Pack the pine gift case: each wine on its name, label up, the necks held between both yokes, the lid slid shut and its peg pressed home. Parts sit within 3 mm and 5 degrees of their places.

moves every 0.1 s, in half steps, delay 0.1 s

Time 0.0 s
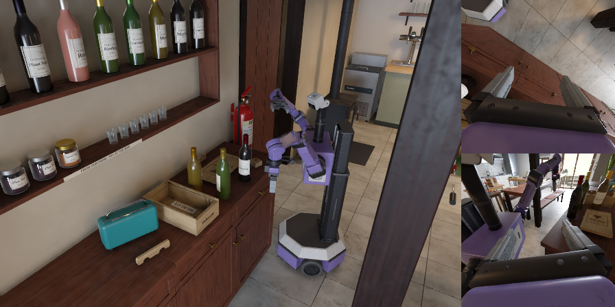C528 R584708797503518402401486495094e637754882 L549734600500600500485500401094e591702669

hold
R500498500 L500498500
R500492500e500492500 L500492500e500492500
R500482500e500482500 L500482500e500482500
R500472500e502472501 L500472500e500472500
R502464501e502464501 L500464500e500464500
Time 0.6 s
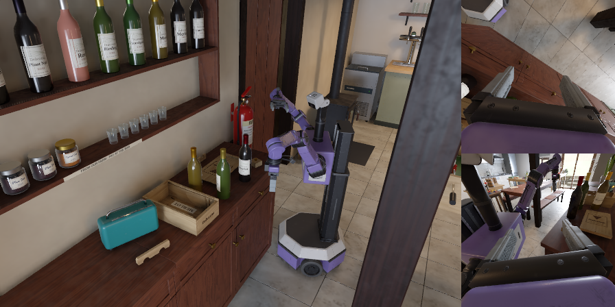C528 R584706797503518402401486495094e637753882 L549732600500600500485500401094e591701669

R502456501e500456500 L500456500e500456500
R500448500e498450499 L500448500e501450498
R500440500e494446499 L500438500e503448495
R500438500e492444498 L500438500e503448495
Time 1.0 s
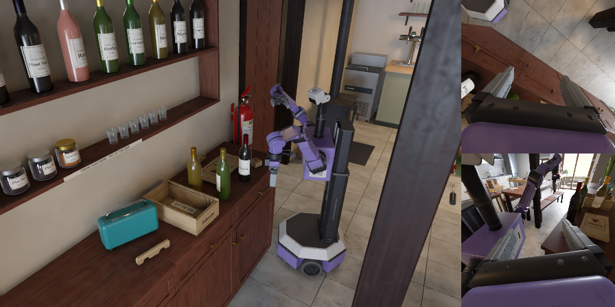C528 R584698797503518402401486495094e637745882 L549723600500600500485500401094e592693669

R500442500e496446498 L500442500e502448496
R500448500e500448500 L500448500e500448500
R500450500e502448501 L500450500e499448502
R500446500e500448500 L500446500e500448500
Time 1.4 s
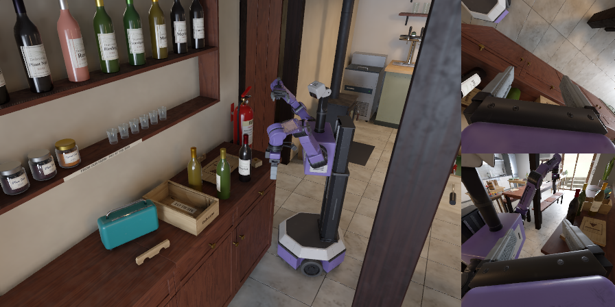C528 R584687798503518402401486495094e636735882 L549713600500600500485500401094e592684668

R500448500e500448500 L500448500e500448500
R501448498e500448500 L500448500e500448500
R500448500e500448500 L502448501e500448500
R500448500e500450500 L500448500e500448500
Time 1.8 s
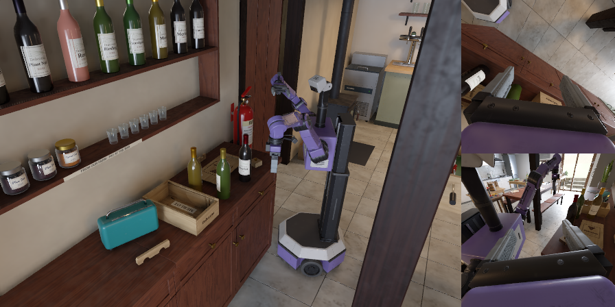C528 R584678797503518402401486495094e636726882 L549704600500600500485500401094e592675668

R500448500e500448500 L500446500e500448500
R500450500e502448501 L500450500e500448500
R500452500e502450501 L500452500e499450502
R500450500e500450500 L500450500e500450500
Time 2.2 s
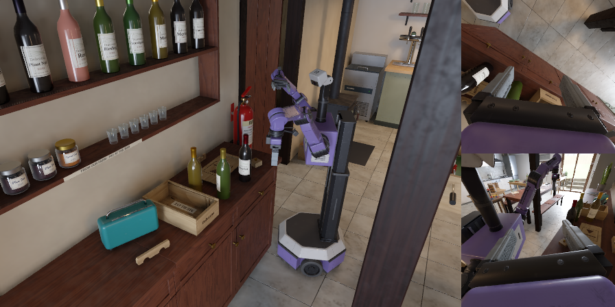C528 R584669797503518402401486495094e636717882 L549695600500600500485500401094e592665668

R500450500e500450500 L500450500e500450500
R500450500e502450501 L500450500e500450500
R500450500e500450500 L503450499e500450500
R502452501e502452501 L500452500e499450502
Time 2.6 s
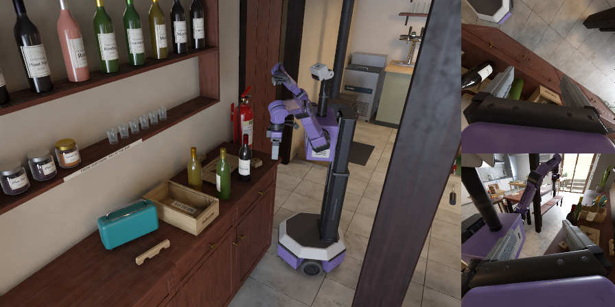C528 R584660797503518402401486495094e636708882 L549686600500600500485500401094e592657668

R502450501e500450500 L500450500e499450502
R500450500e500450500 L500450500e500450500
R500450500e500450500 L500450500e500450500
R500448500e500450500 L500448500e501450498
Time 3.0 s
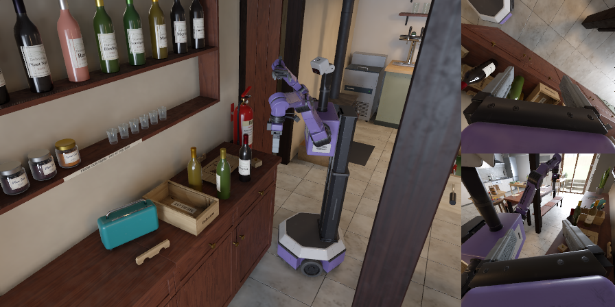C528 R584652798503518402401486495094e636699882 L549678600500600500485500401094e592648668

R500450500e502450501 L500450500e500450500
R500448500e500450500 L500448500e500450500
R500450500e500450500 L500450500e500450500
R500450500e500450500 L500450500e499450502
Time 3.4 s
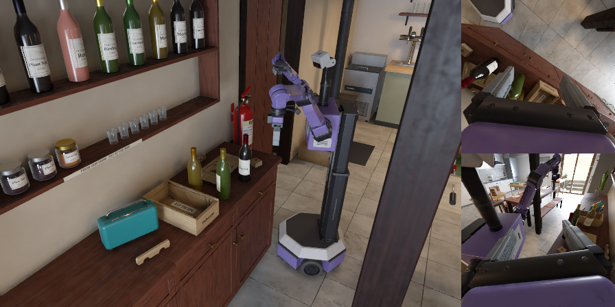C528 R584643798503518402401486495094e636690882 L549669600500600500485500401094e592639668

R500452500e502450501 L500452500e499448502
R500454500e504450500 L502454501e498448504
R501460498e508452502 L500460500e497450505
R501470498e506462501 L500470500e497460505
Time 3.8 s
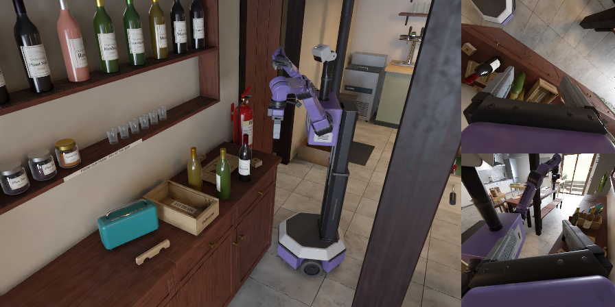C528 R584633797503518402401486495094e636681882 L549659600500600500485500401094e592629669

R500480500e504476500 L500480500e498472504
R499490502
L500494500
hold
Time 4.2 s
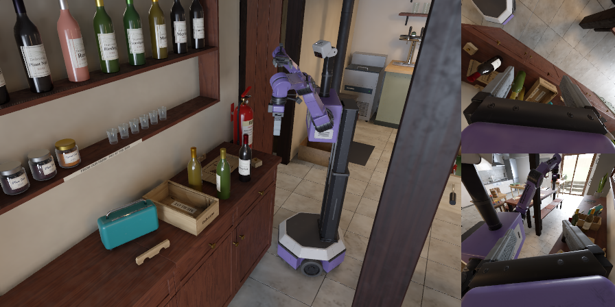C528 R584630797503518402401486495094e637676882 L549656600500600500485500401094e591624669

hold
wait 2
L501502498501504498500
L498510495500512496500
L494524490501524489500e499508479
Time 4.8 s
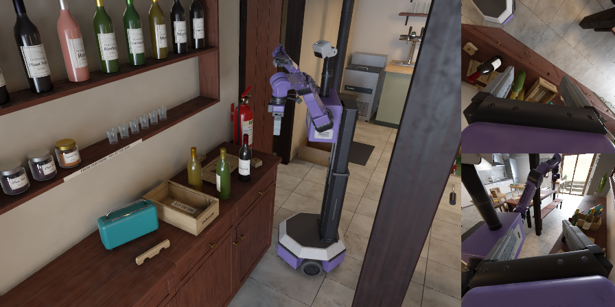C528 R584630797503518402401486495094e637676882 L549656600500600500485500401094e591624669

L490536484503540486500e502512465
L487546478502556483500e504514453
L484550469503570481500e505522446
L478552464502580483500e505528437
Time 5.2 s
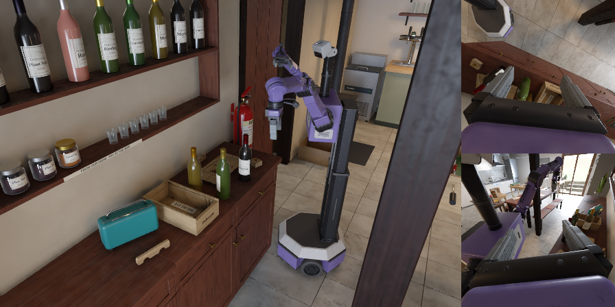C528 R584630798503518402401486495094e637676882 L548661598508600500464503407094e592626664

L474548458503588486500e506534431
L471540451501592489500e509540430
L473530443500592496500e511542429
L476520436498588499500e513546435
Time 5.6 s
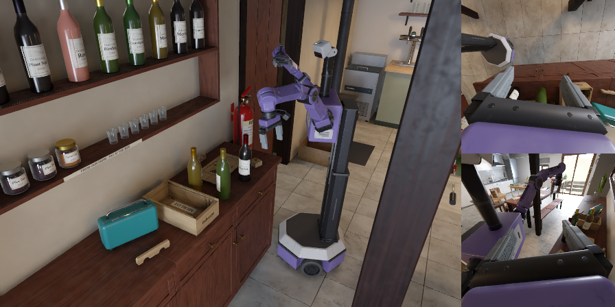C528 R584630797503518402401486495094e637676882 L544670591517598495423510437094e592632652

L484512431496582503500e516546438
L492508428495572506500e517544444
L501504428494560508500e519542449
L509504430494550508500e517538457
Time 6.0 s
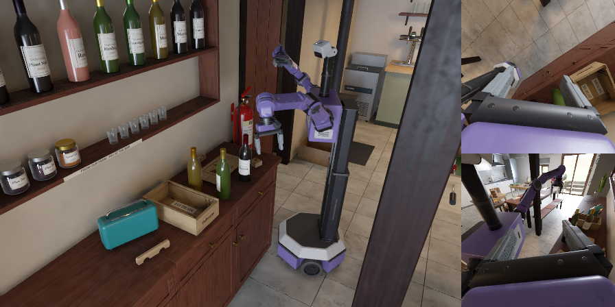C528 R584630797503518402401486495094e637676882 L540673579512598487402509484094e595640641

L514504437495538506500e515536467
L516506450495528504500e513526475
L514506464496518503500e511518483
L508502479497510501500
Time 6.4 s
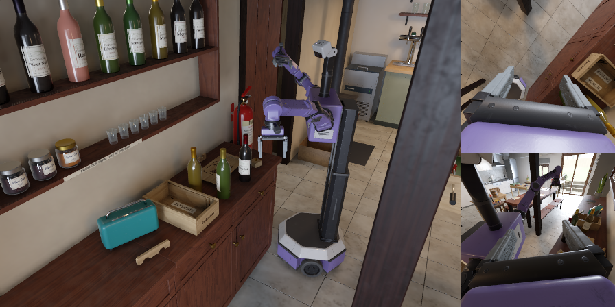C528 R584630797503518402401486495094e637676882 L542674568503598482401505510094e597647634

hold
hold
hold
hold
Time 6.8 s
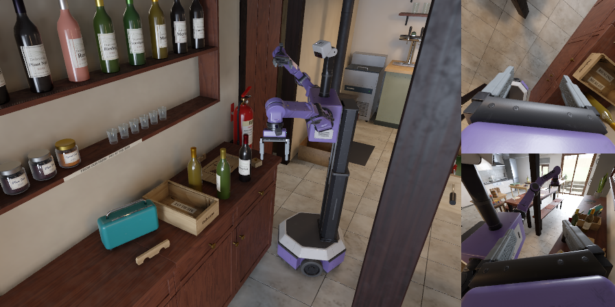C528 R584630797503518402401486495094e637676882 L543675565502598481401505514094e598648633

hold
B500500497
B500500488
B500500474
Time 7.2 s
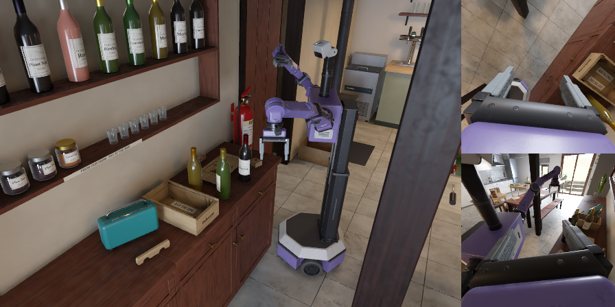C528 R584630798502518402401486495094e637676882 L542675566502598481401505515094e597648633

R501500503 L498500504 B500500459
R502500505 L497498505 B500500447
L498498506 B500500437
L498498506 B500500430
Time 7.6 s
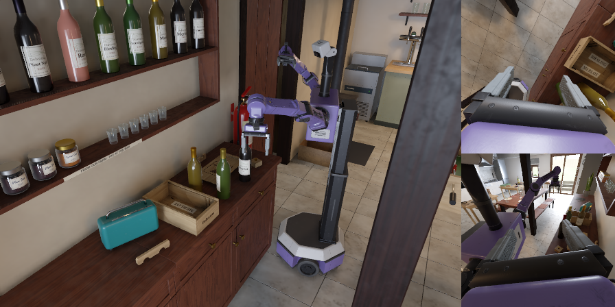C528 R590630805492518402401486506094e652676883 L524675579500598481403505525094e585648640

B500500426
B500500426
L500498500 B500500428
B500500433
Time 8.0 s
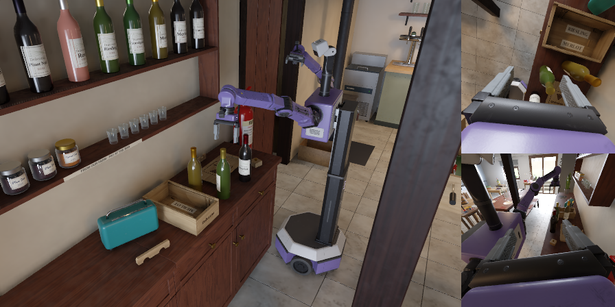C528 R606630819469518407405486529094e681676880 L487675616495598481412505547094e564648657

B500500441
L500500498 B500500452
L502500496 B500500464
B500500479
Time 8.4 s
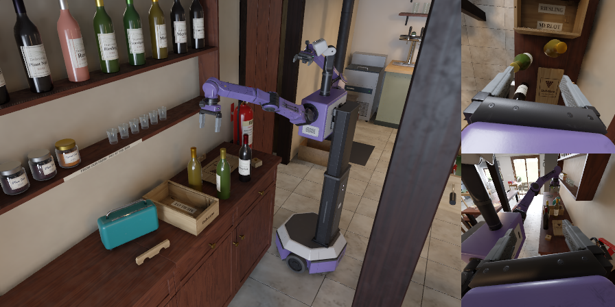C528 R617630826455518413411486543094e705676874 L469675643493598482420505560094e549648675

L502502494 B500500492
R498498496 L501502492
hold
R498500500 L500500498
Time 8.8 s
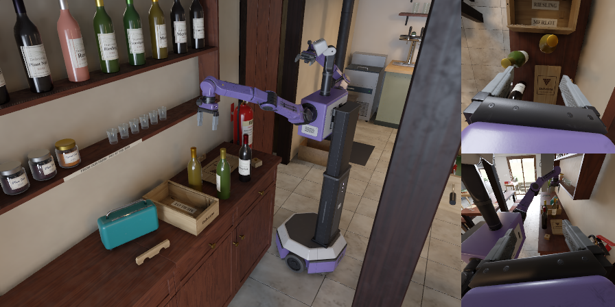C528 R620630827451518414413486547094e710676871 L465675649492598482423505563094e547648679

hold
hold
hold
hold
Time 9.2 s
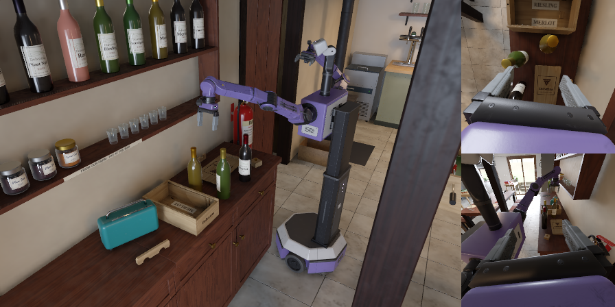C528 R620630827452518414413486546094e709676872 L466675649492598482423505563094e547648679

hold
L497522508504500498460
L491546521508500495460
L483582537514498495460
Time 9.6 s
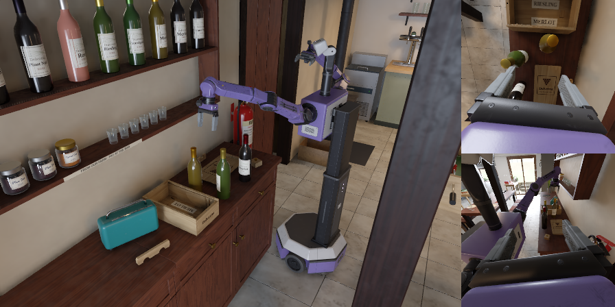C528 R620630827452518414413486546094e709676872 L465677650492598484423505563073e547648679

L477606548518498495471
L472624558522496496500
L472632564522496498500
L473632572520494505500
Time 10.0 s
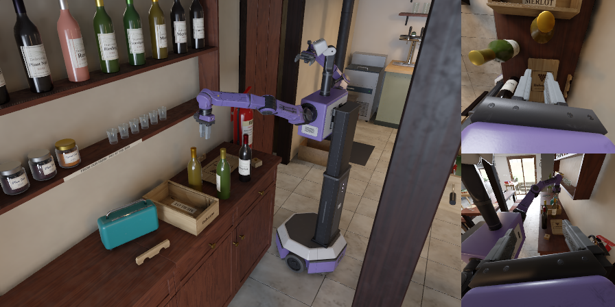C528 R620630827452518414413486546094e709676872 L461695658496600494422500562029e546653676

L473630578519492509500
L476626586517492513500
L476620592515492517500e504528476
L477612600513492519500
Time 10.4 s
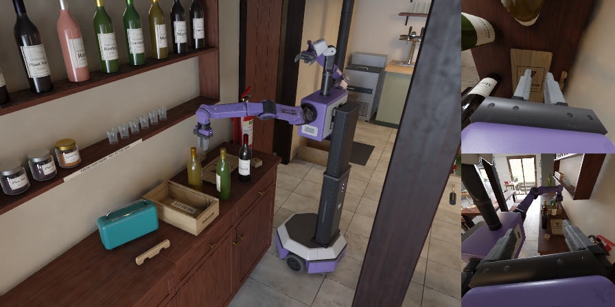C528 R620630827452518414413486546094e709676872 L457719672491599505419490558029e545658673

L480606608509492519500
L480596616505492520500
L481588622504492522500
L479578628502492522500
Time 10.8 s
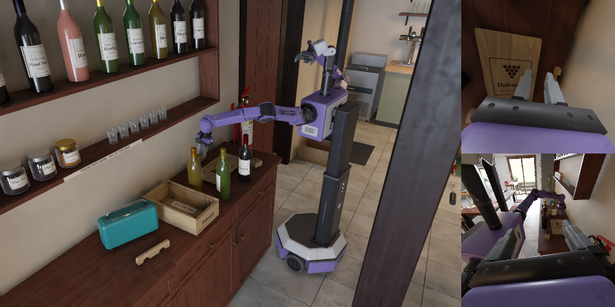C528 R620630826452518414413486546094e709676872 L453736688481598509418480554029e544661672

L477570632497492520500
L477560630495492518500
L477552624495494518500
L481540602495496514500
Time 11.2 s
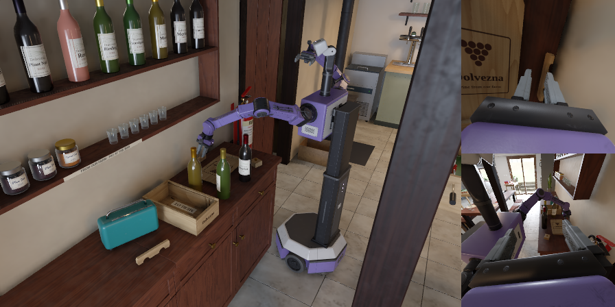C528 R620630827452518414413486546094e709676872 L449750714468595505418470549029e538659685

L487528575497498510500
L493514543498498506500
L497504518
hold
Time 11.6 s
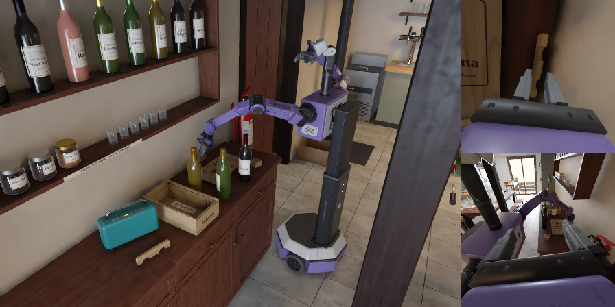C528 R620630827452518414413486546094e709676872 L447755726463593503419466549029e534660698

hold
hold
L494520504
L490540507500502500500
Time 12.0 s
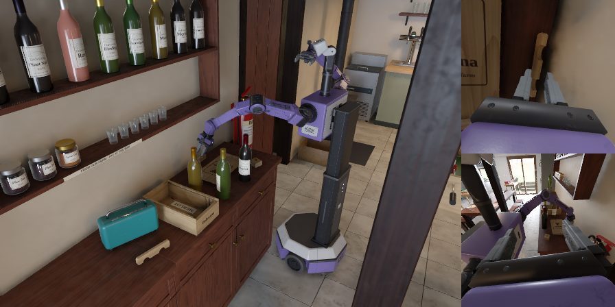C528 R620630827452518414413486546094e709676872 L447755726462593503419466549029e534660699

L486554507
L484552503
L484548501
L486540501500500502500
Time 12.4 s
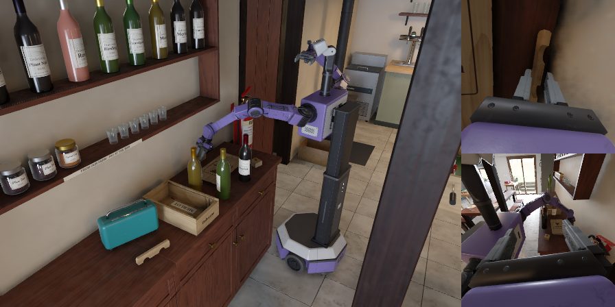C528 R620630827452518414413486547094e709676872 L444764727463593503420466549029e532666701

L490526501
hold
hold
hold
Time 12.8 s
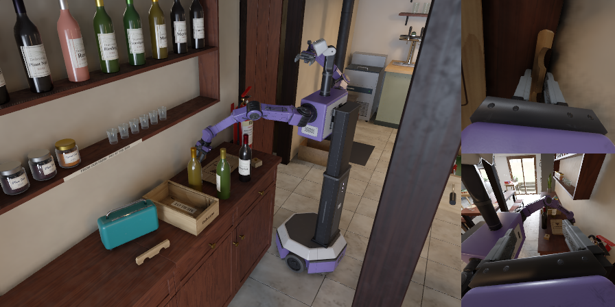C528 R620630827452518414413486546094e709676872 L443768727462592503420465549029e530671703

L502500500500500500471
hold
L500500500
hold
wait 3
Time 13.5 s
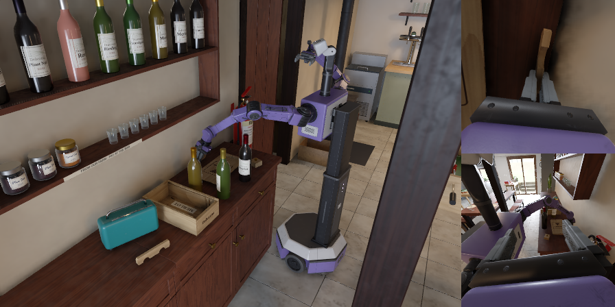C528 R620630827452518414413486546094e709676872 L443768727462592503420466549011e530671703

hold
hold
hold
L500476500
L500454500
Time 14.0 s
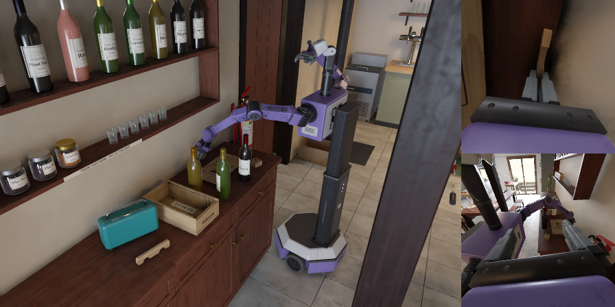C528 R620630827452518414413486546094e709676872 L443768727462592503420466549011e530671703

L502432502
L508426503500502498500
L533432518502512494500e518452467
L560444532501522490500e523450456
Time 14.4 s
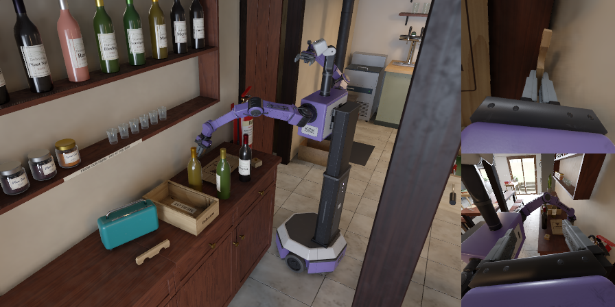C528 R620630827452518414413486546094e709676872 L443757728462593504420466550011e532665701

L592456550503534486500
L613462562503544482500
L627466569503550482500
L629466573501552482500
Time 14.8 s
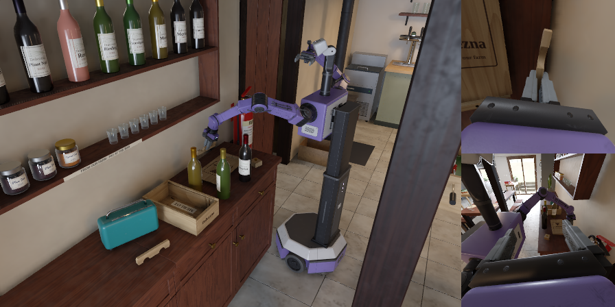C528 R620630827452518414413486546094e709676872 L457749735470595511428470563011e537656693

L629466573501552484500
L629466571499552486500
L629466569499552490500
L629466569499552492500e521480482
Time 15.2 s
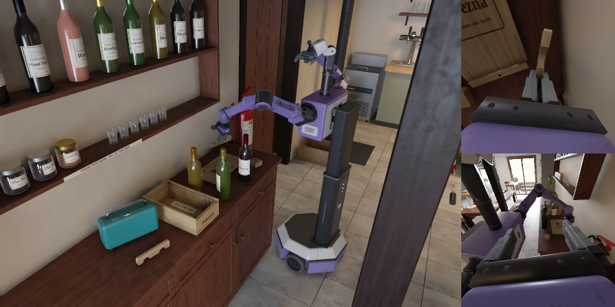C528 R620630827452518414413486546094e709676872 L482742749485597519451476584011e542649687

L629466567499550492500e517482489
L629466567498550494500e516482495
L629466565498550496500e514476503
L631466563500550498500e515476507
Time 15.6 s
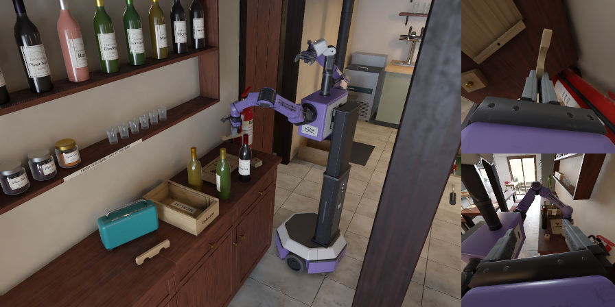C528 R620630827452518414413486546094e709676872 L505736761494598521478478595011e546645685

L631464563500548500500e515474511
L631464561502546500500e513474515
L630462559502544502500e513474519
L630460557504544502500e514472523
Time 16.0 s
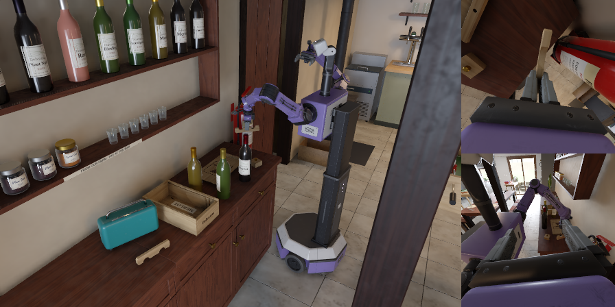C528 R620630827452518414413486546094e709676872 L527730772499598522507479597011e549640687

L628458557504542504500e514472525
L628454557506542504500e516472529
L626450555508542503500e516472529
L626446555510540503500e518472529
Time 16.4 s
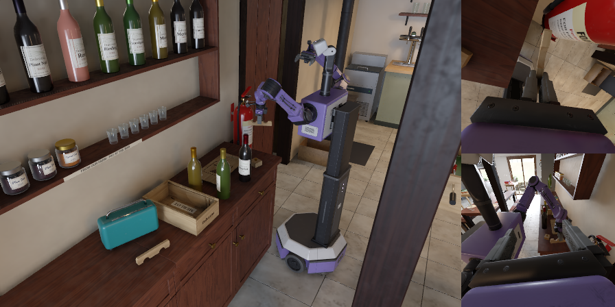C528 R620630827452518414413486546094e709676872 L550722782502597524532477592011e551635692

L624440555512540503500e516476529
L622436553514538503500e502490526
L618430552516538501500e498496524
L610428550516536499500
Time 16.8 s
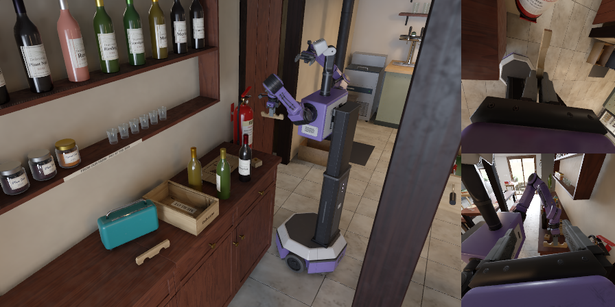C528 R620630827452518414413486546094e709676872 L571712791505595529553472580011e554630697

L589436542514530499500
L566450531512522497500
L537470519
L517486509
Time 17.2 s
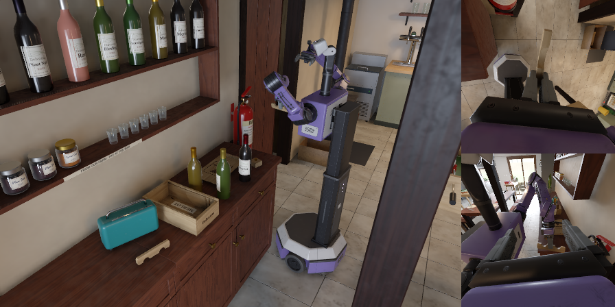C528 R620630827452518414413486546094e709676872 L586701798511593535566467567011e555628701

hold
hold
hold
hold
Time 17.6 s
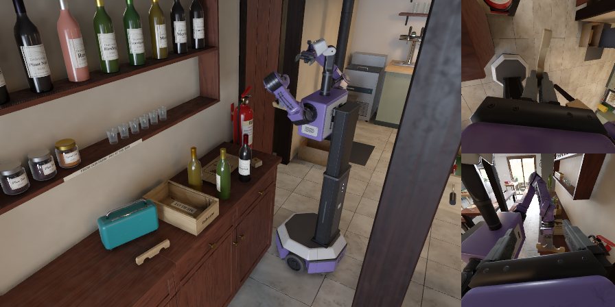C528 R620630827452518414413486546094e709676872 L587700798512593536566466567011e555628701

B499500496
B498500490
B496500482
B495500475
B493500467
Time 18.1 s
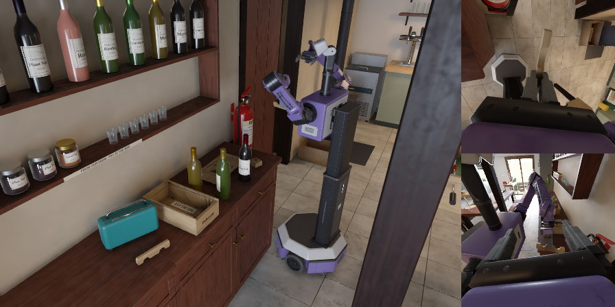C528 R622630827449518416414486549094e713676870 L589700800513592536568465565011e555628703

B491500460
L502500502 B490500454
R504500499 B489501448
B487501442
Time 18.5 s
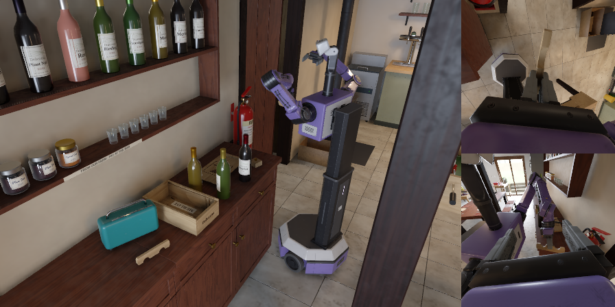C528 R635630828440518422420486558094e729676860 L598700804517593534575465557011e553628713

B486501437
B485501433
B484501428
L501498497500502500500 B483501425
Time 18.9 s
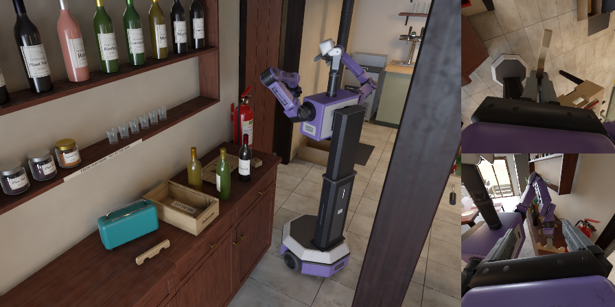C528 R654630826427518434432486572094e753676840 L614700810523593530584465542011e553628728

B483501421
B483501418
L500500500 B482502416
B481502415
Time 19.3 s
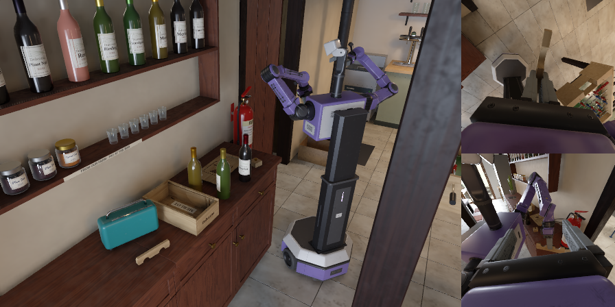C528 R678630819414518453450486586094e777676809 L635700812529593524592466521011e556628747

R500498497 B481502415
B481502416
B482502416
B482502417
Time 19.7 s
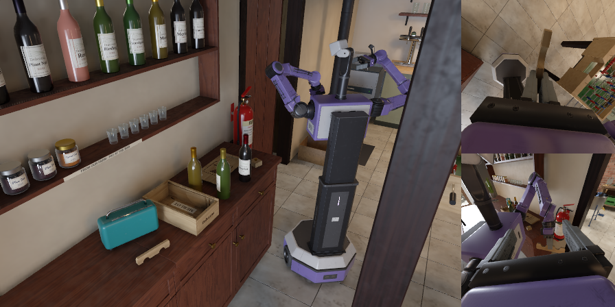C528 R701630804405518476474486595094e794676770 L658700809534593516594466497011e565628766

B482502419
B482502422
B484502426
B485501429
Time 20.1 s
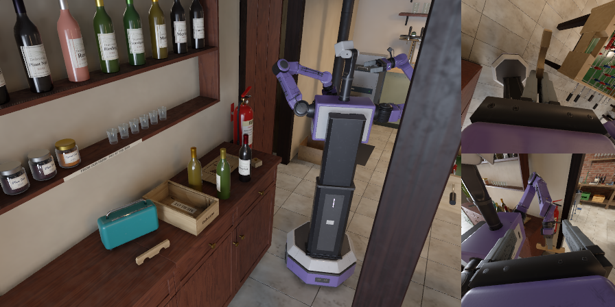C528 R719630786402518500498486599094e801676730 L678700801537593507590466474011e578628781

B485501433
B486501437
B488501442
B489501448
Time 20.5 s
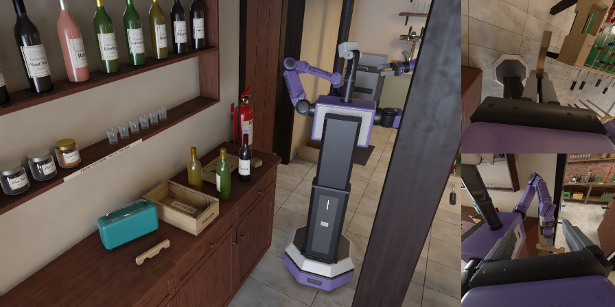C528 R730630768404518520518486597094e799676696 L693700790538593499583466456011e591628792

B490501454
L498500502 B492501461
R498500504 B493501468
B494501475
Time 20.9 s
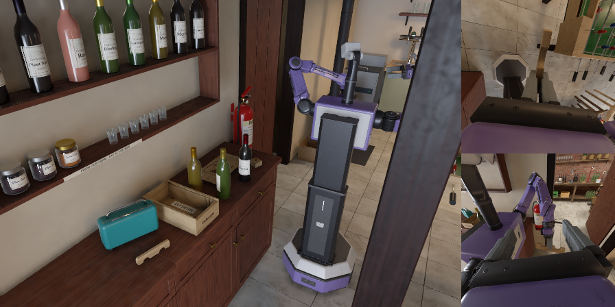C528 R735630753407518533531486594094e794676673 L702700781537593494576466445011e601628797

B496501482
R498500502 L498498502 B498501489
L500500502500498500500
B496501500
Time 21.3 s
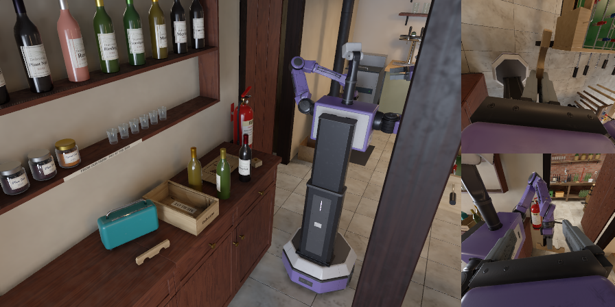C528 R736630748410518539536486592094e791676665 L705700777537593492573466441011e605628799

L500500502 B489501503
B481501506
B473500511
B466500515
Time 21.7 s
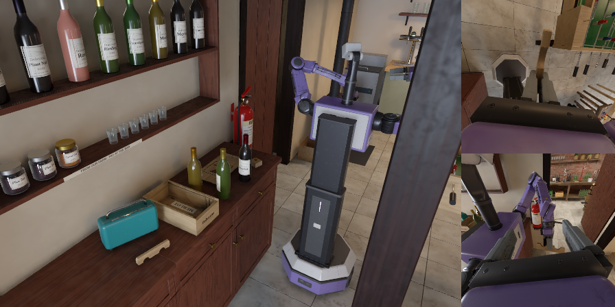C528 R736630747410518539537486592094e789676661 L704701776537593492573466441011e603628795

B460500517
B455499518
B449499521
L498500498 B444499521
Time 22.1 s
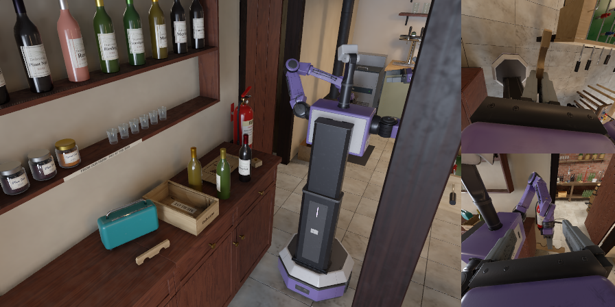C528 R724630733409518536534486593094e781676651 L692700762537593493575466444011e591628780

B439498520
B435498522
B431498521
B429498521
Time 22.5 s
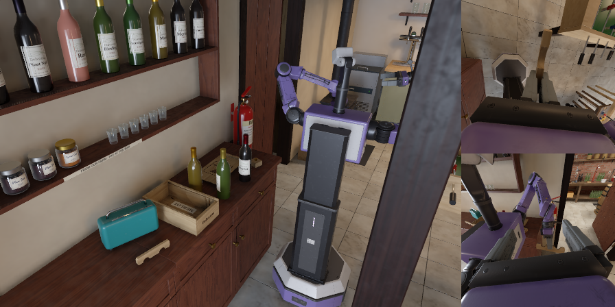C528 R709630715407518531529486595094e770676636 L675701742537593495578466448011e574628754

B428497522
B427497521
B426497519
B426498517
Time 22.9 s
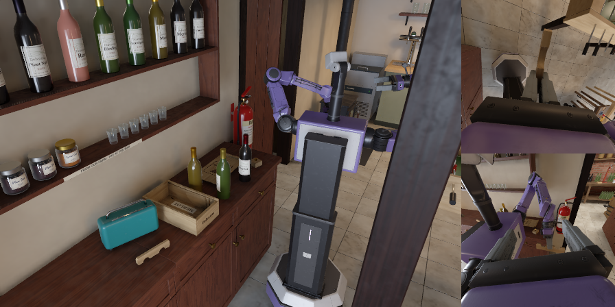C528 R692630692405518525523486596094e758676617 L656700716538593497581466453011e554628723

B428498517
B430498517
B433498517
B436498515
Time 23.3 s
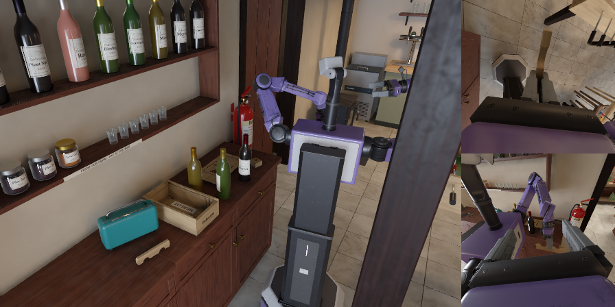C528 R676630667404518520517486597094e747676596 L639700689538593500584466457011e537628690

B440498514
B445498513
B451499510
B456499509
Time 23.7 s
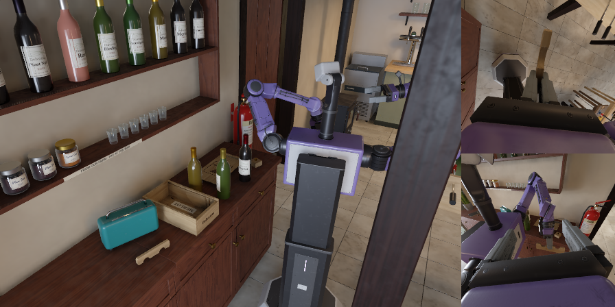C528 R664630645403518515512486598094e738676578 L626700666538593502586466462011e524628662

B462499508
B469499508
B476499505
B483499503
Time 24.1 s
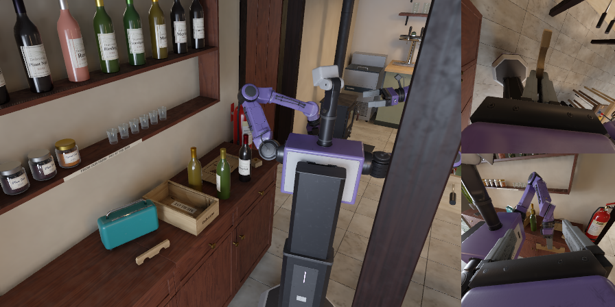C528 R658630632402518512510486598094e733676566 L620700652538593503587466464011e517628644

B490499501
B496499502
B500499507
B501499516
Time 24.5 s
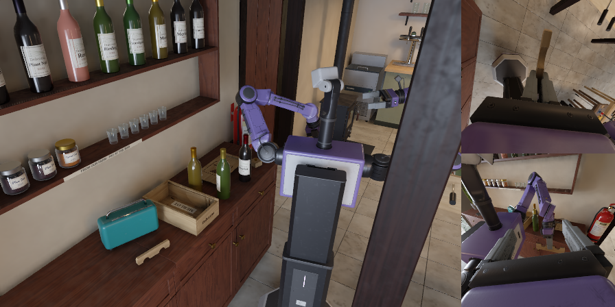C528 R656630627402518512509486599094e732676562 L617700646538593503587466464011e515628639

B500499526
B500499534
B500499540
B500499547
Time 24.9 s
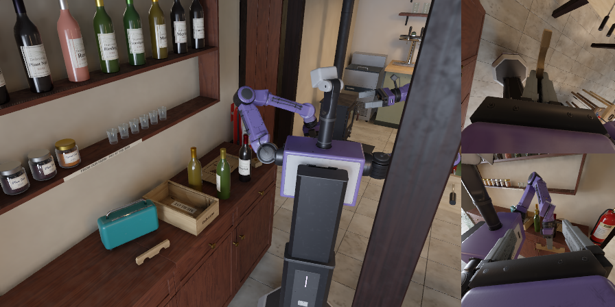C528 R652630631402518506503486599094e732676571 L612701648537593505589466470011e511628634

R499500502 L499500502 B500499553
B500499559
B500499565
B501499570
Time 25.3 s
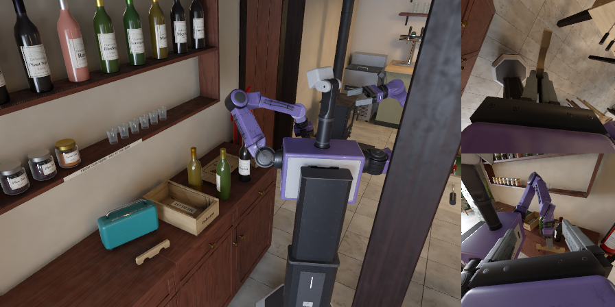C528 R641630639402518491488486598094e729676592 L599700650536593511593466484011e501628620

L497498498 B501499574
B501499578
B500499581
R499500499 B501499583
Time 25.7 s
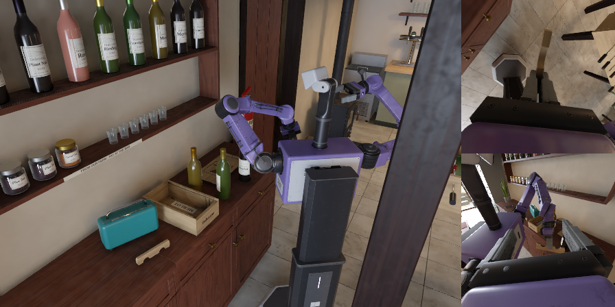C528 R624630647407518469467486593094e720676620 L580700648533593518594466504011e491628598

B501499584
B501499585
B501499585
B501499583
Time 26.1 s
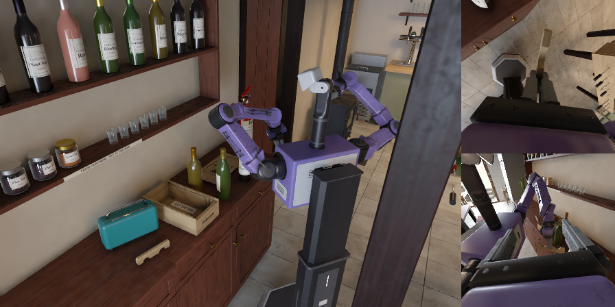C528 R602630651417518447445486582094e702676649 L560700642527593526590466528011e486628571

B501499580
B501499577
B501499573
B501499570
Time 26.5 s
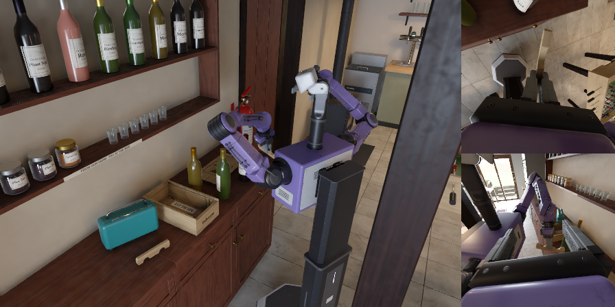C528 R581630650432518429427486567094e679676672 L543700631521593532581466548011e488628545

B501499564
B501499558
B501499551
B501499545
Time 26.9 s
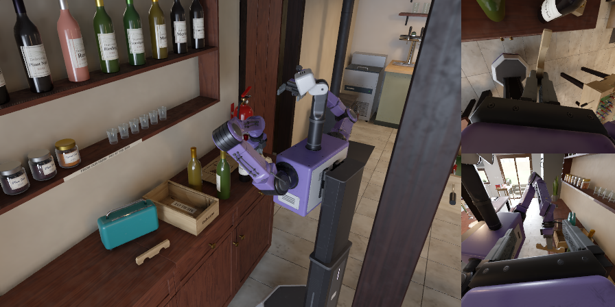C528 R565630646447518417415486551094e657676686 L531700619514593535570466563011e494628524

B501498537
R502500502 B501498529
L502500502 B501498521
B501498513
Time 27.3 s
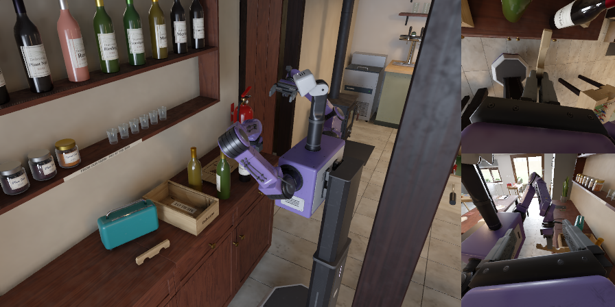C528 R556630642457518412410486541094e643676692 L525700612510593537562466570011e499628513

hold
hold
R502500500
hold
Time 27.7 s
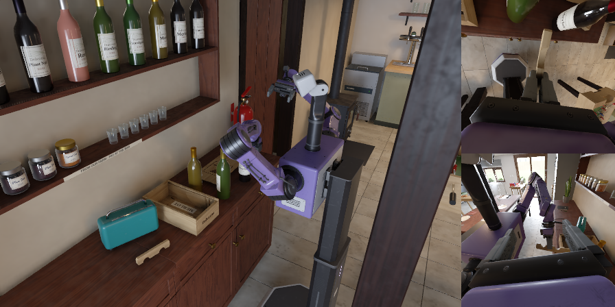C528 R554630641459518411409486539094e640676693 L524700610509593537560466572011e501628511

hold
L496502498500498500500 B500500500
L478512494498492500500
L456526487494482498500
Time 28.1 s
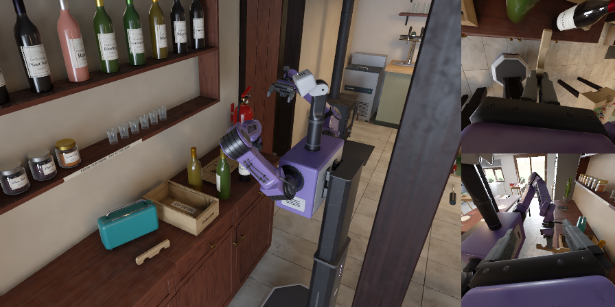C528 R554630641459518411409486539094e640676693 L524701610509593537560466572011e500628511

L424544479490468498500
L402556471488456498500
L392562465486448498500
L394560463486444498500
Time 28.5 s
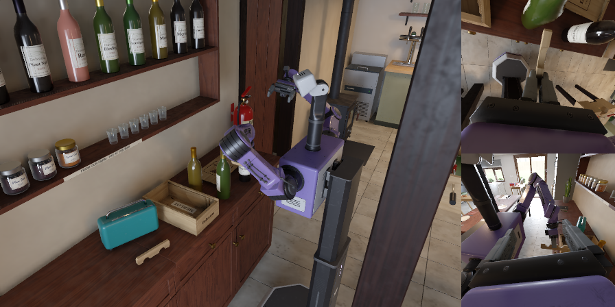C528 R555630641459518411409486539094e640676693 L513707607505594533547468582011e500629510

L402556463486444500500
L410552465488442502500
L416548467488442502500
L420544467488442502500
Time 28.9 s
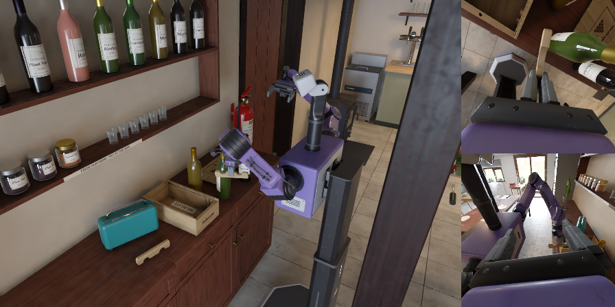C528 R554630641459518411409486539094e640676693 L495718601496597526516475596011e500628511

L424540467488444500500
L428538467488444500500
L432538467488444500500
L436536469488442500500
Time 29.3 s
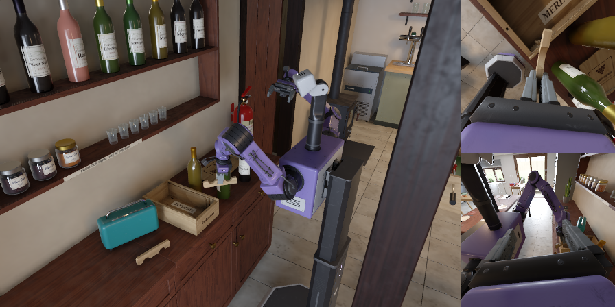C528 R554630641459518411409486539094e640676693 L481725595489598516482482597011e502626517

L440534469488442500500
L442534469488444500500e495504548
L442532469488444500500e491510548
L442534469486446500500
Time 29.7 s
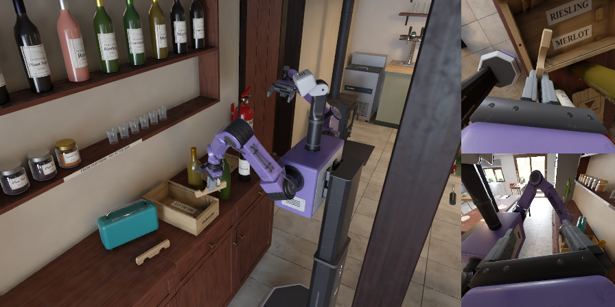C528 R554630641459518411409486539094e640676693 L472731590486599505452489587011e502625526

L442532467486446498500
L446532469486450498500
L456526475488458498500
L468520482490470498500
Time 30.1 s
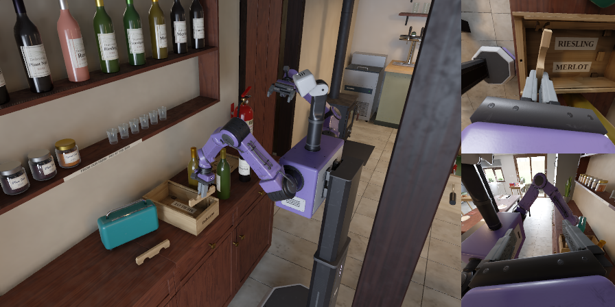C528 R554630641459518411409486539094e640676693 L460738584488599491423497564011e500629535

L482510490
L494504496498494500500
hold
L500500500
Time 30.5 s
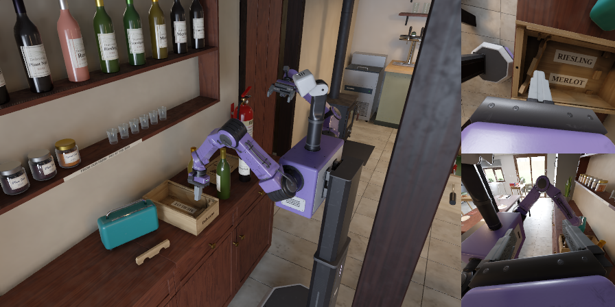C528 R554630641459518411409486539094e640676693 L456740582491598485415500553000e498631538

hold
L500500500500500500524
L500504498504504496500
L500510494510508490500
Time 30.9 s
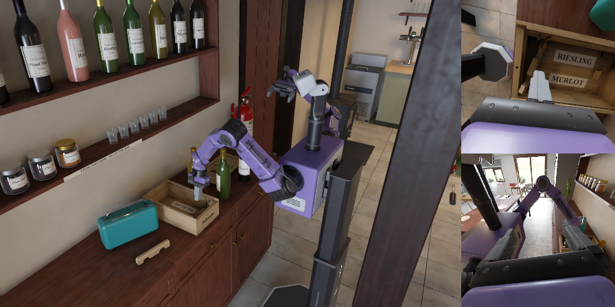C528 R555630641459518411409486539094e640676693 L456740582491598485415500553000e498631538

L498516490518514484500
L496522488522518478500
L494524486526520476500
L494524486526520476500
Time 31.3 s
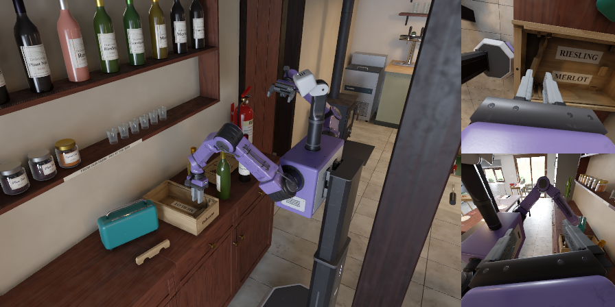C528 R555630641459518411409486539094e640676693 L456743581498600494419502559024e493634530

L496522486526520476500
L498524486526520474500
L500528490524518478500
L502534492520514482500
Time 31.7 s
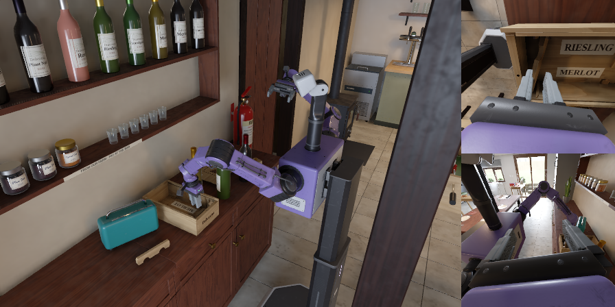C528 R554630641459518411409486539094e640676693 L455747578514599510428503569024e486644516

L506540498512510488500
L510544504
L510542508
L510538508
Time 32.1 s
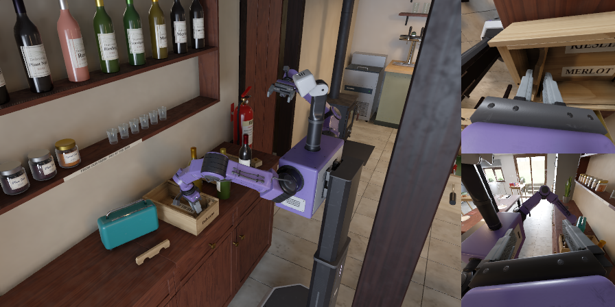C528 R554630641459518411409486539094e640676693 L456754577523596517433503575024e481652512

L510534506
L508530504
L506522502
hold
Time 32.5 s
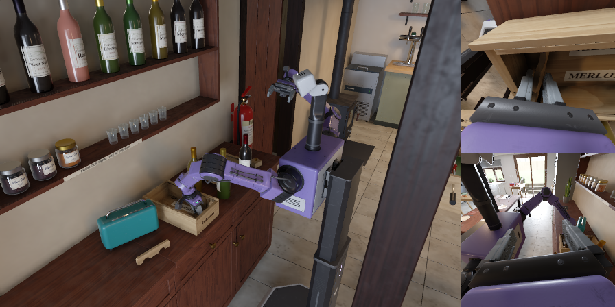C528 R555630641459518411409486539094e640676693 L457760579523596517433503575024e480655514

hold
hold
L500500500500500500476
hold
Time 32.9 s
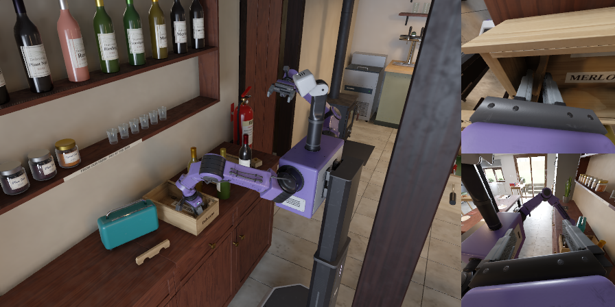C528 R555630641459518411409486539094e640676693 L458762579523596517433503575024e480655515

hold
hold
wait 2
L500490500506500494500
L498480500510500490500
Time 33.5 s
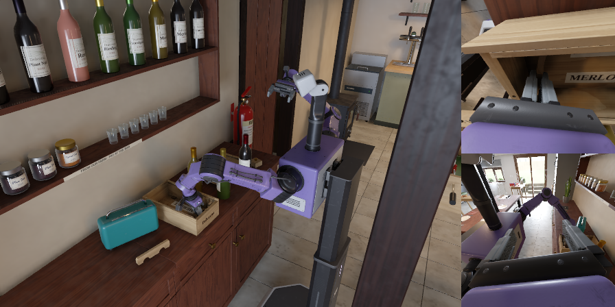C528 R555630641459518411409486539094e640676693 L458762579523596517433503575011e479655515

L498468502510500488500
L500462502508500492500
L500452504504498496500
L500446504500496500500
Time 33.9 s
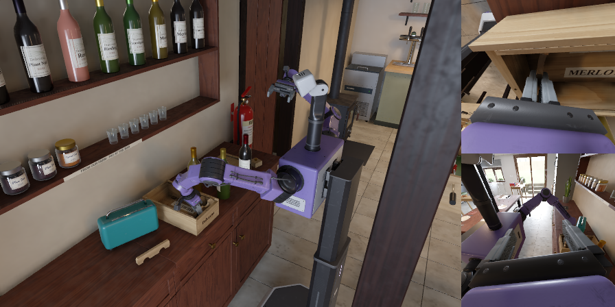C528 R554630641459518411409486539094e640676693 L458757579529593522433503575011e480656511

L498446504492490508500
L496448502484484514500
L492450502478480520500
L492454500476476524500
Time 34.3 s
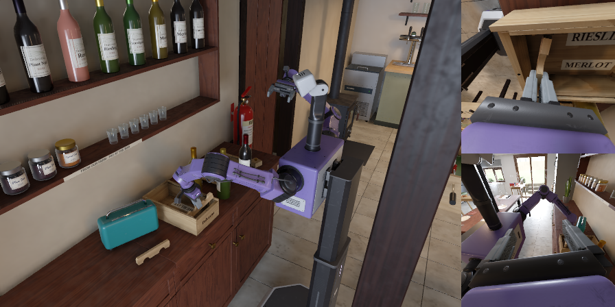C528 R554630641459518411409486539094e640676693 L457749580526594522431502572011e483649510

L490464502476474526500
L490476502476474524500e533446554
L492486502480480520500e527462552
L492492502484484516500
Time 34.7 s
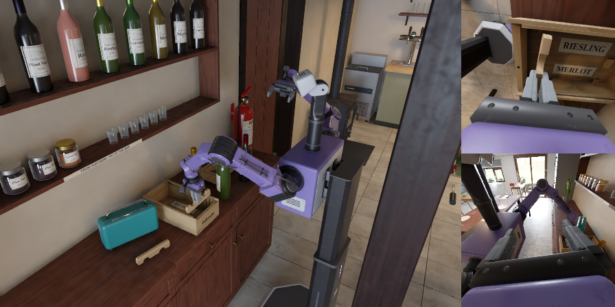C528 R555630641459518411409486539094e640676693 L456741580508599509419501559011e490638519

hold
L498498500496496504500
hold
hold
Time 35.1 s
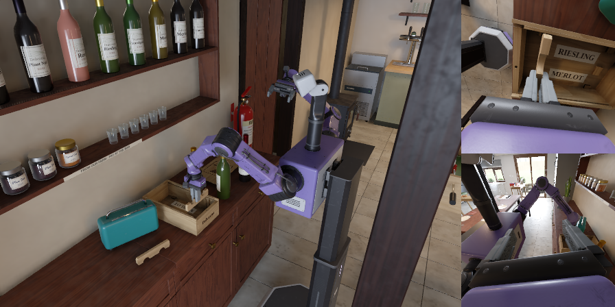C528 R554630641459518411409486539094e640676693 L454740580500600502415499553011e493634525

L500512498
L500526500
L500538500
L500542500
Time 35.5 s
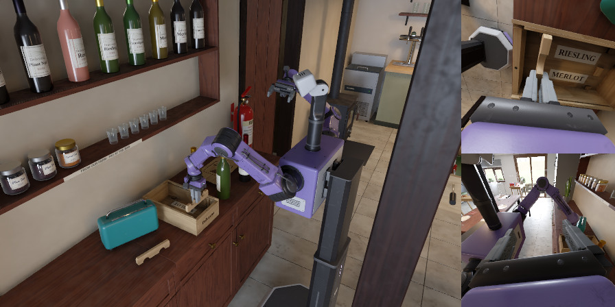C528 R555630641459518411409486539094e640676693 L455742580500600502415499553011e492635525

L500544500
L500544500
L500544498
L500544498
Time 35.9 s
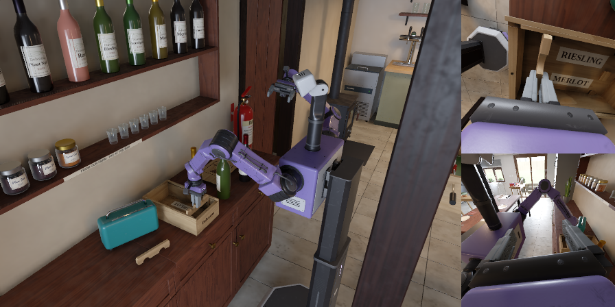C528 R554630641459518411409486539094e640676693 L455749580500600501415500553011e489638528

L500544500
L500544500
L500544500
L500544500
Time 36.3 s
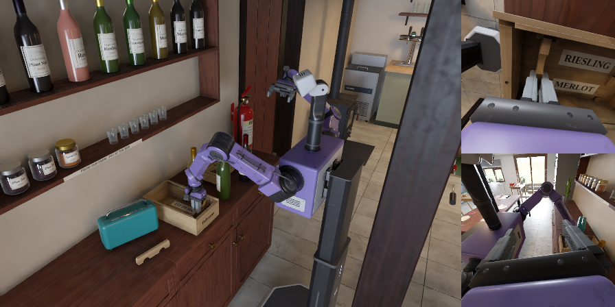C528 R554630641459518411409486539094e640676693 L454758580500600502415499553011e487642531

L500542500
L500536500
L500524500
L502512498500500500519
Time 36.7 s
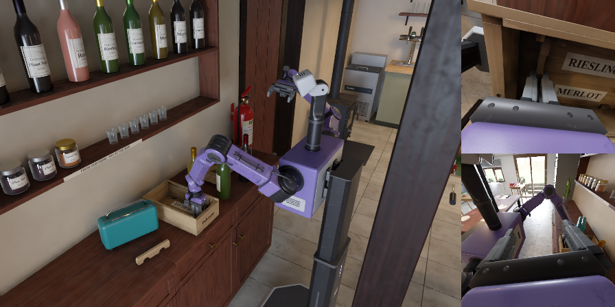C528 R554630641459518411409486539094e640676693 L454765580500600501415499553011e484646534

hold
hold
hold
hold
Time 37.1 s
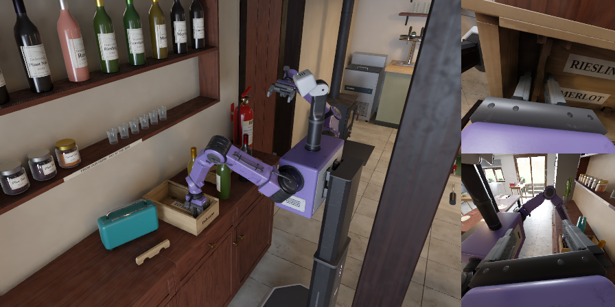C528 R555630641459518411409486539094e640676693 L455767580500600501415499553030e484647535

hold
E498501
E483507
E456518
E422532
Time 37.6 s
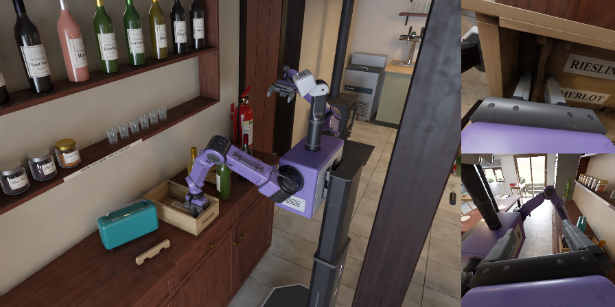C528 R555630641459518411409486539094e640676693 L455767580500600501415499553030e484647535

E391545
E369554
E359557
E364555
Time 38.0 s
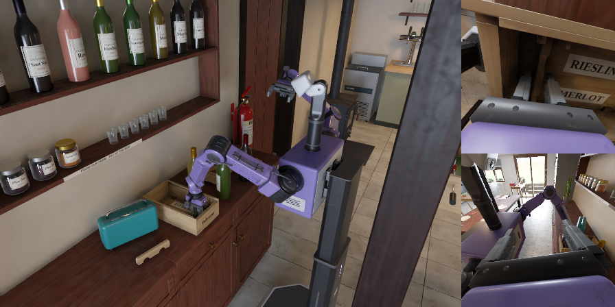C528 R554630641459518411409486539094e640676693 L455767580500600501415499553030e484647535

E383547
E414535
hold
hold
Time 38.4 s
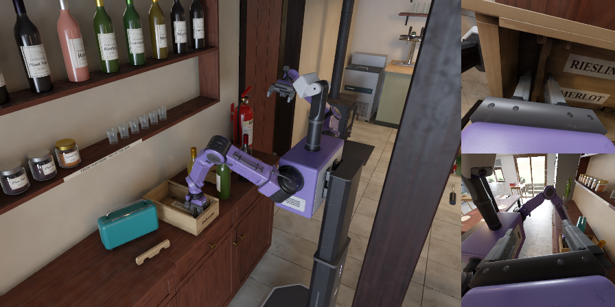C528 R554630641459518411409486539094e640676693 L455767580500600501415499553030e484647535

hold
hold
hold
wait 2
R489518510508500495462 L500480500
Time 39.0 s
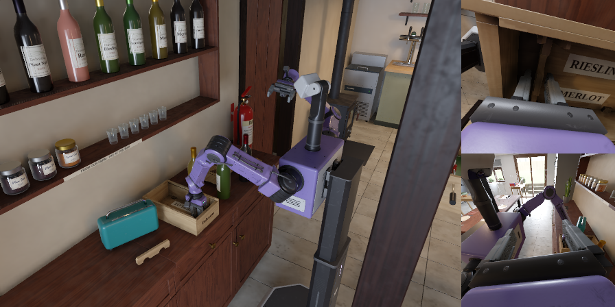C528 R554630641459518411409486539094e640676693 L455767580500600501415499553030e484647535

R476540523517500492500 L500460500
R458570540530498483500 L498436499
R445594553540498478500 L498424499
R435612565549498475500 L498416499
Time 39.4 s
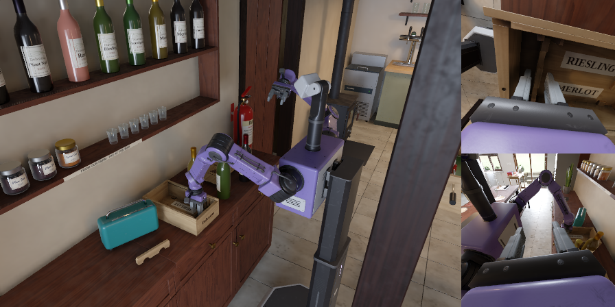C528 R550638646461531413408487537056e637675694 L455759580500600502415499553030e486644533

R429622571553498472500 L500416500
R427624574555498473500 L500426500
R428624575556500472500 L500444500
R429624578556500472500 L501468498
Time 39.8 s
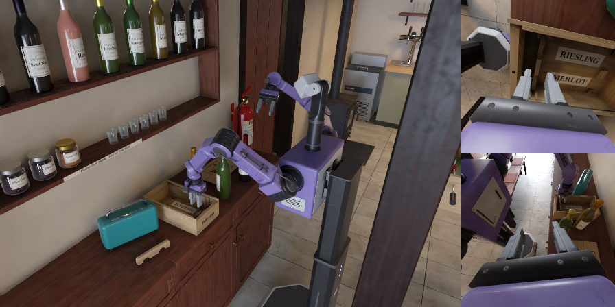C528 R537659658470562427406491532056e625673696 L454745580500600502415499553030e491636527

R429622578556500472500
R433616576554498475500
R439606570550498477500
R452582557542498482500
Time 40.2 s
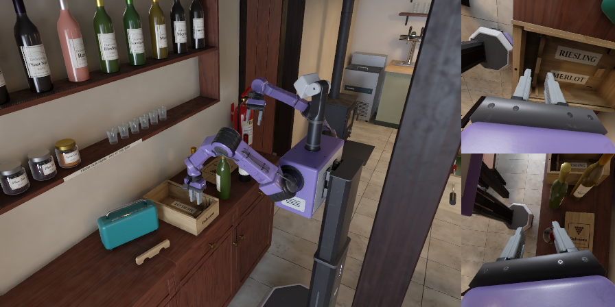C528 R525681672483586451404498529056e612669696 L454742580500600501415499553030e492635526

R467558541530500486500
R481532523519500493500
hold
hold
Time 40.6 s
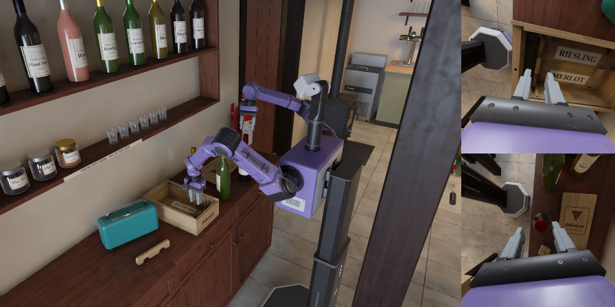C528 R520690679491594466404501529056e604666695 L454742580500600501415499553030e492635526

hold
hold
R498514496
R494530491499498502500
R491542487
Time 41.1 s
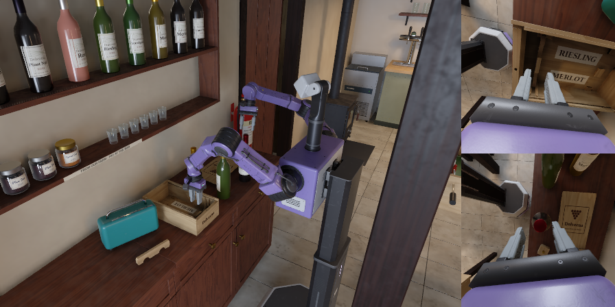C528 R519691679490594468404500529056e604666694 L454742580500600501415499553030e492635526

R491544487
R494542487
R496538488
R497534486
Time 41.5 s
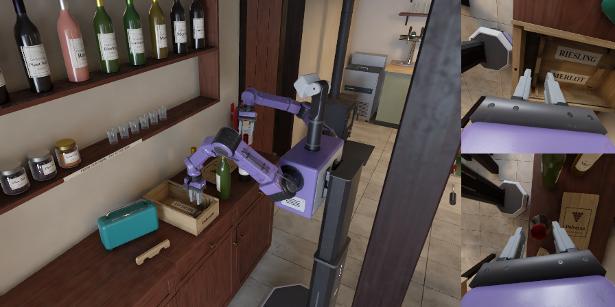C528 R518699677490594467404500528056e604669695 L454742580500600501415499553030e492635526

R498530489e498520503
R498520492
R499510497
hold
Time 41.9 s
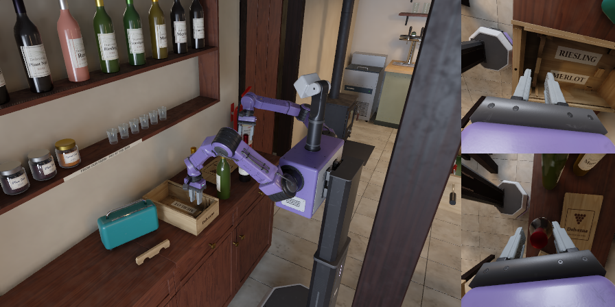C528 R517704675490594467404500528056e604673696 L454742580500600501415499553030e492635526

hold
R501500498500498500460
R500500500500498500460
R500500500500500500462
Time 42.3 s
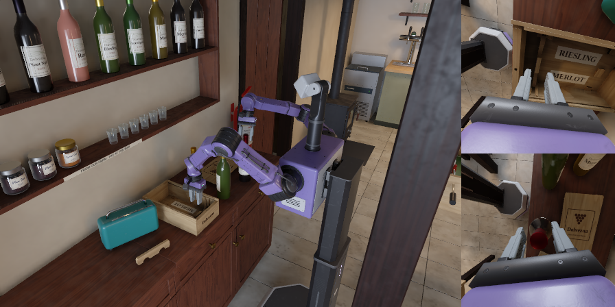C528 R517705675490594467404500528053e604673696 L454742580500600501415499553030e492635526

hold
hold
hold
R501480498 L485484509507498504500e499500483
R503460492 L469464518517498511500
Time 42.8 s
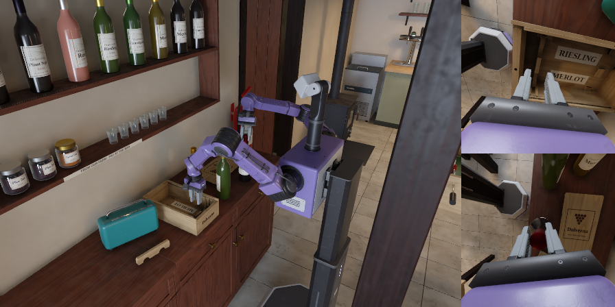C528 R517705675490594467404500528031e604673696 L454742580500600501415499553030e492635526

R509442468500496500500 L444438533529498518500
R518436438502494501500 L428418539540500523500
R529442409502490501500 L417404545545500526500
R534454394500490500500 L418404543545500526500
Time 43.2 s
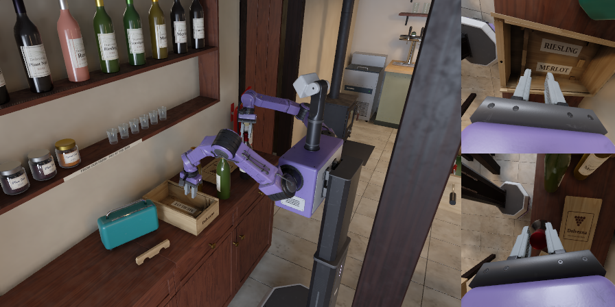C528 R518698671491594467403500526031e604670695 L446734585491598516415484551030e493634519

R535468385500488500500 L433422538537500524500
R535480385500488500500 L451444528527498517500
R532484386500488500500 L473468516515498510500
R532488390500488500500e473502494
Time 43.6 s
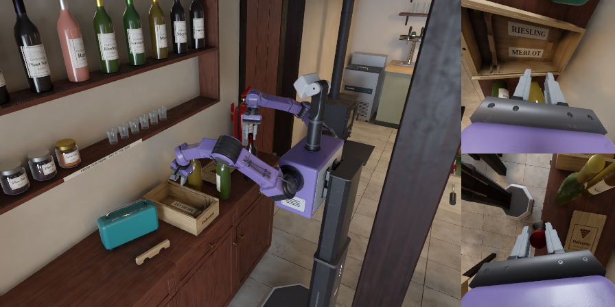C528 R524693651493594466402500519030e603668695 L433719592478590538419461544030e493635511

R527488406500490500500
R521490430500492500500
R513492461
hold
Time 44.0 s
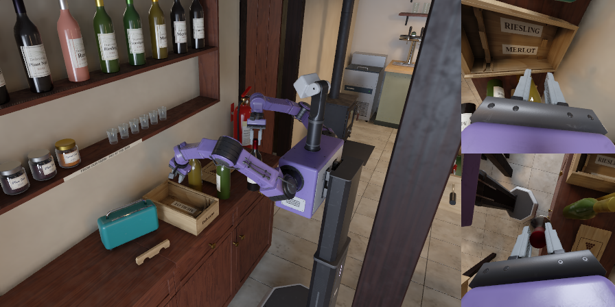C528 R529692634495594466401500513030e598669694 L432717593476588541420459543030e493636510

R501494498
hold
hold
hold
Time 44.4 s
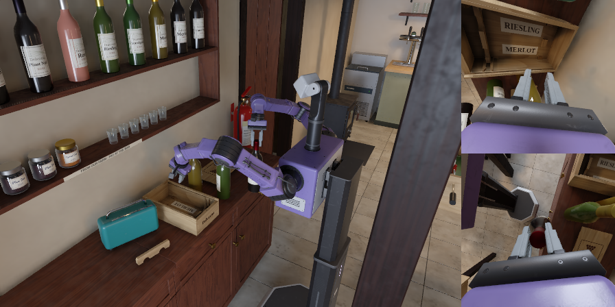C528 R529692632496594466401500512030e598669694 L432718593476588541420459543030e493636510

hold
L502498497
R504492498
hold
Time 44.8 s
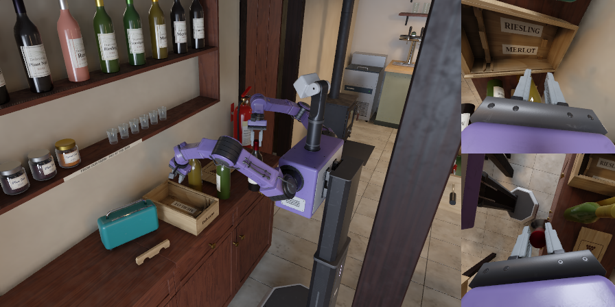C528 R529692632495594466401500512030e598669694 L432718593476588541420459543030e493636510

hold
R501492498
hold
hold
B500500504
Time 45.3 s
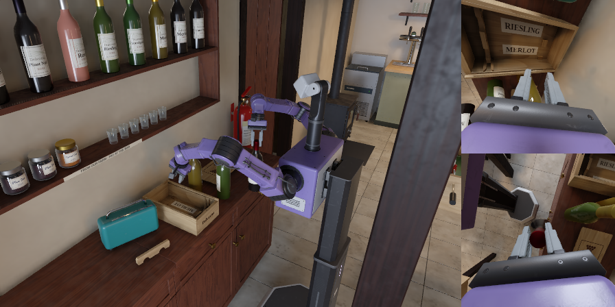C528 R529692631495594466401500512029e598669694 L432717593476588541420459543030e493636510

B500500515
B500500531
L502500494 B500500547
R497492493 L500500490 B500500559
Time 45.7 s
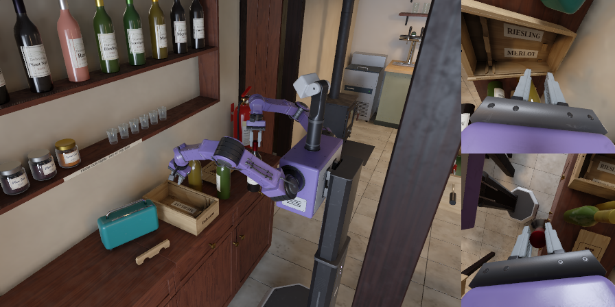C528 R527692629497594466400500508029e592669694 L431717587475588539418459539030e495635506

B500500567
B500500571
R503492500500498500500 B500500571
R504492501 B500500566
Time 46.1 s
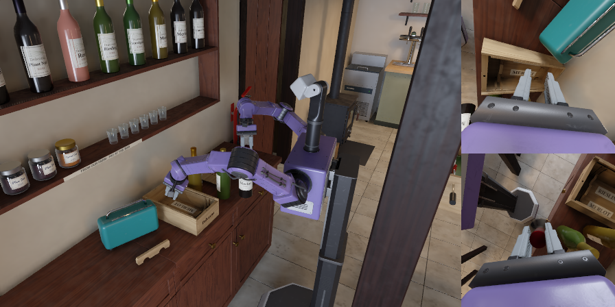C528 R515692614504594466401500489029e567669691 L430718554468588534412459523030e509636488

B500500558
B500500546
B500500532
L502498503 B500500516
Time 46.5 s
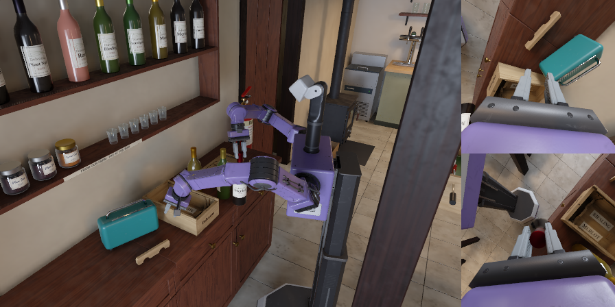C528 R508692600509594466404500472029e546669684 L434718527463588528409459509030e523636474

R504492507 L502498506
R504492507502502499500
hold
hold
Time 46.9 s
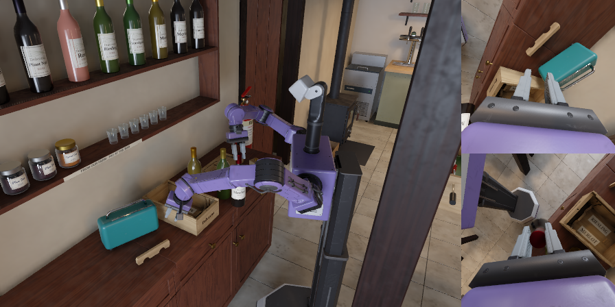C528 R507692597511594467405500468029e542669682 L435717521461588527409459505030e526636472

R501492497499500503500
hold
hold
R504492502502500499500
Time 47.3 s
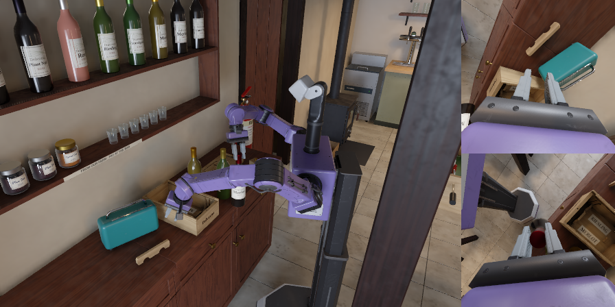C528 R507692597510594467405499469029e543669683 L435718521462588527409459505030e526636472

hold
hold
hold
R494480502500510500500
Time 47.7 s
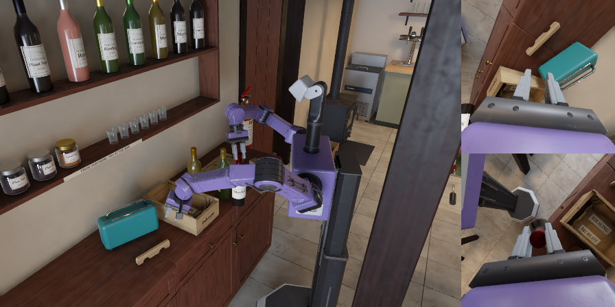C528 R507692597511594467405500469029e543668682 L435717521461588527409459505030e526636472

R484466505500520500500
R473452510498532501500
R466446510497540502500
R462444510497546502500
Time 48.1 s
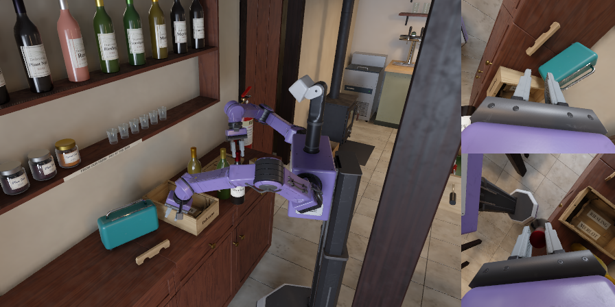C528 R504688598508594466402501479029e543667682 L435717521461588527409459505030e526635472

R459444510497546502500
R459448510496546500500
R459452510496546500500
R458458508497546502500
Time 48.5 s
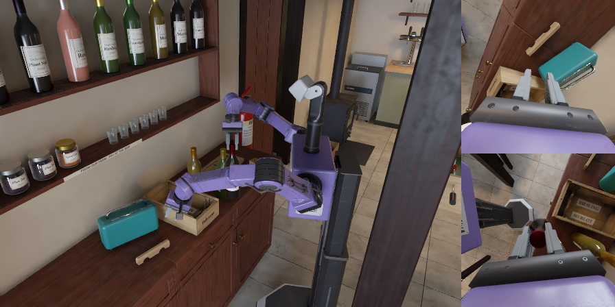C528 R498681599499593464400500503029e543664681 L435718521461588527409459505030e526635472

R458460508498546501500
R457464506497546502500
R457466506497546502500
R456470505498544504500
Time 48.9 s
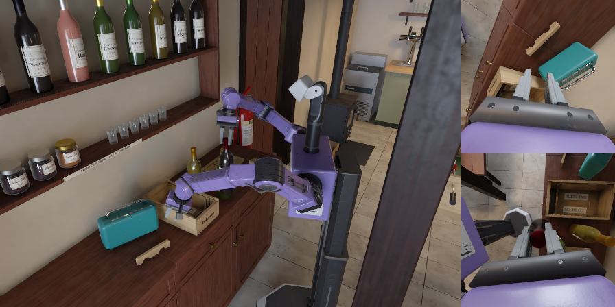C528 R489674601487592464406500535029e542661680 L435718521461588527409459505030e526635472

R454474506498544504500
R453478504497546502500
R453480504497546502500
R452482502499546503500
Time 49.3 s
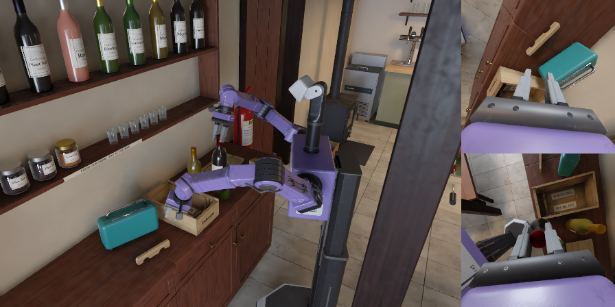C528 R480670602476591467420500560029e541659677 L435718521461588527409459505030e526635472

R450484503499546503500e484494479
R452488502498546504500
R452490502498546504500
R452492502498544504500
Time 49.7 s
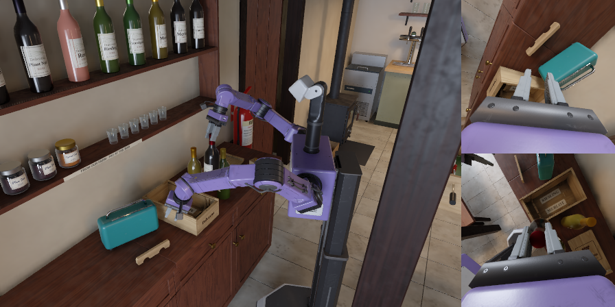C528 R471669603466591475440500580029e538657673 L435718521461588527409459505030e526635472

R450494503498544504500
R452494502498544504500
R453496501500546504500
R454496503500546504500
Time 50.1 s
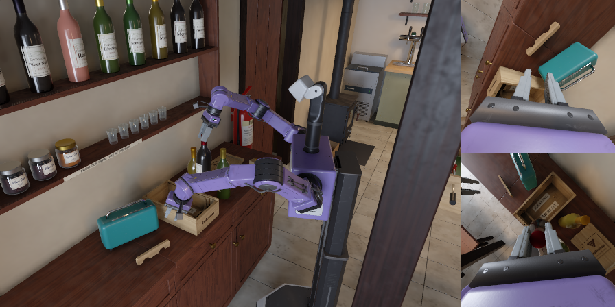C528 R461669603459590484464501593030e535656668 L435718521461588527409459505030e526635472

R454498503500546504500
R457498504499546506500
R459498502500546504500
R460498504500546504500
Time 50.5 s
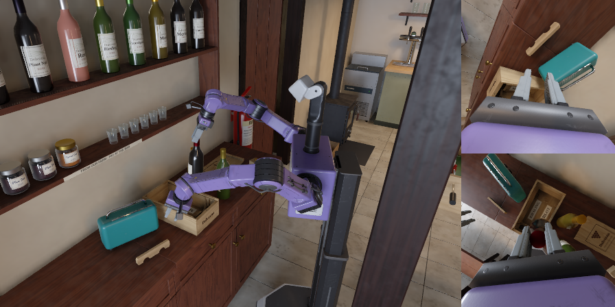C528 R452670604455589496492500600030e531654661 L435718521462588527409459505030e526635472

R462498503500546504500
R464496504502544506500
R467496504502544506500
R468496506503544505500
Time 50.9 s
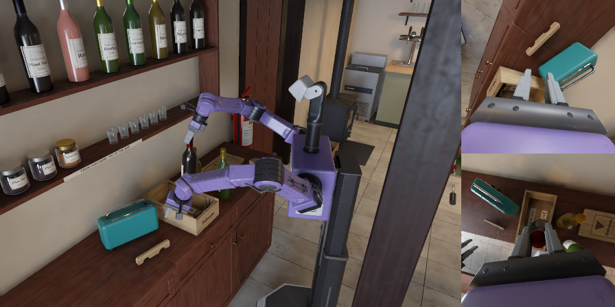C528 R444671605454588510521500598030e528652652 L435718521462588527409459505030e526635472

R470496505500544504500
R476496503502538503500
R481494500500530504500
R493494500502518503500
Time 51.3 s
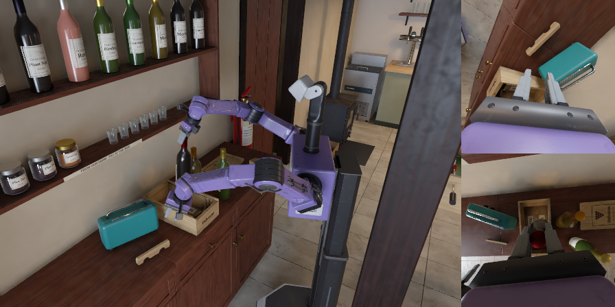C528 R438672606456588521543500590029e525651642 L435718521462588527409459505030e526635472

R500492500
hold
hold
hold
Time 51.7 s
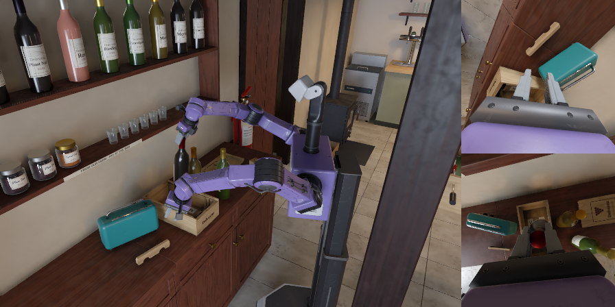C528 R436673606458587526553500585029e524651638 L435718521462588527409459505030e526635472

hold
hold
R506490498
hold
hold
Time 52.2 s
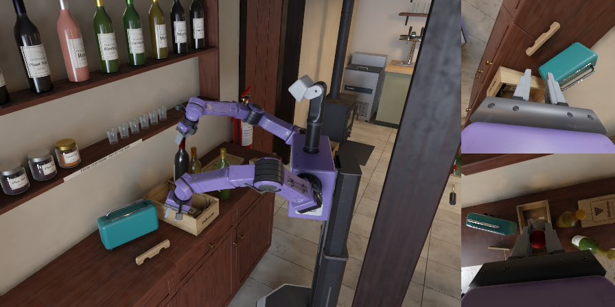C528 R436673606458587526553500585029e524651638 L435718521462588527409459505030e526635472

R499510506502500503500
R491532508
R484560512
R484576515
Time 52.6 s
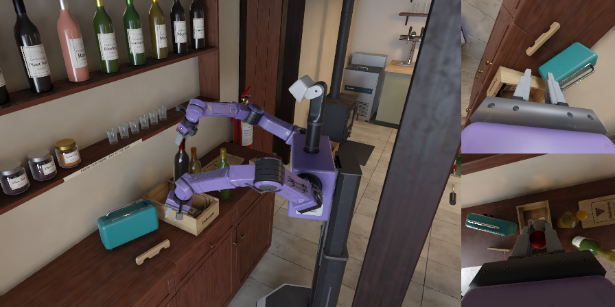C528 R435674606457587526552500585030e524652640 L435718521462588527409459505030e526635472

R487584513
R492584510
R500572504
R504558500
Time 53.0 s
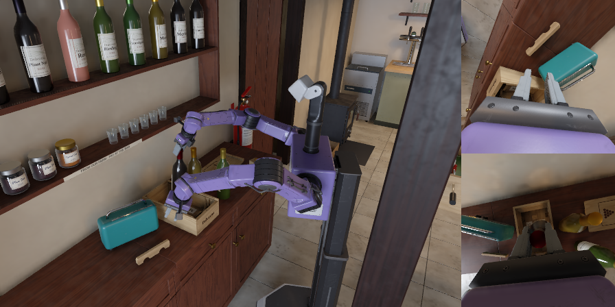C528 R431691609456586526552501585029e522660644 L435718521462588527409459505030e526635472

R511538495
R518524491501500497500
R540512477497500492500
R562504463491500487500
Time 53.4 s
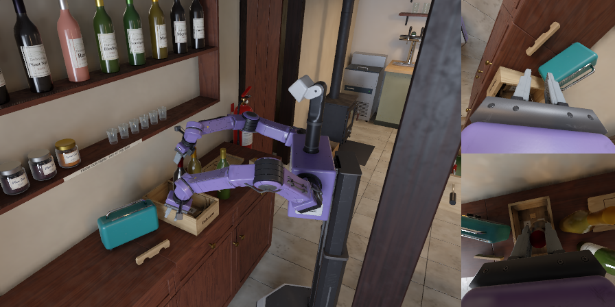C528 R432701609457587526553500585029e521665646 L435718521462588527409459505030e526635472

R583508452487500480500e500504512
R590512447485500476500e501508513
R596522441486500474500e499512510
R601528438484500472500e499514510
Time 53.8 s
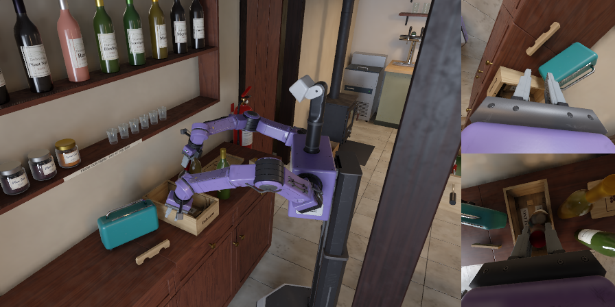C528 R444703602465591522553500585030e521665649 L435717521461588527409459505030e526636472

R605538438482500471500e498520511
R603546439481500470500e496528509
R600556441482500469500e495538508
R594564443481500467500e494552509
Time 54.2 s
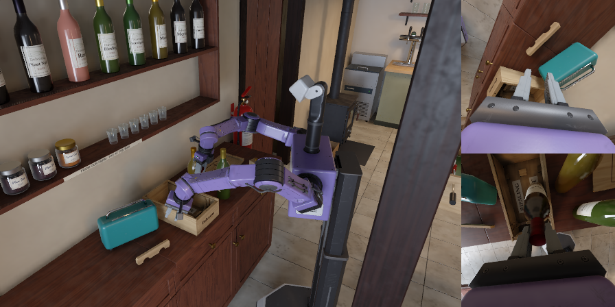C528 R461709591478597513553500585030e521668651 L435717521461588527409459505030e526636472

R587572447482500469500e494562509
R583578452481500467500e495568508
R573584458483500470500e496574505
R555586467486500474500e499574503
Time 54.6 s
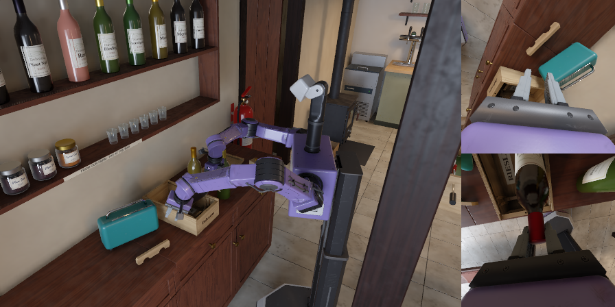C528 R477720581494600504552500585029e520677652 L436717521461588527409459505030e526635472

R515582493e502550506
R472560520497502495500e503530508 Le500502500
R443542541503502505500e505512511
R435532546508502512500e503502508
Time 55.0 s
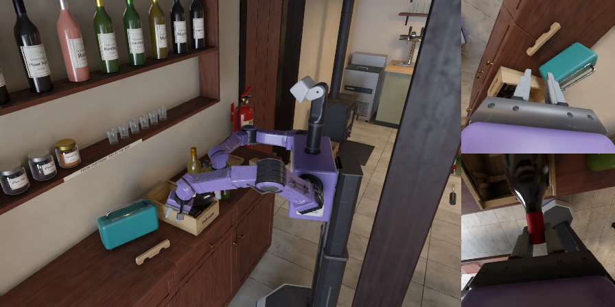C528 R483733578503600498552500585029e520686653 L436717521461588527409459505030e526636472

R441538542512500516500 Le498498501
R450536534514500517500
R467526519519498507500
R479520508525494498500
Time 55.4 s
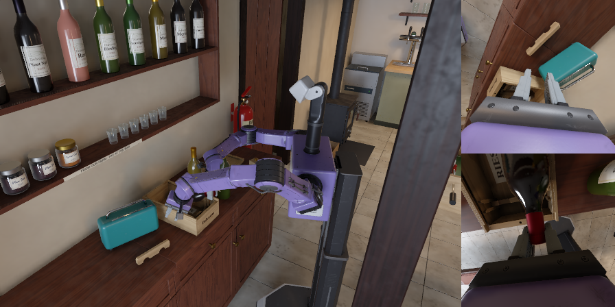C528 R474738584495600503552500585029e520686654 L435717521461588527409459505030e526636472

R488510500530490491500
R492506498529488489500
hold
R493502504504498502500
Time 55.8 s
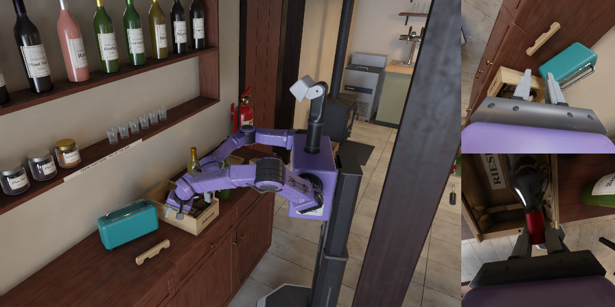C528 R470742586497598517548487587029e518683645 L436717521461588527409459505030e526635472

R495504508488504510500
R498504511479508516500
R501502509478508514500
R498502508485508510500
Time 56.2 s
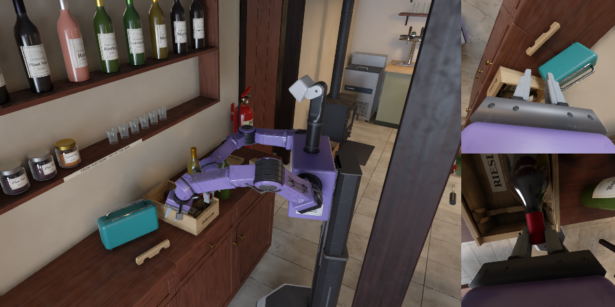C528 R469743586494598517549488587029e518684647 L435717521461588527409459505030e526635472

R496506505498504501500
R493510504507500493500
R495508503509500492500
hold
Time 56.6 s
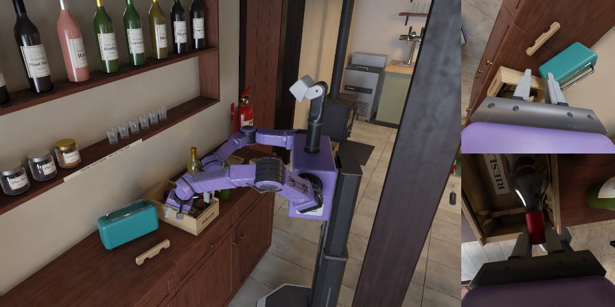C528 R469744587491599513550494586029e519686650 L436717521461588527409459505030e526635472

hold
hold
R494510506504500495500
R488522508509500492500
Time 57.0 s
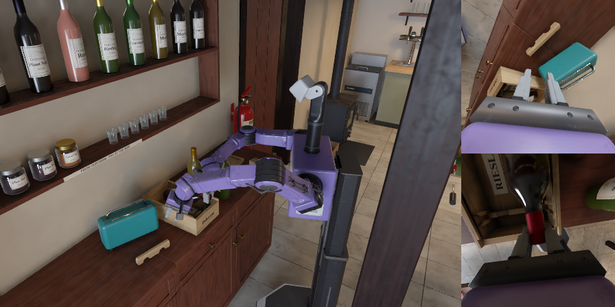C528 R468745587492599515549491586029e519685649 L436717521461588527409459505030e526635472

R485532507512500490500
R485534507512500490500
R492536505507502488500
R498538504500504488500
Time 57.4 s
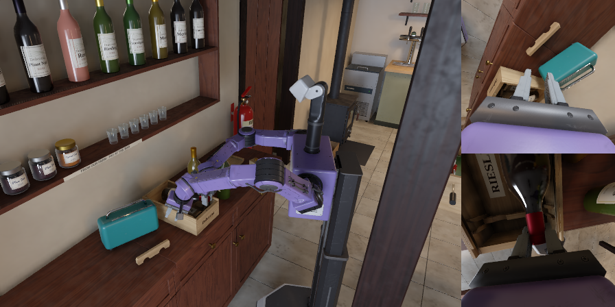C528 R466749588495597522549483586029e517686644 L435717521461588527409459505030e526635472

R503544501494506483500
R506546498489508479500
R505544497488508477500
R505540497489508479500
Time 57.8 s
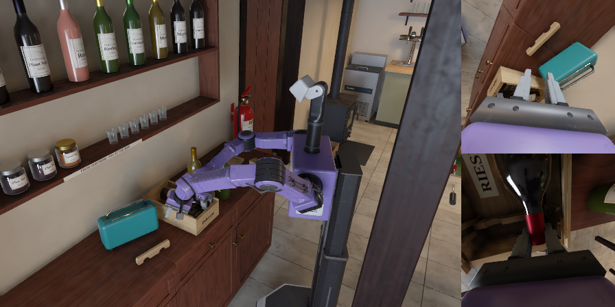C528 R466757588504598521549480585030e517690640 L436717521461588527409459505030e526635472

R505536497490508480500
R505528497489506483500
R504518500
hold
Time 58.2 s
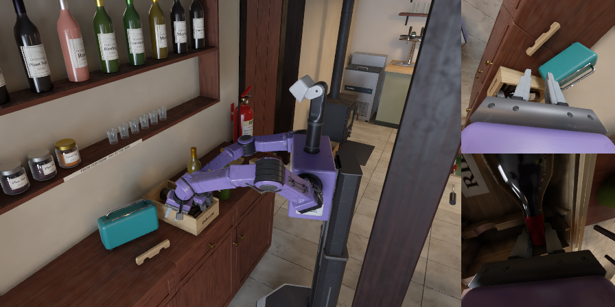C528 R467764588516598516551479583030e517695637 L435717521461588527409459505030e526635472

hold
R500500500
hold
hold
R498500501501500497500
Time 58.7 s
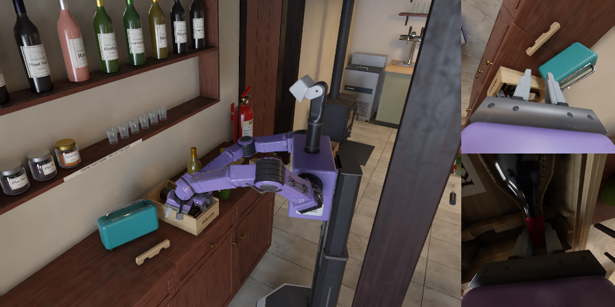C528 R467765588517598514551479583029e517695637 L435717521461588527409459505030e526635472

R496504500505502497500
R497510499
R498514501504500502500
R500510500501500502500
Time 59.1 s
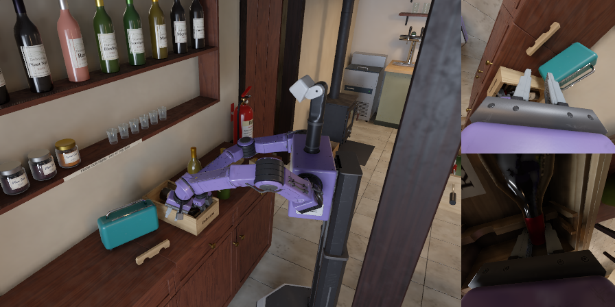C528 R467766588517597517552476582029e517696635 L435717521461588527409459505030e526635472

R500506500500500500513
hold
hold
hold
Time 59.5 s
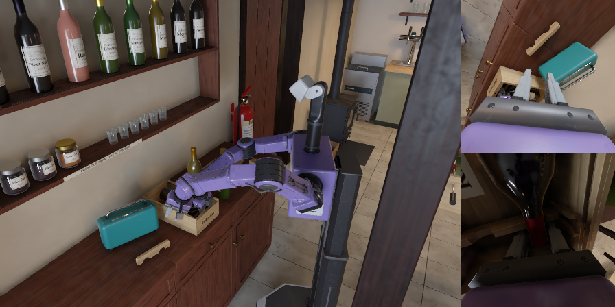C528 R467767588517597518552476582042e517696634 L435717521461588527409459505030e526635472

R502500499
hold
hold
hold
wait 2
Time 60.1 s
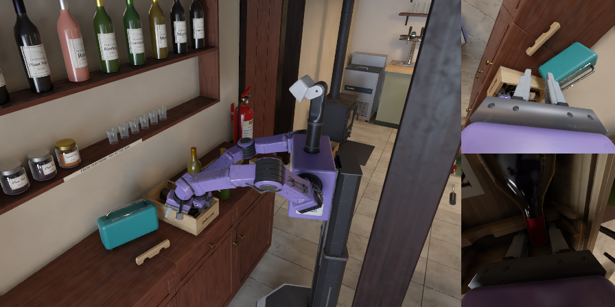C528 R467767588517597518552476582042e517696634 L435717521461588527409459505030e526635472

R498500501
R498502504
hold
hold
hold
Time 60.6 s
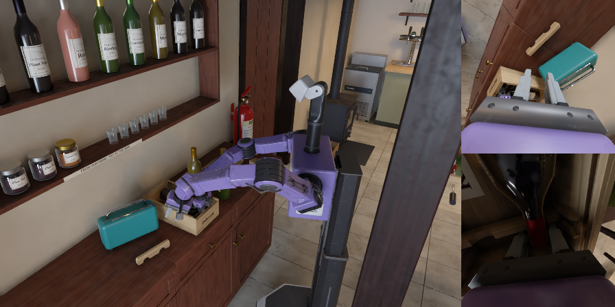C528 R466768588517597518552476582042e517696634 L435717521461588527409459505030e526635472

hold
R498474497
R493446493
R491418489
R488404489
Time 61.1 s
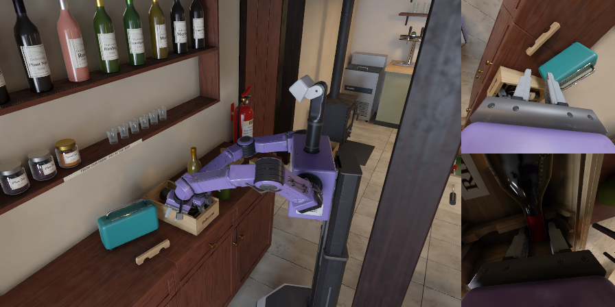C528 R466762587517597517552476582042e517694634 L435717521461588527409459505030e526635472

R490396495499500503500
R488392508500500504500
R491390541500502512500e508442554
R493388575503502519500e518444588
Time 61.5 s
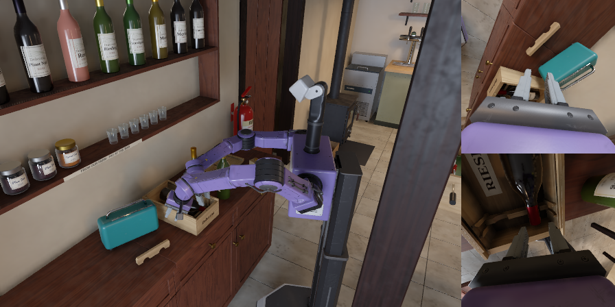C528 R464746586515597517552477582042e516684635 L435717521461588527409459505030e526635472

R496384602502502525500e530438611
R500382612501502528500e542434613
R498382613502502529500e552436607
R499380610504500528500e556444595
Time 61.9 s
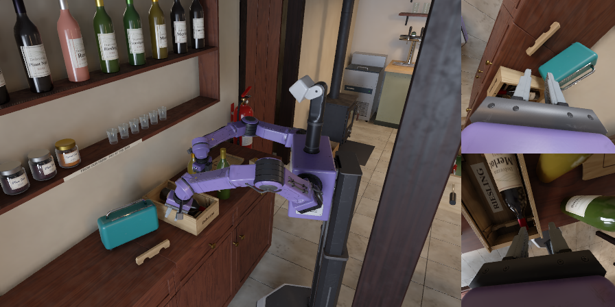C528 R463723604499598518556486581042e521673652 L435717521461588527409459505030e526636472

R497380611504500528500
R497380611504502528500
R497380614504502528500
R497380614504502528500
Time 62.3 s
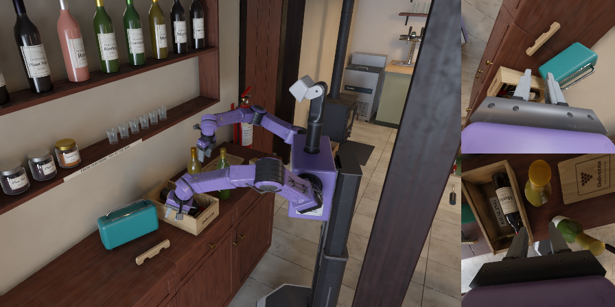C528 R462702624482596520559495581042e531664668 L435717521461588527409459505030e526636472

R498380613504502528500
R497380611504502528500
R498382608504502528500
R498390601503502527500
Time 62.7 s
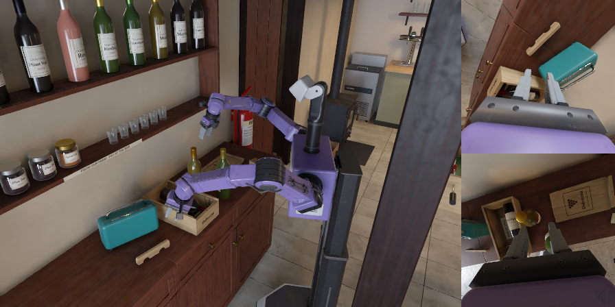C528 R462683641467592522559502580042e543657679 L435717521461588527409459505030e526636472

R498412582502500522500
R500436559502500515500
R498464534
hold
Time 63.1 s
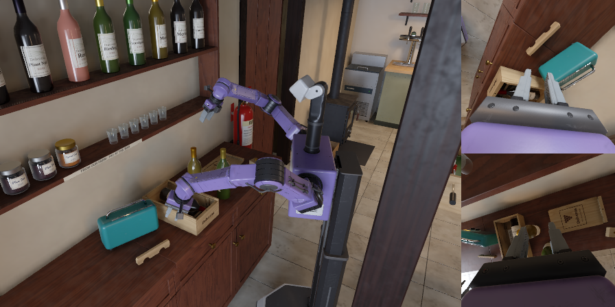C528 R462665658454586523559510580042e552654684 L436717521461588527409459505030e526636472

R498496501501500502500
hold
hold
B500500499
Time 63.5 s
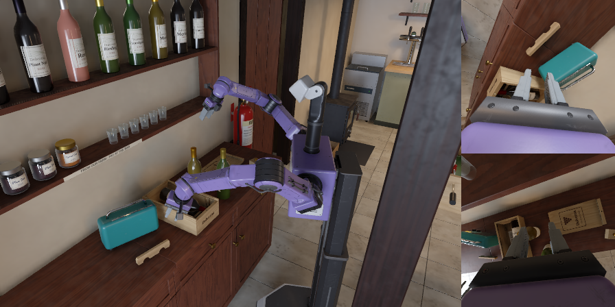C528 R461664659453585523559510580042e552654684 L435717521461588527409459505030e526636472

B500500489
B500500473
R502500503 L499500503 B500500454
L500498507 B500500443
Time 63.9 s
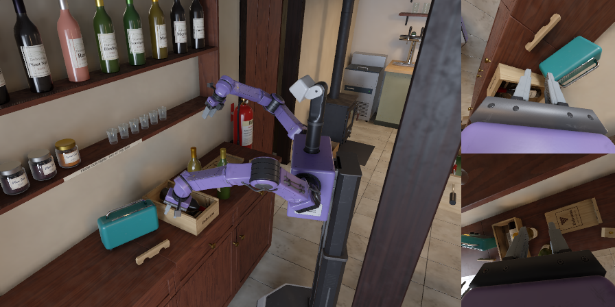C528 R465664662454585525561510578042e556654685 L434718526462588528409459508030e523636474

R504502509498502501500 L502498509 B500500438
B500500443
B500500455
B500500473
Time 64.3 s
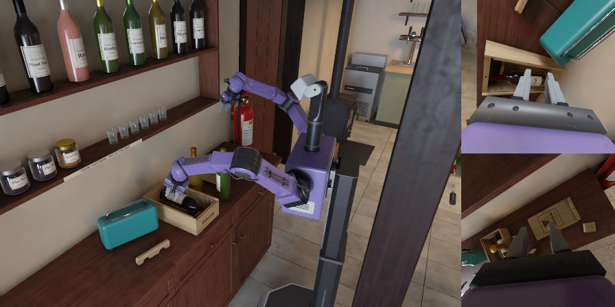C528 R486664687459585533576511565042e578654690 L430717559468588534412459525030e508635489

hold
R496498493 L497502492
hold
L500500497
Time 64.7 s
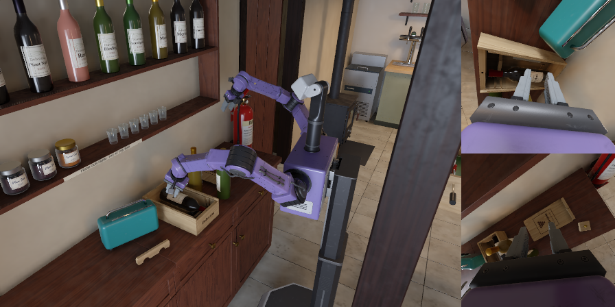C528 R490664690460585535578511562042e584654691 L430717563469588536413459528030e505635493

hold
hold
hold
hold
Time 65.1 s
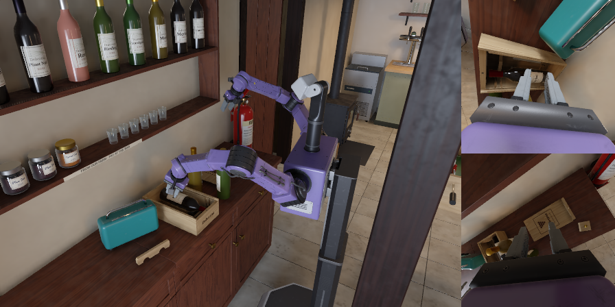C528 R490664690460585534577511562042e584654691 L430717563469588536413459527030e505636492

L516492515496508499526
L535484536490520499500
L565468566484534499500
L584458586479546499500
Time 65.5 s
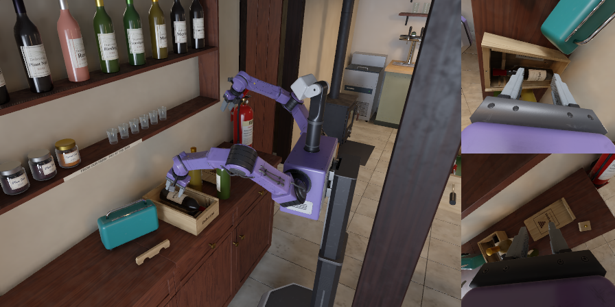C528 R489664689460585535577511562042e584654691 L433716566472590534415460535056e505635494

L598450603475552501500
L603448610473556502500
L603448612475558504500
L600446612473558505500
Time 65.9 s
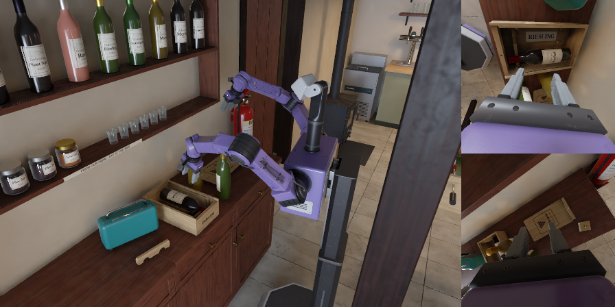C528 R490664689460585535577511562042e584654691 L450707584481594528432467565056e507629503

L599444611475558509500
L599444614475558512500
L599444614476560514500
L596446614477562516500
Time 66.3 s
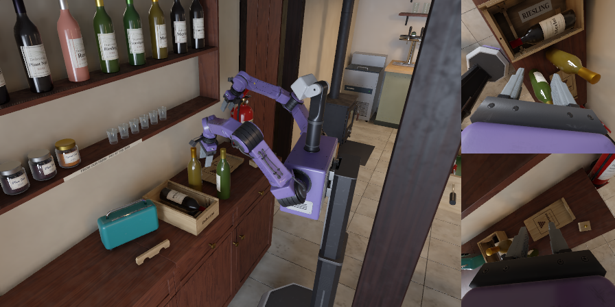C528 R490664689460585535577511562042e584654691 L468697604484597518462477589056e511625518

L592452613475566521500
L586460610477568525500
L570476595478564526500
L548494575482556525500
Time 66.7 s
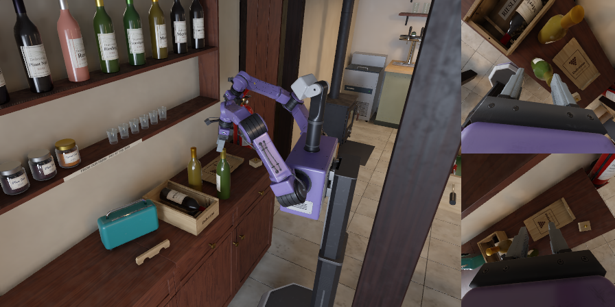C528 R490664689460585535577511562042e584654691 L484689624477597511503489599056e517624535

L524508547488544522500
L508514527493530516500
L500512511497516509500
hold
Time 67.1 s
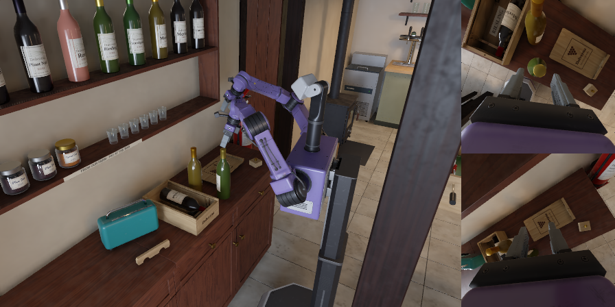C528 R490664690460585535577511562042e584654691 L489690632468594510528499596056e520626544

hold
hold
L500500500500500500500
hold
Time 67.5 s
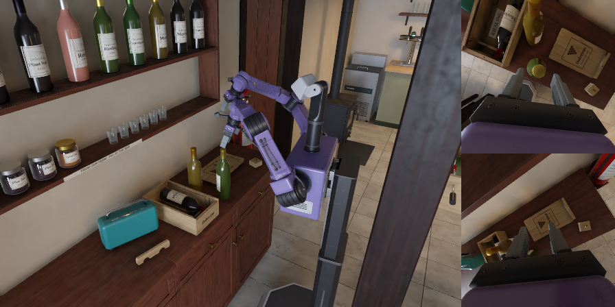C528 R490664689460585535577511562042e584654691 L488690633467594511530500595056e520626545

L499500499
L497500500
L497500500
hold
hold
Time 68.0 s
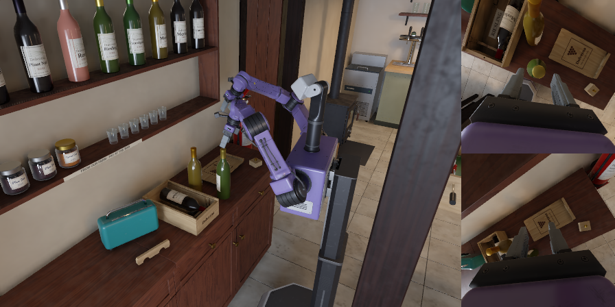C528 R490664689460585535577511562042e584654691 L488691633467594511530500595056e520627545

L496516502e487508502
L490530505500502500500
L485542508
L483544509
L485542508
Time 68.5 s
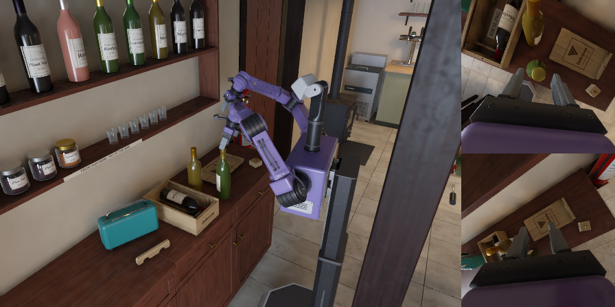C528 R490664689460585535577511562042e584654691 L487695634467594511531500595056e518629546

L487538505
L489534503
L490530502
L493522502
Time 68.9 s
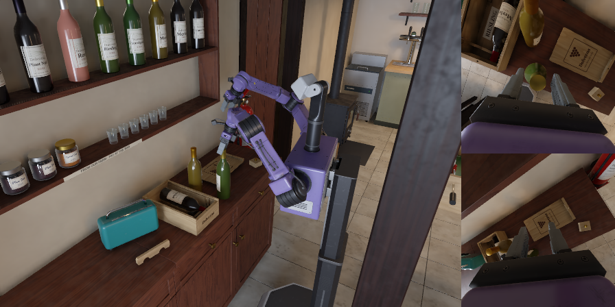C528 R490664689460585535577511562042e584654691 L484702635467594511531500595056e516631548

hold
hold
hold
L501498499499500499460
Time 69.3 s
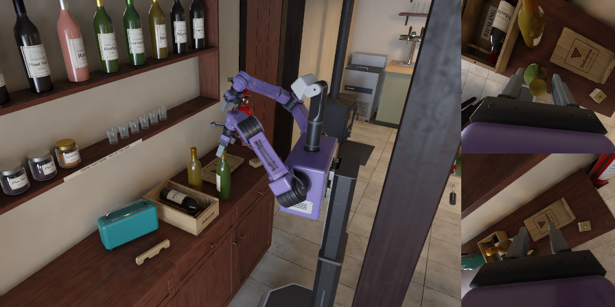C528 R490664689460585535577511562042e584654691 L483705635467594511531500595056e515632549

L500498500499500499460
L500500500500500500460
L500500500500500500490
L499500499500500500490
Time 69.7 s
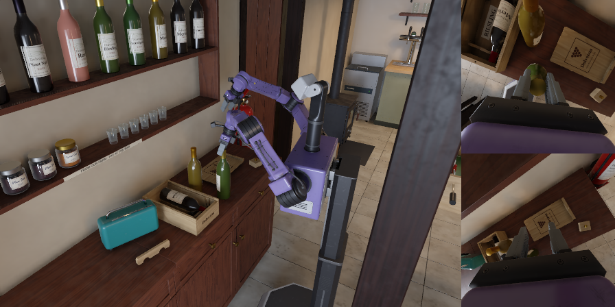C528 R490664689460585535577511562042e584654691 L483705635468594510531500595031e515632549

L499500499500500500490
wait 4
L499478499
L496456496
L487426485501502501500
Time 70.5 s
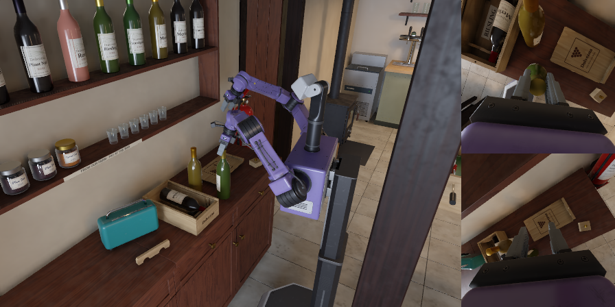C528 R490664689460585535577511562042e584654691 L483705635468594510531500595031e515632549

L482408470
L471392451501502501500
L458392442501504501500
L445400435502506504500
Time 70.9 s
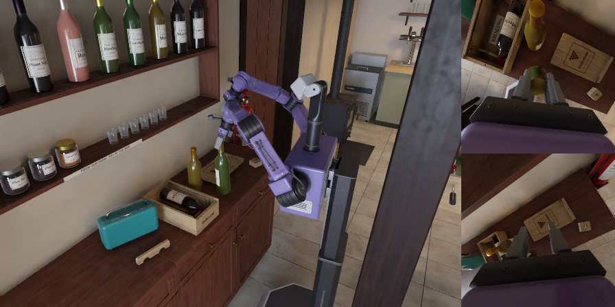C528 R489664690460585534577511562042e584654691 L480691631467594511532500595031e516629543

L434414433502506504500
L424424432502506504500
L418434432502506504500
L411448431503508506500
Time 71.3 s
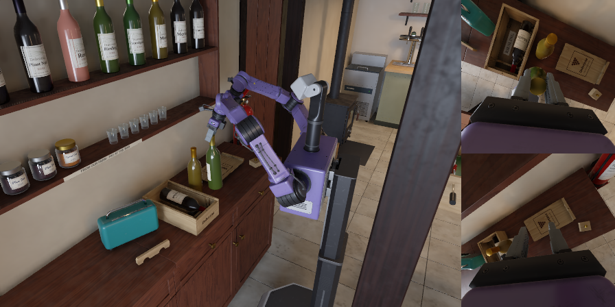C528 R489664690460585534577511562042e584654691 L468676620465593513536500593030e514626533

L408462431504508507500e464518448
L401474433504510507500
L397486437504510507500
L395498440503510508500
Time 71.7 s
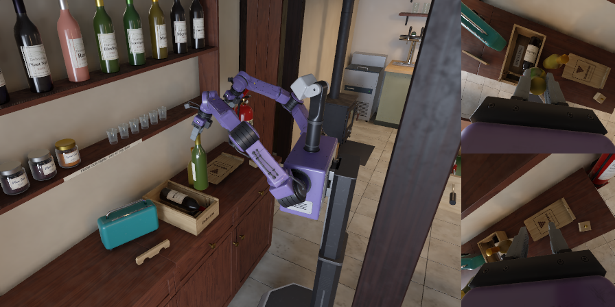C528 R489664690460585534577511562042e584654691 L451670608463591517541500591030e508629523

L395504446505510510500
L395506449505512510500
L399504453506512508500
L417502461504510507500
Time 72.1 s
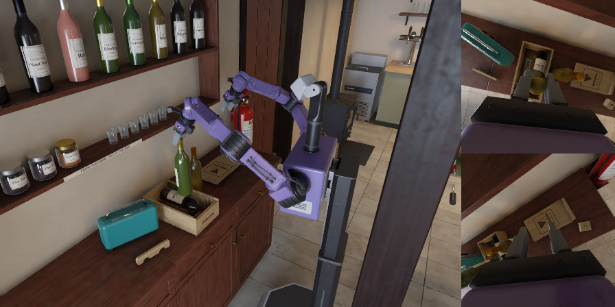C528 R489664689460585535577511562042e584654691 L434671599460589521546500589030e501635518

L437498471504508507500
L468494484
hold
L507488501
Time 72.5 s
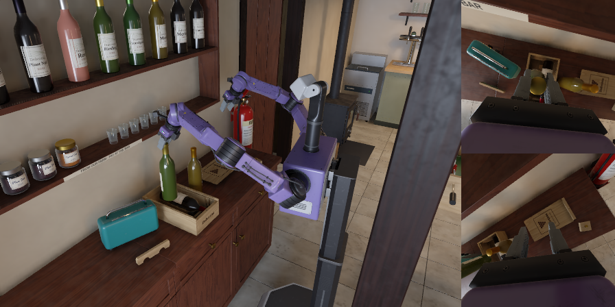C528 R489664689461585535577511562042e584654691 L417673592457587526552500586030e496640516

hold
hold
L507512504500502500500
L506536508
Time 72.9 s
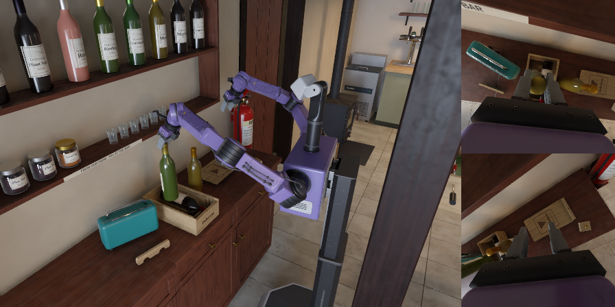C528 R489664690460585535577511562042e584654691 L417673592457587526552500586030e496640516

L499564513
L493576513
L490582510e477532504
L493582507499502499500e477532501
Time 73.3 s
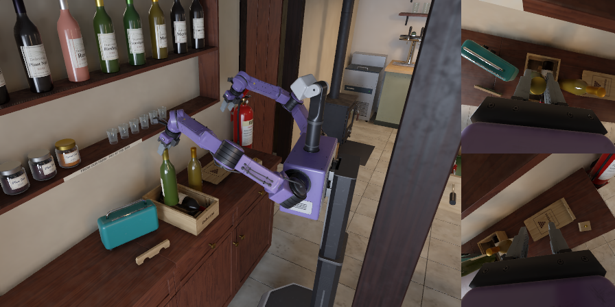C528 R489664689461585535577511562042e584654691 L416683595457586527552500585030e495642516

L497572503
L504560498
L510542495500500497500
L519526491498500496500
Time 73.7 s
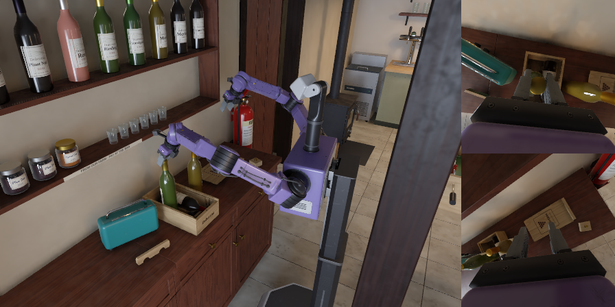C528 R489664690461585535577511562042e584654691 L414697596457586527553500585030e491647516

L538508480494500492500
L560502465491500486500
L573500454489500482500
L583502449488500481500
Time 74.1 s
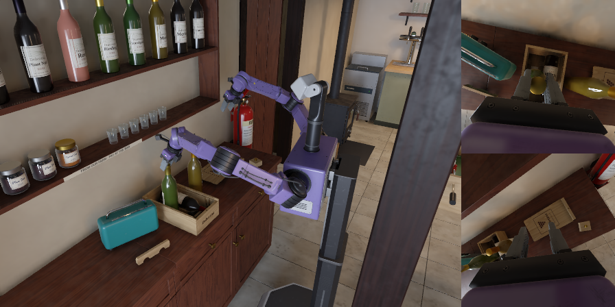C528 R489664689460585535577511562042e584654691 L418702594459588526553500585030e492646512

L591510443488500478500
L598520438485500475500
L602530437483500474500e518492448
L602538437482500472500
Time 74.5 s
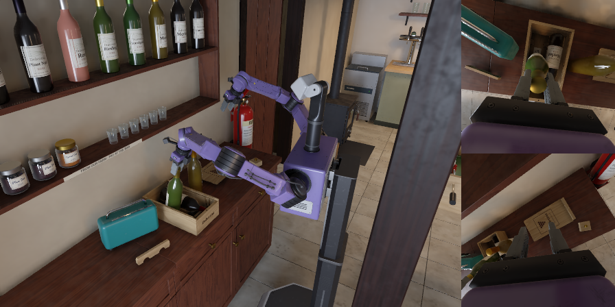C528 R489664689460585534577511562042e584654691 L432703585468593520553500585030e496642503

L600548437483500471500
L597556437482500470500
L593566441482500470500
L587574445482500470500
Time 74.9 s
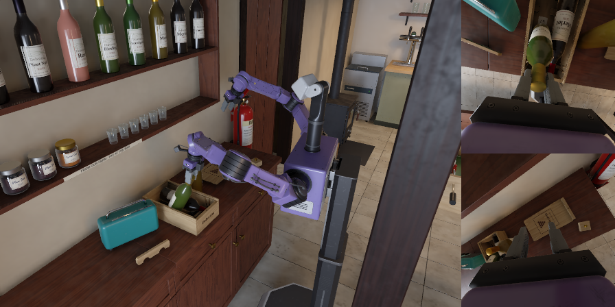C528 R490664689460585535577511562042e584654691 L452709573483598511553500585029e500641493

L580582449483500471500
L572588452483500471500
L562592457485500472500
L544592467486500476500e477530501
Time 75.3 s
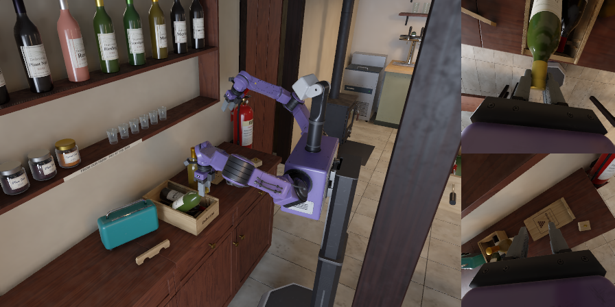C528 R491664689460585535577511562042e584654691 L468720563496600502553500585030e501642488

L505574491492500488500
L468554514500500500500
L443538532506500508500
L438534535508500512500
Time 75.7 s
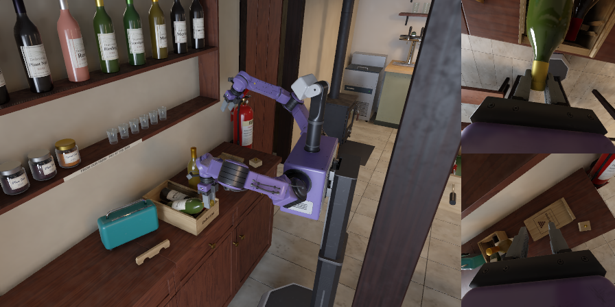C528 R490664689460585535577511562042e584654691 L471733560503600498553500585029e497647489

L443534532509500514500
L453534527508500518500
L471526519498504520500
L488514513487508520500
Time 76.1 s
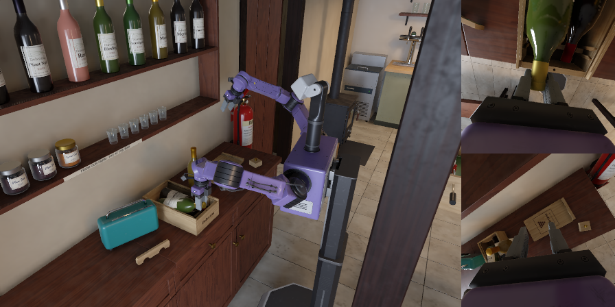C528 R489664689460585535577511562042e584654691 L461740566494600504553500585029e494650494

L500504508477512519500
L503500508475512518500
L499500507486508512500
L497502503501502501500
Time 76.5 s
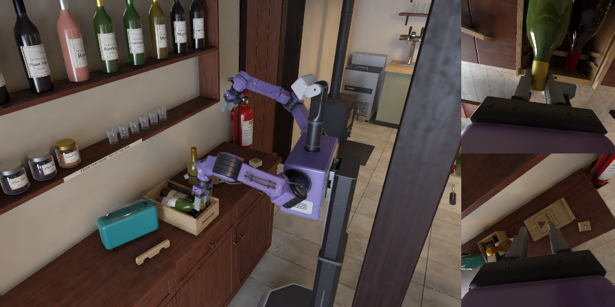C528 R490664689460585535577511562042e584654691 L459743568482598493556516581029e493646503

L493502499515498492500
L493504496524494486500e494532445
L493504499524492486500
L493506502515494490500
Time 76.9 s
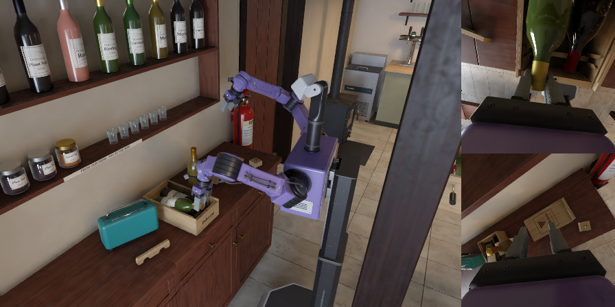C528 R490664689460585535577511562042e584654691 L459743568484599498556511582029e493648501

L493508504501498499500
L495510506492502503500
L496508504489504503500
L499504501
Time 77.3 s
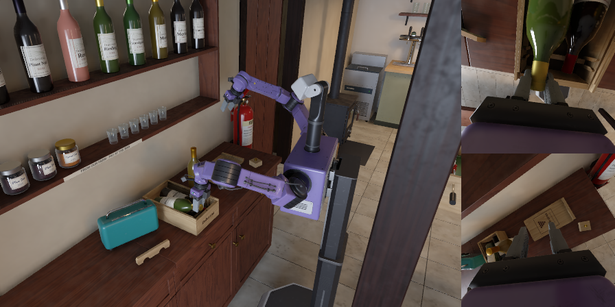C528 R490664689460585535577511562042e584654691 L458744568485599502554506584029e492650498

hold
hold
L489508506493502502500
L481518512488502508500
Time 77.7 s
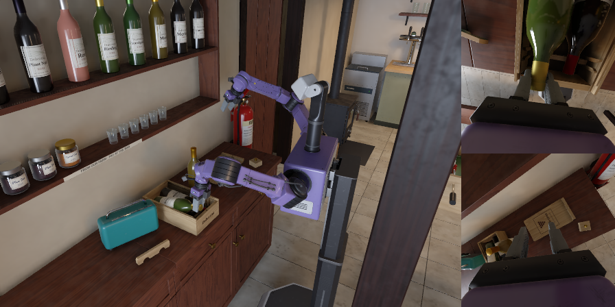C528 R490664689460585535577511562042e584654691 L457745569484599500555509583029e492650500

L479528513486502509500
L483536509486500503500
L493544504486496492500
L499548499484494485500
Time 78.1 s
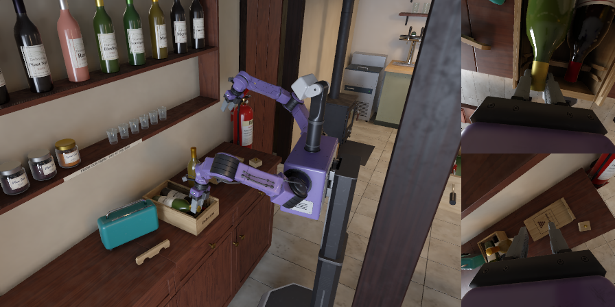C528 R490664689460585535577511562042e584654691 L455748570479598495556517582029e490650508

L504550496484492479500
L504546496484490479500
L504542498487492479500
L504536498487492482500
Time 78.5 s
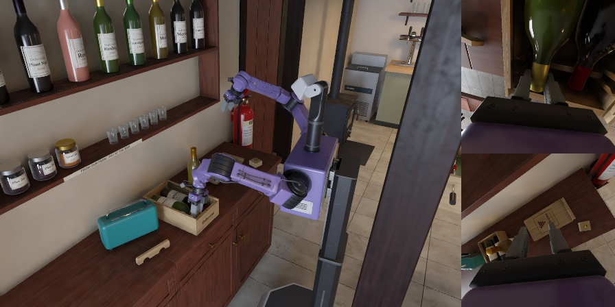C528 R490664689460585535577511562042e584654691 L454757570486598486554520582029e487655516

L504522498
L501510499496498493500
hold
hold
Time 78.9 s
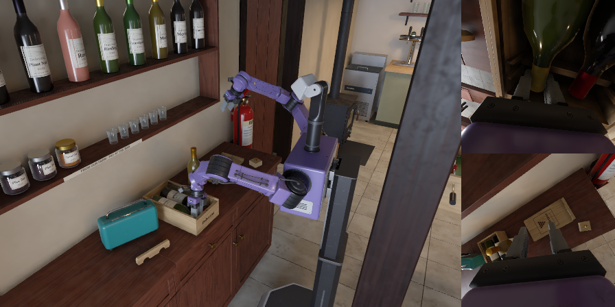C528 R490664689460585535577511562042e584654691 L455763570495598479552520583030e486659520

hold
L496500504494500500500
L495502506490498505500
L495508506493498507500e498508520
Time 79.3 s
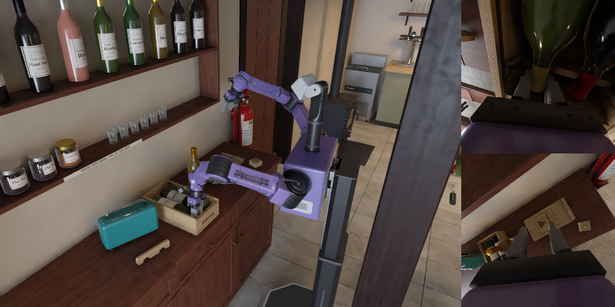C528 R490664689460585535577511562042e584654691 L455763570495597478552522583030e486660520

L499514504499500507500
L500512500502500504500
L501506499501500501513
L501502499
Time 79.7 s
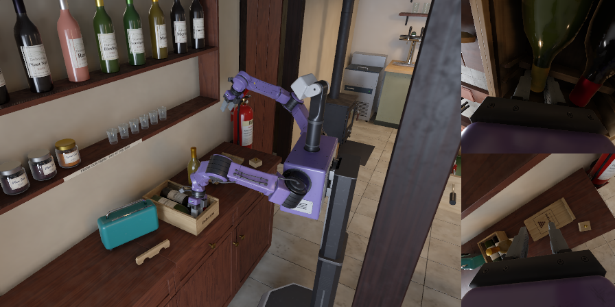C528 R490664689460585535577511562042e584654691 L454765571491597476551525583030e486660523

hold
hold
hold
hold
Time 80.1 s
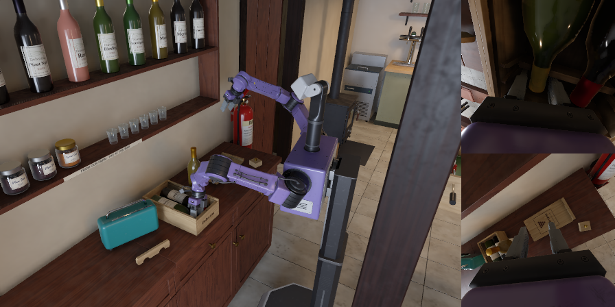C528 R490664689460585535577511562042e584654691 L454765571491597477551525583042e486661522

L501502499503500500500
L503504497506502500500
L506504497508502500500
L506504497508502500500
L504502498507502501500
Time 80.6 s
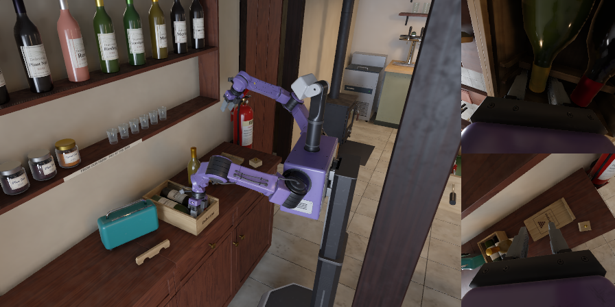C528 R490664689460585535577511562042e584654691 L455766570491597479551523583042e485660521

hold
hold
hold
L500500500500500500460
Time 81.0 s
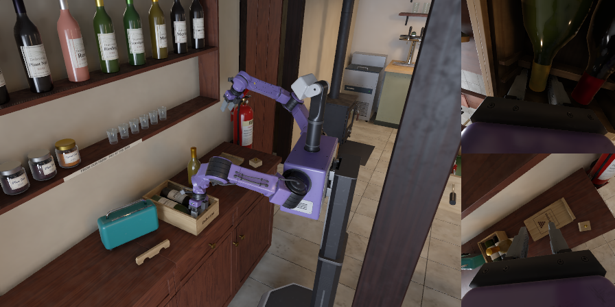C528 R490664689460585535577511562042e584654691 L455766570490598482552520583042e485660519

L500500500500500500460
L500500500500500500471
hold
L499498499
L499490499497500497500
L497482497496500493500
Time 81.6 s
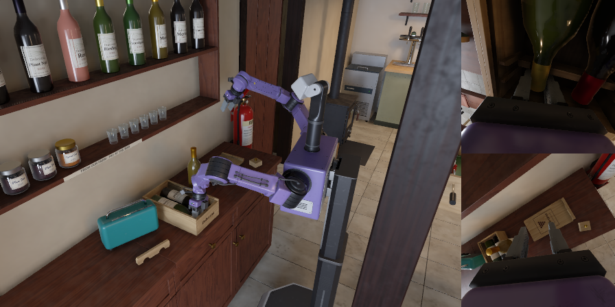C528 R490664689460585535577511562042e584654691 L455766570490598482552520583029e485660519

L499476499493500493500
L499480499490500496500
L503486497489500500500
L504492496489500503500
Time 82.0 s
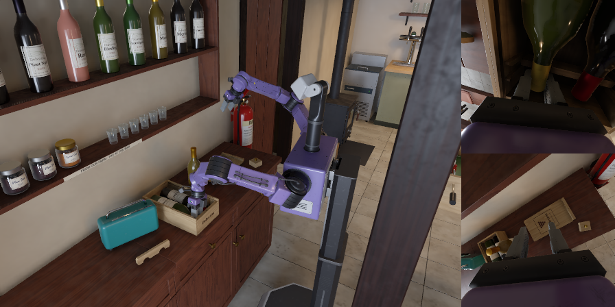C528 R489664689460585535577511562042e584654691 L455763570493598479553522582029e486659520

L504496496493500504500
hold
hold
hold
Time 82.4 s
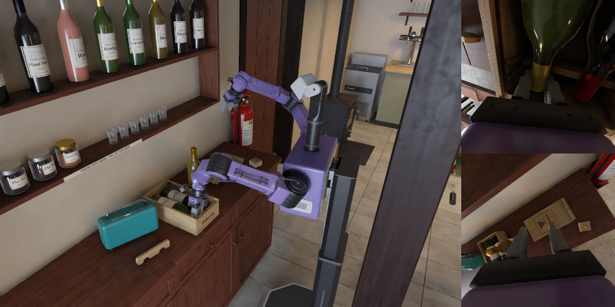C528 R489664690461585534577511562042e584654691 L455763570490596474553527581029e486658522

L504500498500498503500
L506506500502496504500
L507508498
L506506497500496503500
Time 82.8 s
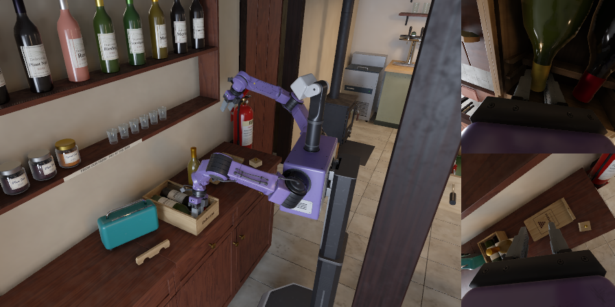C528 R489664689460585535577511562042e584654691 L455764569489596475552527581029e486658522

hold
hold
hold
L503498500503498497500
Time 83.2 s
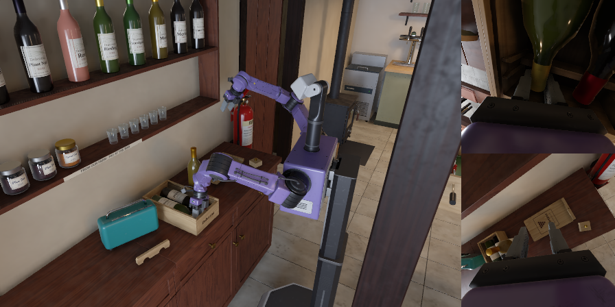C528 R489664690460585535577511562042e584654691 L455765569488596475551527581029e486658523

L503498500508496494500
L501498501511496491500
L500496503512496492500
L499498501512496492500
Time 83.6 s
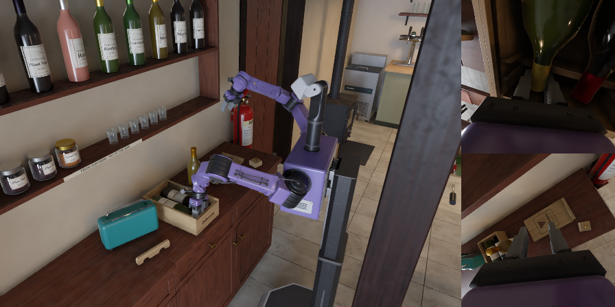C528 R490664689460585535577511562042e584654691 L456765570491598480551522583029e486659520

L497498503512498492500
L496498504512498492500
L496498507510498493500
L496498504507498496500
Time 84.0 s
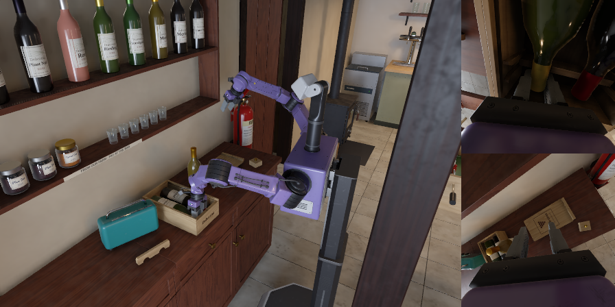C528 R490664689460585535577511562042e584654691 L455765570496599488551513585029e485661515

hold
hold
hold
hold
L500502500499500501500
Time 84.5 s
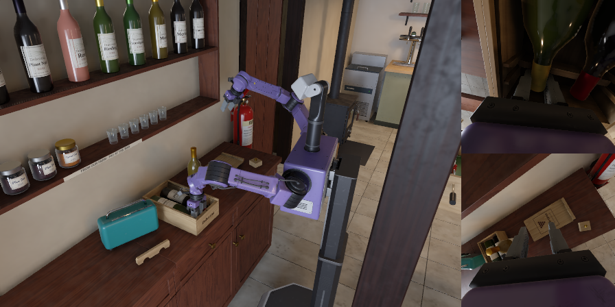C528 R490664689460585535577511562042e584654691 L455765570497599490551510585029e485661514

L503508500499500504500
L503506500499500504500
L503502500499500501513
hold
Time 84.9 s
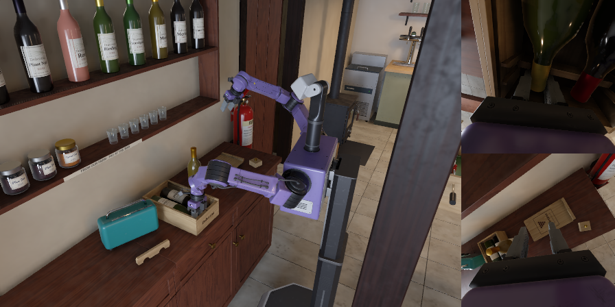C528 R490664689460585535577511562042e584654691 L455766570495599489551512585029e485661515

hold
hold
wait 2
L502474504
L503446508
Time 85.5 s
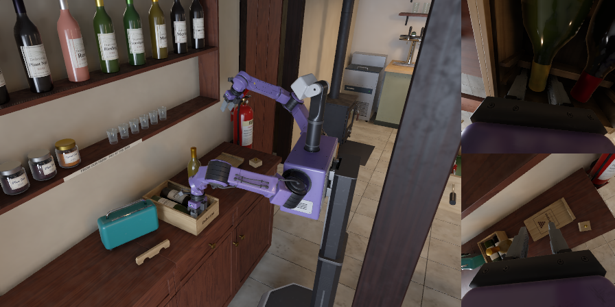C528 R490664689460585535577511562042e584654691 L455766570495599489551512585042e485661515

L503416514e515462487
L506402514500498500494e518458484
L500398508500492500500
L488404495503484500500
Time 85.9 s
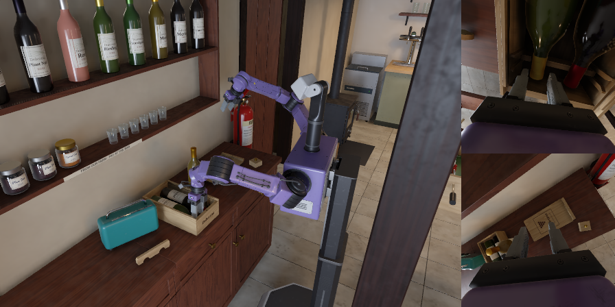C528 R490664689460585535577511562042e584654691 L456754572495599489551512585036e487655513

L468426467504464501500
L445448438507444504500
L422476411507428507500
L409494396510422510500
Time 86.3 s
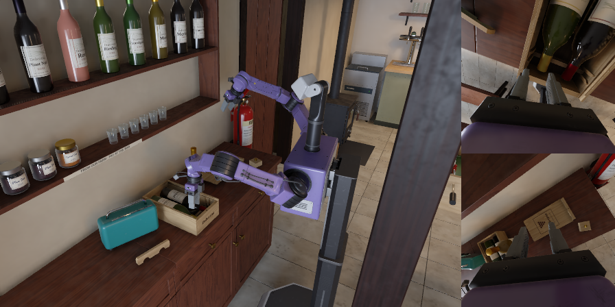C528 R490664690460585534577511562042e584654691 L451740568495599491533510594036e491649507

L398516386508418512500e501518455
L394532382505418513500e493528466
L394546382502418513500e487536482
L395554386501420514500e481540496
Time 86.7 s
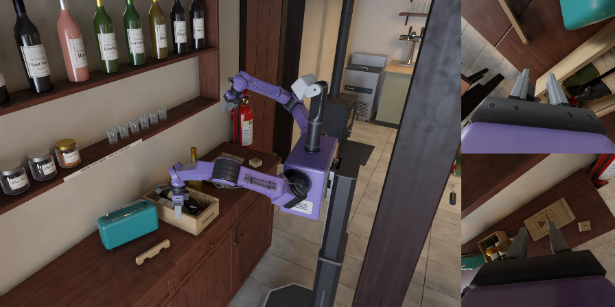C528 R490664689460585535577511562042e584654691 L434741549493600493484505599036e492651498

L406558396501426514500
L418554410499436513500
L440542433498450511500
L459530456497466509500
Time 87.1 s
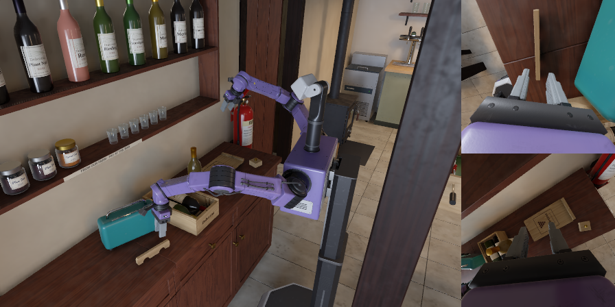C528 R490664689460585535577511562042e584654691 L417751530490599490441502581036e488658498

L479516478499482507500
L491506492500492503500
hold
hold
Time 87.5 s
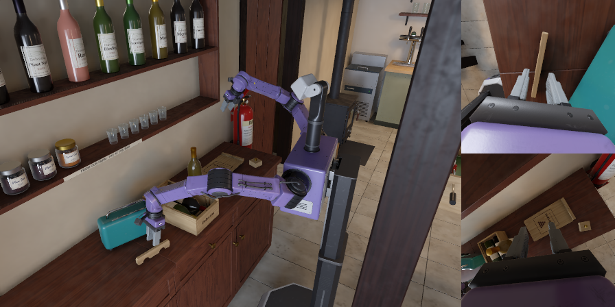C528 R490664689460585535577511562042e584654691 L412755524488598488429500570036e487662500

hold
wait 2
L501500501
hold
hold
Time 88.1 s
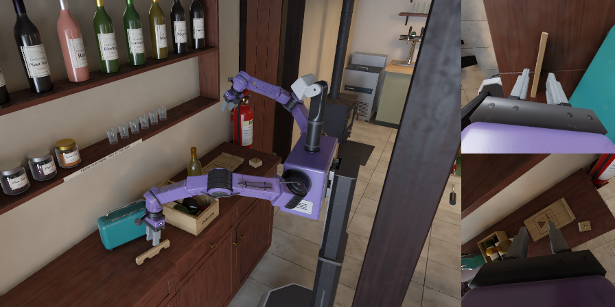C528 R490664689460585535577511562042e584654691 L412755524488598488429500570036e486662500

hold
L512492514499510499506
L525482529500520497500
L547466552500536494500
L565456568500548492500
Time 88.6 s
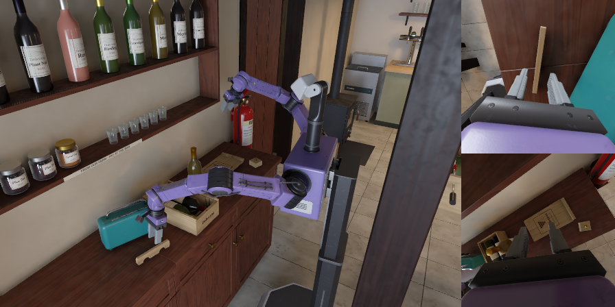C528 R489664689460585535577511562042e584654691 L414753527488599488434501575042e487660500

L580446588498562487500e519460491
L591442599497572486500e520460496
L596446606494578486500e516464507
L599456608492580488500e512468519
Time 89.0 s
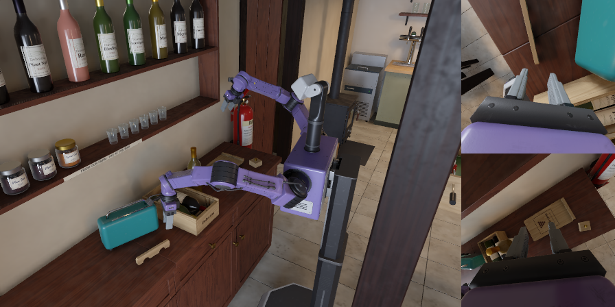C528 R490664689460585535577511562042e584654691 L428743542490599491468505594042e491653499

L600474607490580488500e504478531
L598492603490580488500
L591516593488576489500
L579538582490570490500
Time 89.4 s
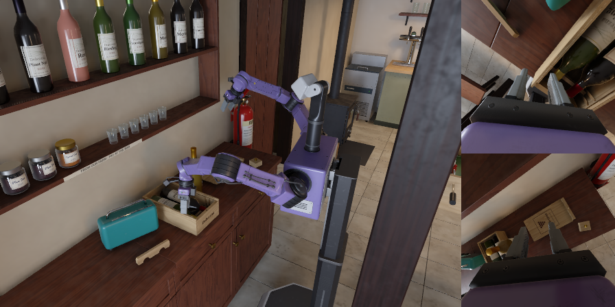C528 R490664689460585535577511562042e584654691 L446739561492599489517512598042e492648503

L560554564491558492500
L541562544494542495500
L522566520497526497500
L507566504
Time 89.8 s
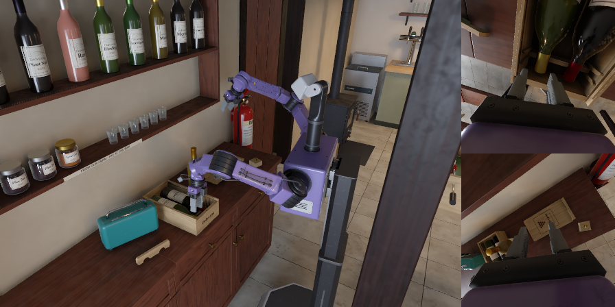C528 R490664690460585535577511562042e584654691 L455747571492599486547516587042e489651513

L500562494
L497554492e486534503
L497546492
L496540493
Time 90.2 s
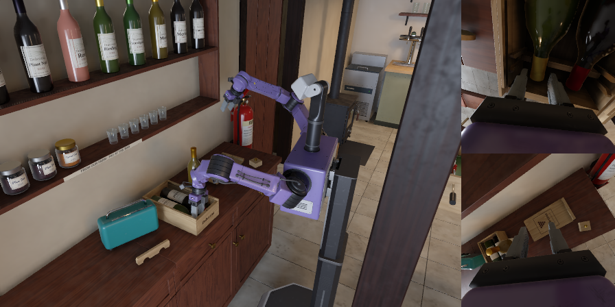C528 R490664689460585535577511562042e584654691 L456758571492599486551516584042e487656515

L497534494
L498532496
L500520497
L500510497500500500460
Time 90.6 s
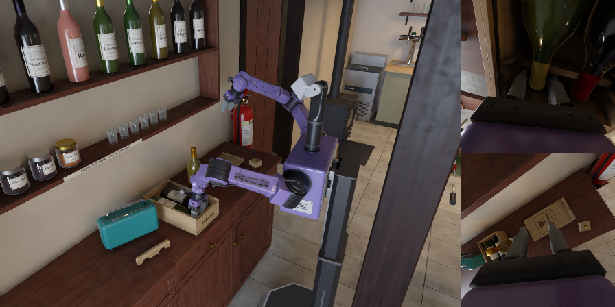C528 R490664689460585535577511562042e584654691 L455766570492599486551516584042e485660516

L499502499500500500460
L500500500500500500469
hold
L500498500
L499494501500500497500
L499488501496500496500
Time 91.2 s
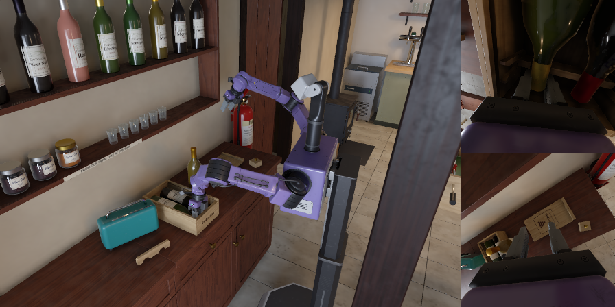C528 R490664689460585535577511562042e584654691 L455766570492599486551516585029e485661516

L499488501493500499500
L499492501490502502500
L499496501489502506500
L499498499489502506500
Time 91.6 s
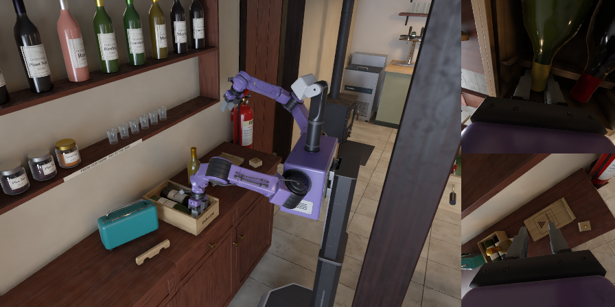C528 R490664689460585535577511562042e584654691 L455765570492598482551519584029e485660518

L500504500495502506500
L500508500500502506500
L501506501
L501502501501500501513
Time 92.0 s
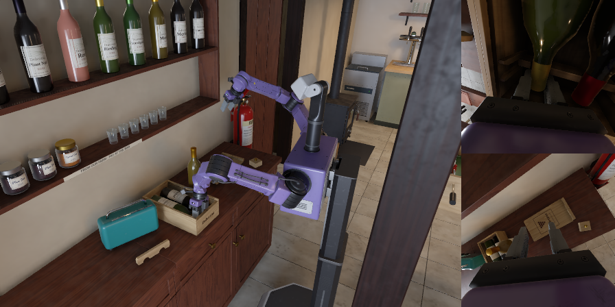C528 R490664689460585535577511562042e584654691 L455766570488597479551524583029e486659521

hold
hold
hold
hold
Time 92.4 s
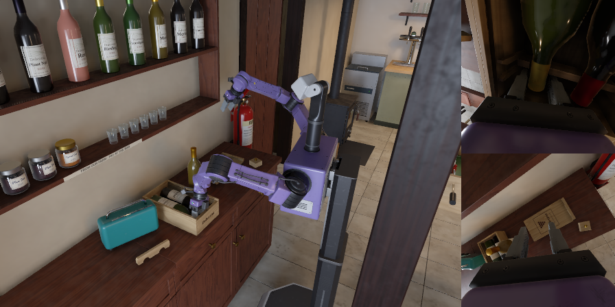C528 R490664689460585535577511562042e584654691 L455766570488597480551523583042e486659521

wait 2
L502478504
L505452510
L509426517
L515418522503500497500
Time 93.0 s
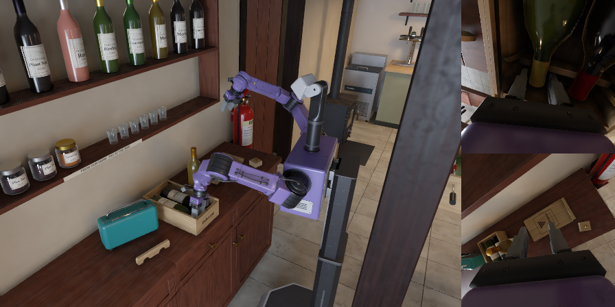C528 R489664689460585535577511562042e584654691 L456761571488597480551523583042e487657521

L524434539517502488500e507480471
L533456553530502479500e497506456
L538480562541502473500
L538498562543502472500
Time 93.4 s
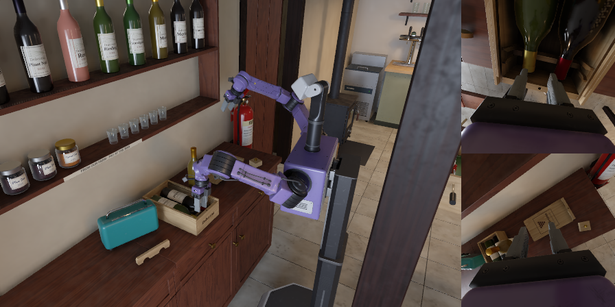C528 R490664690460585534577511562042e584654691 L460751577493599488552514584042e488653516

L530522550535502478500
L522544535522502485500
L513552521511500494500
L508548512
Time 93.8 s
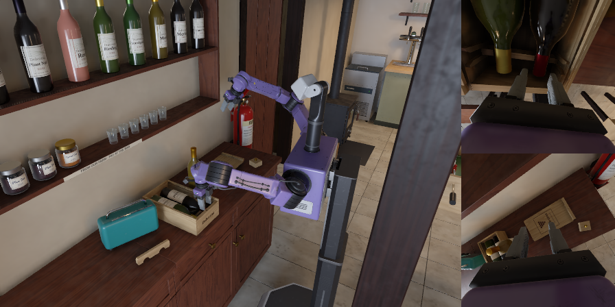C528 R490664689460585535577511562042e584654691 L466755587508599510554487583042e486660511

L504542507
L504540504
L503536503
L503532503
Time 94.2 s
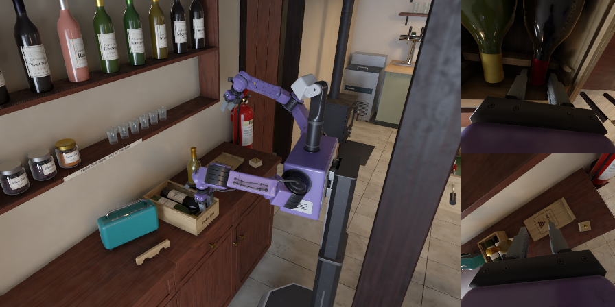C528 R490664689460585535577511562042e584654691 L466763588508599511553486584042e484664514

L501522501
L501510501500500500460
L501502499500500500460
L501500499500500500463
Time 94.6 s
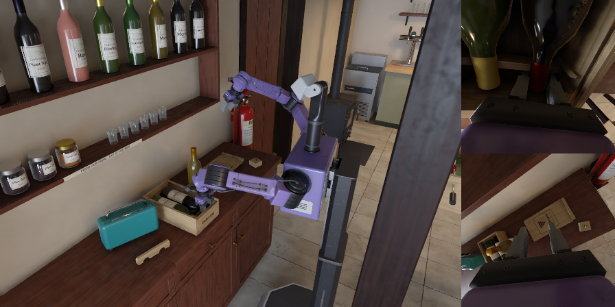C528 R490664689460585535577511562042e584654691 L467766589508599511553486584037e484666515

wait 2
L501494499500500497500
L500488500500500494500
L501488499504500493500
L504490498507500493500
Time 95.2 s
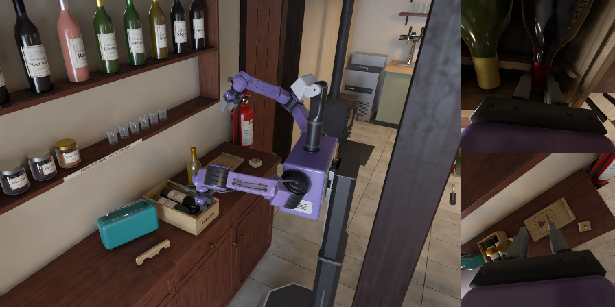C528 R489664689460585535577511562042e584654691 L467765588510599512553485584029e484666515

L506496500510498493500
L507498498510498493500
L504502498508500497500
L504508498506500500500
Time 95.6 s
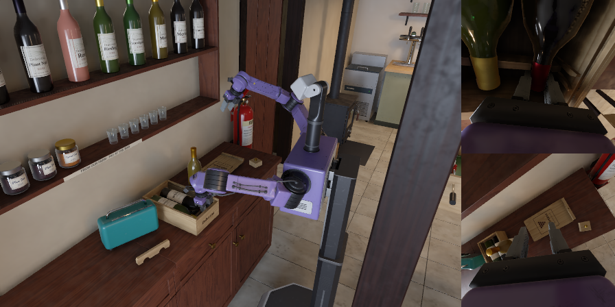C528 R489664689460585534577511562042e584654691 L467765589513598517552479583029e483667512

L503506500
L500502500501500501513
hold
hold
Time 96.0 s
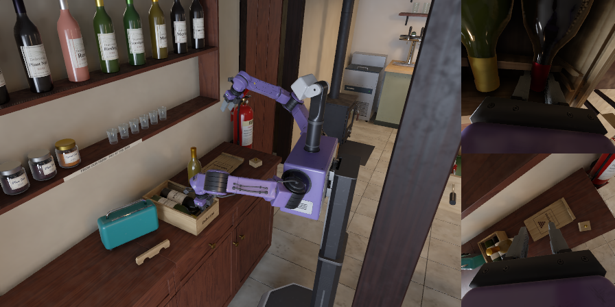C528 R490664689460585535577511562042e584654691 L467766588513597519551477583042e483668510

hold
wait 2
L498478496
L494452492e505484480
L488426486
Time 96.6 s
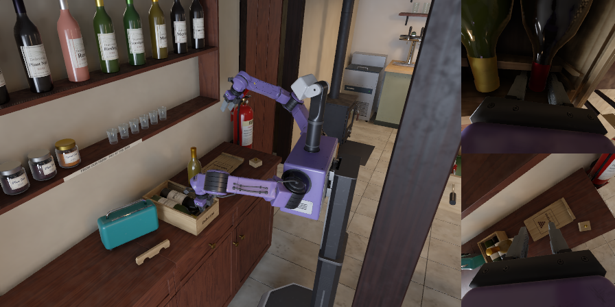C528 R490664689460585535577511562042e584654691 L467766588512597520552477582042e483668510

L485412484500500500494
L479404478500498500500
L474406473497492500500
L454422452497476503500
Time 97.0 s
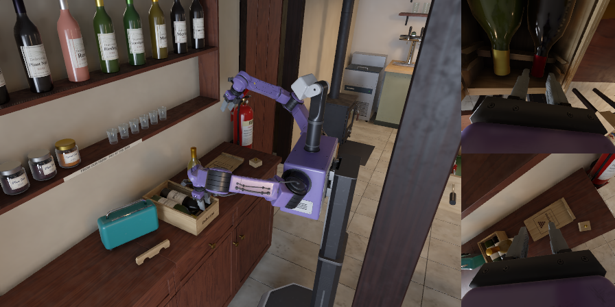C528 R490664689460585535577511562042e584654691 L464751585512597520551477583036e486662504

L432440429495458506500
L410462406492442509500e524480445
L398478392490432510500
L395500383488426510500
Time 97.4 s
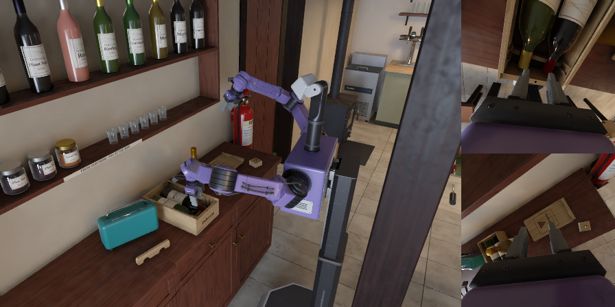C528 R490664690460585534577511562042e584654691 L454739575504598519533480592036e490656495

L395516381486424512500
L398530381485424510500
L400538382483426509500e495508506
L402548382483426506500e485518519
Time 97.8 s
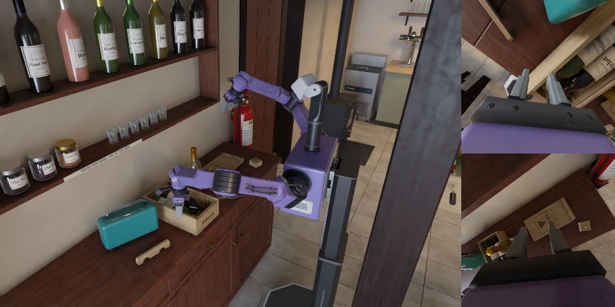C528 R490664689460585535577511562042e584654691 L435741554491599511489488599036e492655490

L408552384482426505500e478526529
L418552397485432505500
L433546413486440503500
L452536437489456503500
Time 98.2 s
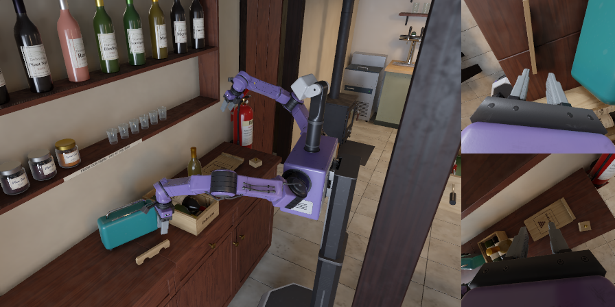C528 R490664689460585535577511562042e584654691 L419749533487599496447497585036e489659494

L467524459492470503500
L482514478494484503500
L493506490
hold
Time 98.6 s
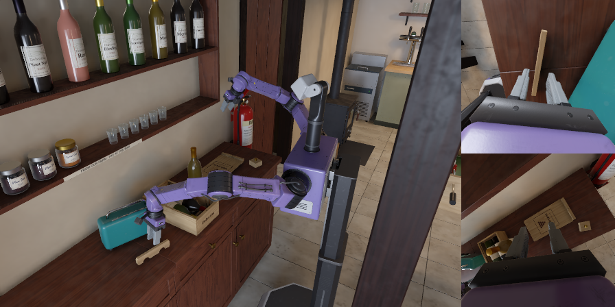C528 R490664689460585535577511562042e584654691 L412754524488599488430500571036e487663498

hold
hold
L500522500
L499542499501498499500
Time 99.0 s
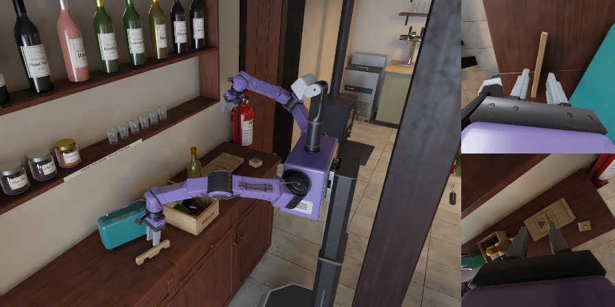C528 R490664689460585535577511562042e584654691 L412755524487598488429500571036e487663499

L497554497
L494552497
L494548497
L496542496
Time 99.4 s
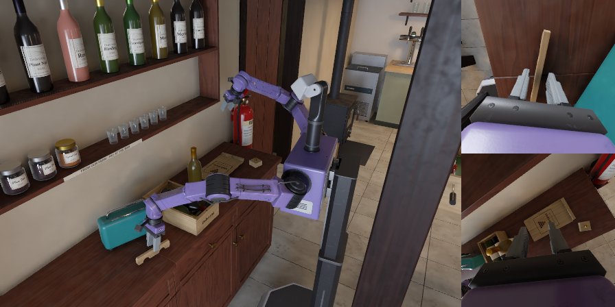C528 R490664689460585535577511562042e584654691 L411763524488599488429500570036e485668501

L497526497
hold
hold
hold
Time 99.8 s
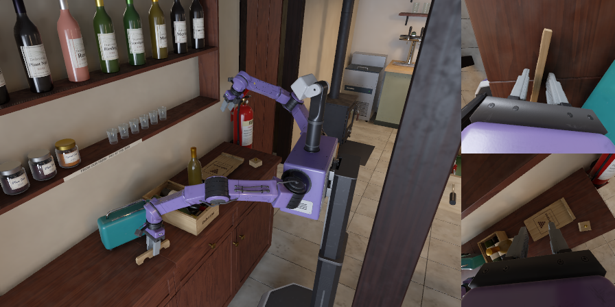C528 R490664689460585535577511562042e584654691 L410768523488599488429500570036e484671502

L501500499500500500464
hold
hold
L500500500
hold
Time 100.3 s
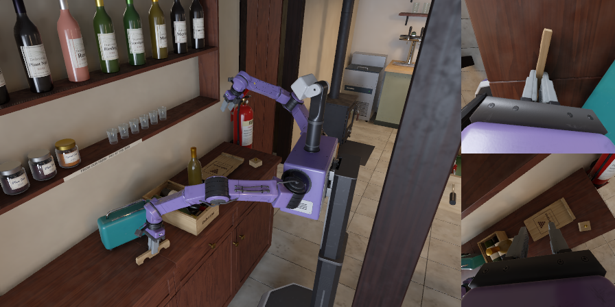C528 R490664689460585535577511562042e584654691 L411768523488599488429500570011e484671502

hold
L500478500
L500454500
L500430500
L506420505
L516412521500496500500e518450487
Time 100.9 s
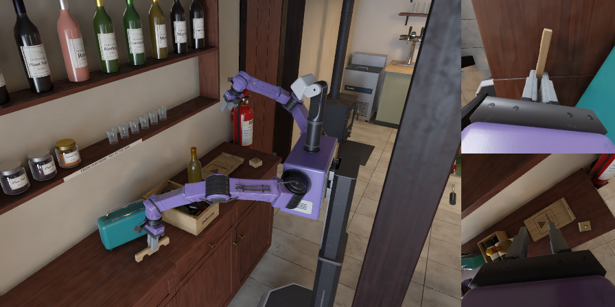C528 R489664689460585535577511562042e584654691 L410762523488599488429500570011e485667500

L531410540499494499500e521444492
L552412565499490499500
L567416584499488501500
L579428600499488501500
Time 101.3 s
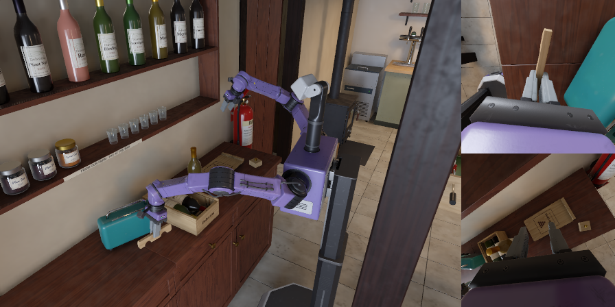C528 R490664689460585535577511562042e584654691 L415746529488599488427500568011e488657499

L585440609500488500500
L589458613499488499500e522448550
L592472616499488499500e519456559
L592490618499488499500e515466569
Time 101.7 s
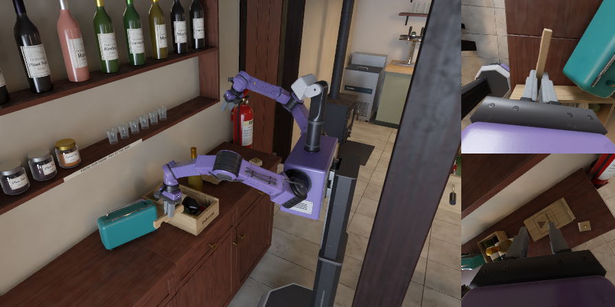C528 R490664689460585535577511562042e584654691 L429735547488598486422499562011e493645505

L591504620501488499500
L589522619501488499500
L583532610501490499500
L568536591501492499500
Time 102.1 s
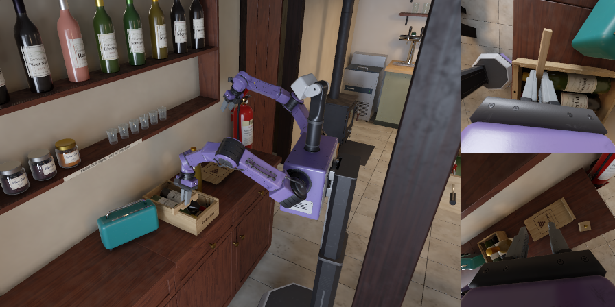C528 R490664689460585535577511562042e584654691 L445735568489598485417500556011e496640518

L549530568503494497500
L525518537
L510508515
hold
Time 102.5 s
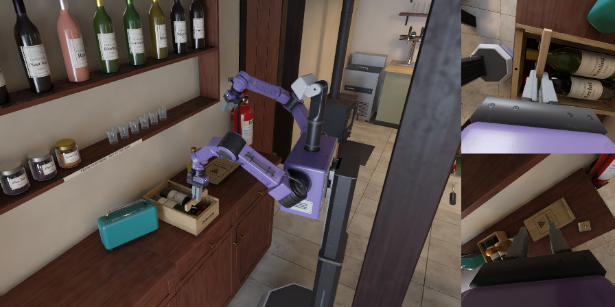C528 R490664690460585535577511562042e584654691 L455740582491598485415500553011e497641529

hold
hold
L500512500
L500528500
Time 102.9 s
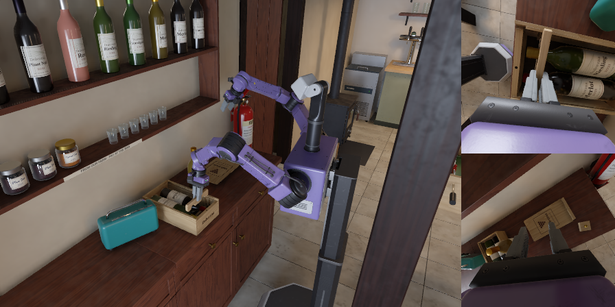C528 R490664689460585535577511562042e584654691 L455741582491599485415500553011e497641530

L500544500499500501500
L500552500e486526512
L500556500
L500552500501500501500
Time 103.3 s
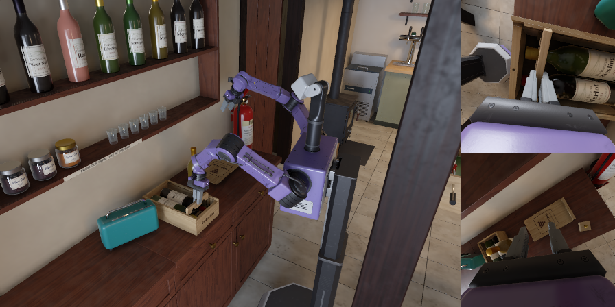C528 R490664689460585535577511562042e584654691 L455747582491598485415500553011e495644532

L500542500
L501530499
L501522499
L501516499
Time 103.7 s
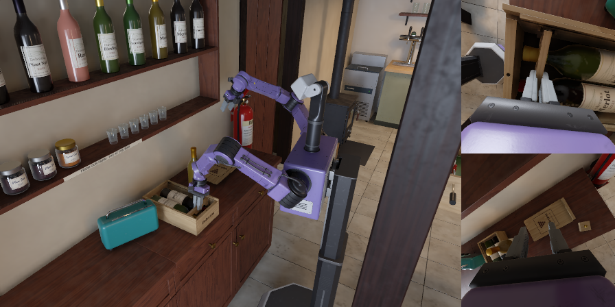C528 R490664689460585535577511562042e584654691 L455755582490598485415500553011e493648534

L500510500
L500504500500500500519
hold
hold
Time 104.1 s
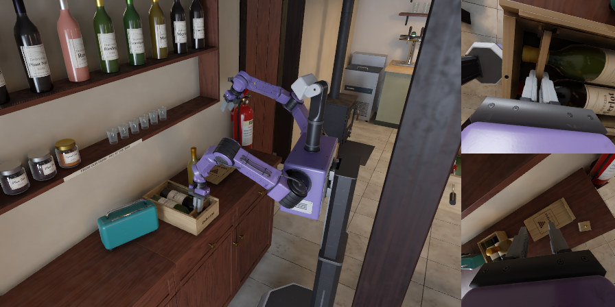C528 R490664689460585535577511562042e584654691 L455757582491599486415500553026e493649534

hold
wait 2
L503476503
L504450507500502500512
L508424512501504499500
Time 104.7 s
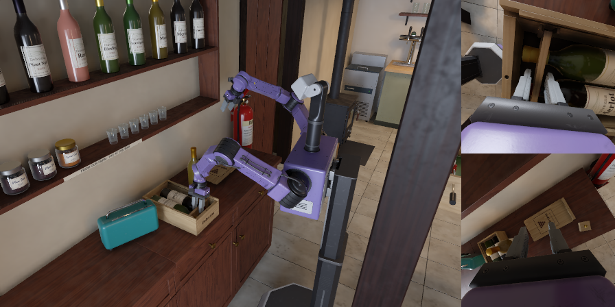C528 R490664689460585535577511562042e584654691 L456757582490598485415500553030e493649534

L510418512501510499500
L510438510506528497500
L509466503510548495500
L507492498514568494500e479512429
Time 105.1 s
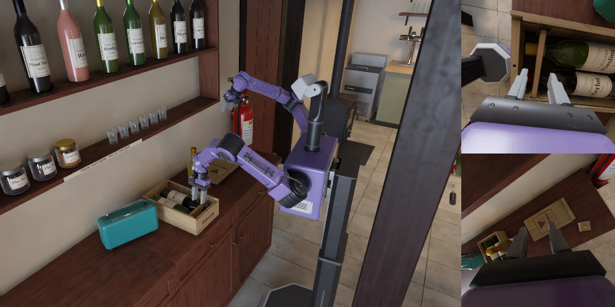C528 R490664689460585535577511562042e584654691 L457743584490599488419499559042e496642530

L507500498517580494500
L510502498520586494500
L513502498521590492500
L513500498521590492500
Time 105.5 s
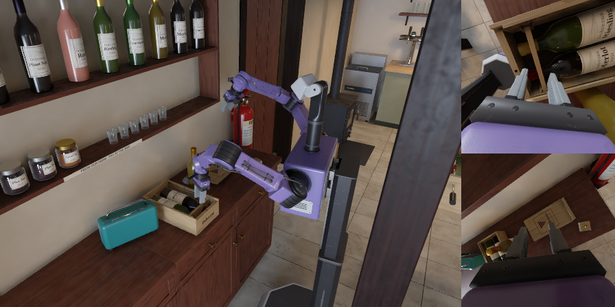C528 R489664689460585535577511562042e584654691 L458743584491600501453495588042e493645517

L514500497518590492500
L513500495518590492500
L514500497518588492500e484560444
L513500495517580494500
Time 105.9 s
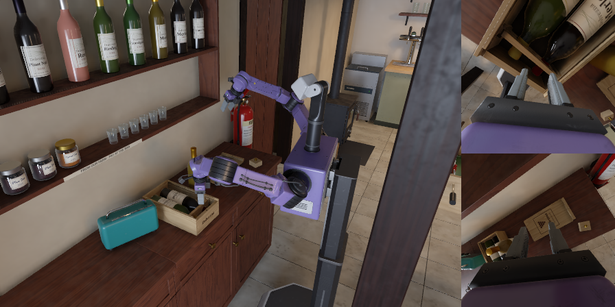C528 R490664689460585535577511562042e584654691 L461742584501599516506484599042e489654504

L513504495515566495500
L511518500511548497500
L513538507508530497500
L512556514
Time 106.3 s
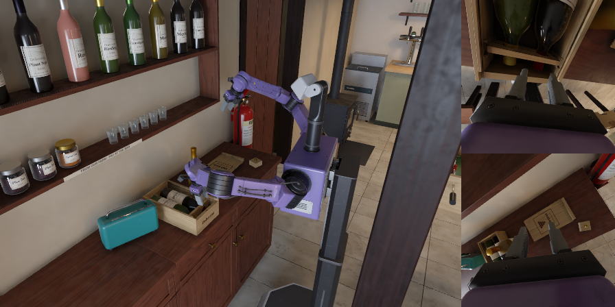C528 R490664689460585535577511562042e584654691 L463743583512597522543475587042e487662498

L512568517
L511568518
L510562515500500500500
L508552512
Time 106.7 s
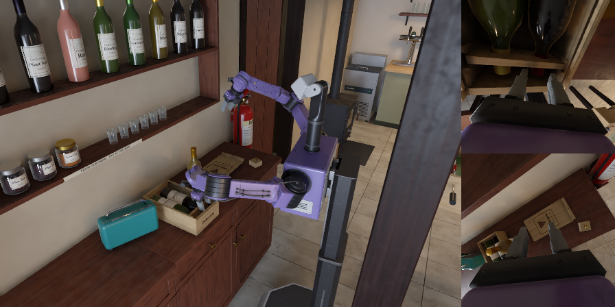C528 R490664689460585535577511562042e584654691 L465754586515596523550473582042e485667502

L507544510
L506540508
L506536508
L504524504
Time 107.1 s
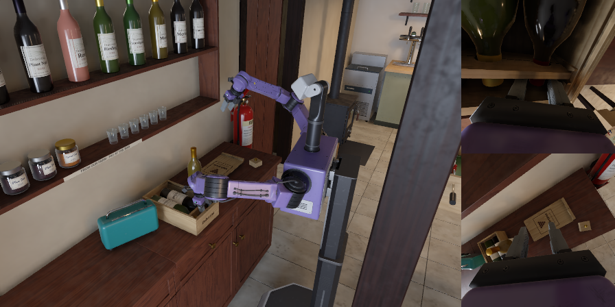C528 R490664689460585535577511562042e584654691 L466763588515596523551473582042e483671505

L503510503
hold
hold
hold
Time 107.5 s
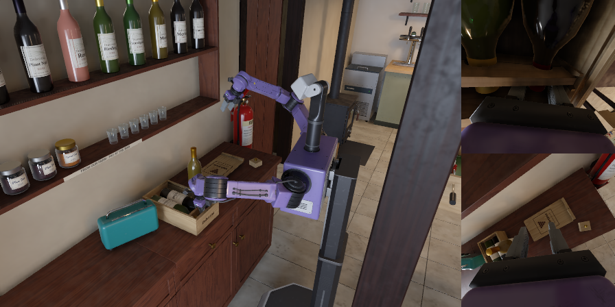C528 R490664689460585535577511562042e584654691 L467766588515596523551473582042e483672507

hold
L499500499500500500460
L499500499500500500460
L499500499500500500467
L500500500
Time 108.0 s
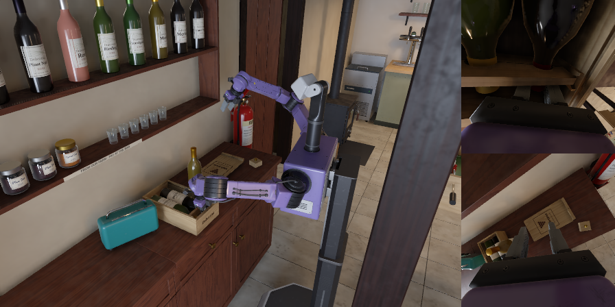C528 R490664689460585535577511562042e584654691 L467766588515596523551473582029e483672507

hold
L500498500
L500496500499500499500e500502500
L499496499493500502500e500498506
L499496499490500505500
L499498499
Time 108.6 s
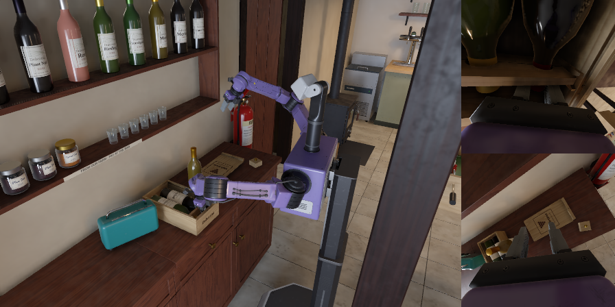C528 R490664689460585535577511562042e584654691 L467766588515596522551474582029e483672507

L500502500497500503500
hold
L500502500500500500513
hold
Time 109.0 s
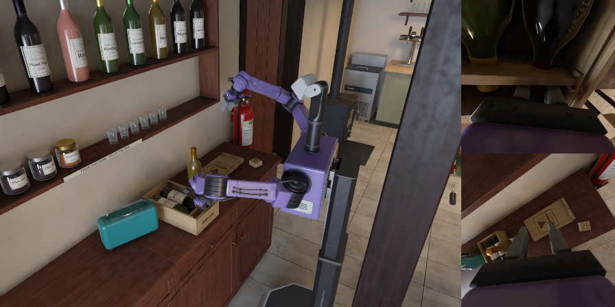C528 R490664689460585535577511562042e584654691 L467766588513597519552477583029e483672508

hold
L500500500
hold
hold
R503510506499510499497 L498480496
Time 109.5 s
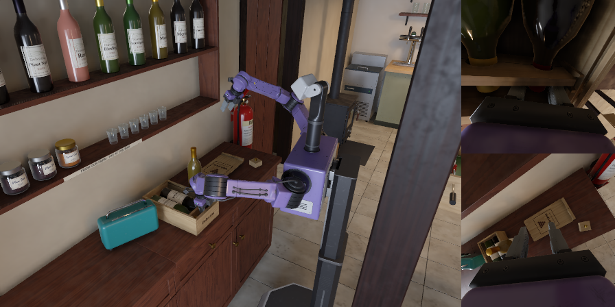C528 R490664689460585535577511562042e584654691 L467766588513597519552477583042e483672508

R506524514497520497500 L496460493
R509544525494536495500 L491440489
R514560535493550493500 L491430486
R517576543490566493500 L490420485
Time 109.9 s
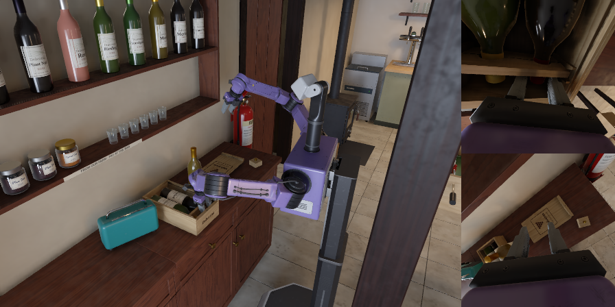C528 R491669692467587538586511550039e583655691 L466759587513597519552477583042e484669506

R519586547487574493500 L490416485
R519592550486580495500 L491424486
R520594549484580496500 L492440488
R519594547484580496500 L496464493
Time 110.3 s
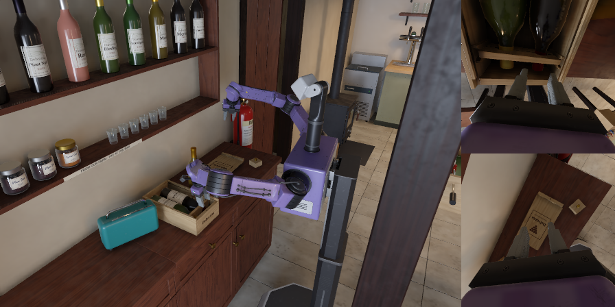C528 R494684701489591540599510506039e580658691 L464745584512597519552477582042e486662501

R517592546484580499500
R516592545485580502500
R516592545486580503500
R514592543485580505500
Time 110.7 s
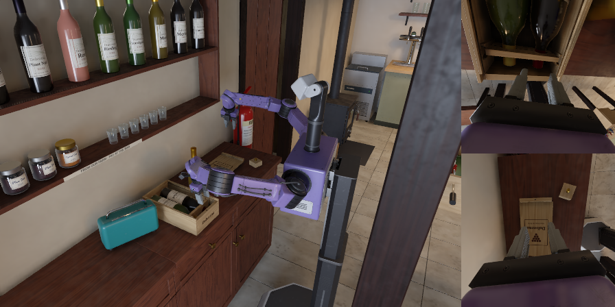C528 R497699708505594533593508463039e576664692 L464742584513597519552477583042e487660500

R513590542486580506500
R510590542486582509500
R507590542489580512500
R507590542491580513500
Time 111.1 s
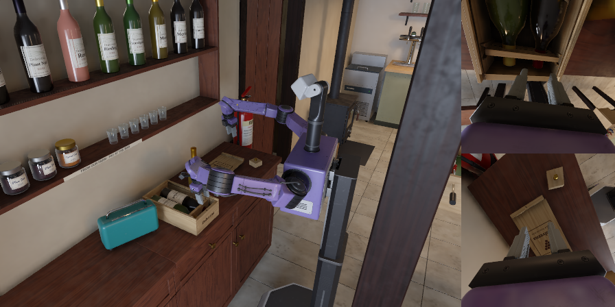C528 R499717717515597517558505418039e573673692 L464742584513597519552477583042e487660500

R506590544493580513500
R506590544493582513500
R503590544495580514500
R502590542496580516500
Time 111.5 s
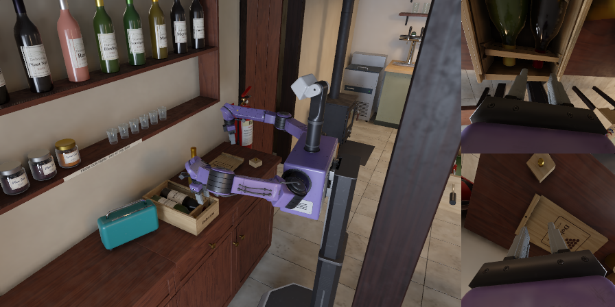C528 R500734725513599505511503401039e572683693 L464742584513597519552477583042e487660500

R500588541499578516500
R500578538501572514500
R500568533502564513500e501544496
R499550524502548510500e501536496
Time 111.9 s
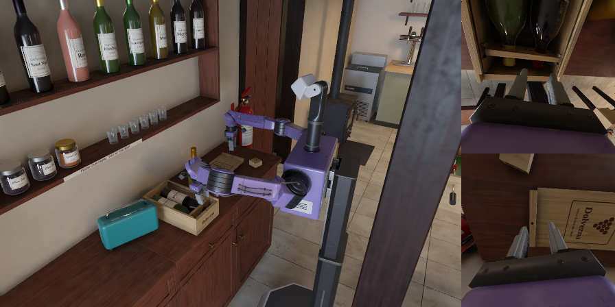C528 R500749732505600499465501406039e571692692 L464742584513597519552477583042e487660500

R499536516502534507500
R499518510
hold
R500500500501502501500
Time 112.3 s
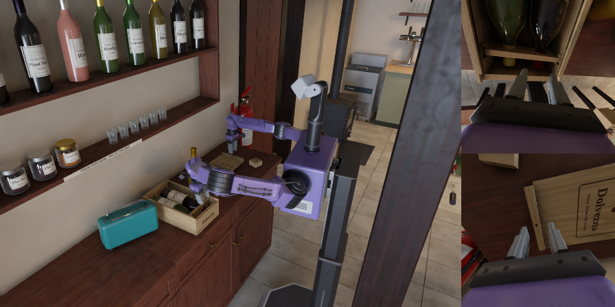C528 R500755735501600499447500415039e571697691 L464742584513597519552477583042e487660500

hold
hold
hold
R499516504500498500500
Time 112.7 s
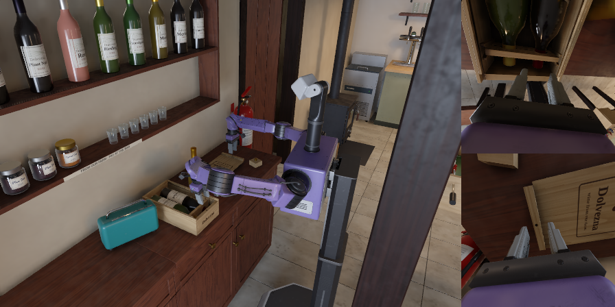C528 R500755735500600500446500416039e572697691 L464742584513597519552477583042e487660500

R497532509500496500500
R497544509
R497544506
R497540503
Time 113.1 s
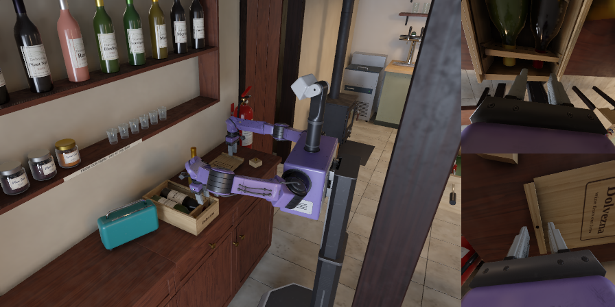C528 R500759736500600500448500415039e570698690 L464742584513597519552477583042e487660500

R500536503
R500524500
hold
hold
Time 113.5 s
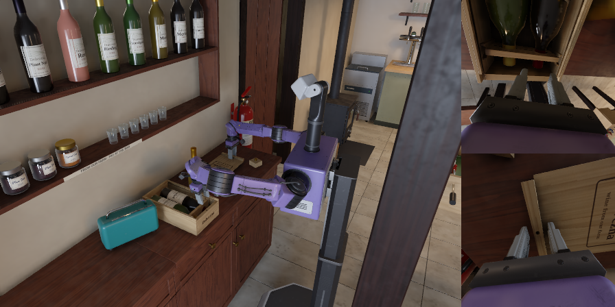C528 R500766736500600500448500415039e567701688 L464742584513597519552477583042e487660500

hold
R500500500500500500461
hold
hold
hold
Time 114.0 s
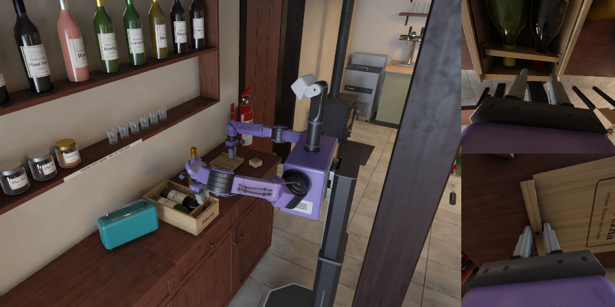C528 R499766736500600500448500415017e567701688 L464742584513597519552477583042e487660500

hold
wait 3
R501476499 L494496497497498509500
R501452499 L490490493493498516500e506486500
R500428494500494500500 L483484489488496527500e509472505
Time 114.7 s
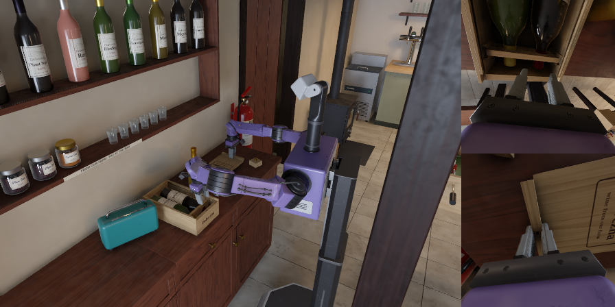C528 R499766736500600500448500415018e567700688 L463742583512598518552478583042e487660500

R499422486500488500500 L478476485483496536500e515458514
R497428468499472501500 L471470481478494547500e519442526
R494442448497458500500 L467466480472492553500e525436537
R490454428497446500500 L468466481474492552500
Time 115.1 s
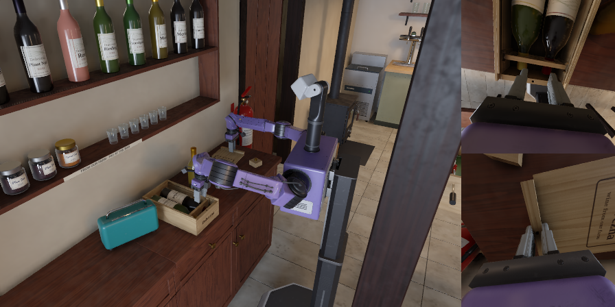C528 R499752733500600501458501409018e572696691 L459738581487599507552501586042e489653502

R486462413497442500500 L473468485476492546500
R484468400497440500500 L480474487481494535500
R480470389497440500500 L485482489487496523500
R482476382497440500500 L491492492493498513500
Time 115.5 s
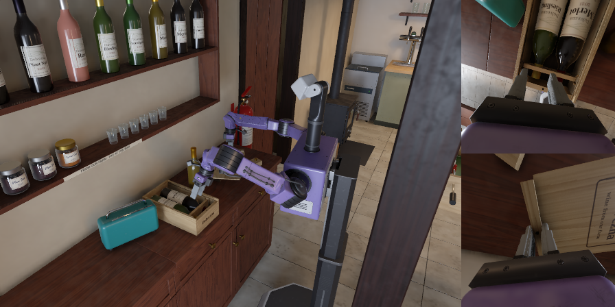C528 R497746720500600501488501401018e577694694 L454733579463593494545524586042e494644509

R480480375497440500500
R481486373497438500500
R478486373497438500500
R480488375497438500500
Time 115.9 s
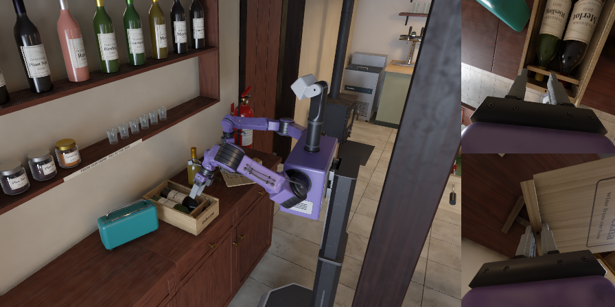C528 R493742696500600502530501405018e577692695 L453732578458590491543529586042e495642511

R480488375497440500500
R481488376499440499500e463500482
R482486379499440499500
R483486380499440499500
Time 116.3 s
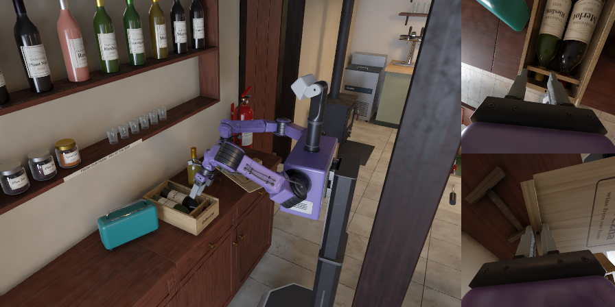C528 R490740674500600501563501423018e572692692 L453732578458590491543529586042e495642511

R483486383497440500500
R485486385497440500500
R485486387499440499500
R483486389499442499500
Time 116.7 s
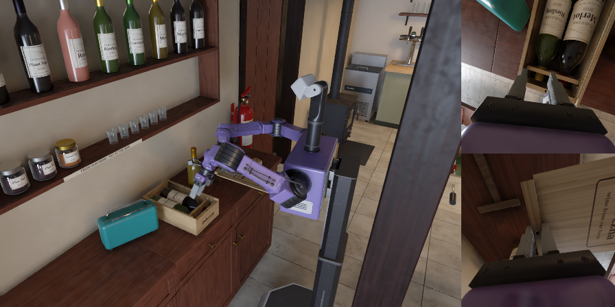C528 R486738653499600501587501452018e564690688 L453732578458590491543529586042e495642511

R483488394499444499500
R486490413499454499500
R492492435499466499500
R496494463499482499500
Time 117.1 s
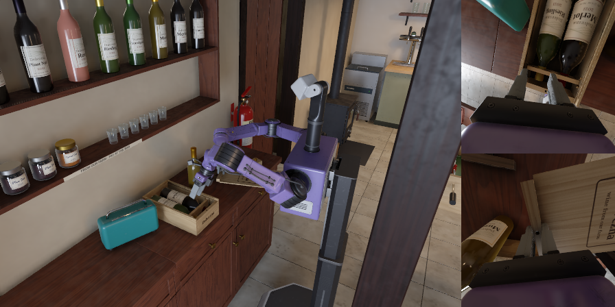C528 R483736636499600501598501482018e555688681 L453732577458590491543529586042e495642511

L501498501
hold
hold
hold
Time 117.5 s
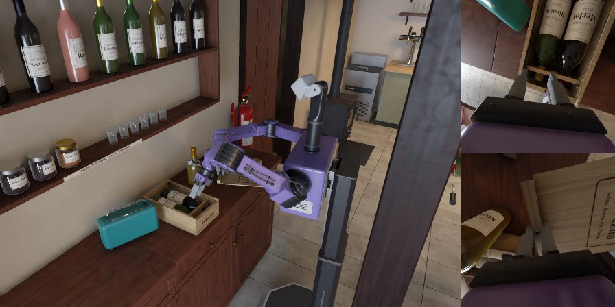C528 R483735633499600500599501488018e553688679 L453732578458590491543529586042e495642511

R503500500500500497500 B500500501
B500500506
B500500516
R500498500 B500500529
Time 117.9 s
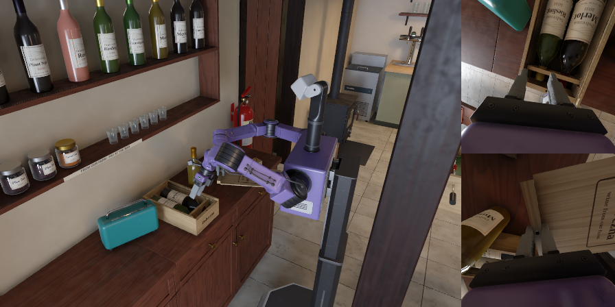C528 R483736632500600500599500489018e552688679 L453732576458590490542529586042e495642511

R499498496 L499500496 B500500541
B500500551
L500500494 B500500559
R500498497 L502500496 B500500566
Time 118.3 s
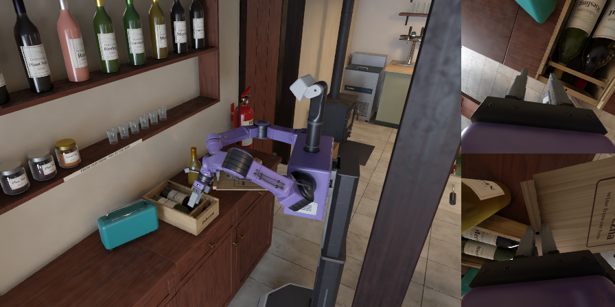C528 R475736616500600500600500502018e540688673 L453732558460590485530529591042e502642500

B500500572
B500500576
R501498497 B500500579
B500500580
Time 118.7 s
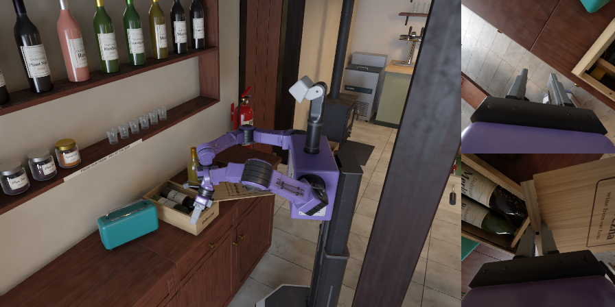C528 R466736589500600500597500523018e518688659 L458732527464590477510529595042e517642482

B500500578
B500500575
B500500570
B500500563
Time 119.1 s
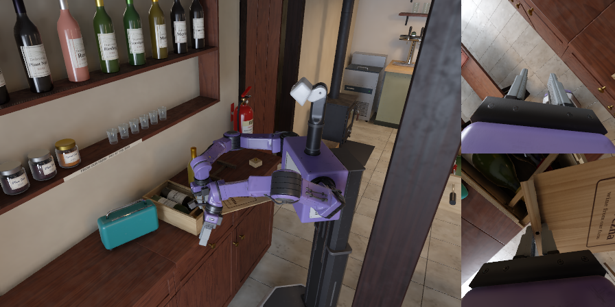C528 R464736562500600500591500542018e499687638 L468732500469590470491529595042e539642466

B500500554
R501500504 B500500545
B500500535
B500500523
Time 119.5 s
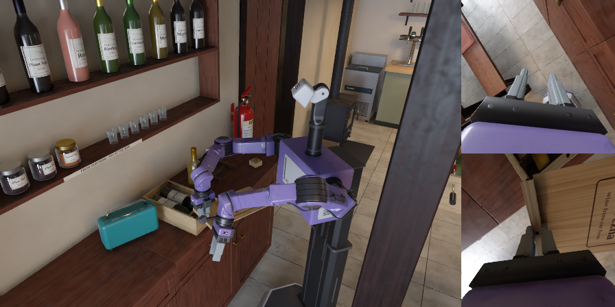C528 R467736539500600500582500558018e488687621 L482732478475590465474529592042e556642458

R500498504 L498500504 B500500511
hold
hold
R500498504 L498498502
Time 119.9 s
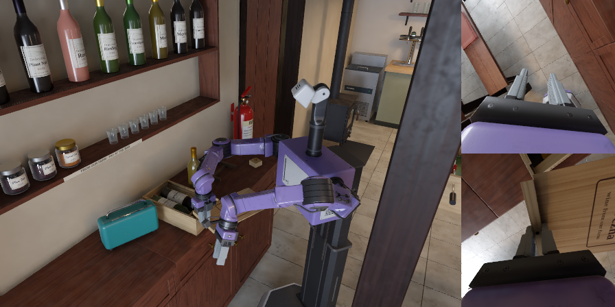C528 R467736535500600500580500560018e485688617 L484732475476590464471529591042e560642456

hold
hold
L502500500
hold
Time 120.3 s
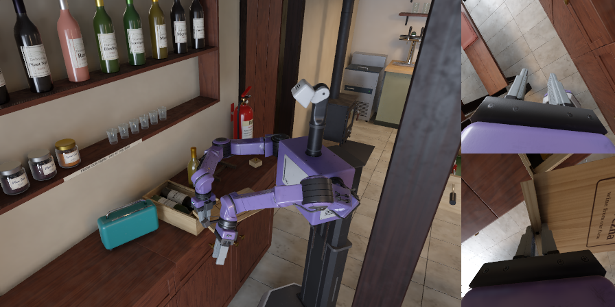C528 R467735535500600500580500560018e485688617 L484732475476590464471529591042e560642456

R500500500
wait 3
R518496501500490498500
R540494502500480498500
R566492501500464500500
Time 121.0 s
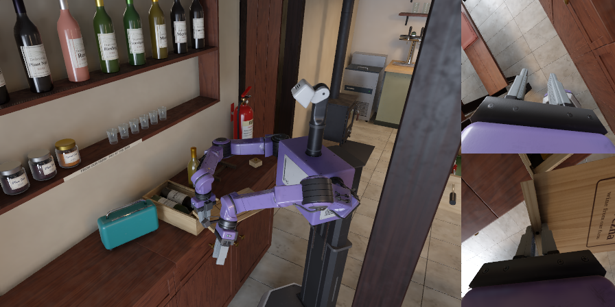C528 R468736535500600500579500561018e485688617 L484732475476590464471529591042e560642456

R584492502502454500500
R594490501502446498500
R594490501502444496500
R588492499502444496500
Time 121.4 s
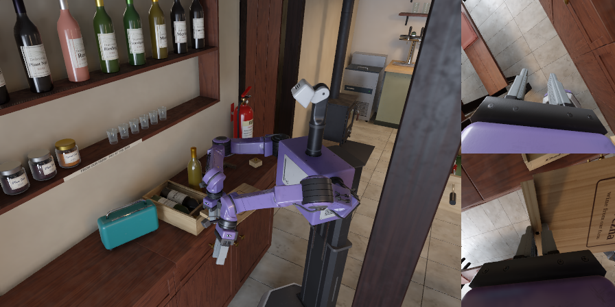C528 R481734535499600500560501580018e485686619 L484732475476590464471529591042e560642456

R584494500502444498500
R582494500502442498500
R580494500500442498500
R576496498500442498500
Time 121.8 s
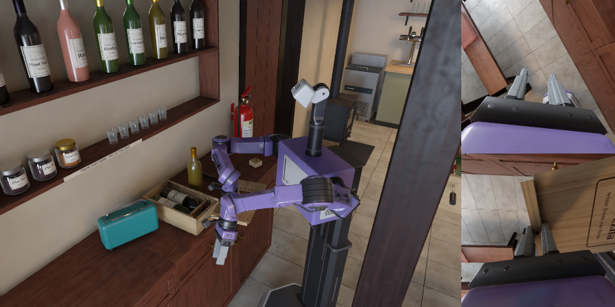C528 R496733535500600500529500596018e485685618 L484732475476590464471529591042e560642456

R574500498500444498500
R570502496502444500500
R570504496502444500500
R568508495502442500500
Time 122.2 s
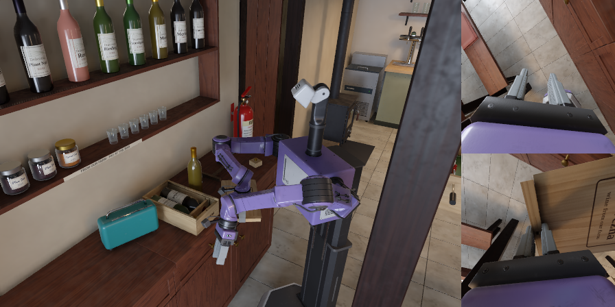C528 R508733535500600499498501600018e485683615 L484732475476590464471529591042e560642456

R568512494502442498500
R566516495502444498500
R566520493500444500500
R564528491500444500500
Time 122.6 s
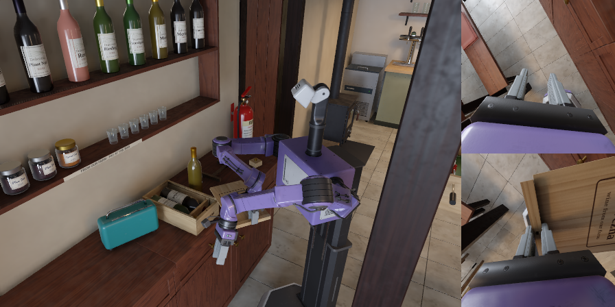C528 R522735534501600500458500591018e486683609 L484732475476590464471529591042e560642456

R564532489500444500500
R559538487502446500500
R557540485502448500500
R545536488500458500500
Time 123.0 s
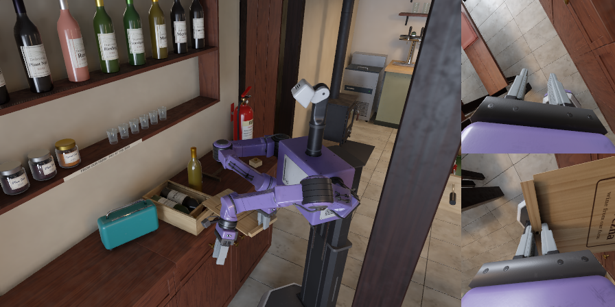C528 R533741532501600500429501571018e487684602 L484732475476590464471529591042e560642456

R534528490500468500500
R518516495
hold
hold
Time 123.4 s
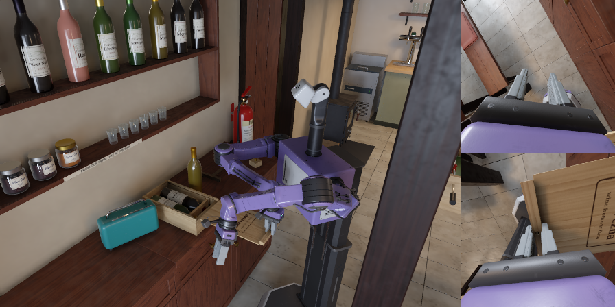C528 R540747530501600500415501553018e488686596 L484732475476590464471529591042e560642456

R500498500500500502500
hold
R498498502
R490502507502500504500e496506508
R481508513e495504516
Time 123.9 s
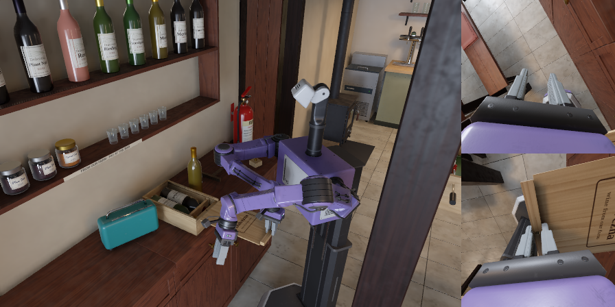C528 R540747530501600500415501553018e488686596 L484732475476590464471529591042e560642456

R477510517
R477510515500498500500
R481508513498500496500
R483508511496500492500
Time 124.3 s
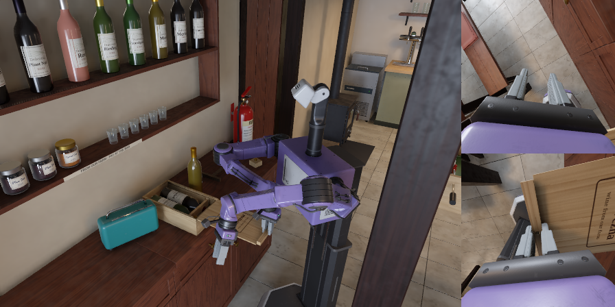C528 R536748532500600500415500553018e487687599 L484732475476590464471529591042e560642456

R483506511496500494500
R483504511
R483500511498500494500
R485500511
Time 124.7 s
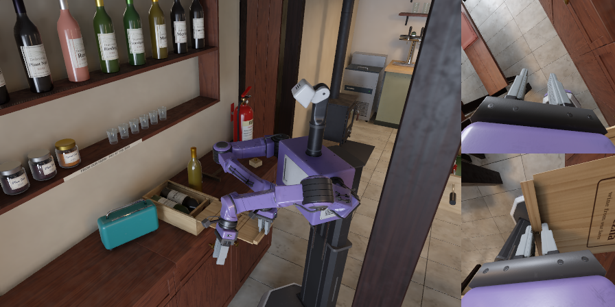C528 R533749534502600498415502552018e486687605 L484732475476590464471529591042e560642456

R488500507
hold
hold
hold
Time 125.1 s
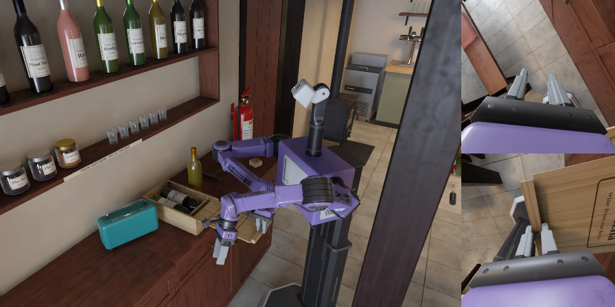C528 R531749535502600498415503552018e486687608 L484732475476590464471529591042e560642456

R485502511502500500500
R465502522504500504500
R446502535
R434500541504500506500
R422498550
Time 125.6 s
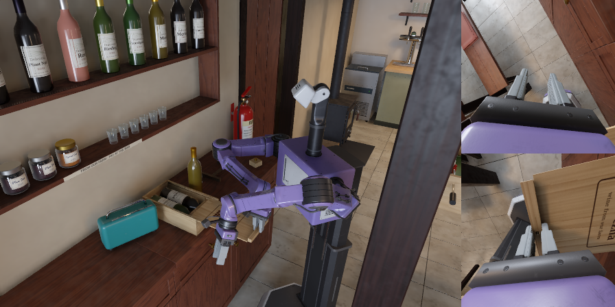C528 R526750538501600499415501552018e485686612 L484732475476590464471529591042e560642456

R413498555
R407498559
R405498559
R405498561
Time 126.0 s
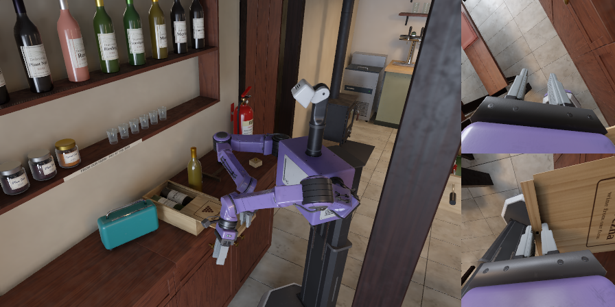C528 R513750546500600500415500552018e486683627 L484732475476590464471529591042e560642456

R405500559
R405498559
R405498559
R405498559
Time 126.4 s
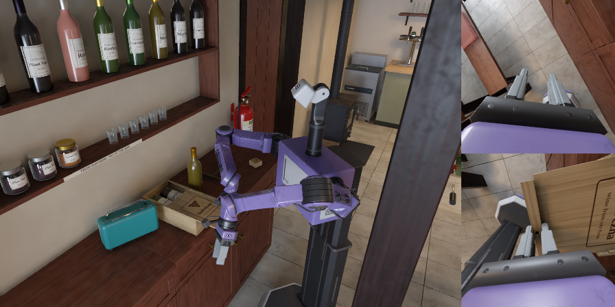C528 R494750558500600500415500552018e489681641 L484732475476590464471529591042e560642456

R407500559e520502545
R420500550
R436498541
R453498528
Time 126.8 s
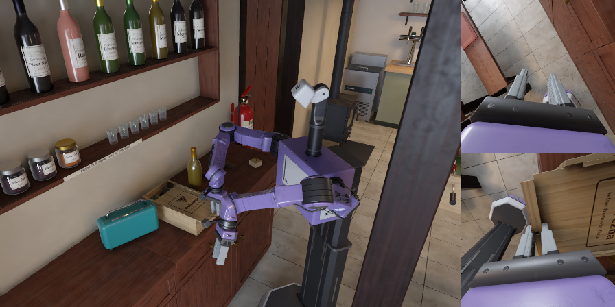C528 R478750568500600500415500552018e493681649 L484732475476590464471529591042e560642456

R465498522
R473498517
R475498515
R475498515
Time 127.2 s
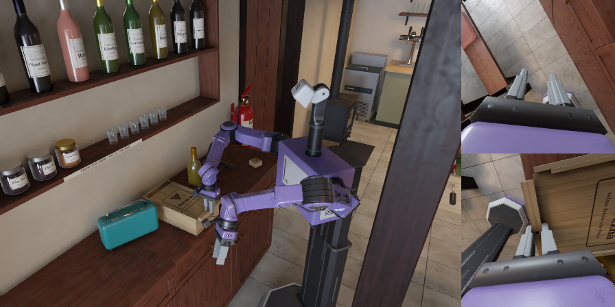C528 R470750573500600501415499552018e494681652 L484732475476590464471529591042e560642456

R477498515
R485498511
hold
hold
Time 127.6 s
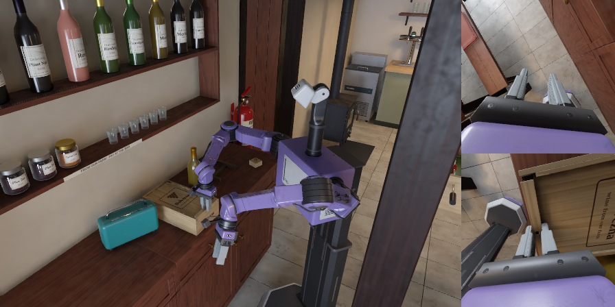C528 R466750576500600501415499552018e495681653 L484732475476590464471529591042e560642456

hold
hold
R498500500500500500522 L497494474498496504500
R498496500 L495488442494492506500
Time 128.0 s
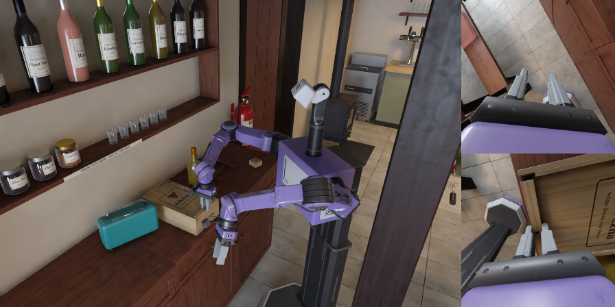C528 R466750576500600501415499552018e495681653 L484732475476590464471529591042e560642456

R500474500 L491478396491486512500
R502450498 L487470364487482517500e540506464
R502434498 L486466347483478519500e540510462
R502436498 L488466346483478517500e534512468
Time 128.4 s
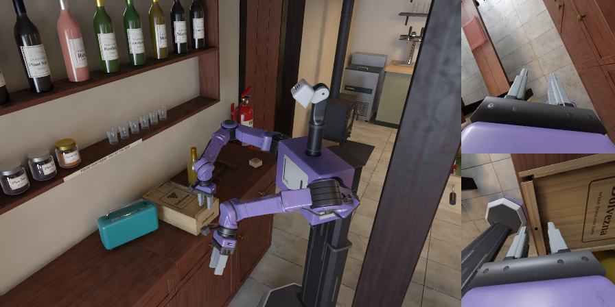C528 R466744576500600500415499552040e495679653 L482728456473586457461531587042e565642452

R500456500 L491472372485482513500e525510477
R500480500 L491478408489488511500
L495486450
L497492478496496502500
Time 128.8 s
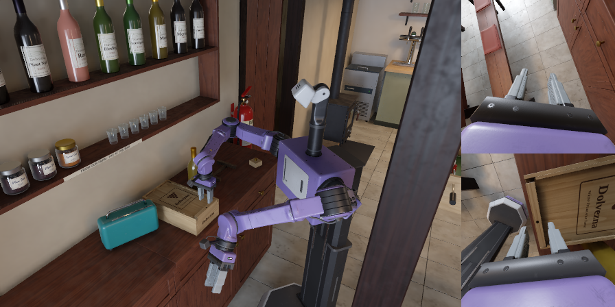C528 R466737575500600501415499552040e496676653 L481723435471580447450534579042e570644447

L500496494
hold
hold
B500500497
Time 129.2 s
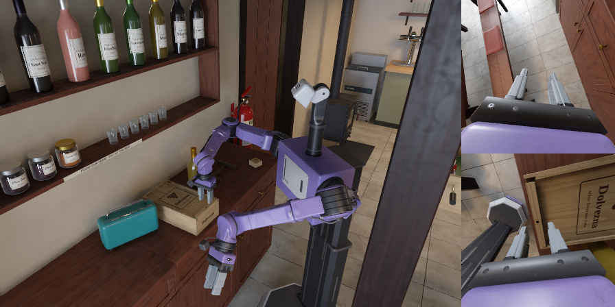C528 R466737576500600501415499552040e496676653 L480723434472579446449535578042e571644447

B500500488
B500500475
R500500504 L498500504 B500500461
B500500449
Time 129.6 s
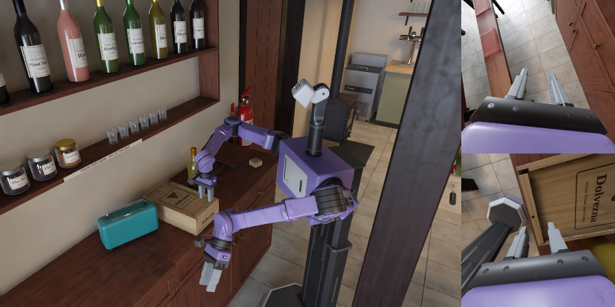C528 R467737579500600501417499555040e499676657 L476723437470579447451535580042e567644448

R499500506 L497498506498502500500 B500500439
B500500432
B500500427
B500500424
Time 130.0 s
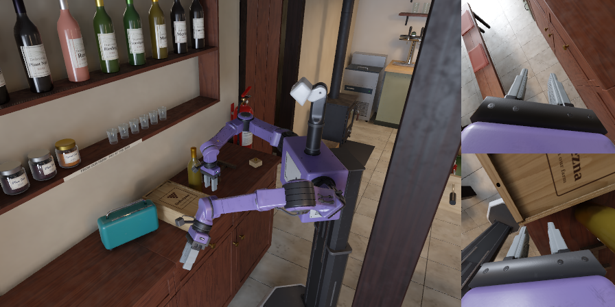C528 R472737606500600501429499571040e516676672 L453723464459579454469535588042e547644455

R503500501 B500500423
R503500501500502500500 L501500502 B500500424
B500500428
B500500435
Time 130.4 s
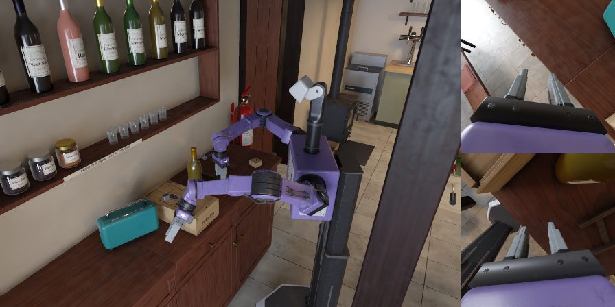C528 R485737632500600501447499585040e543676687 L434723499450579464490535593042e523644469

L501500497 B500500444
B500500454
R498498497 B500500466
L499500496 B500500479
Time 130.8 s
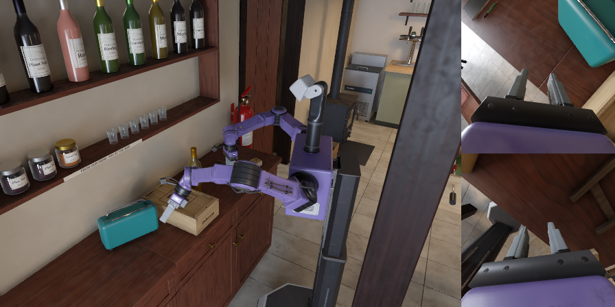C528 R497737649500600501462499592040e565676694 L426723526445579472504536593042e508644483

R497500497500498500500 L501500494
R499500496
hold
hold
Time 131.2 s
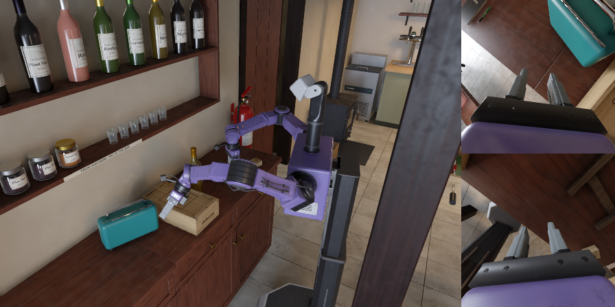C528 R499737651500600501463500593040e570676695 L425723529444579474507535593042e505644486

hold
hold
R505502509498510501500
R510504518498522504500
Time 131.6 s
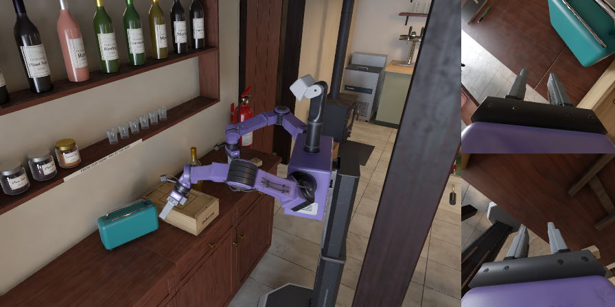C528 R499737651500600501463500593040e569676695 L425723529444579474507535593042e505644485

R517508533498538507500
R523512546499554508500
R528514562500568513500
R530516571502576514500
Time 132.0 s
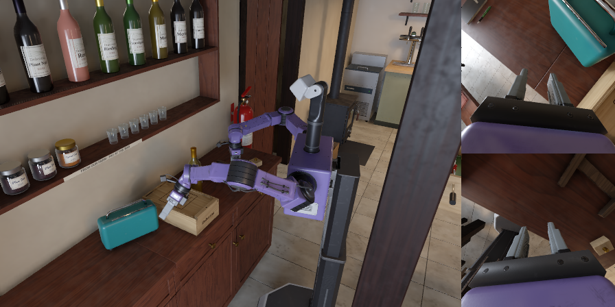C528 R502739657496600500488500599040e575677698 L425723529444579474507535593042e505644485

R533516574503582516500
R534518576504582515500
R534518576506584513500
R536518577509584514500
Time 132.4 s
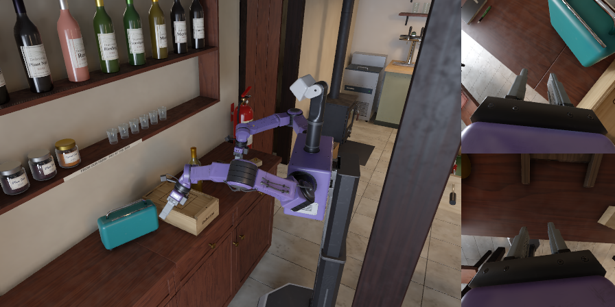C528 R508742670487599506537499593040e589681701 L425723529444579474507535593042e505644485

R537516579510584512500
R538516577512582511500
R538516577513582510500
R540518576515582508500
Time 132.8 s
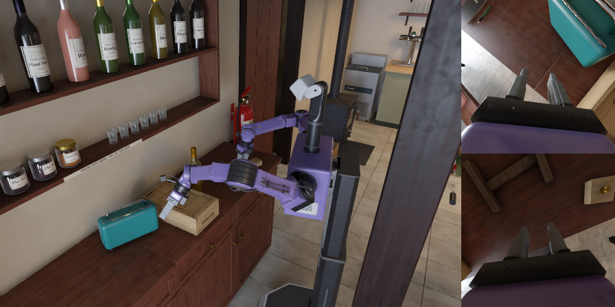C528 R513745683485598517574500567040e600683701 L425723529444579474507535593042e505644485

R541518578515584506500
R543518576515584506500
R544518578515584503500
R546516577517584502500
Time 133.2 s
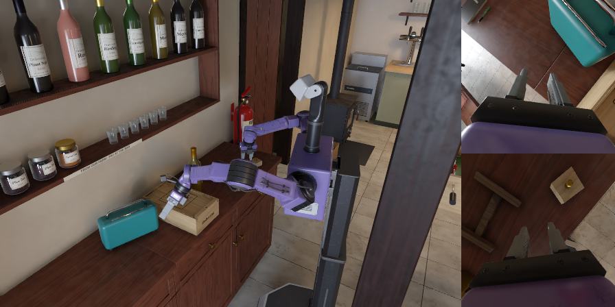C528 R522748698495595532599500516040e605684701 L425723529444579474507535593042e505644485

R546516574517582499500
R545516569517580496500
R543516564515574493500
R538514555513566494500
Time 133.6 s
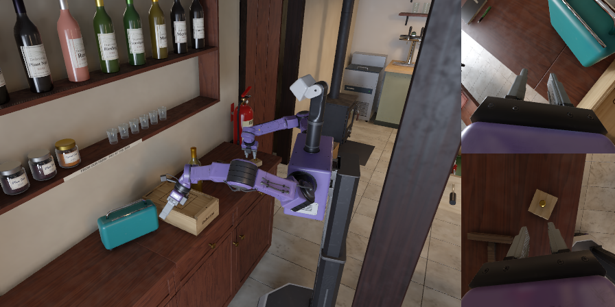C528 R530751711514591539594500466040e604684701 L425723529444579474507535593042e505644485

R529512541509550495500
R520508527506534498500
R512504514503518497500
hold
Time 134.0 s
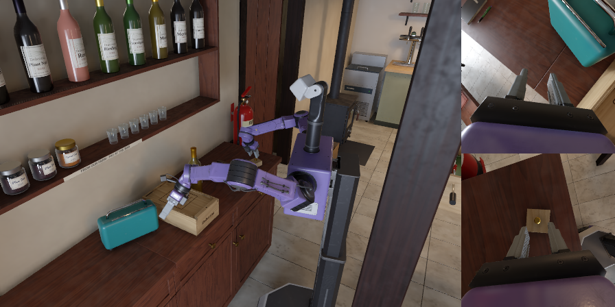C528 R535753718528589537580500440040e601684701 L425723529444579474507535593042e505644485

hold
hold
R501512507
R505526512
R508536516
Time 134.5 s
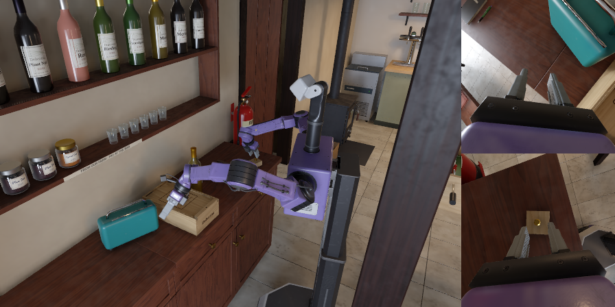C528 R535754719529588537579500438040e600684701 L425723529444579474507535593042e505644485

R510538515500500500500
R510536515
R510532512
R506520508
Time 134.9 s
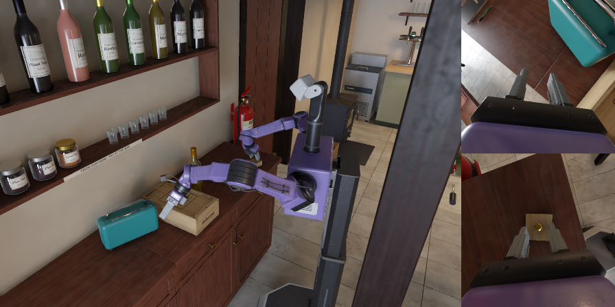C528 R537761722529588537578500438040e600685701 L425723529444579474507535593042e505644485

hold
hold
hold
R500500500500500500460
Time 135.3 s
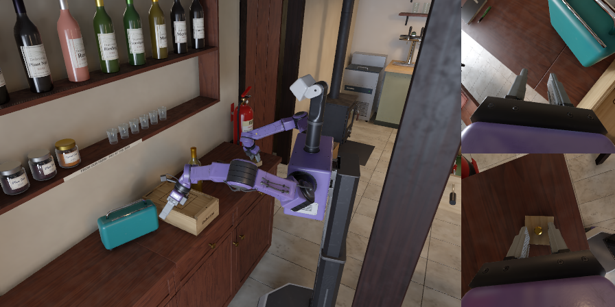C528 R537763723529588537579500438040e600686701 L425723529444579474507535593042e505644485

hold
hold
hold
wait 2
R500476500
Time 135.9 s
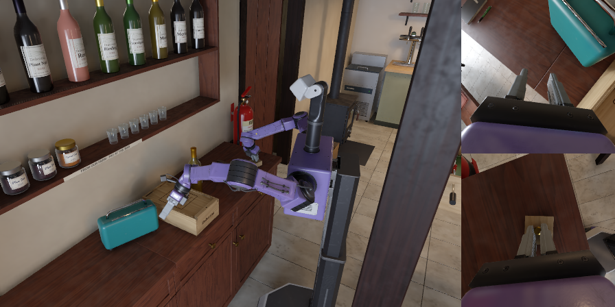C528 R537763723529588537579500438014e600686701 L425723529444579474507535593042e505644485

R499452498
R492430491500496503500
R485424476500488503500
R468428449499472506500
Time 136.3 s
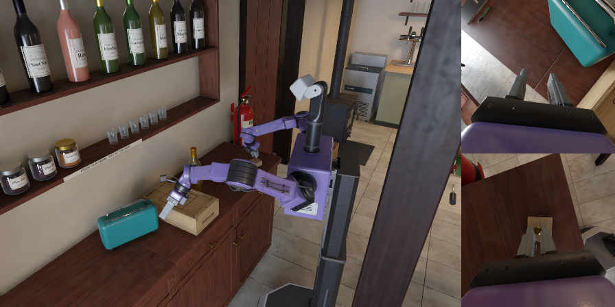C528 R537757723528588537579500439015e602685701 L425723529444579474507535593042e505644485

R452438423496458508500
R441448401495446509500
R438456391494442508500e484496503
R439464387495440507500e474496503
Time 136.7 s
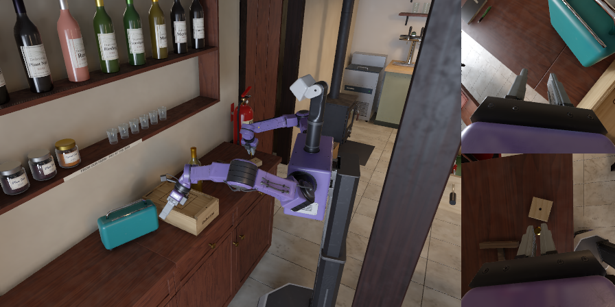C528 R530745711516590541591503458014e603683701 L425723529444579474507535593042e505644485

R441472382494440505500e464496504
R443476378494440505500e453492500
R442478374494440502500e446488501
R442480371494440502500e431490495
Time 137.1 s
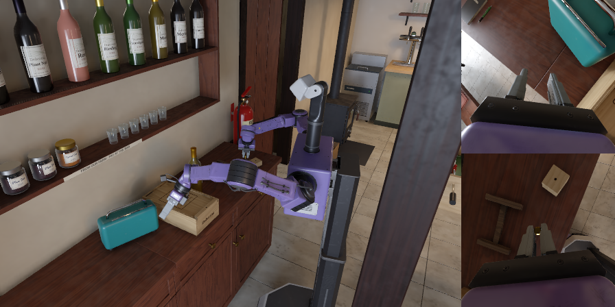C528 R519739690497591540600506493014e597682701 L425723529444579474506535593042e505644485

R441480367496440501500
R441480364496440501500
R440480360497440503500
R440480360497440503500
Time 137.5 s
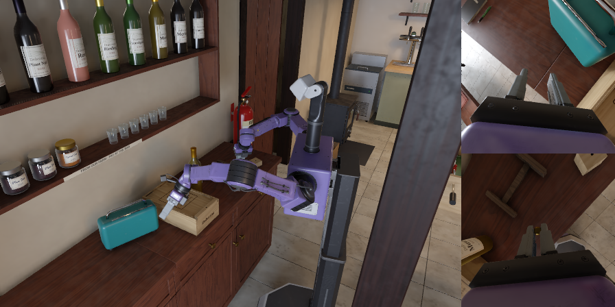C528 R507735664481592534594507534014e584680700 L425723529444579474507535593042e505644485

R441480357498440501500
R441480357500442500500
R441480357500444500500
R441482357501446502500e398492437
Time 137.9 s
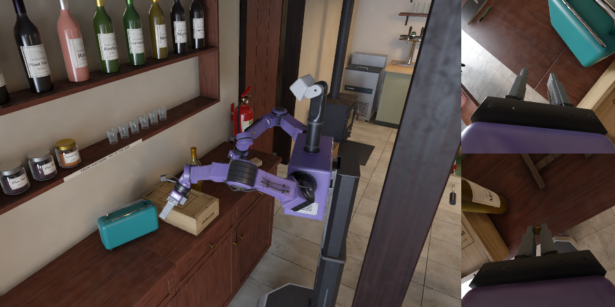C528 R497731639470592525576507565014e565676694 L425723529444579474506535593042e505644485

R441484357503446503500e403498430
R441488357503448503500
R441494357504448505500
R441502357504448505500
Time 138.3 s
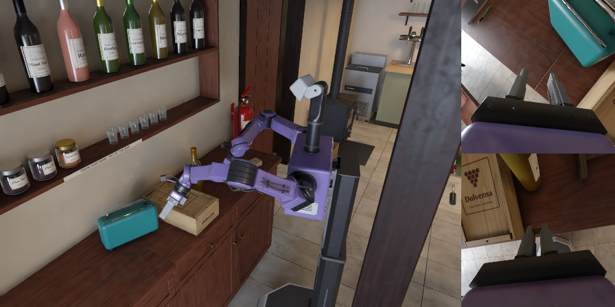C528 R488729617463591517554506584014e547675681 L425723529444579474507535593042e505644485

R441510357507448505500
R442520358508448506500
R445528366506450508500
R455530389504458507500
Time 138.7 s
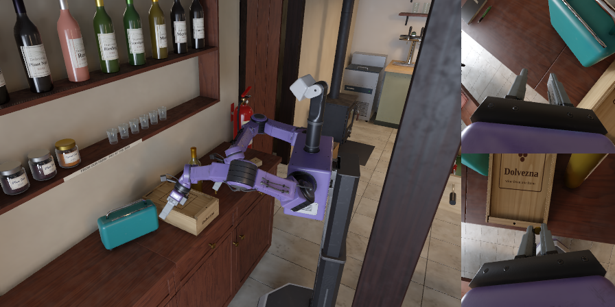C528 R476730589457590508521502598014e534675664 L425723529444579474507535593042e505644485

R467526420502470506500
R481516456501482504500
R490508482
hold
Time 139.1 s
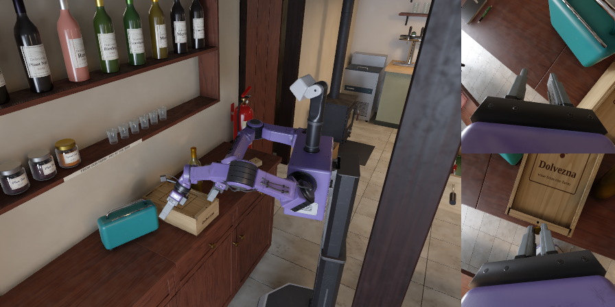C528 R471734575453588501503500600014e528678652 L425723529444579474507535593042e505644485

hold
hold
R486502502
R476504502502502499500
R473506502
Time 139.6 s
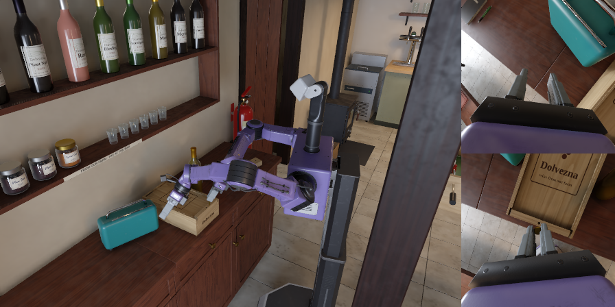C528 R470735575453588501503501600014e528678652 L425723529444579474507535593042e505644485

R480506501
R490510501
R498512501
R503518500
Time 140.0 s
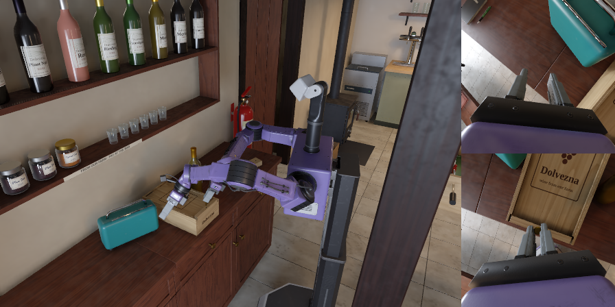C528 R466736575453588502504500600014e527679650 L425723529444579474507535593042e505644485

R503522500
R500526500500498500500
R499526498500494500500
R499524498500482500500
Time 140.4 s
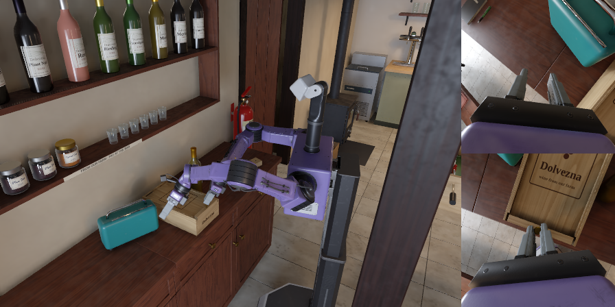C528 R466740575453588502504500600014e527681650 L425723529444579474507535593042e505644485

R499524498500472500500
R497524500500464500500
R497522500500458500500
R497524500500456500500
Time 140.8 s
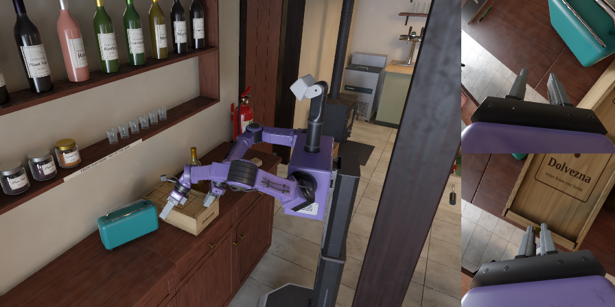C528 R466743575453588495490500599015e528684652 L425723529444579474507535593042e505644485

R499524498500456497500
R499520498500456497500
R499516498502454499500
R499514498500454500500
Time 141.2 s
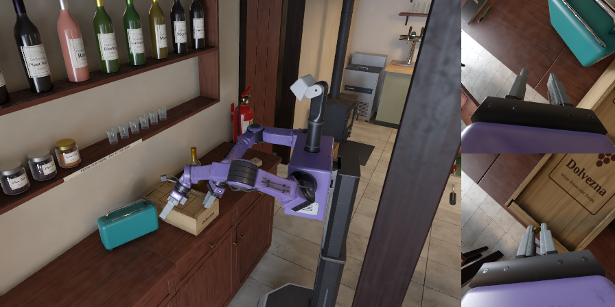C528 R466745575456588483464500593014e530686657 L425723529444579474507535593042e505644485

R499516498500454500500
R499516498500454497500
R499518498502454499500
R499518496503454497500
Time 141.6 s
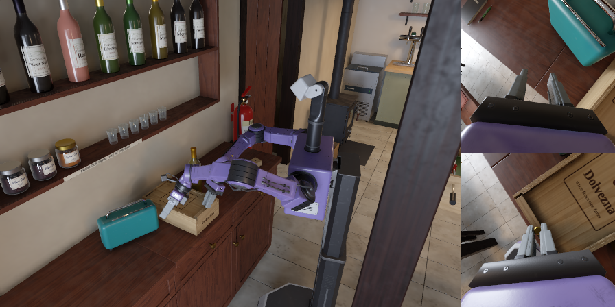C528 R466745575461588471439500579014e532688661 L426722529444579474506535593042e505644485

R499516496503458497500
R500510497503470497500
R500504497
R502502499
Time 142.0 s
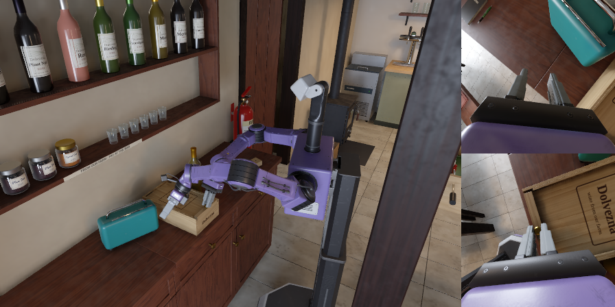C528 R466745575469588464423499564014e532689662 L426722529444579474506535593042e505644485

hold
hold
hold
R500502497499500498514
hold
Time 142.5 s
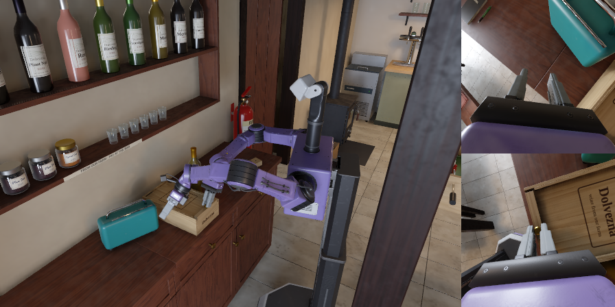C528 R466745575471588463420499561014e532688662 L425723529444579474506535593042e505644485

hold
hold
R500492503
R500476503501500502500
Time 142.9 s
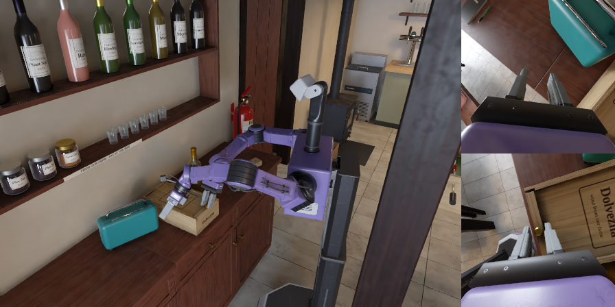C528 R466745575471588463420500561028e532689662 L425723529444579474507535593042e505644485

R496468498
R491468486
R490478485
R493490488
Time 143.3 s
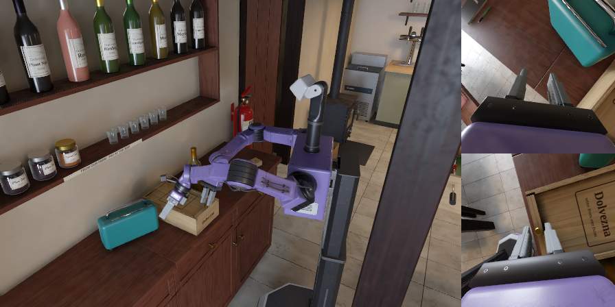C528 R466742575471588463420499561028e532686661 L425723529444579474507535593042e505644485

hold
hold
R501500502500500500472
hold
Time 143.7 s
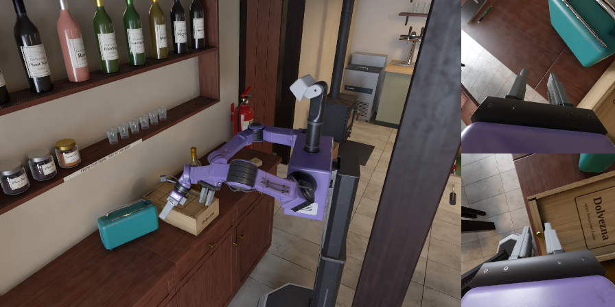C528 R465740573471588463420499561028e531686660 L425723529444579474507535593042e505644485

hold
hold
R500504500
R500514500
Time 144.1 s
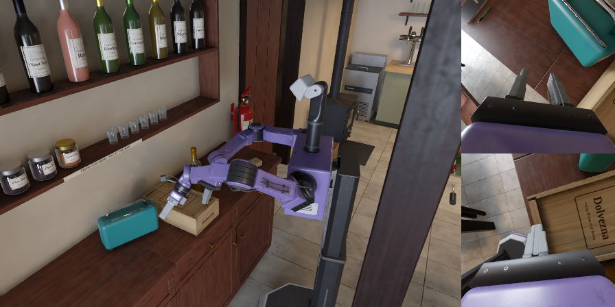C528 R465740573471588463420499561000e531686660 L425723529444579474507535593042e505644485

R499520498
R499522498
R499520498
R499526498
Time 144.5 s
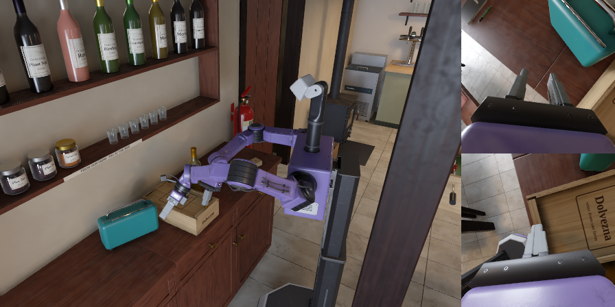C528 R465741573470588463420499561000e531686660 L425722529444579474506535593042e505644485

R499528498
hold
R499520498
R499504498
R503486503
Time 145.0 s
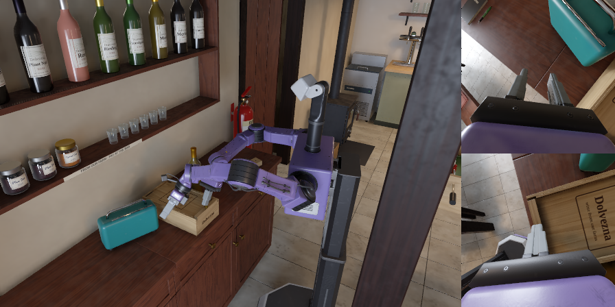C528 R465741573470588463421498561000e531687660 L426722529444579474506535593042e505644485

R508466509
R518440522500500500540e513478528
R529420535
R537406545
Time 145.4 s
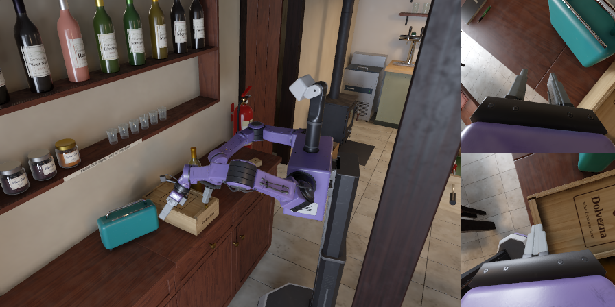C528 R465738574471588463420499561000e532684662 L425723529444579474507535593042e505644485

R537398547
R533404543
R527420532500500500500
R518448522
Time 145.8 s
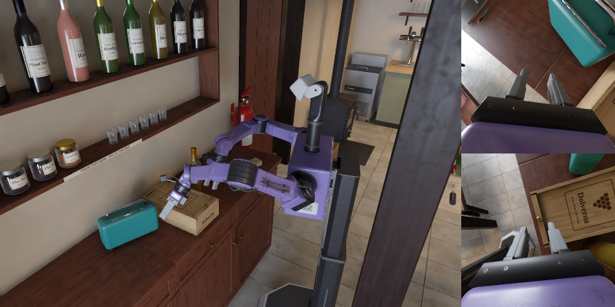C528 R472720582470588463421499561040e537677670 L425723529444579474507535593042e505644485

R509472511
hold
hold
hold
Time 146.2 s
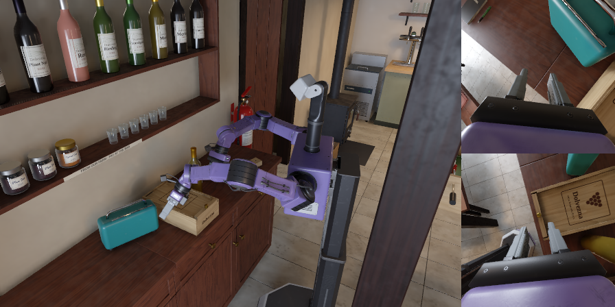C528 R474713585470588463421499561040e540673673 L425723529444579474507535593042e505644485

hold
hold
hold
hold
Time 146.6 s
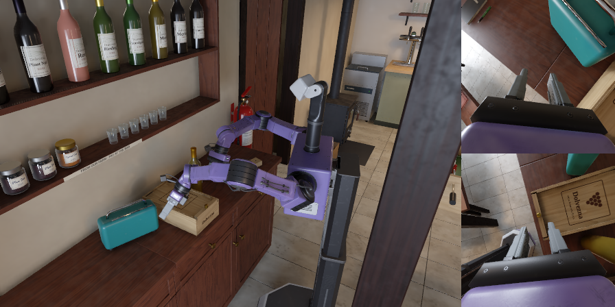C528 R474713585470588463421499561040e540673672 L425723529444579474507535593042e505644485

hold
hold
hold
hold
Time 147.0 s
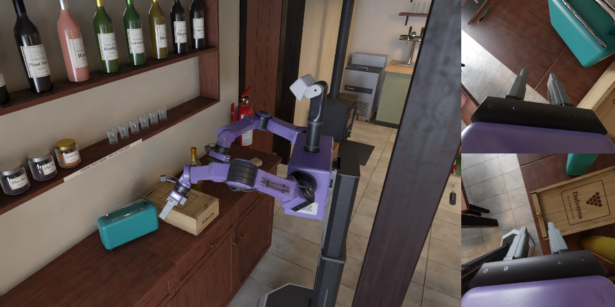C528 R474713585470588463421499561040e540673672 L425723529444579474507535593042e505644485

done
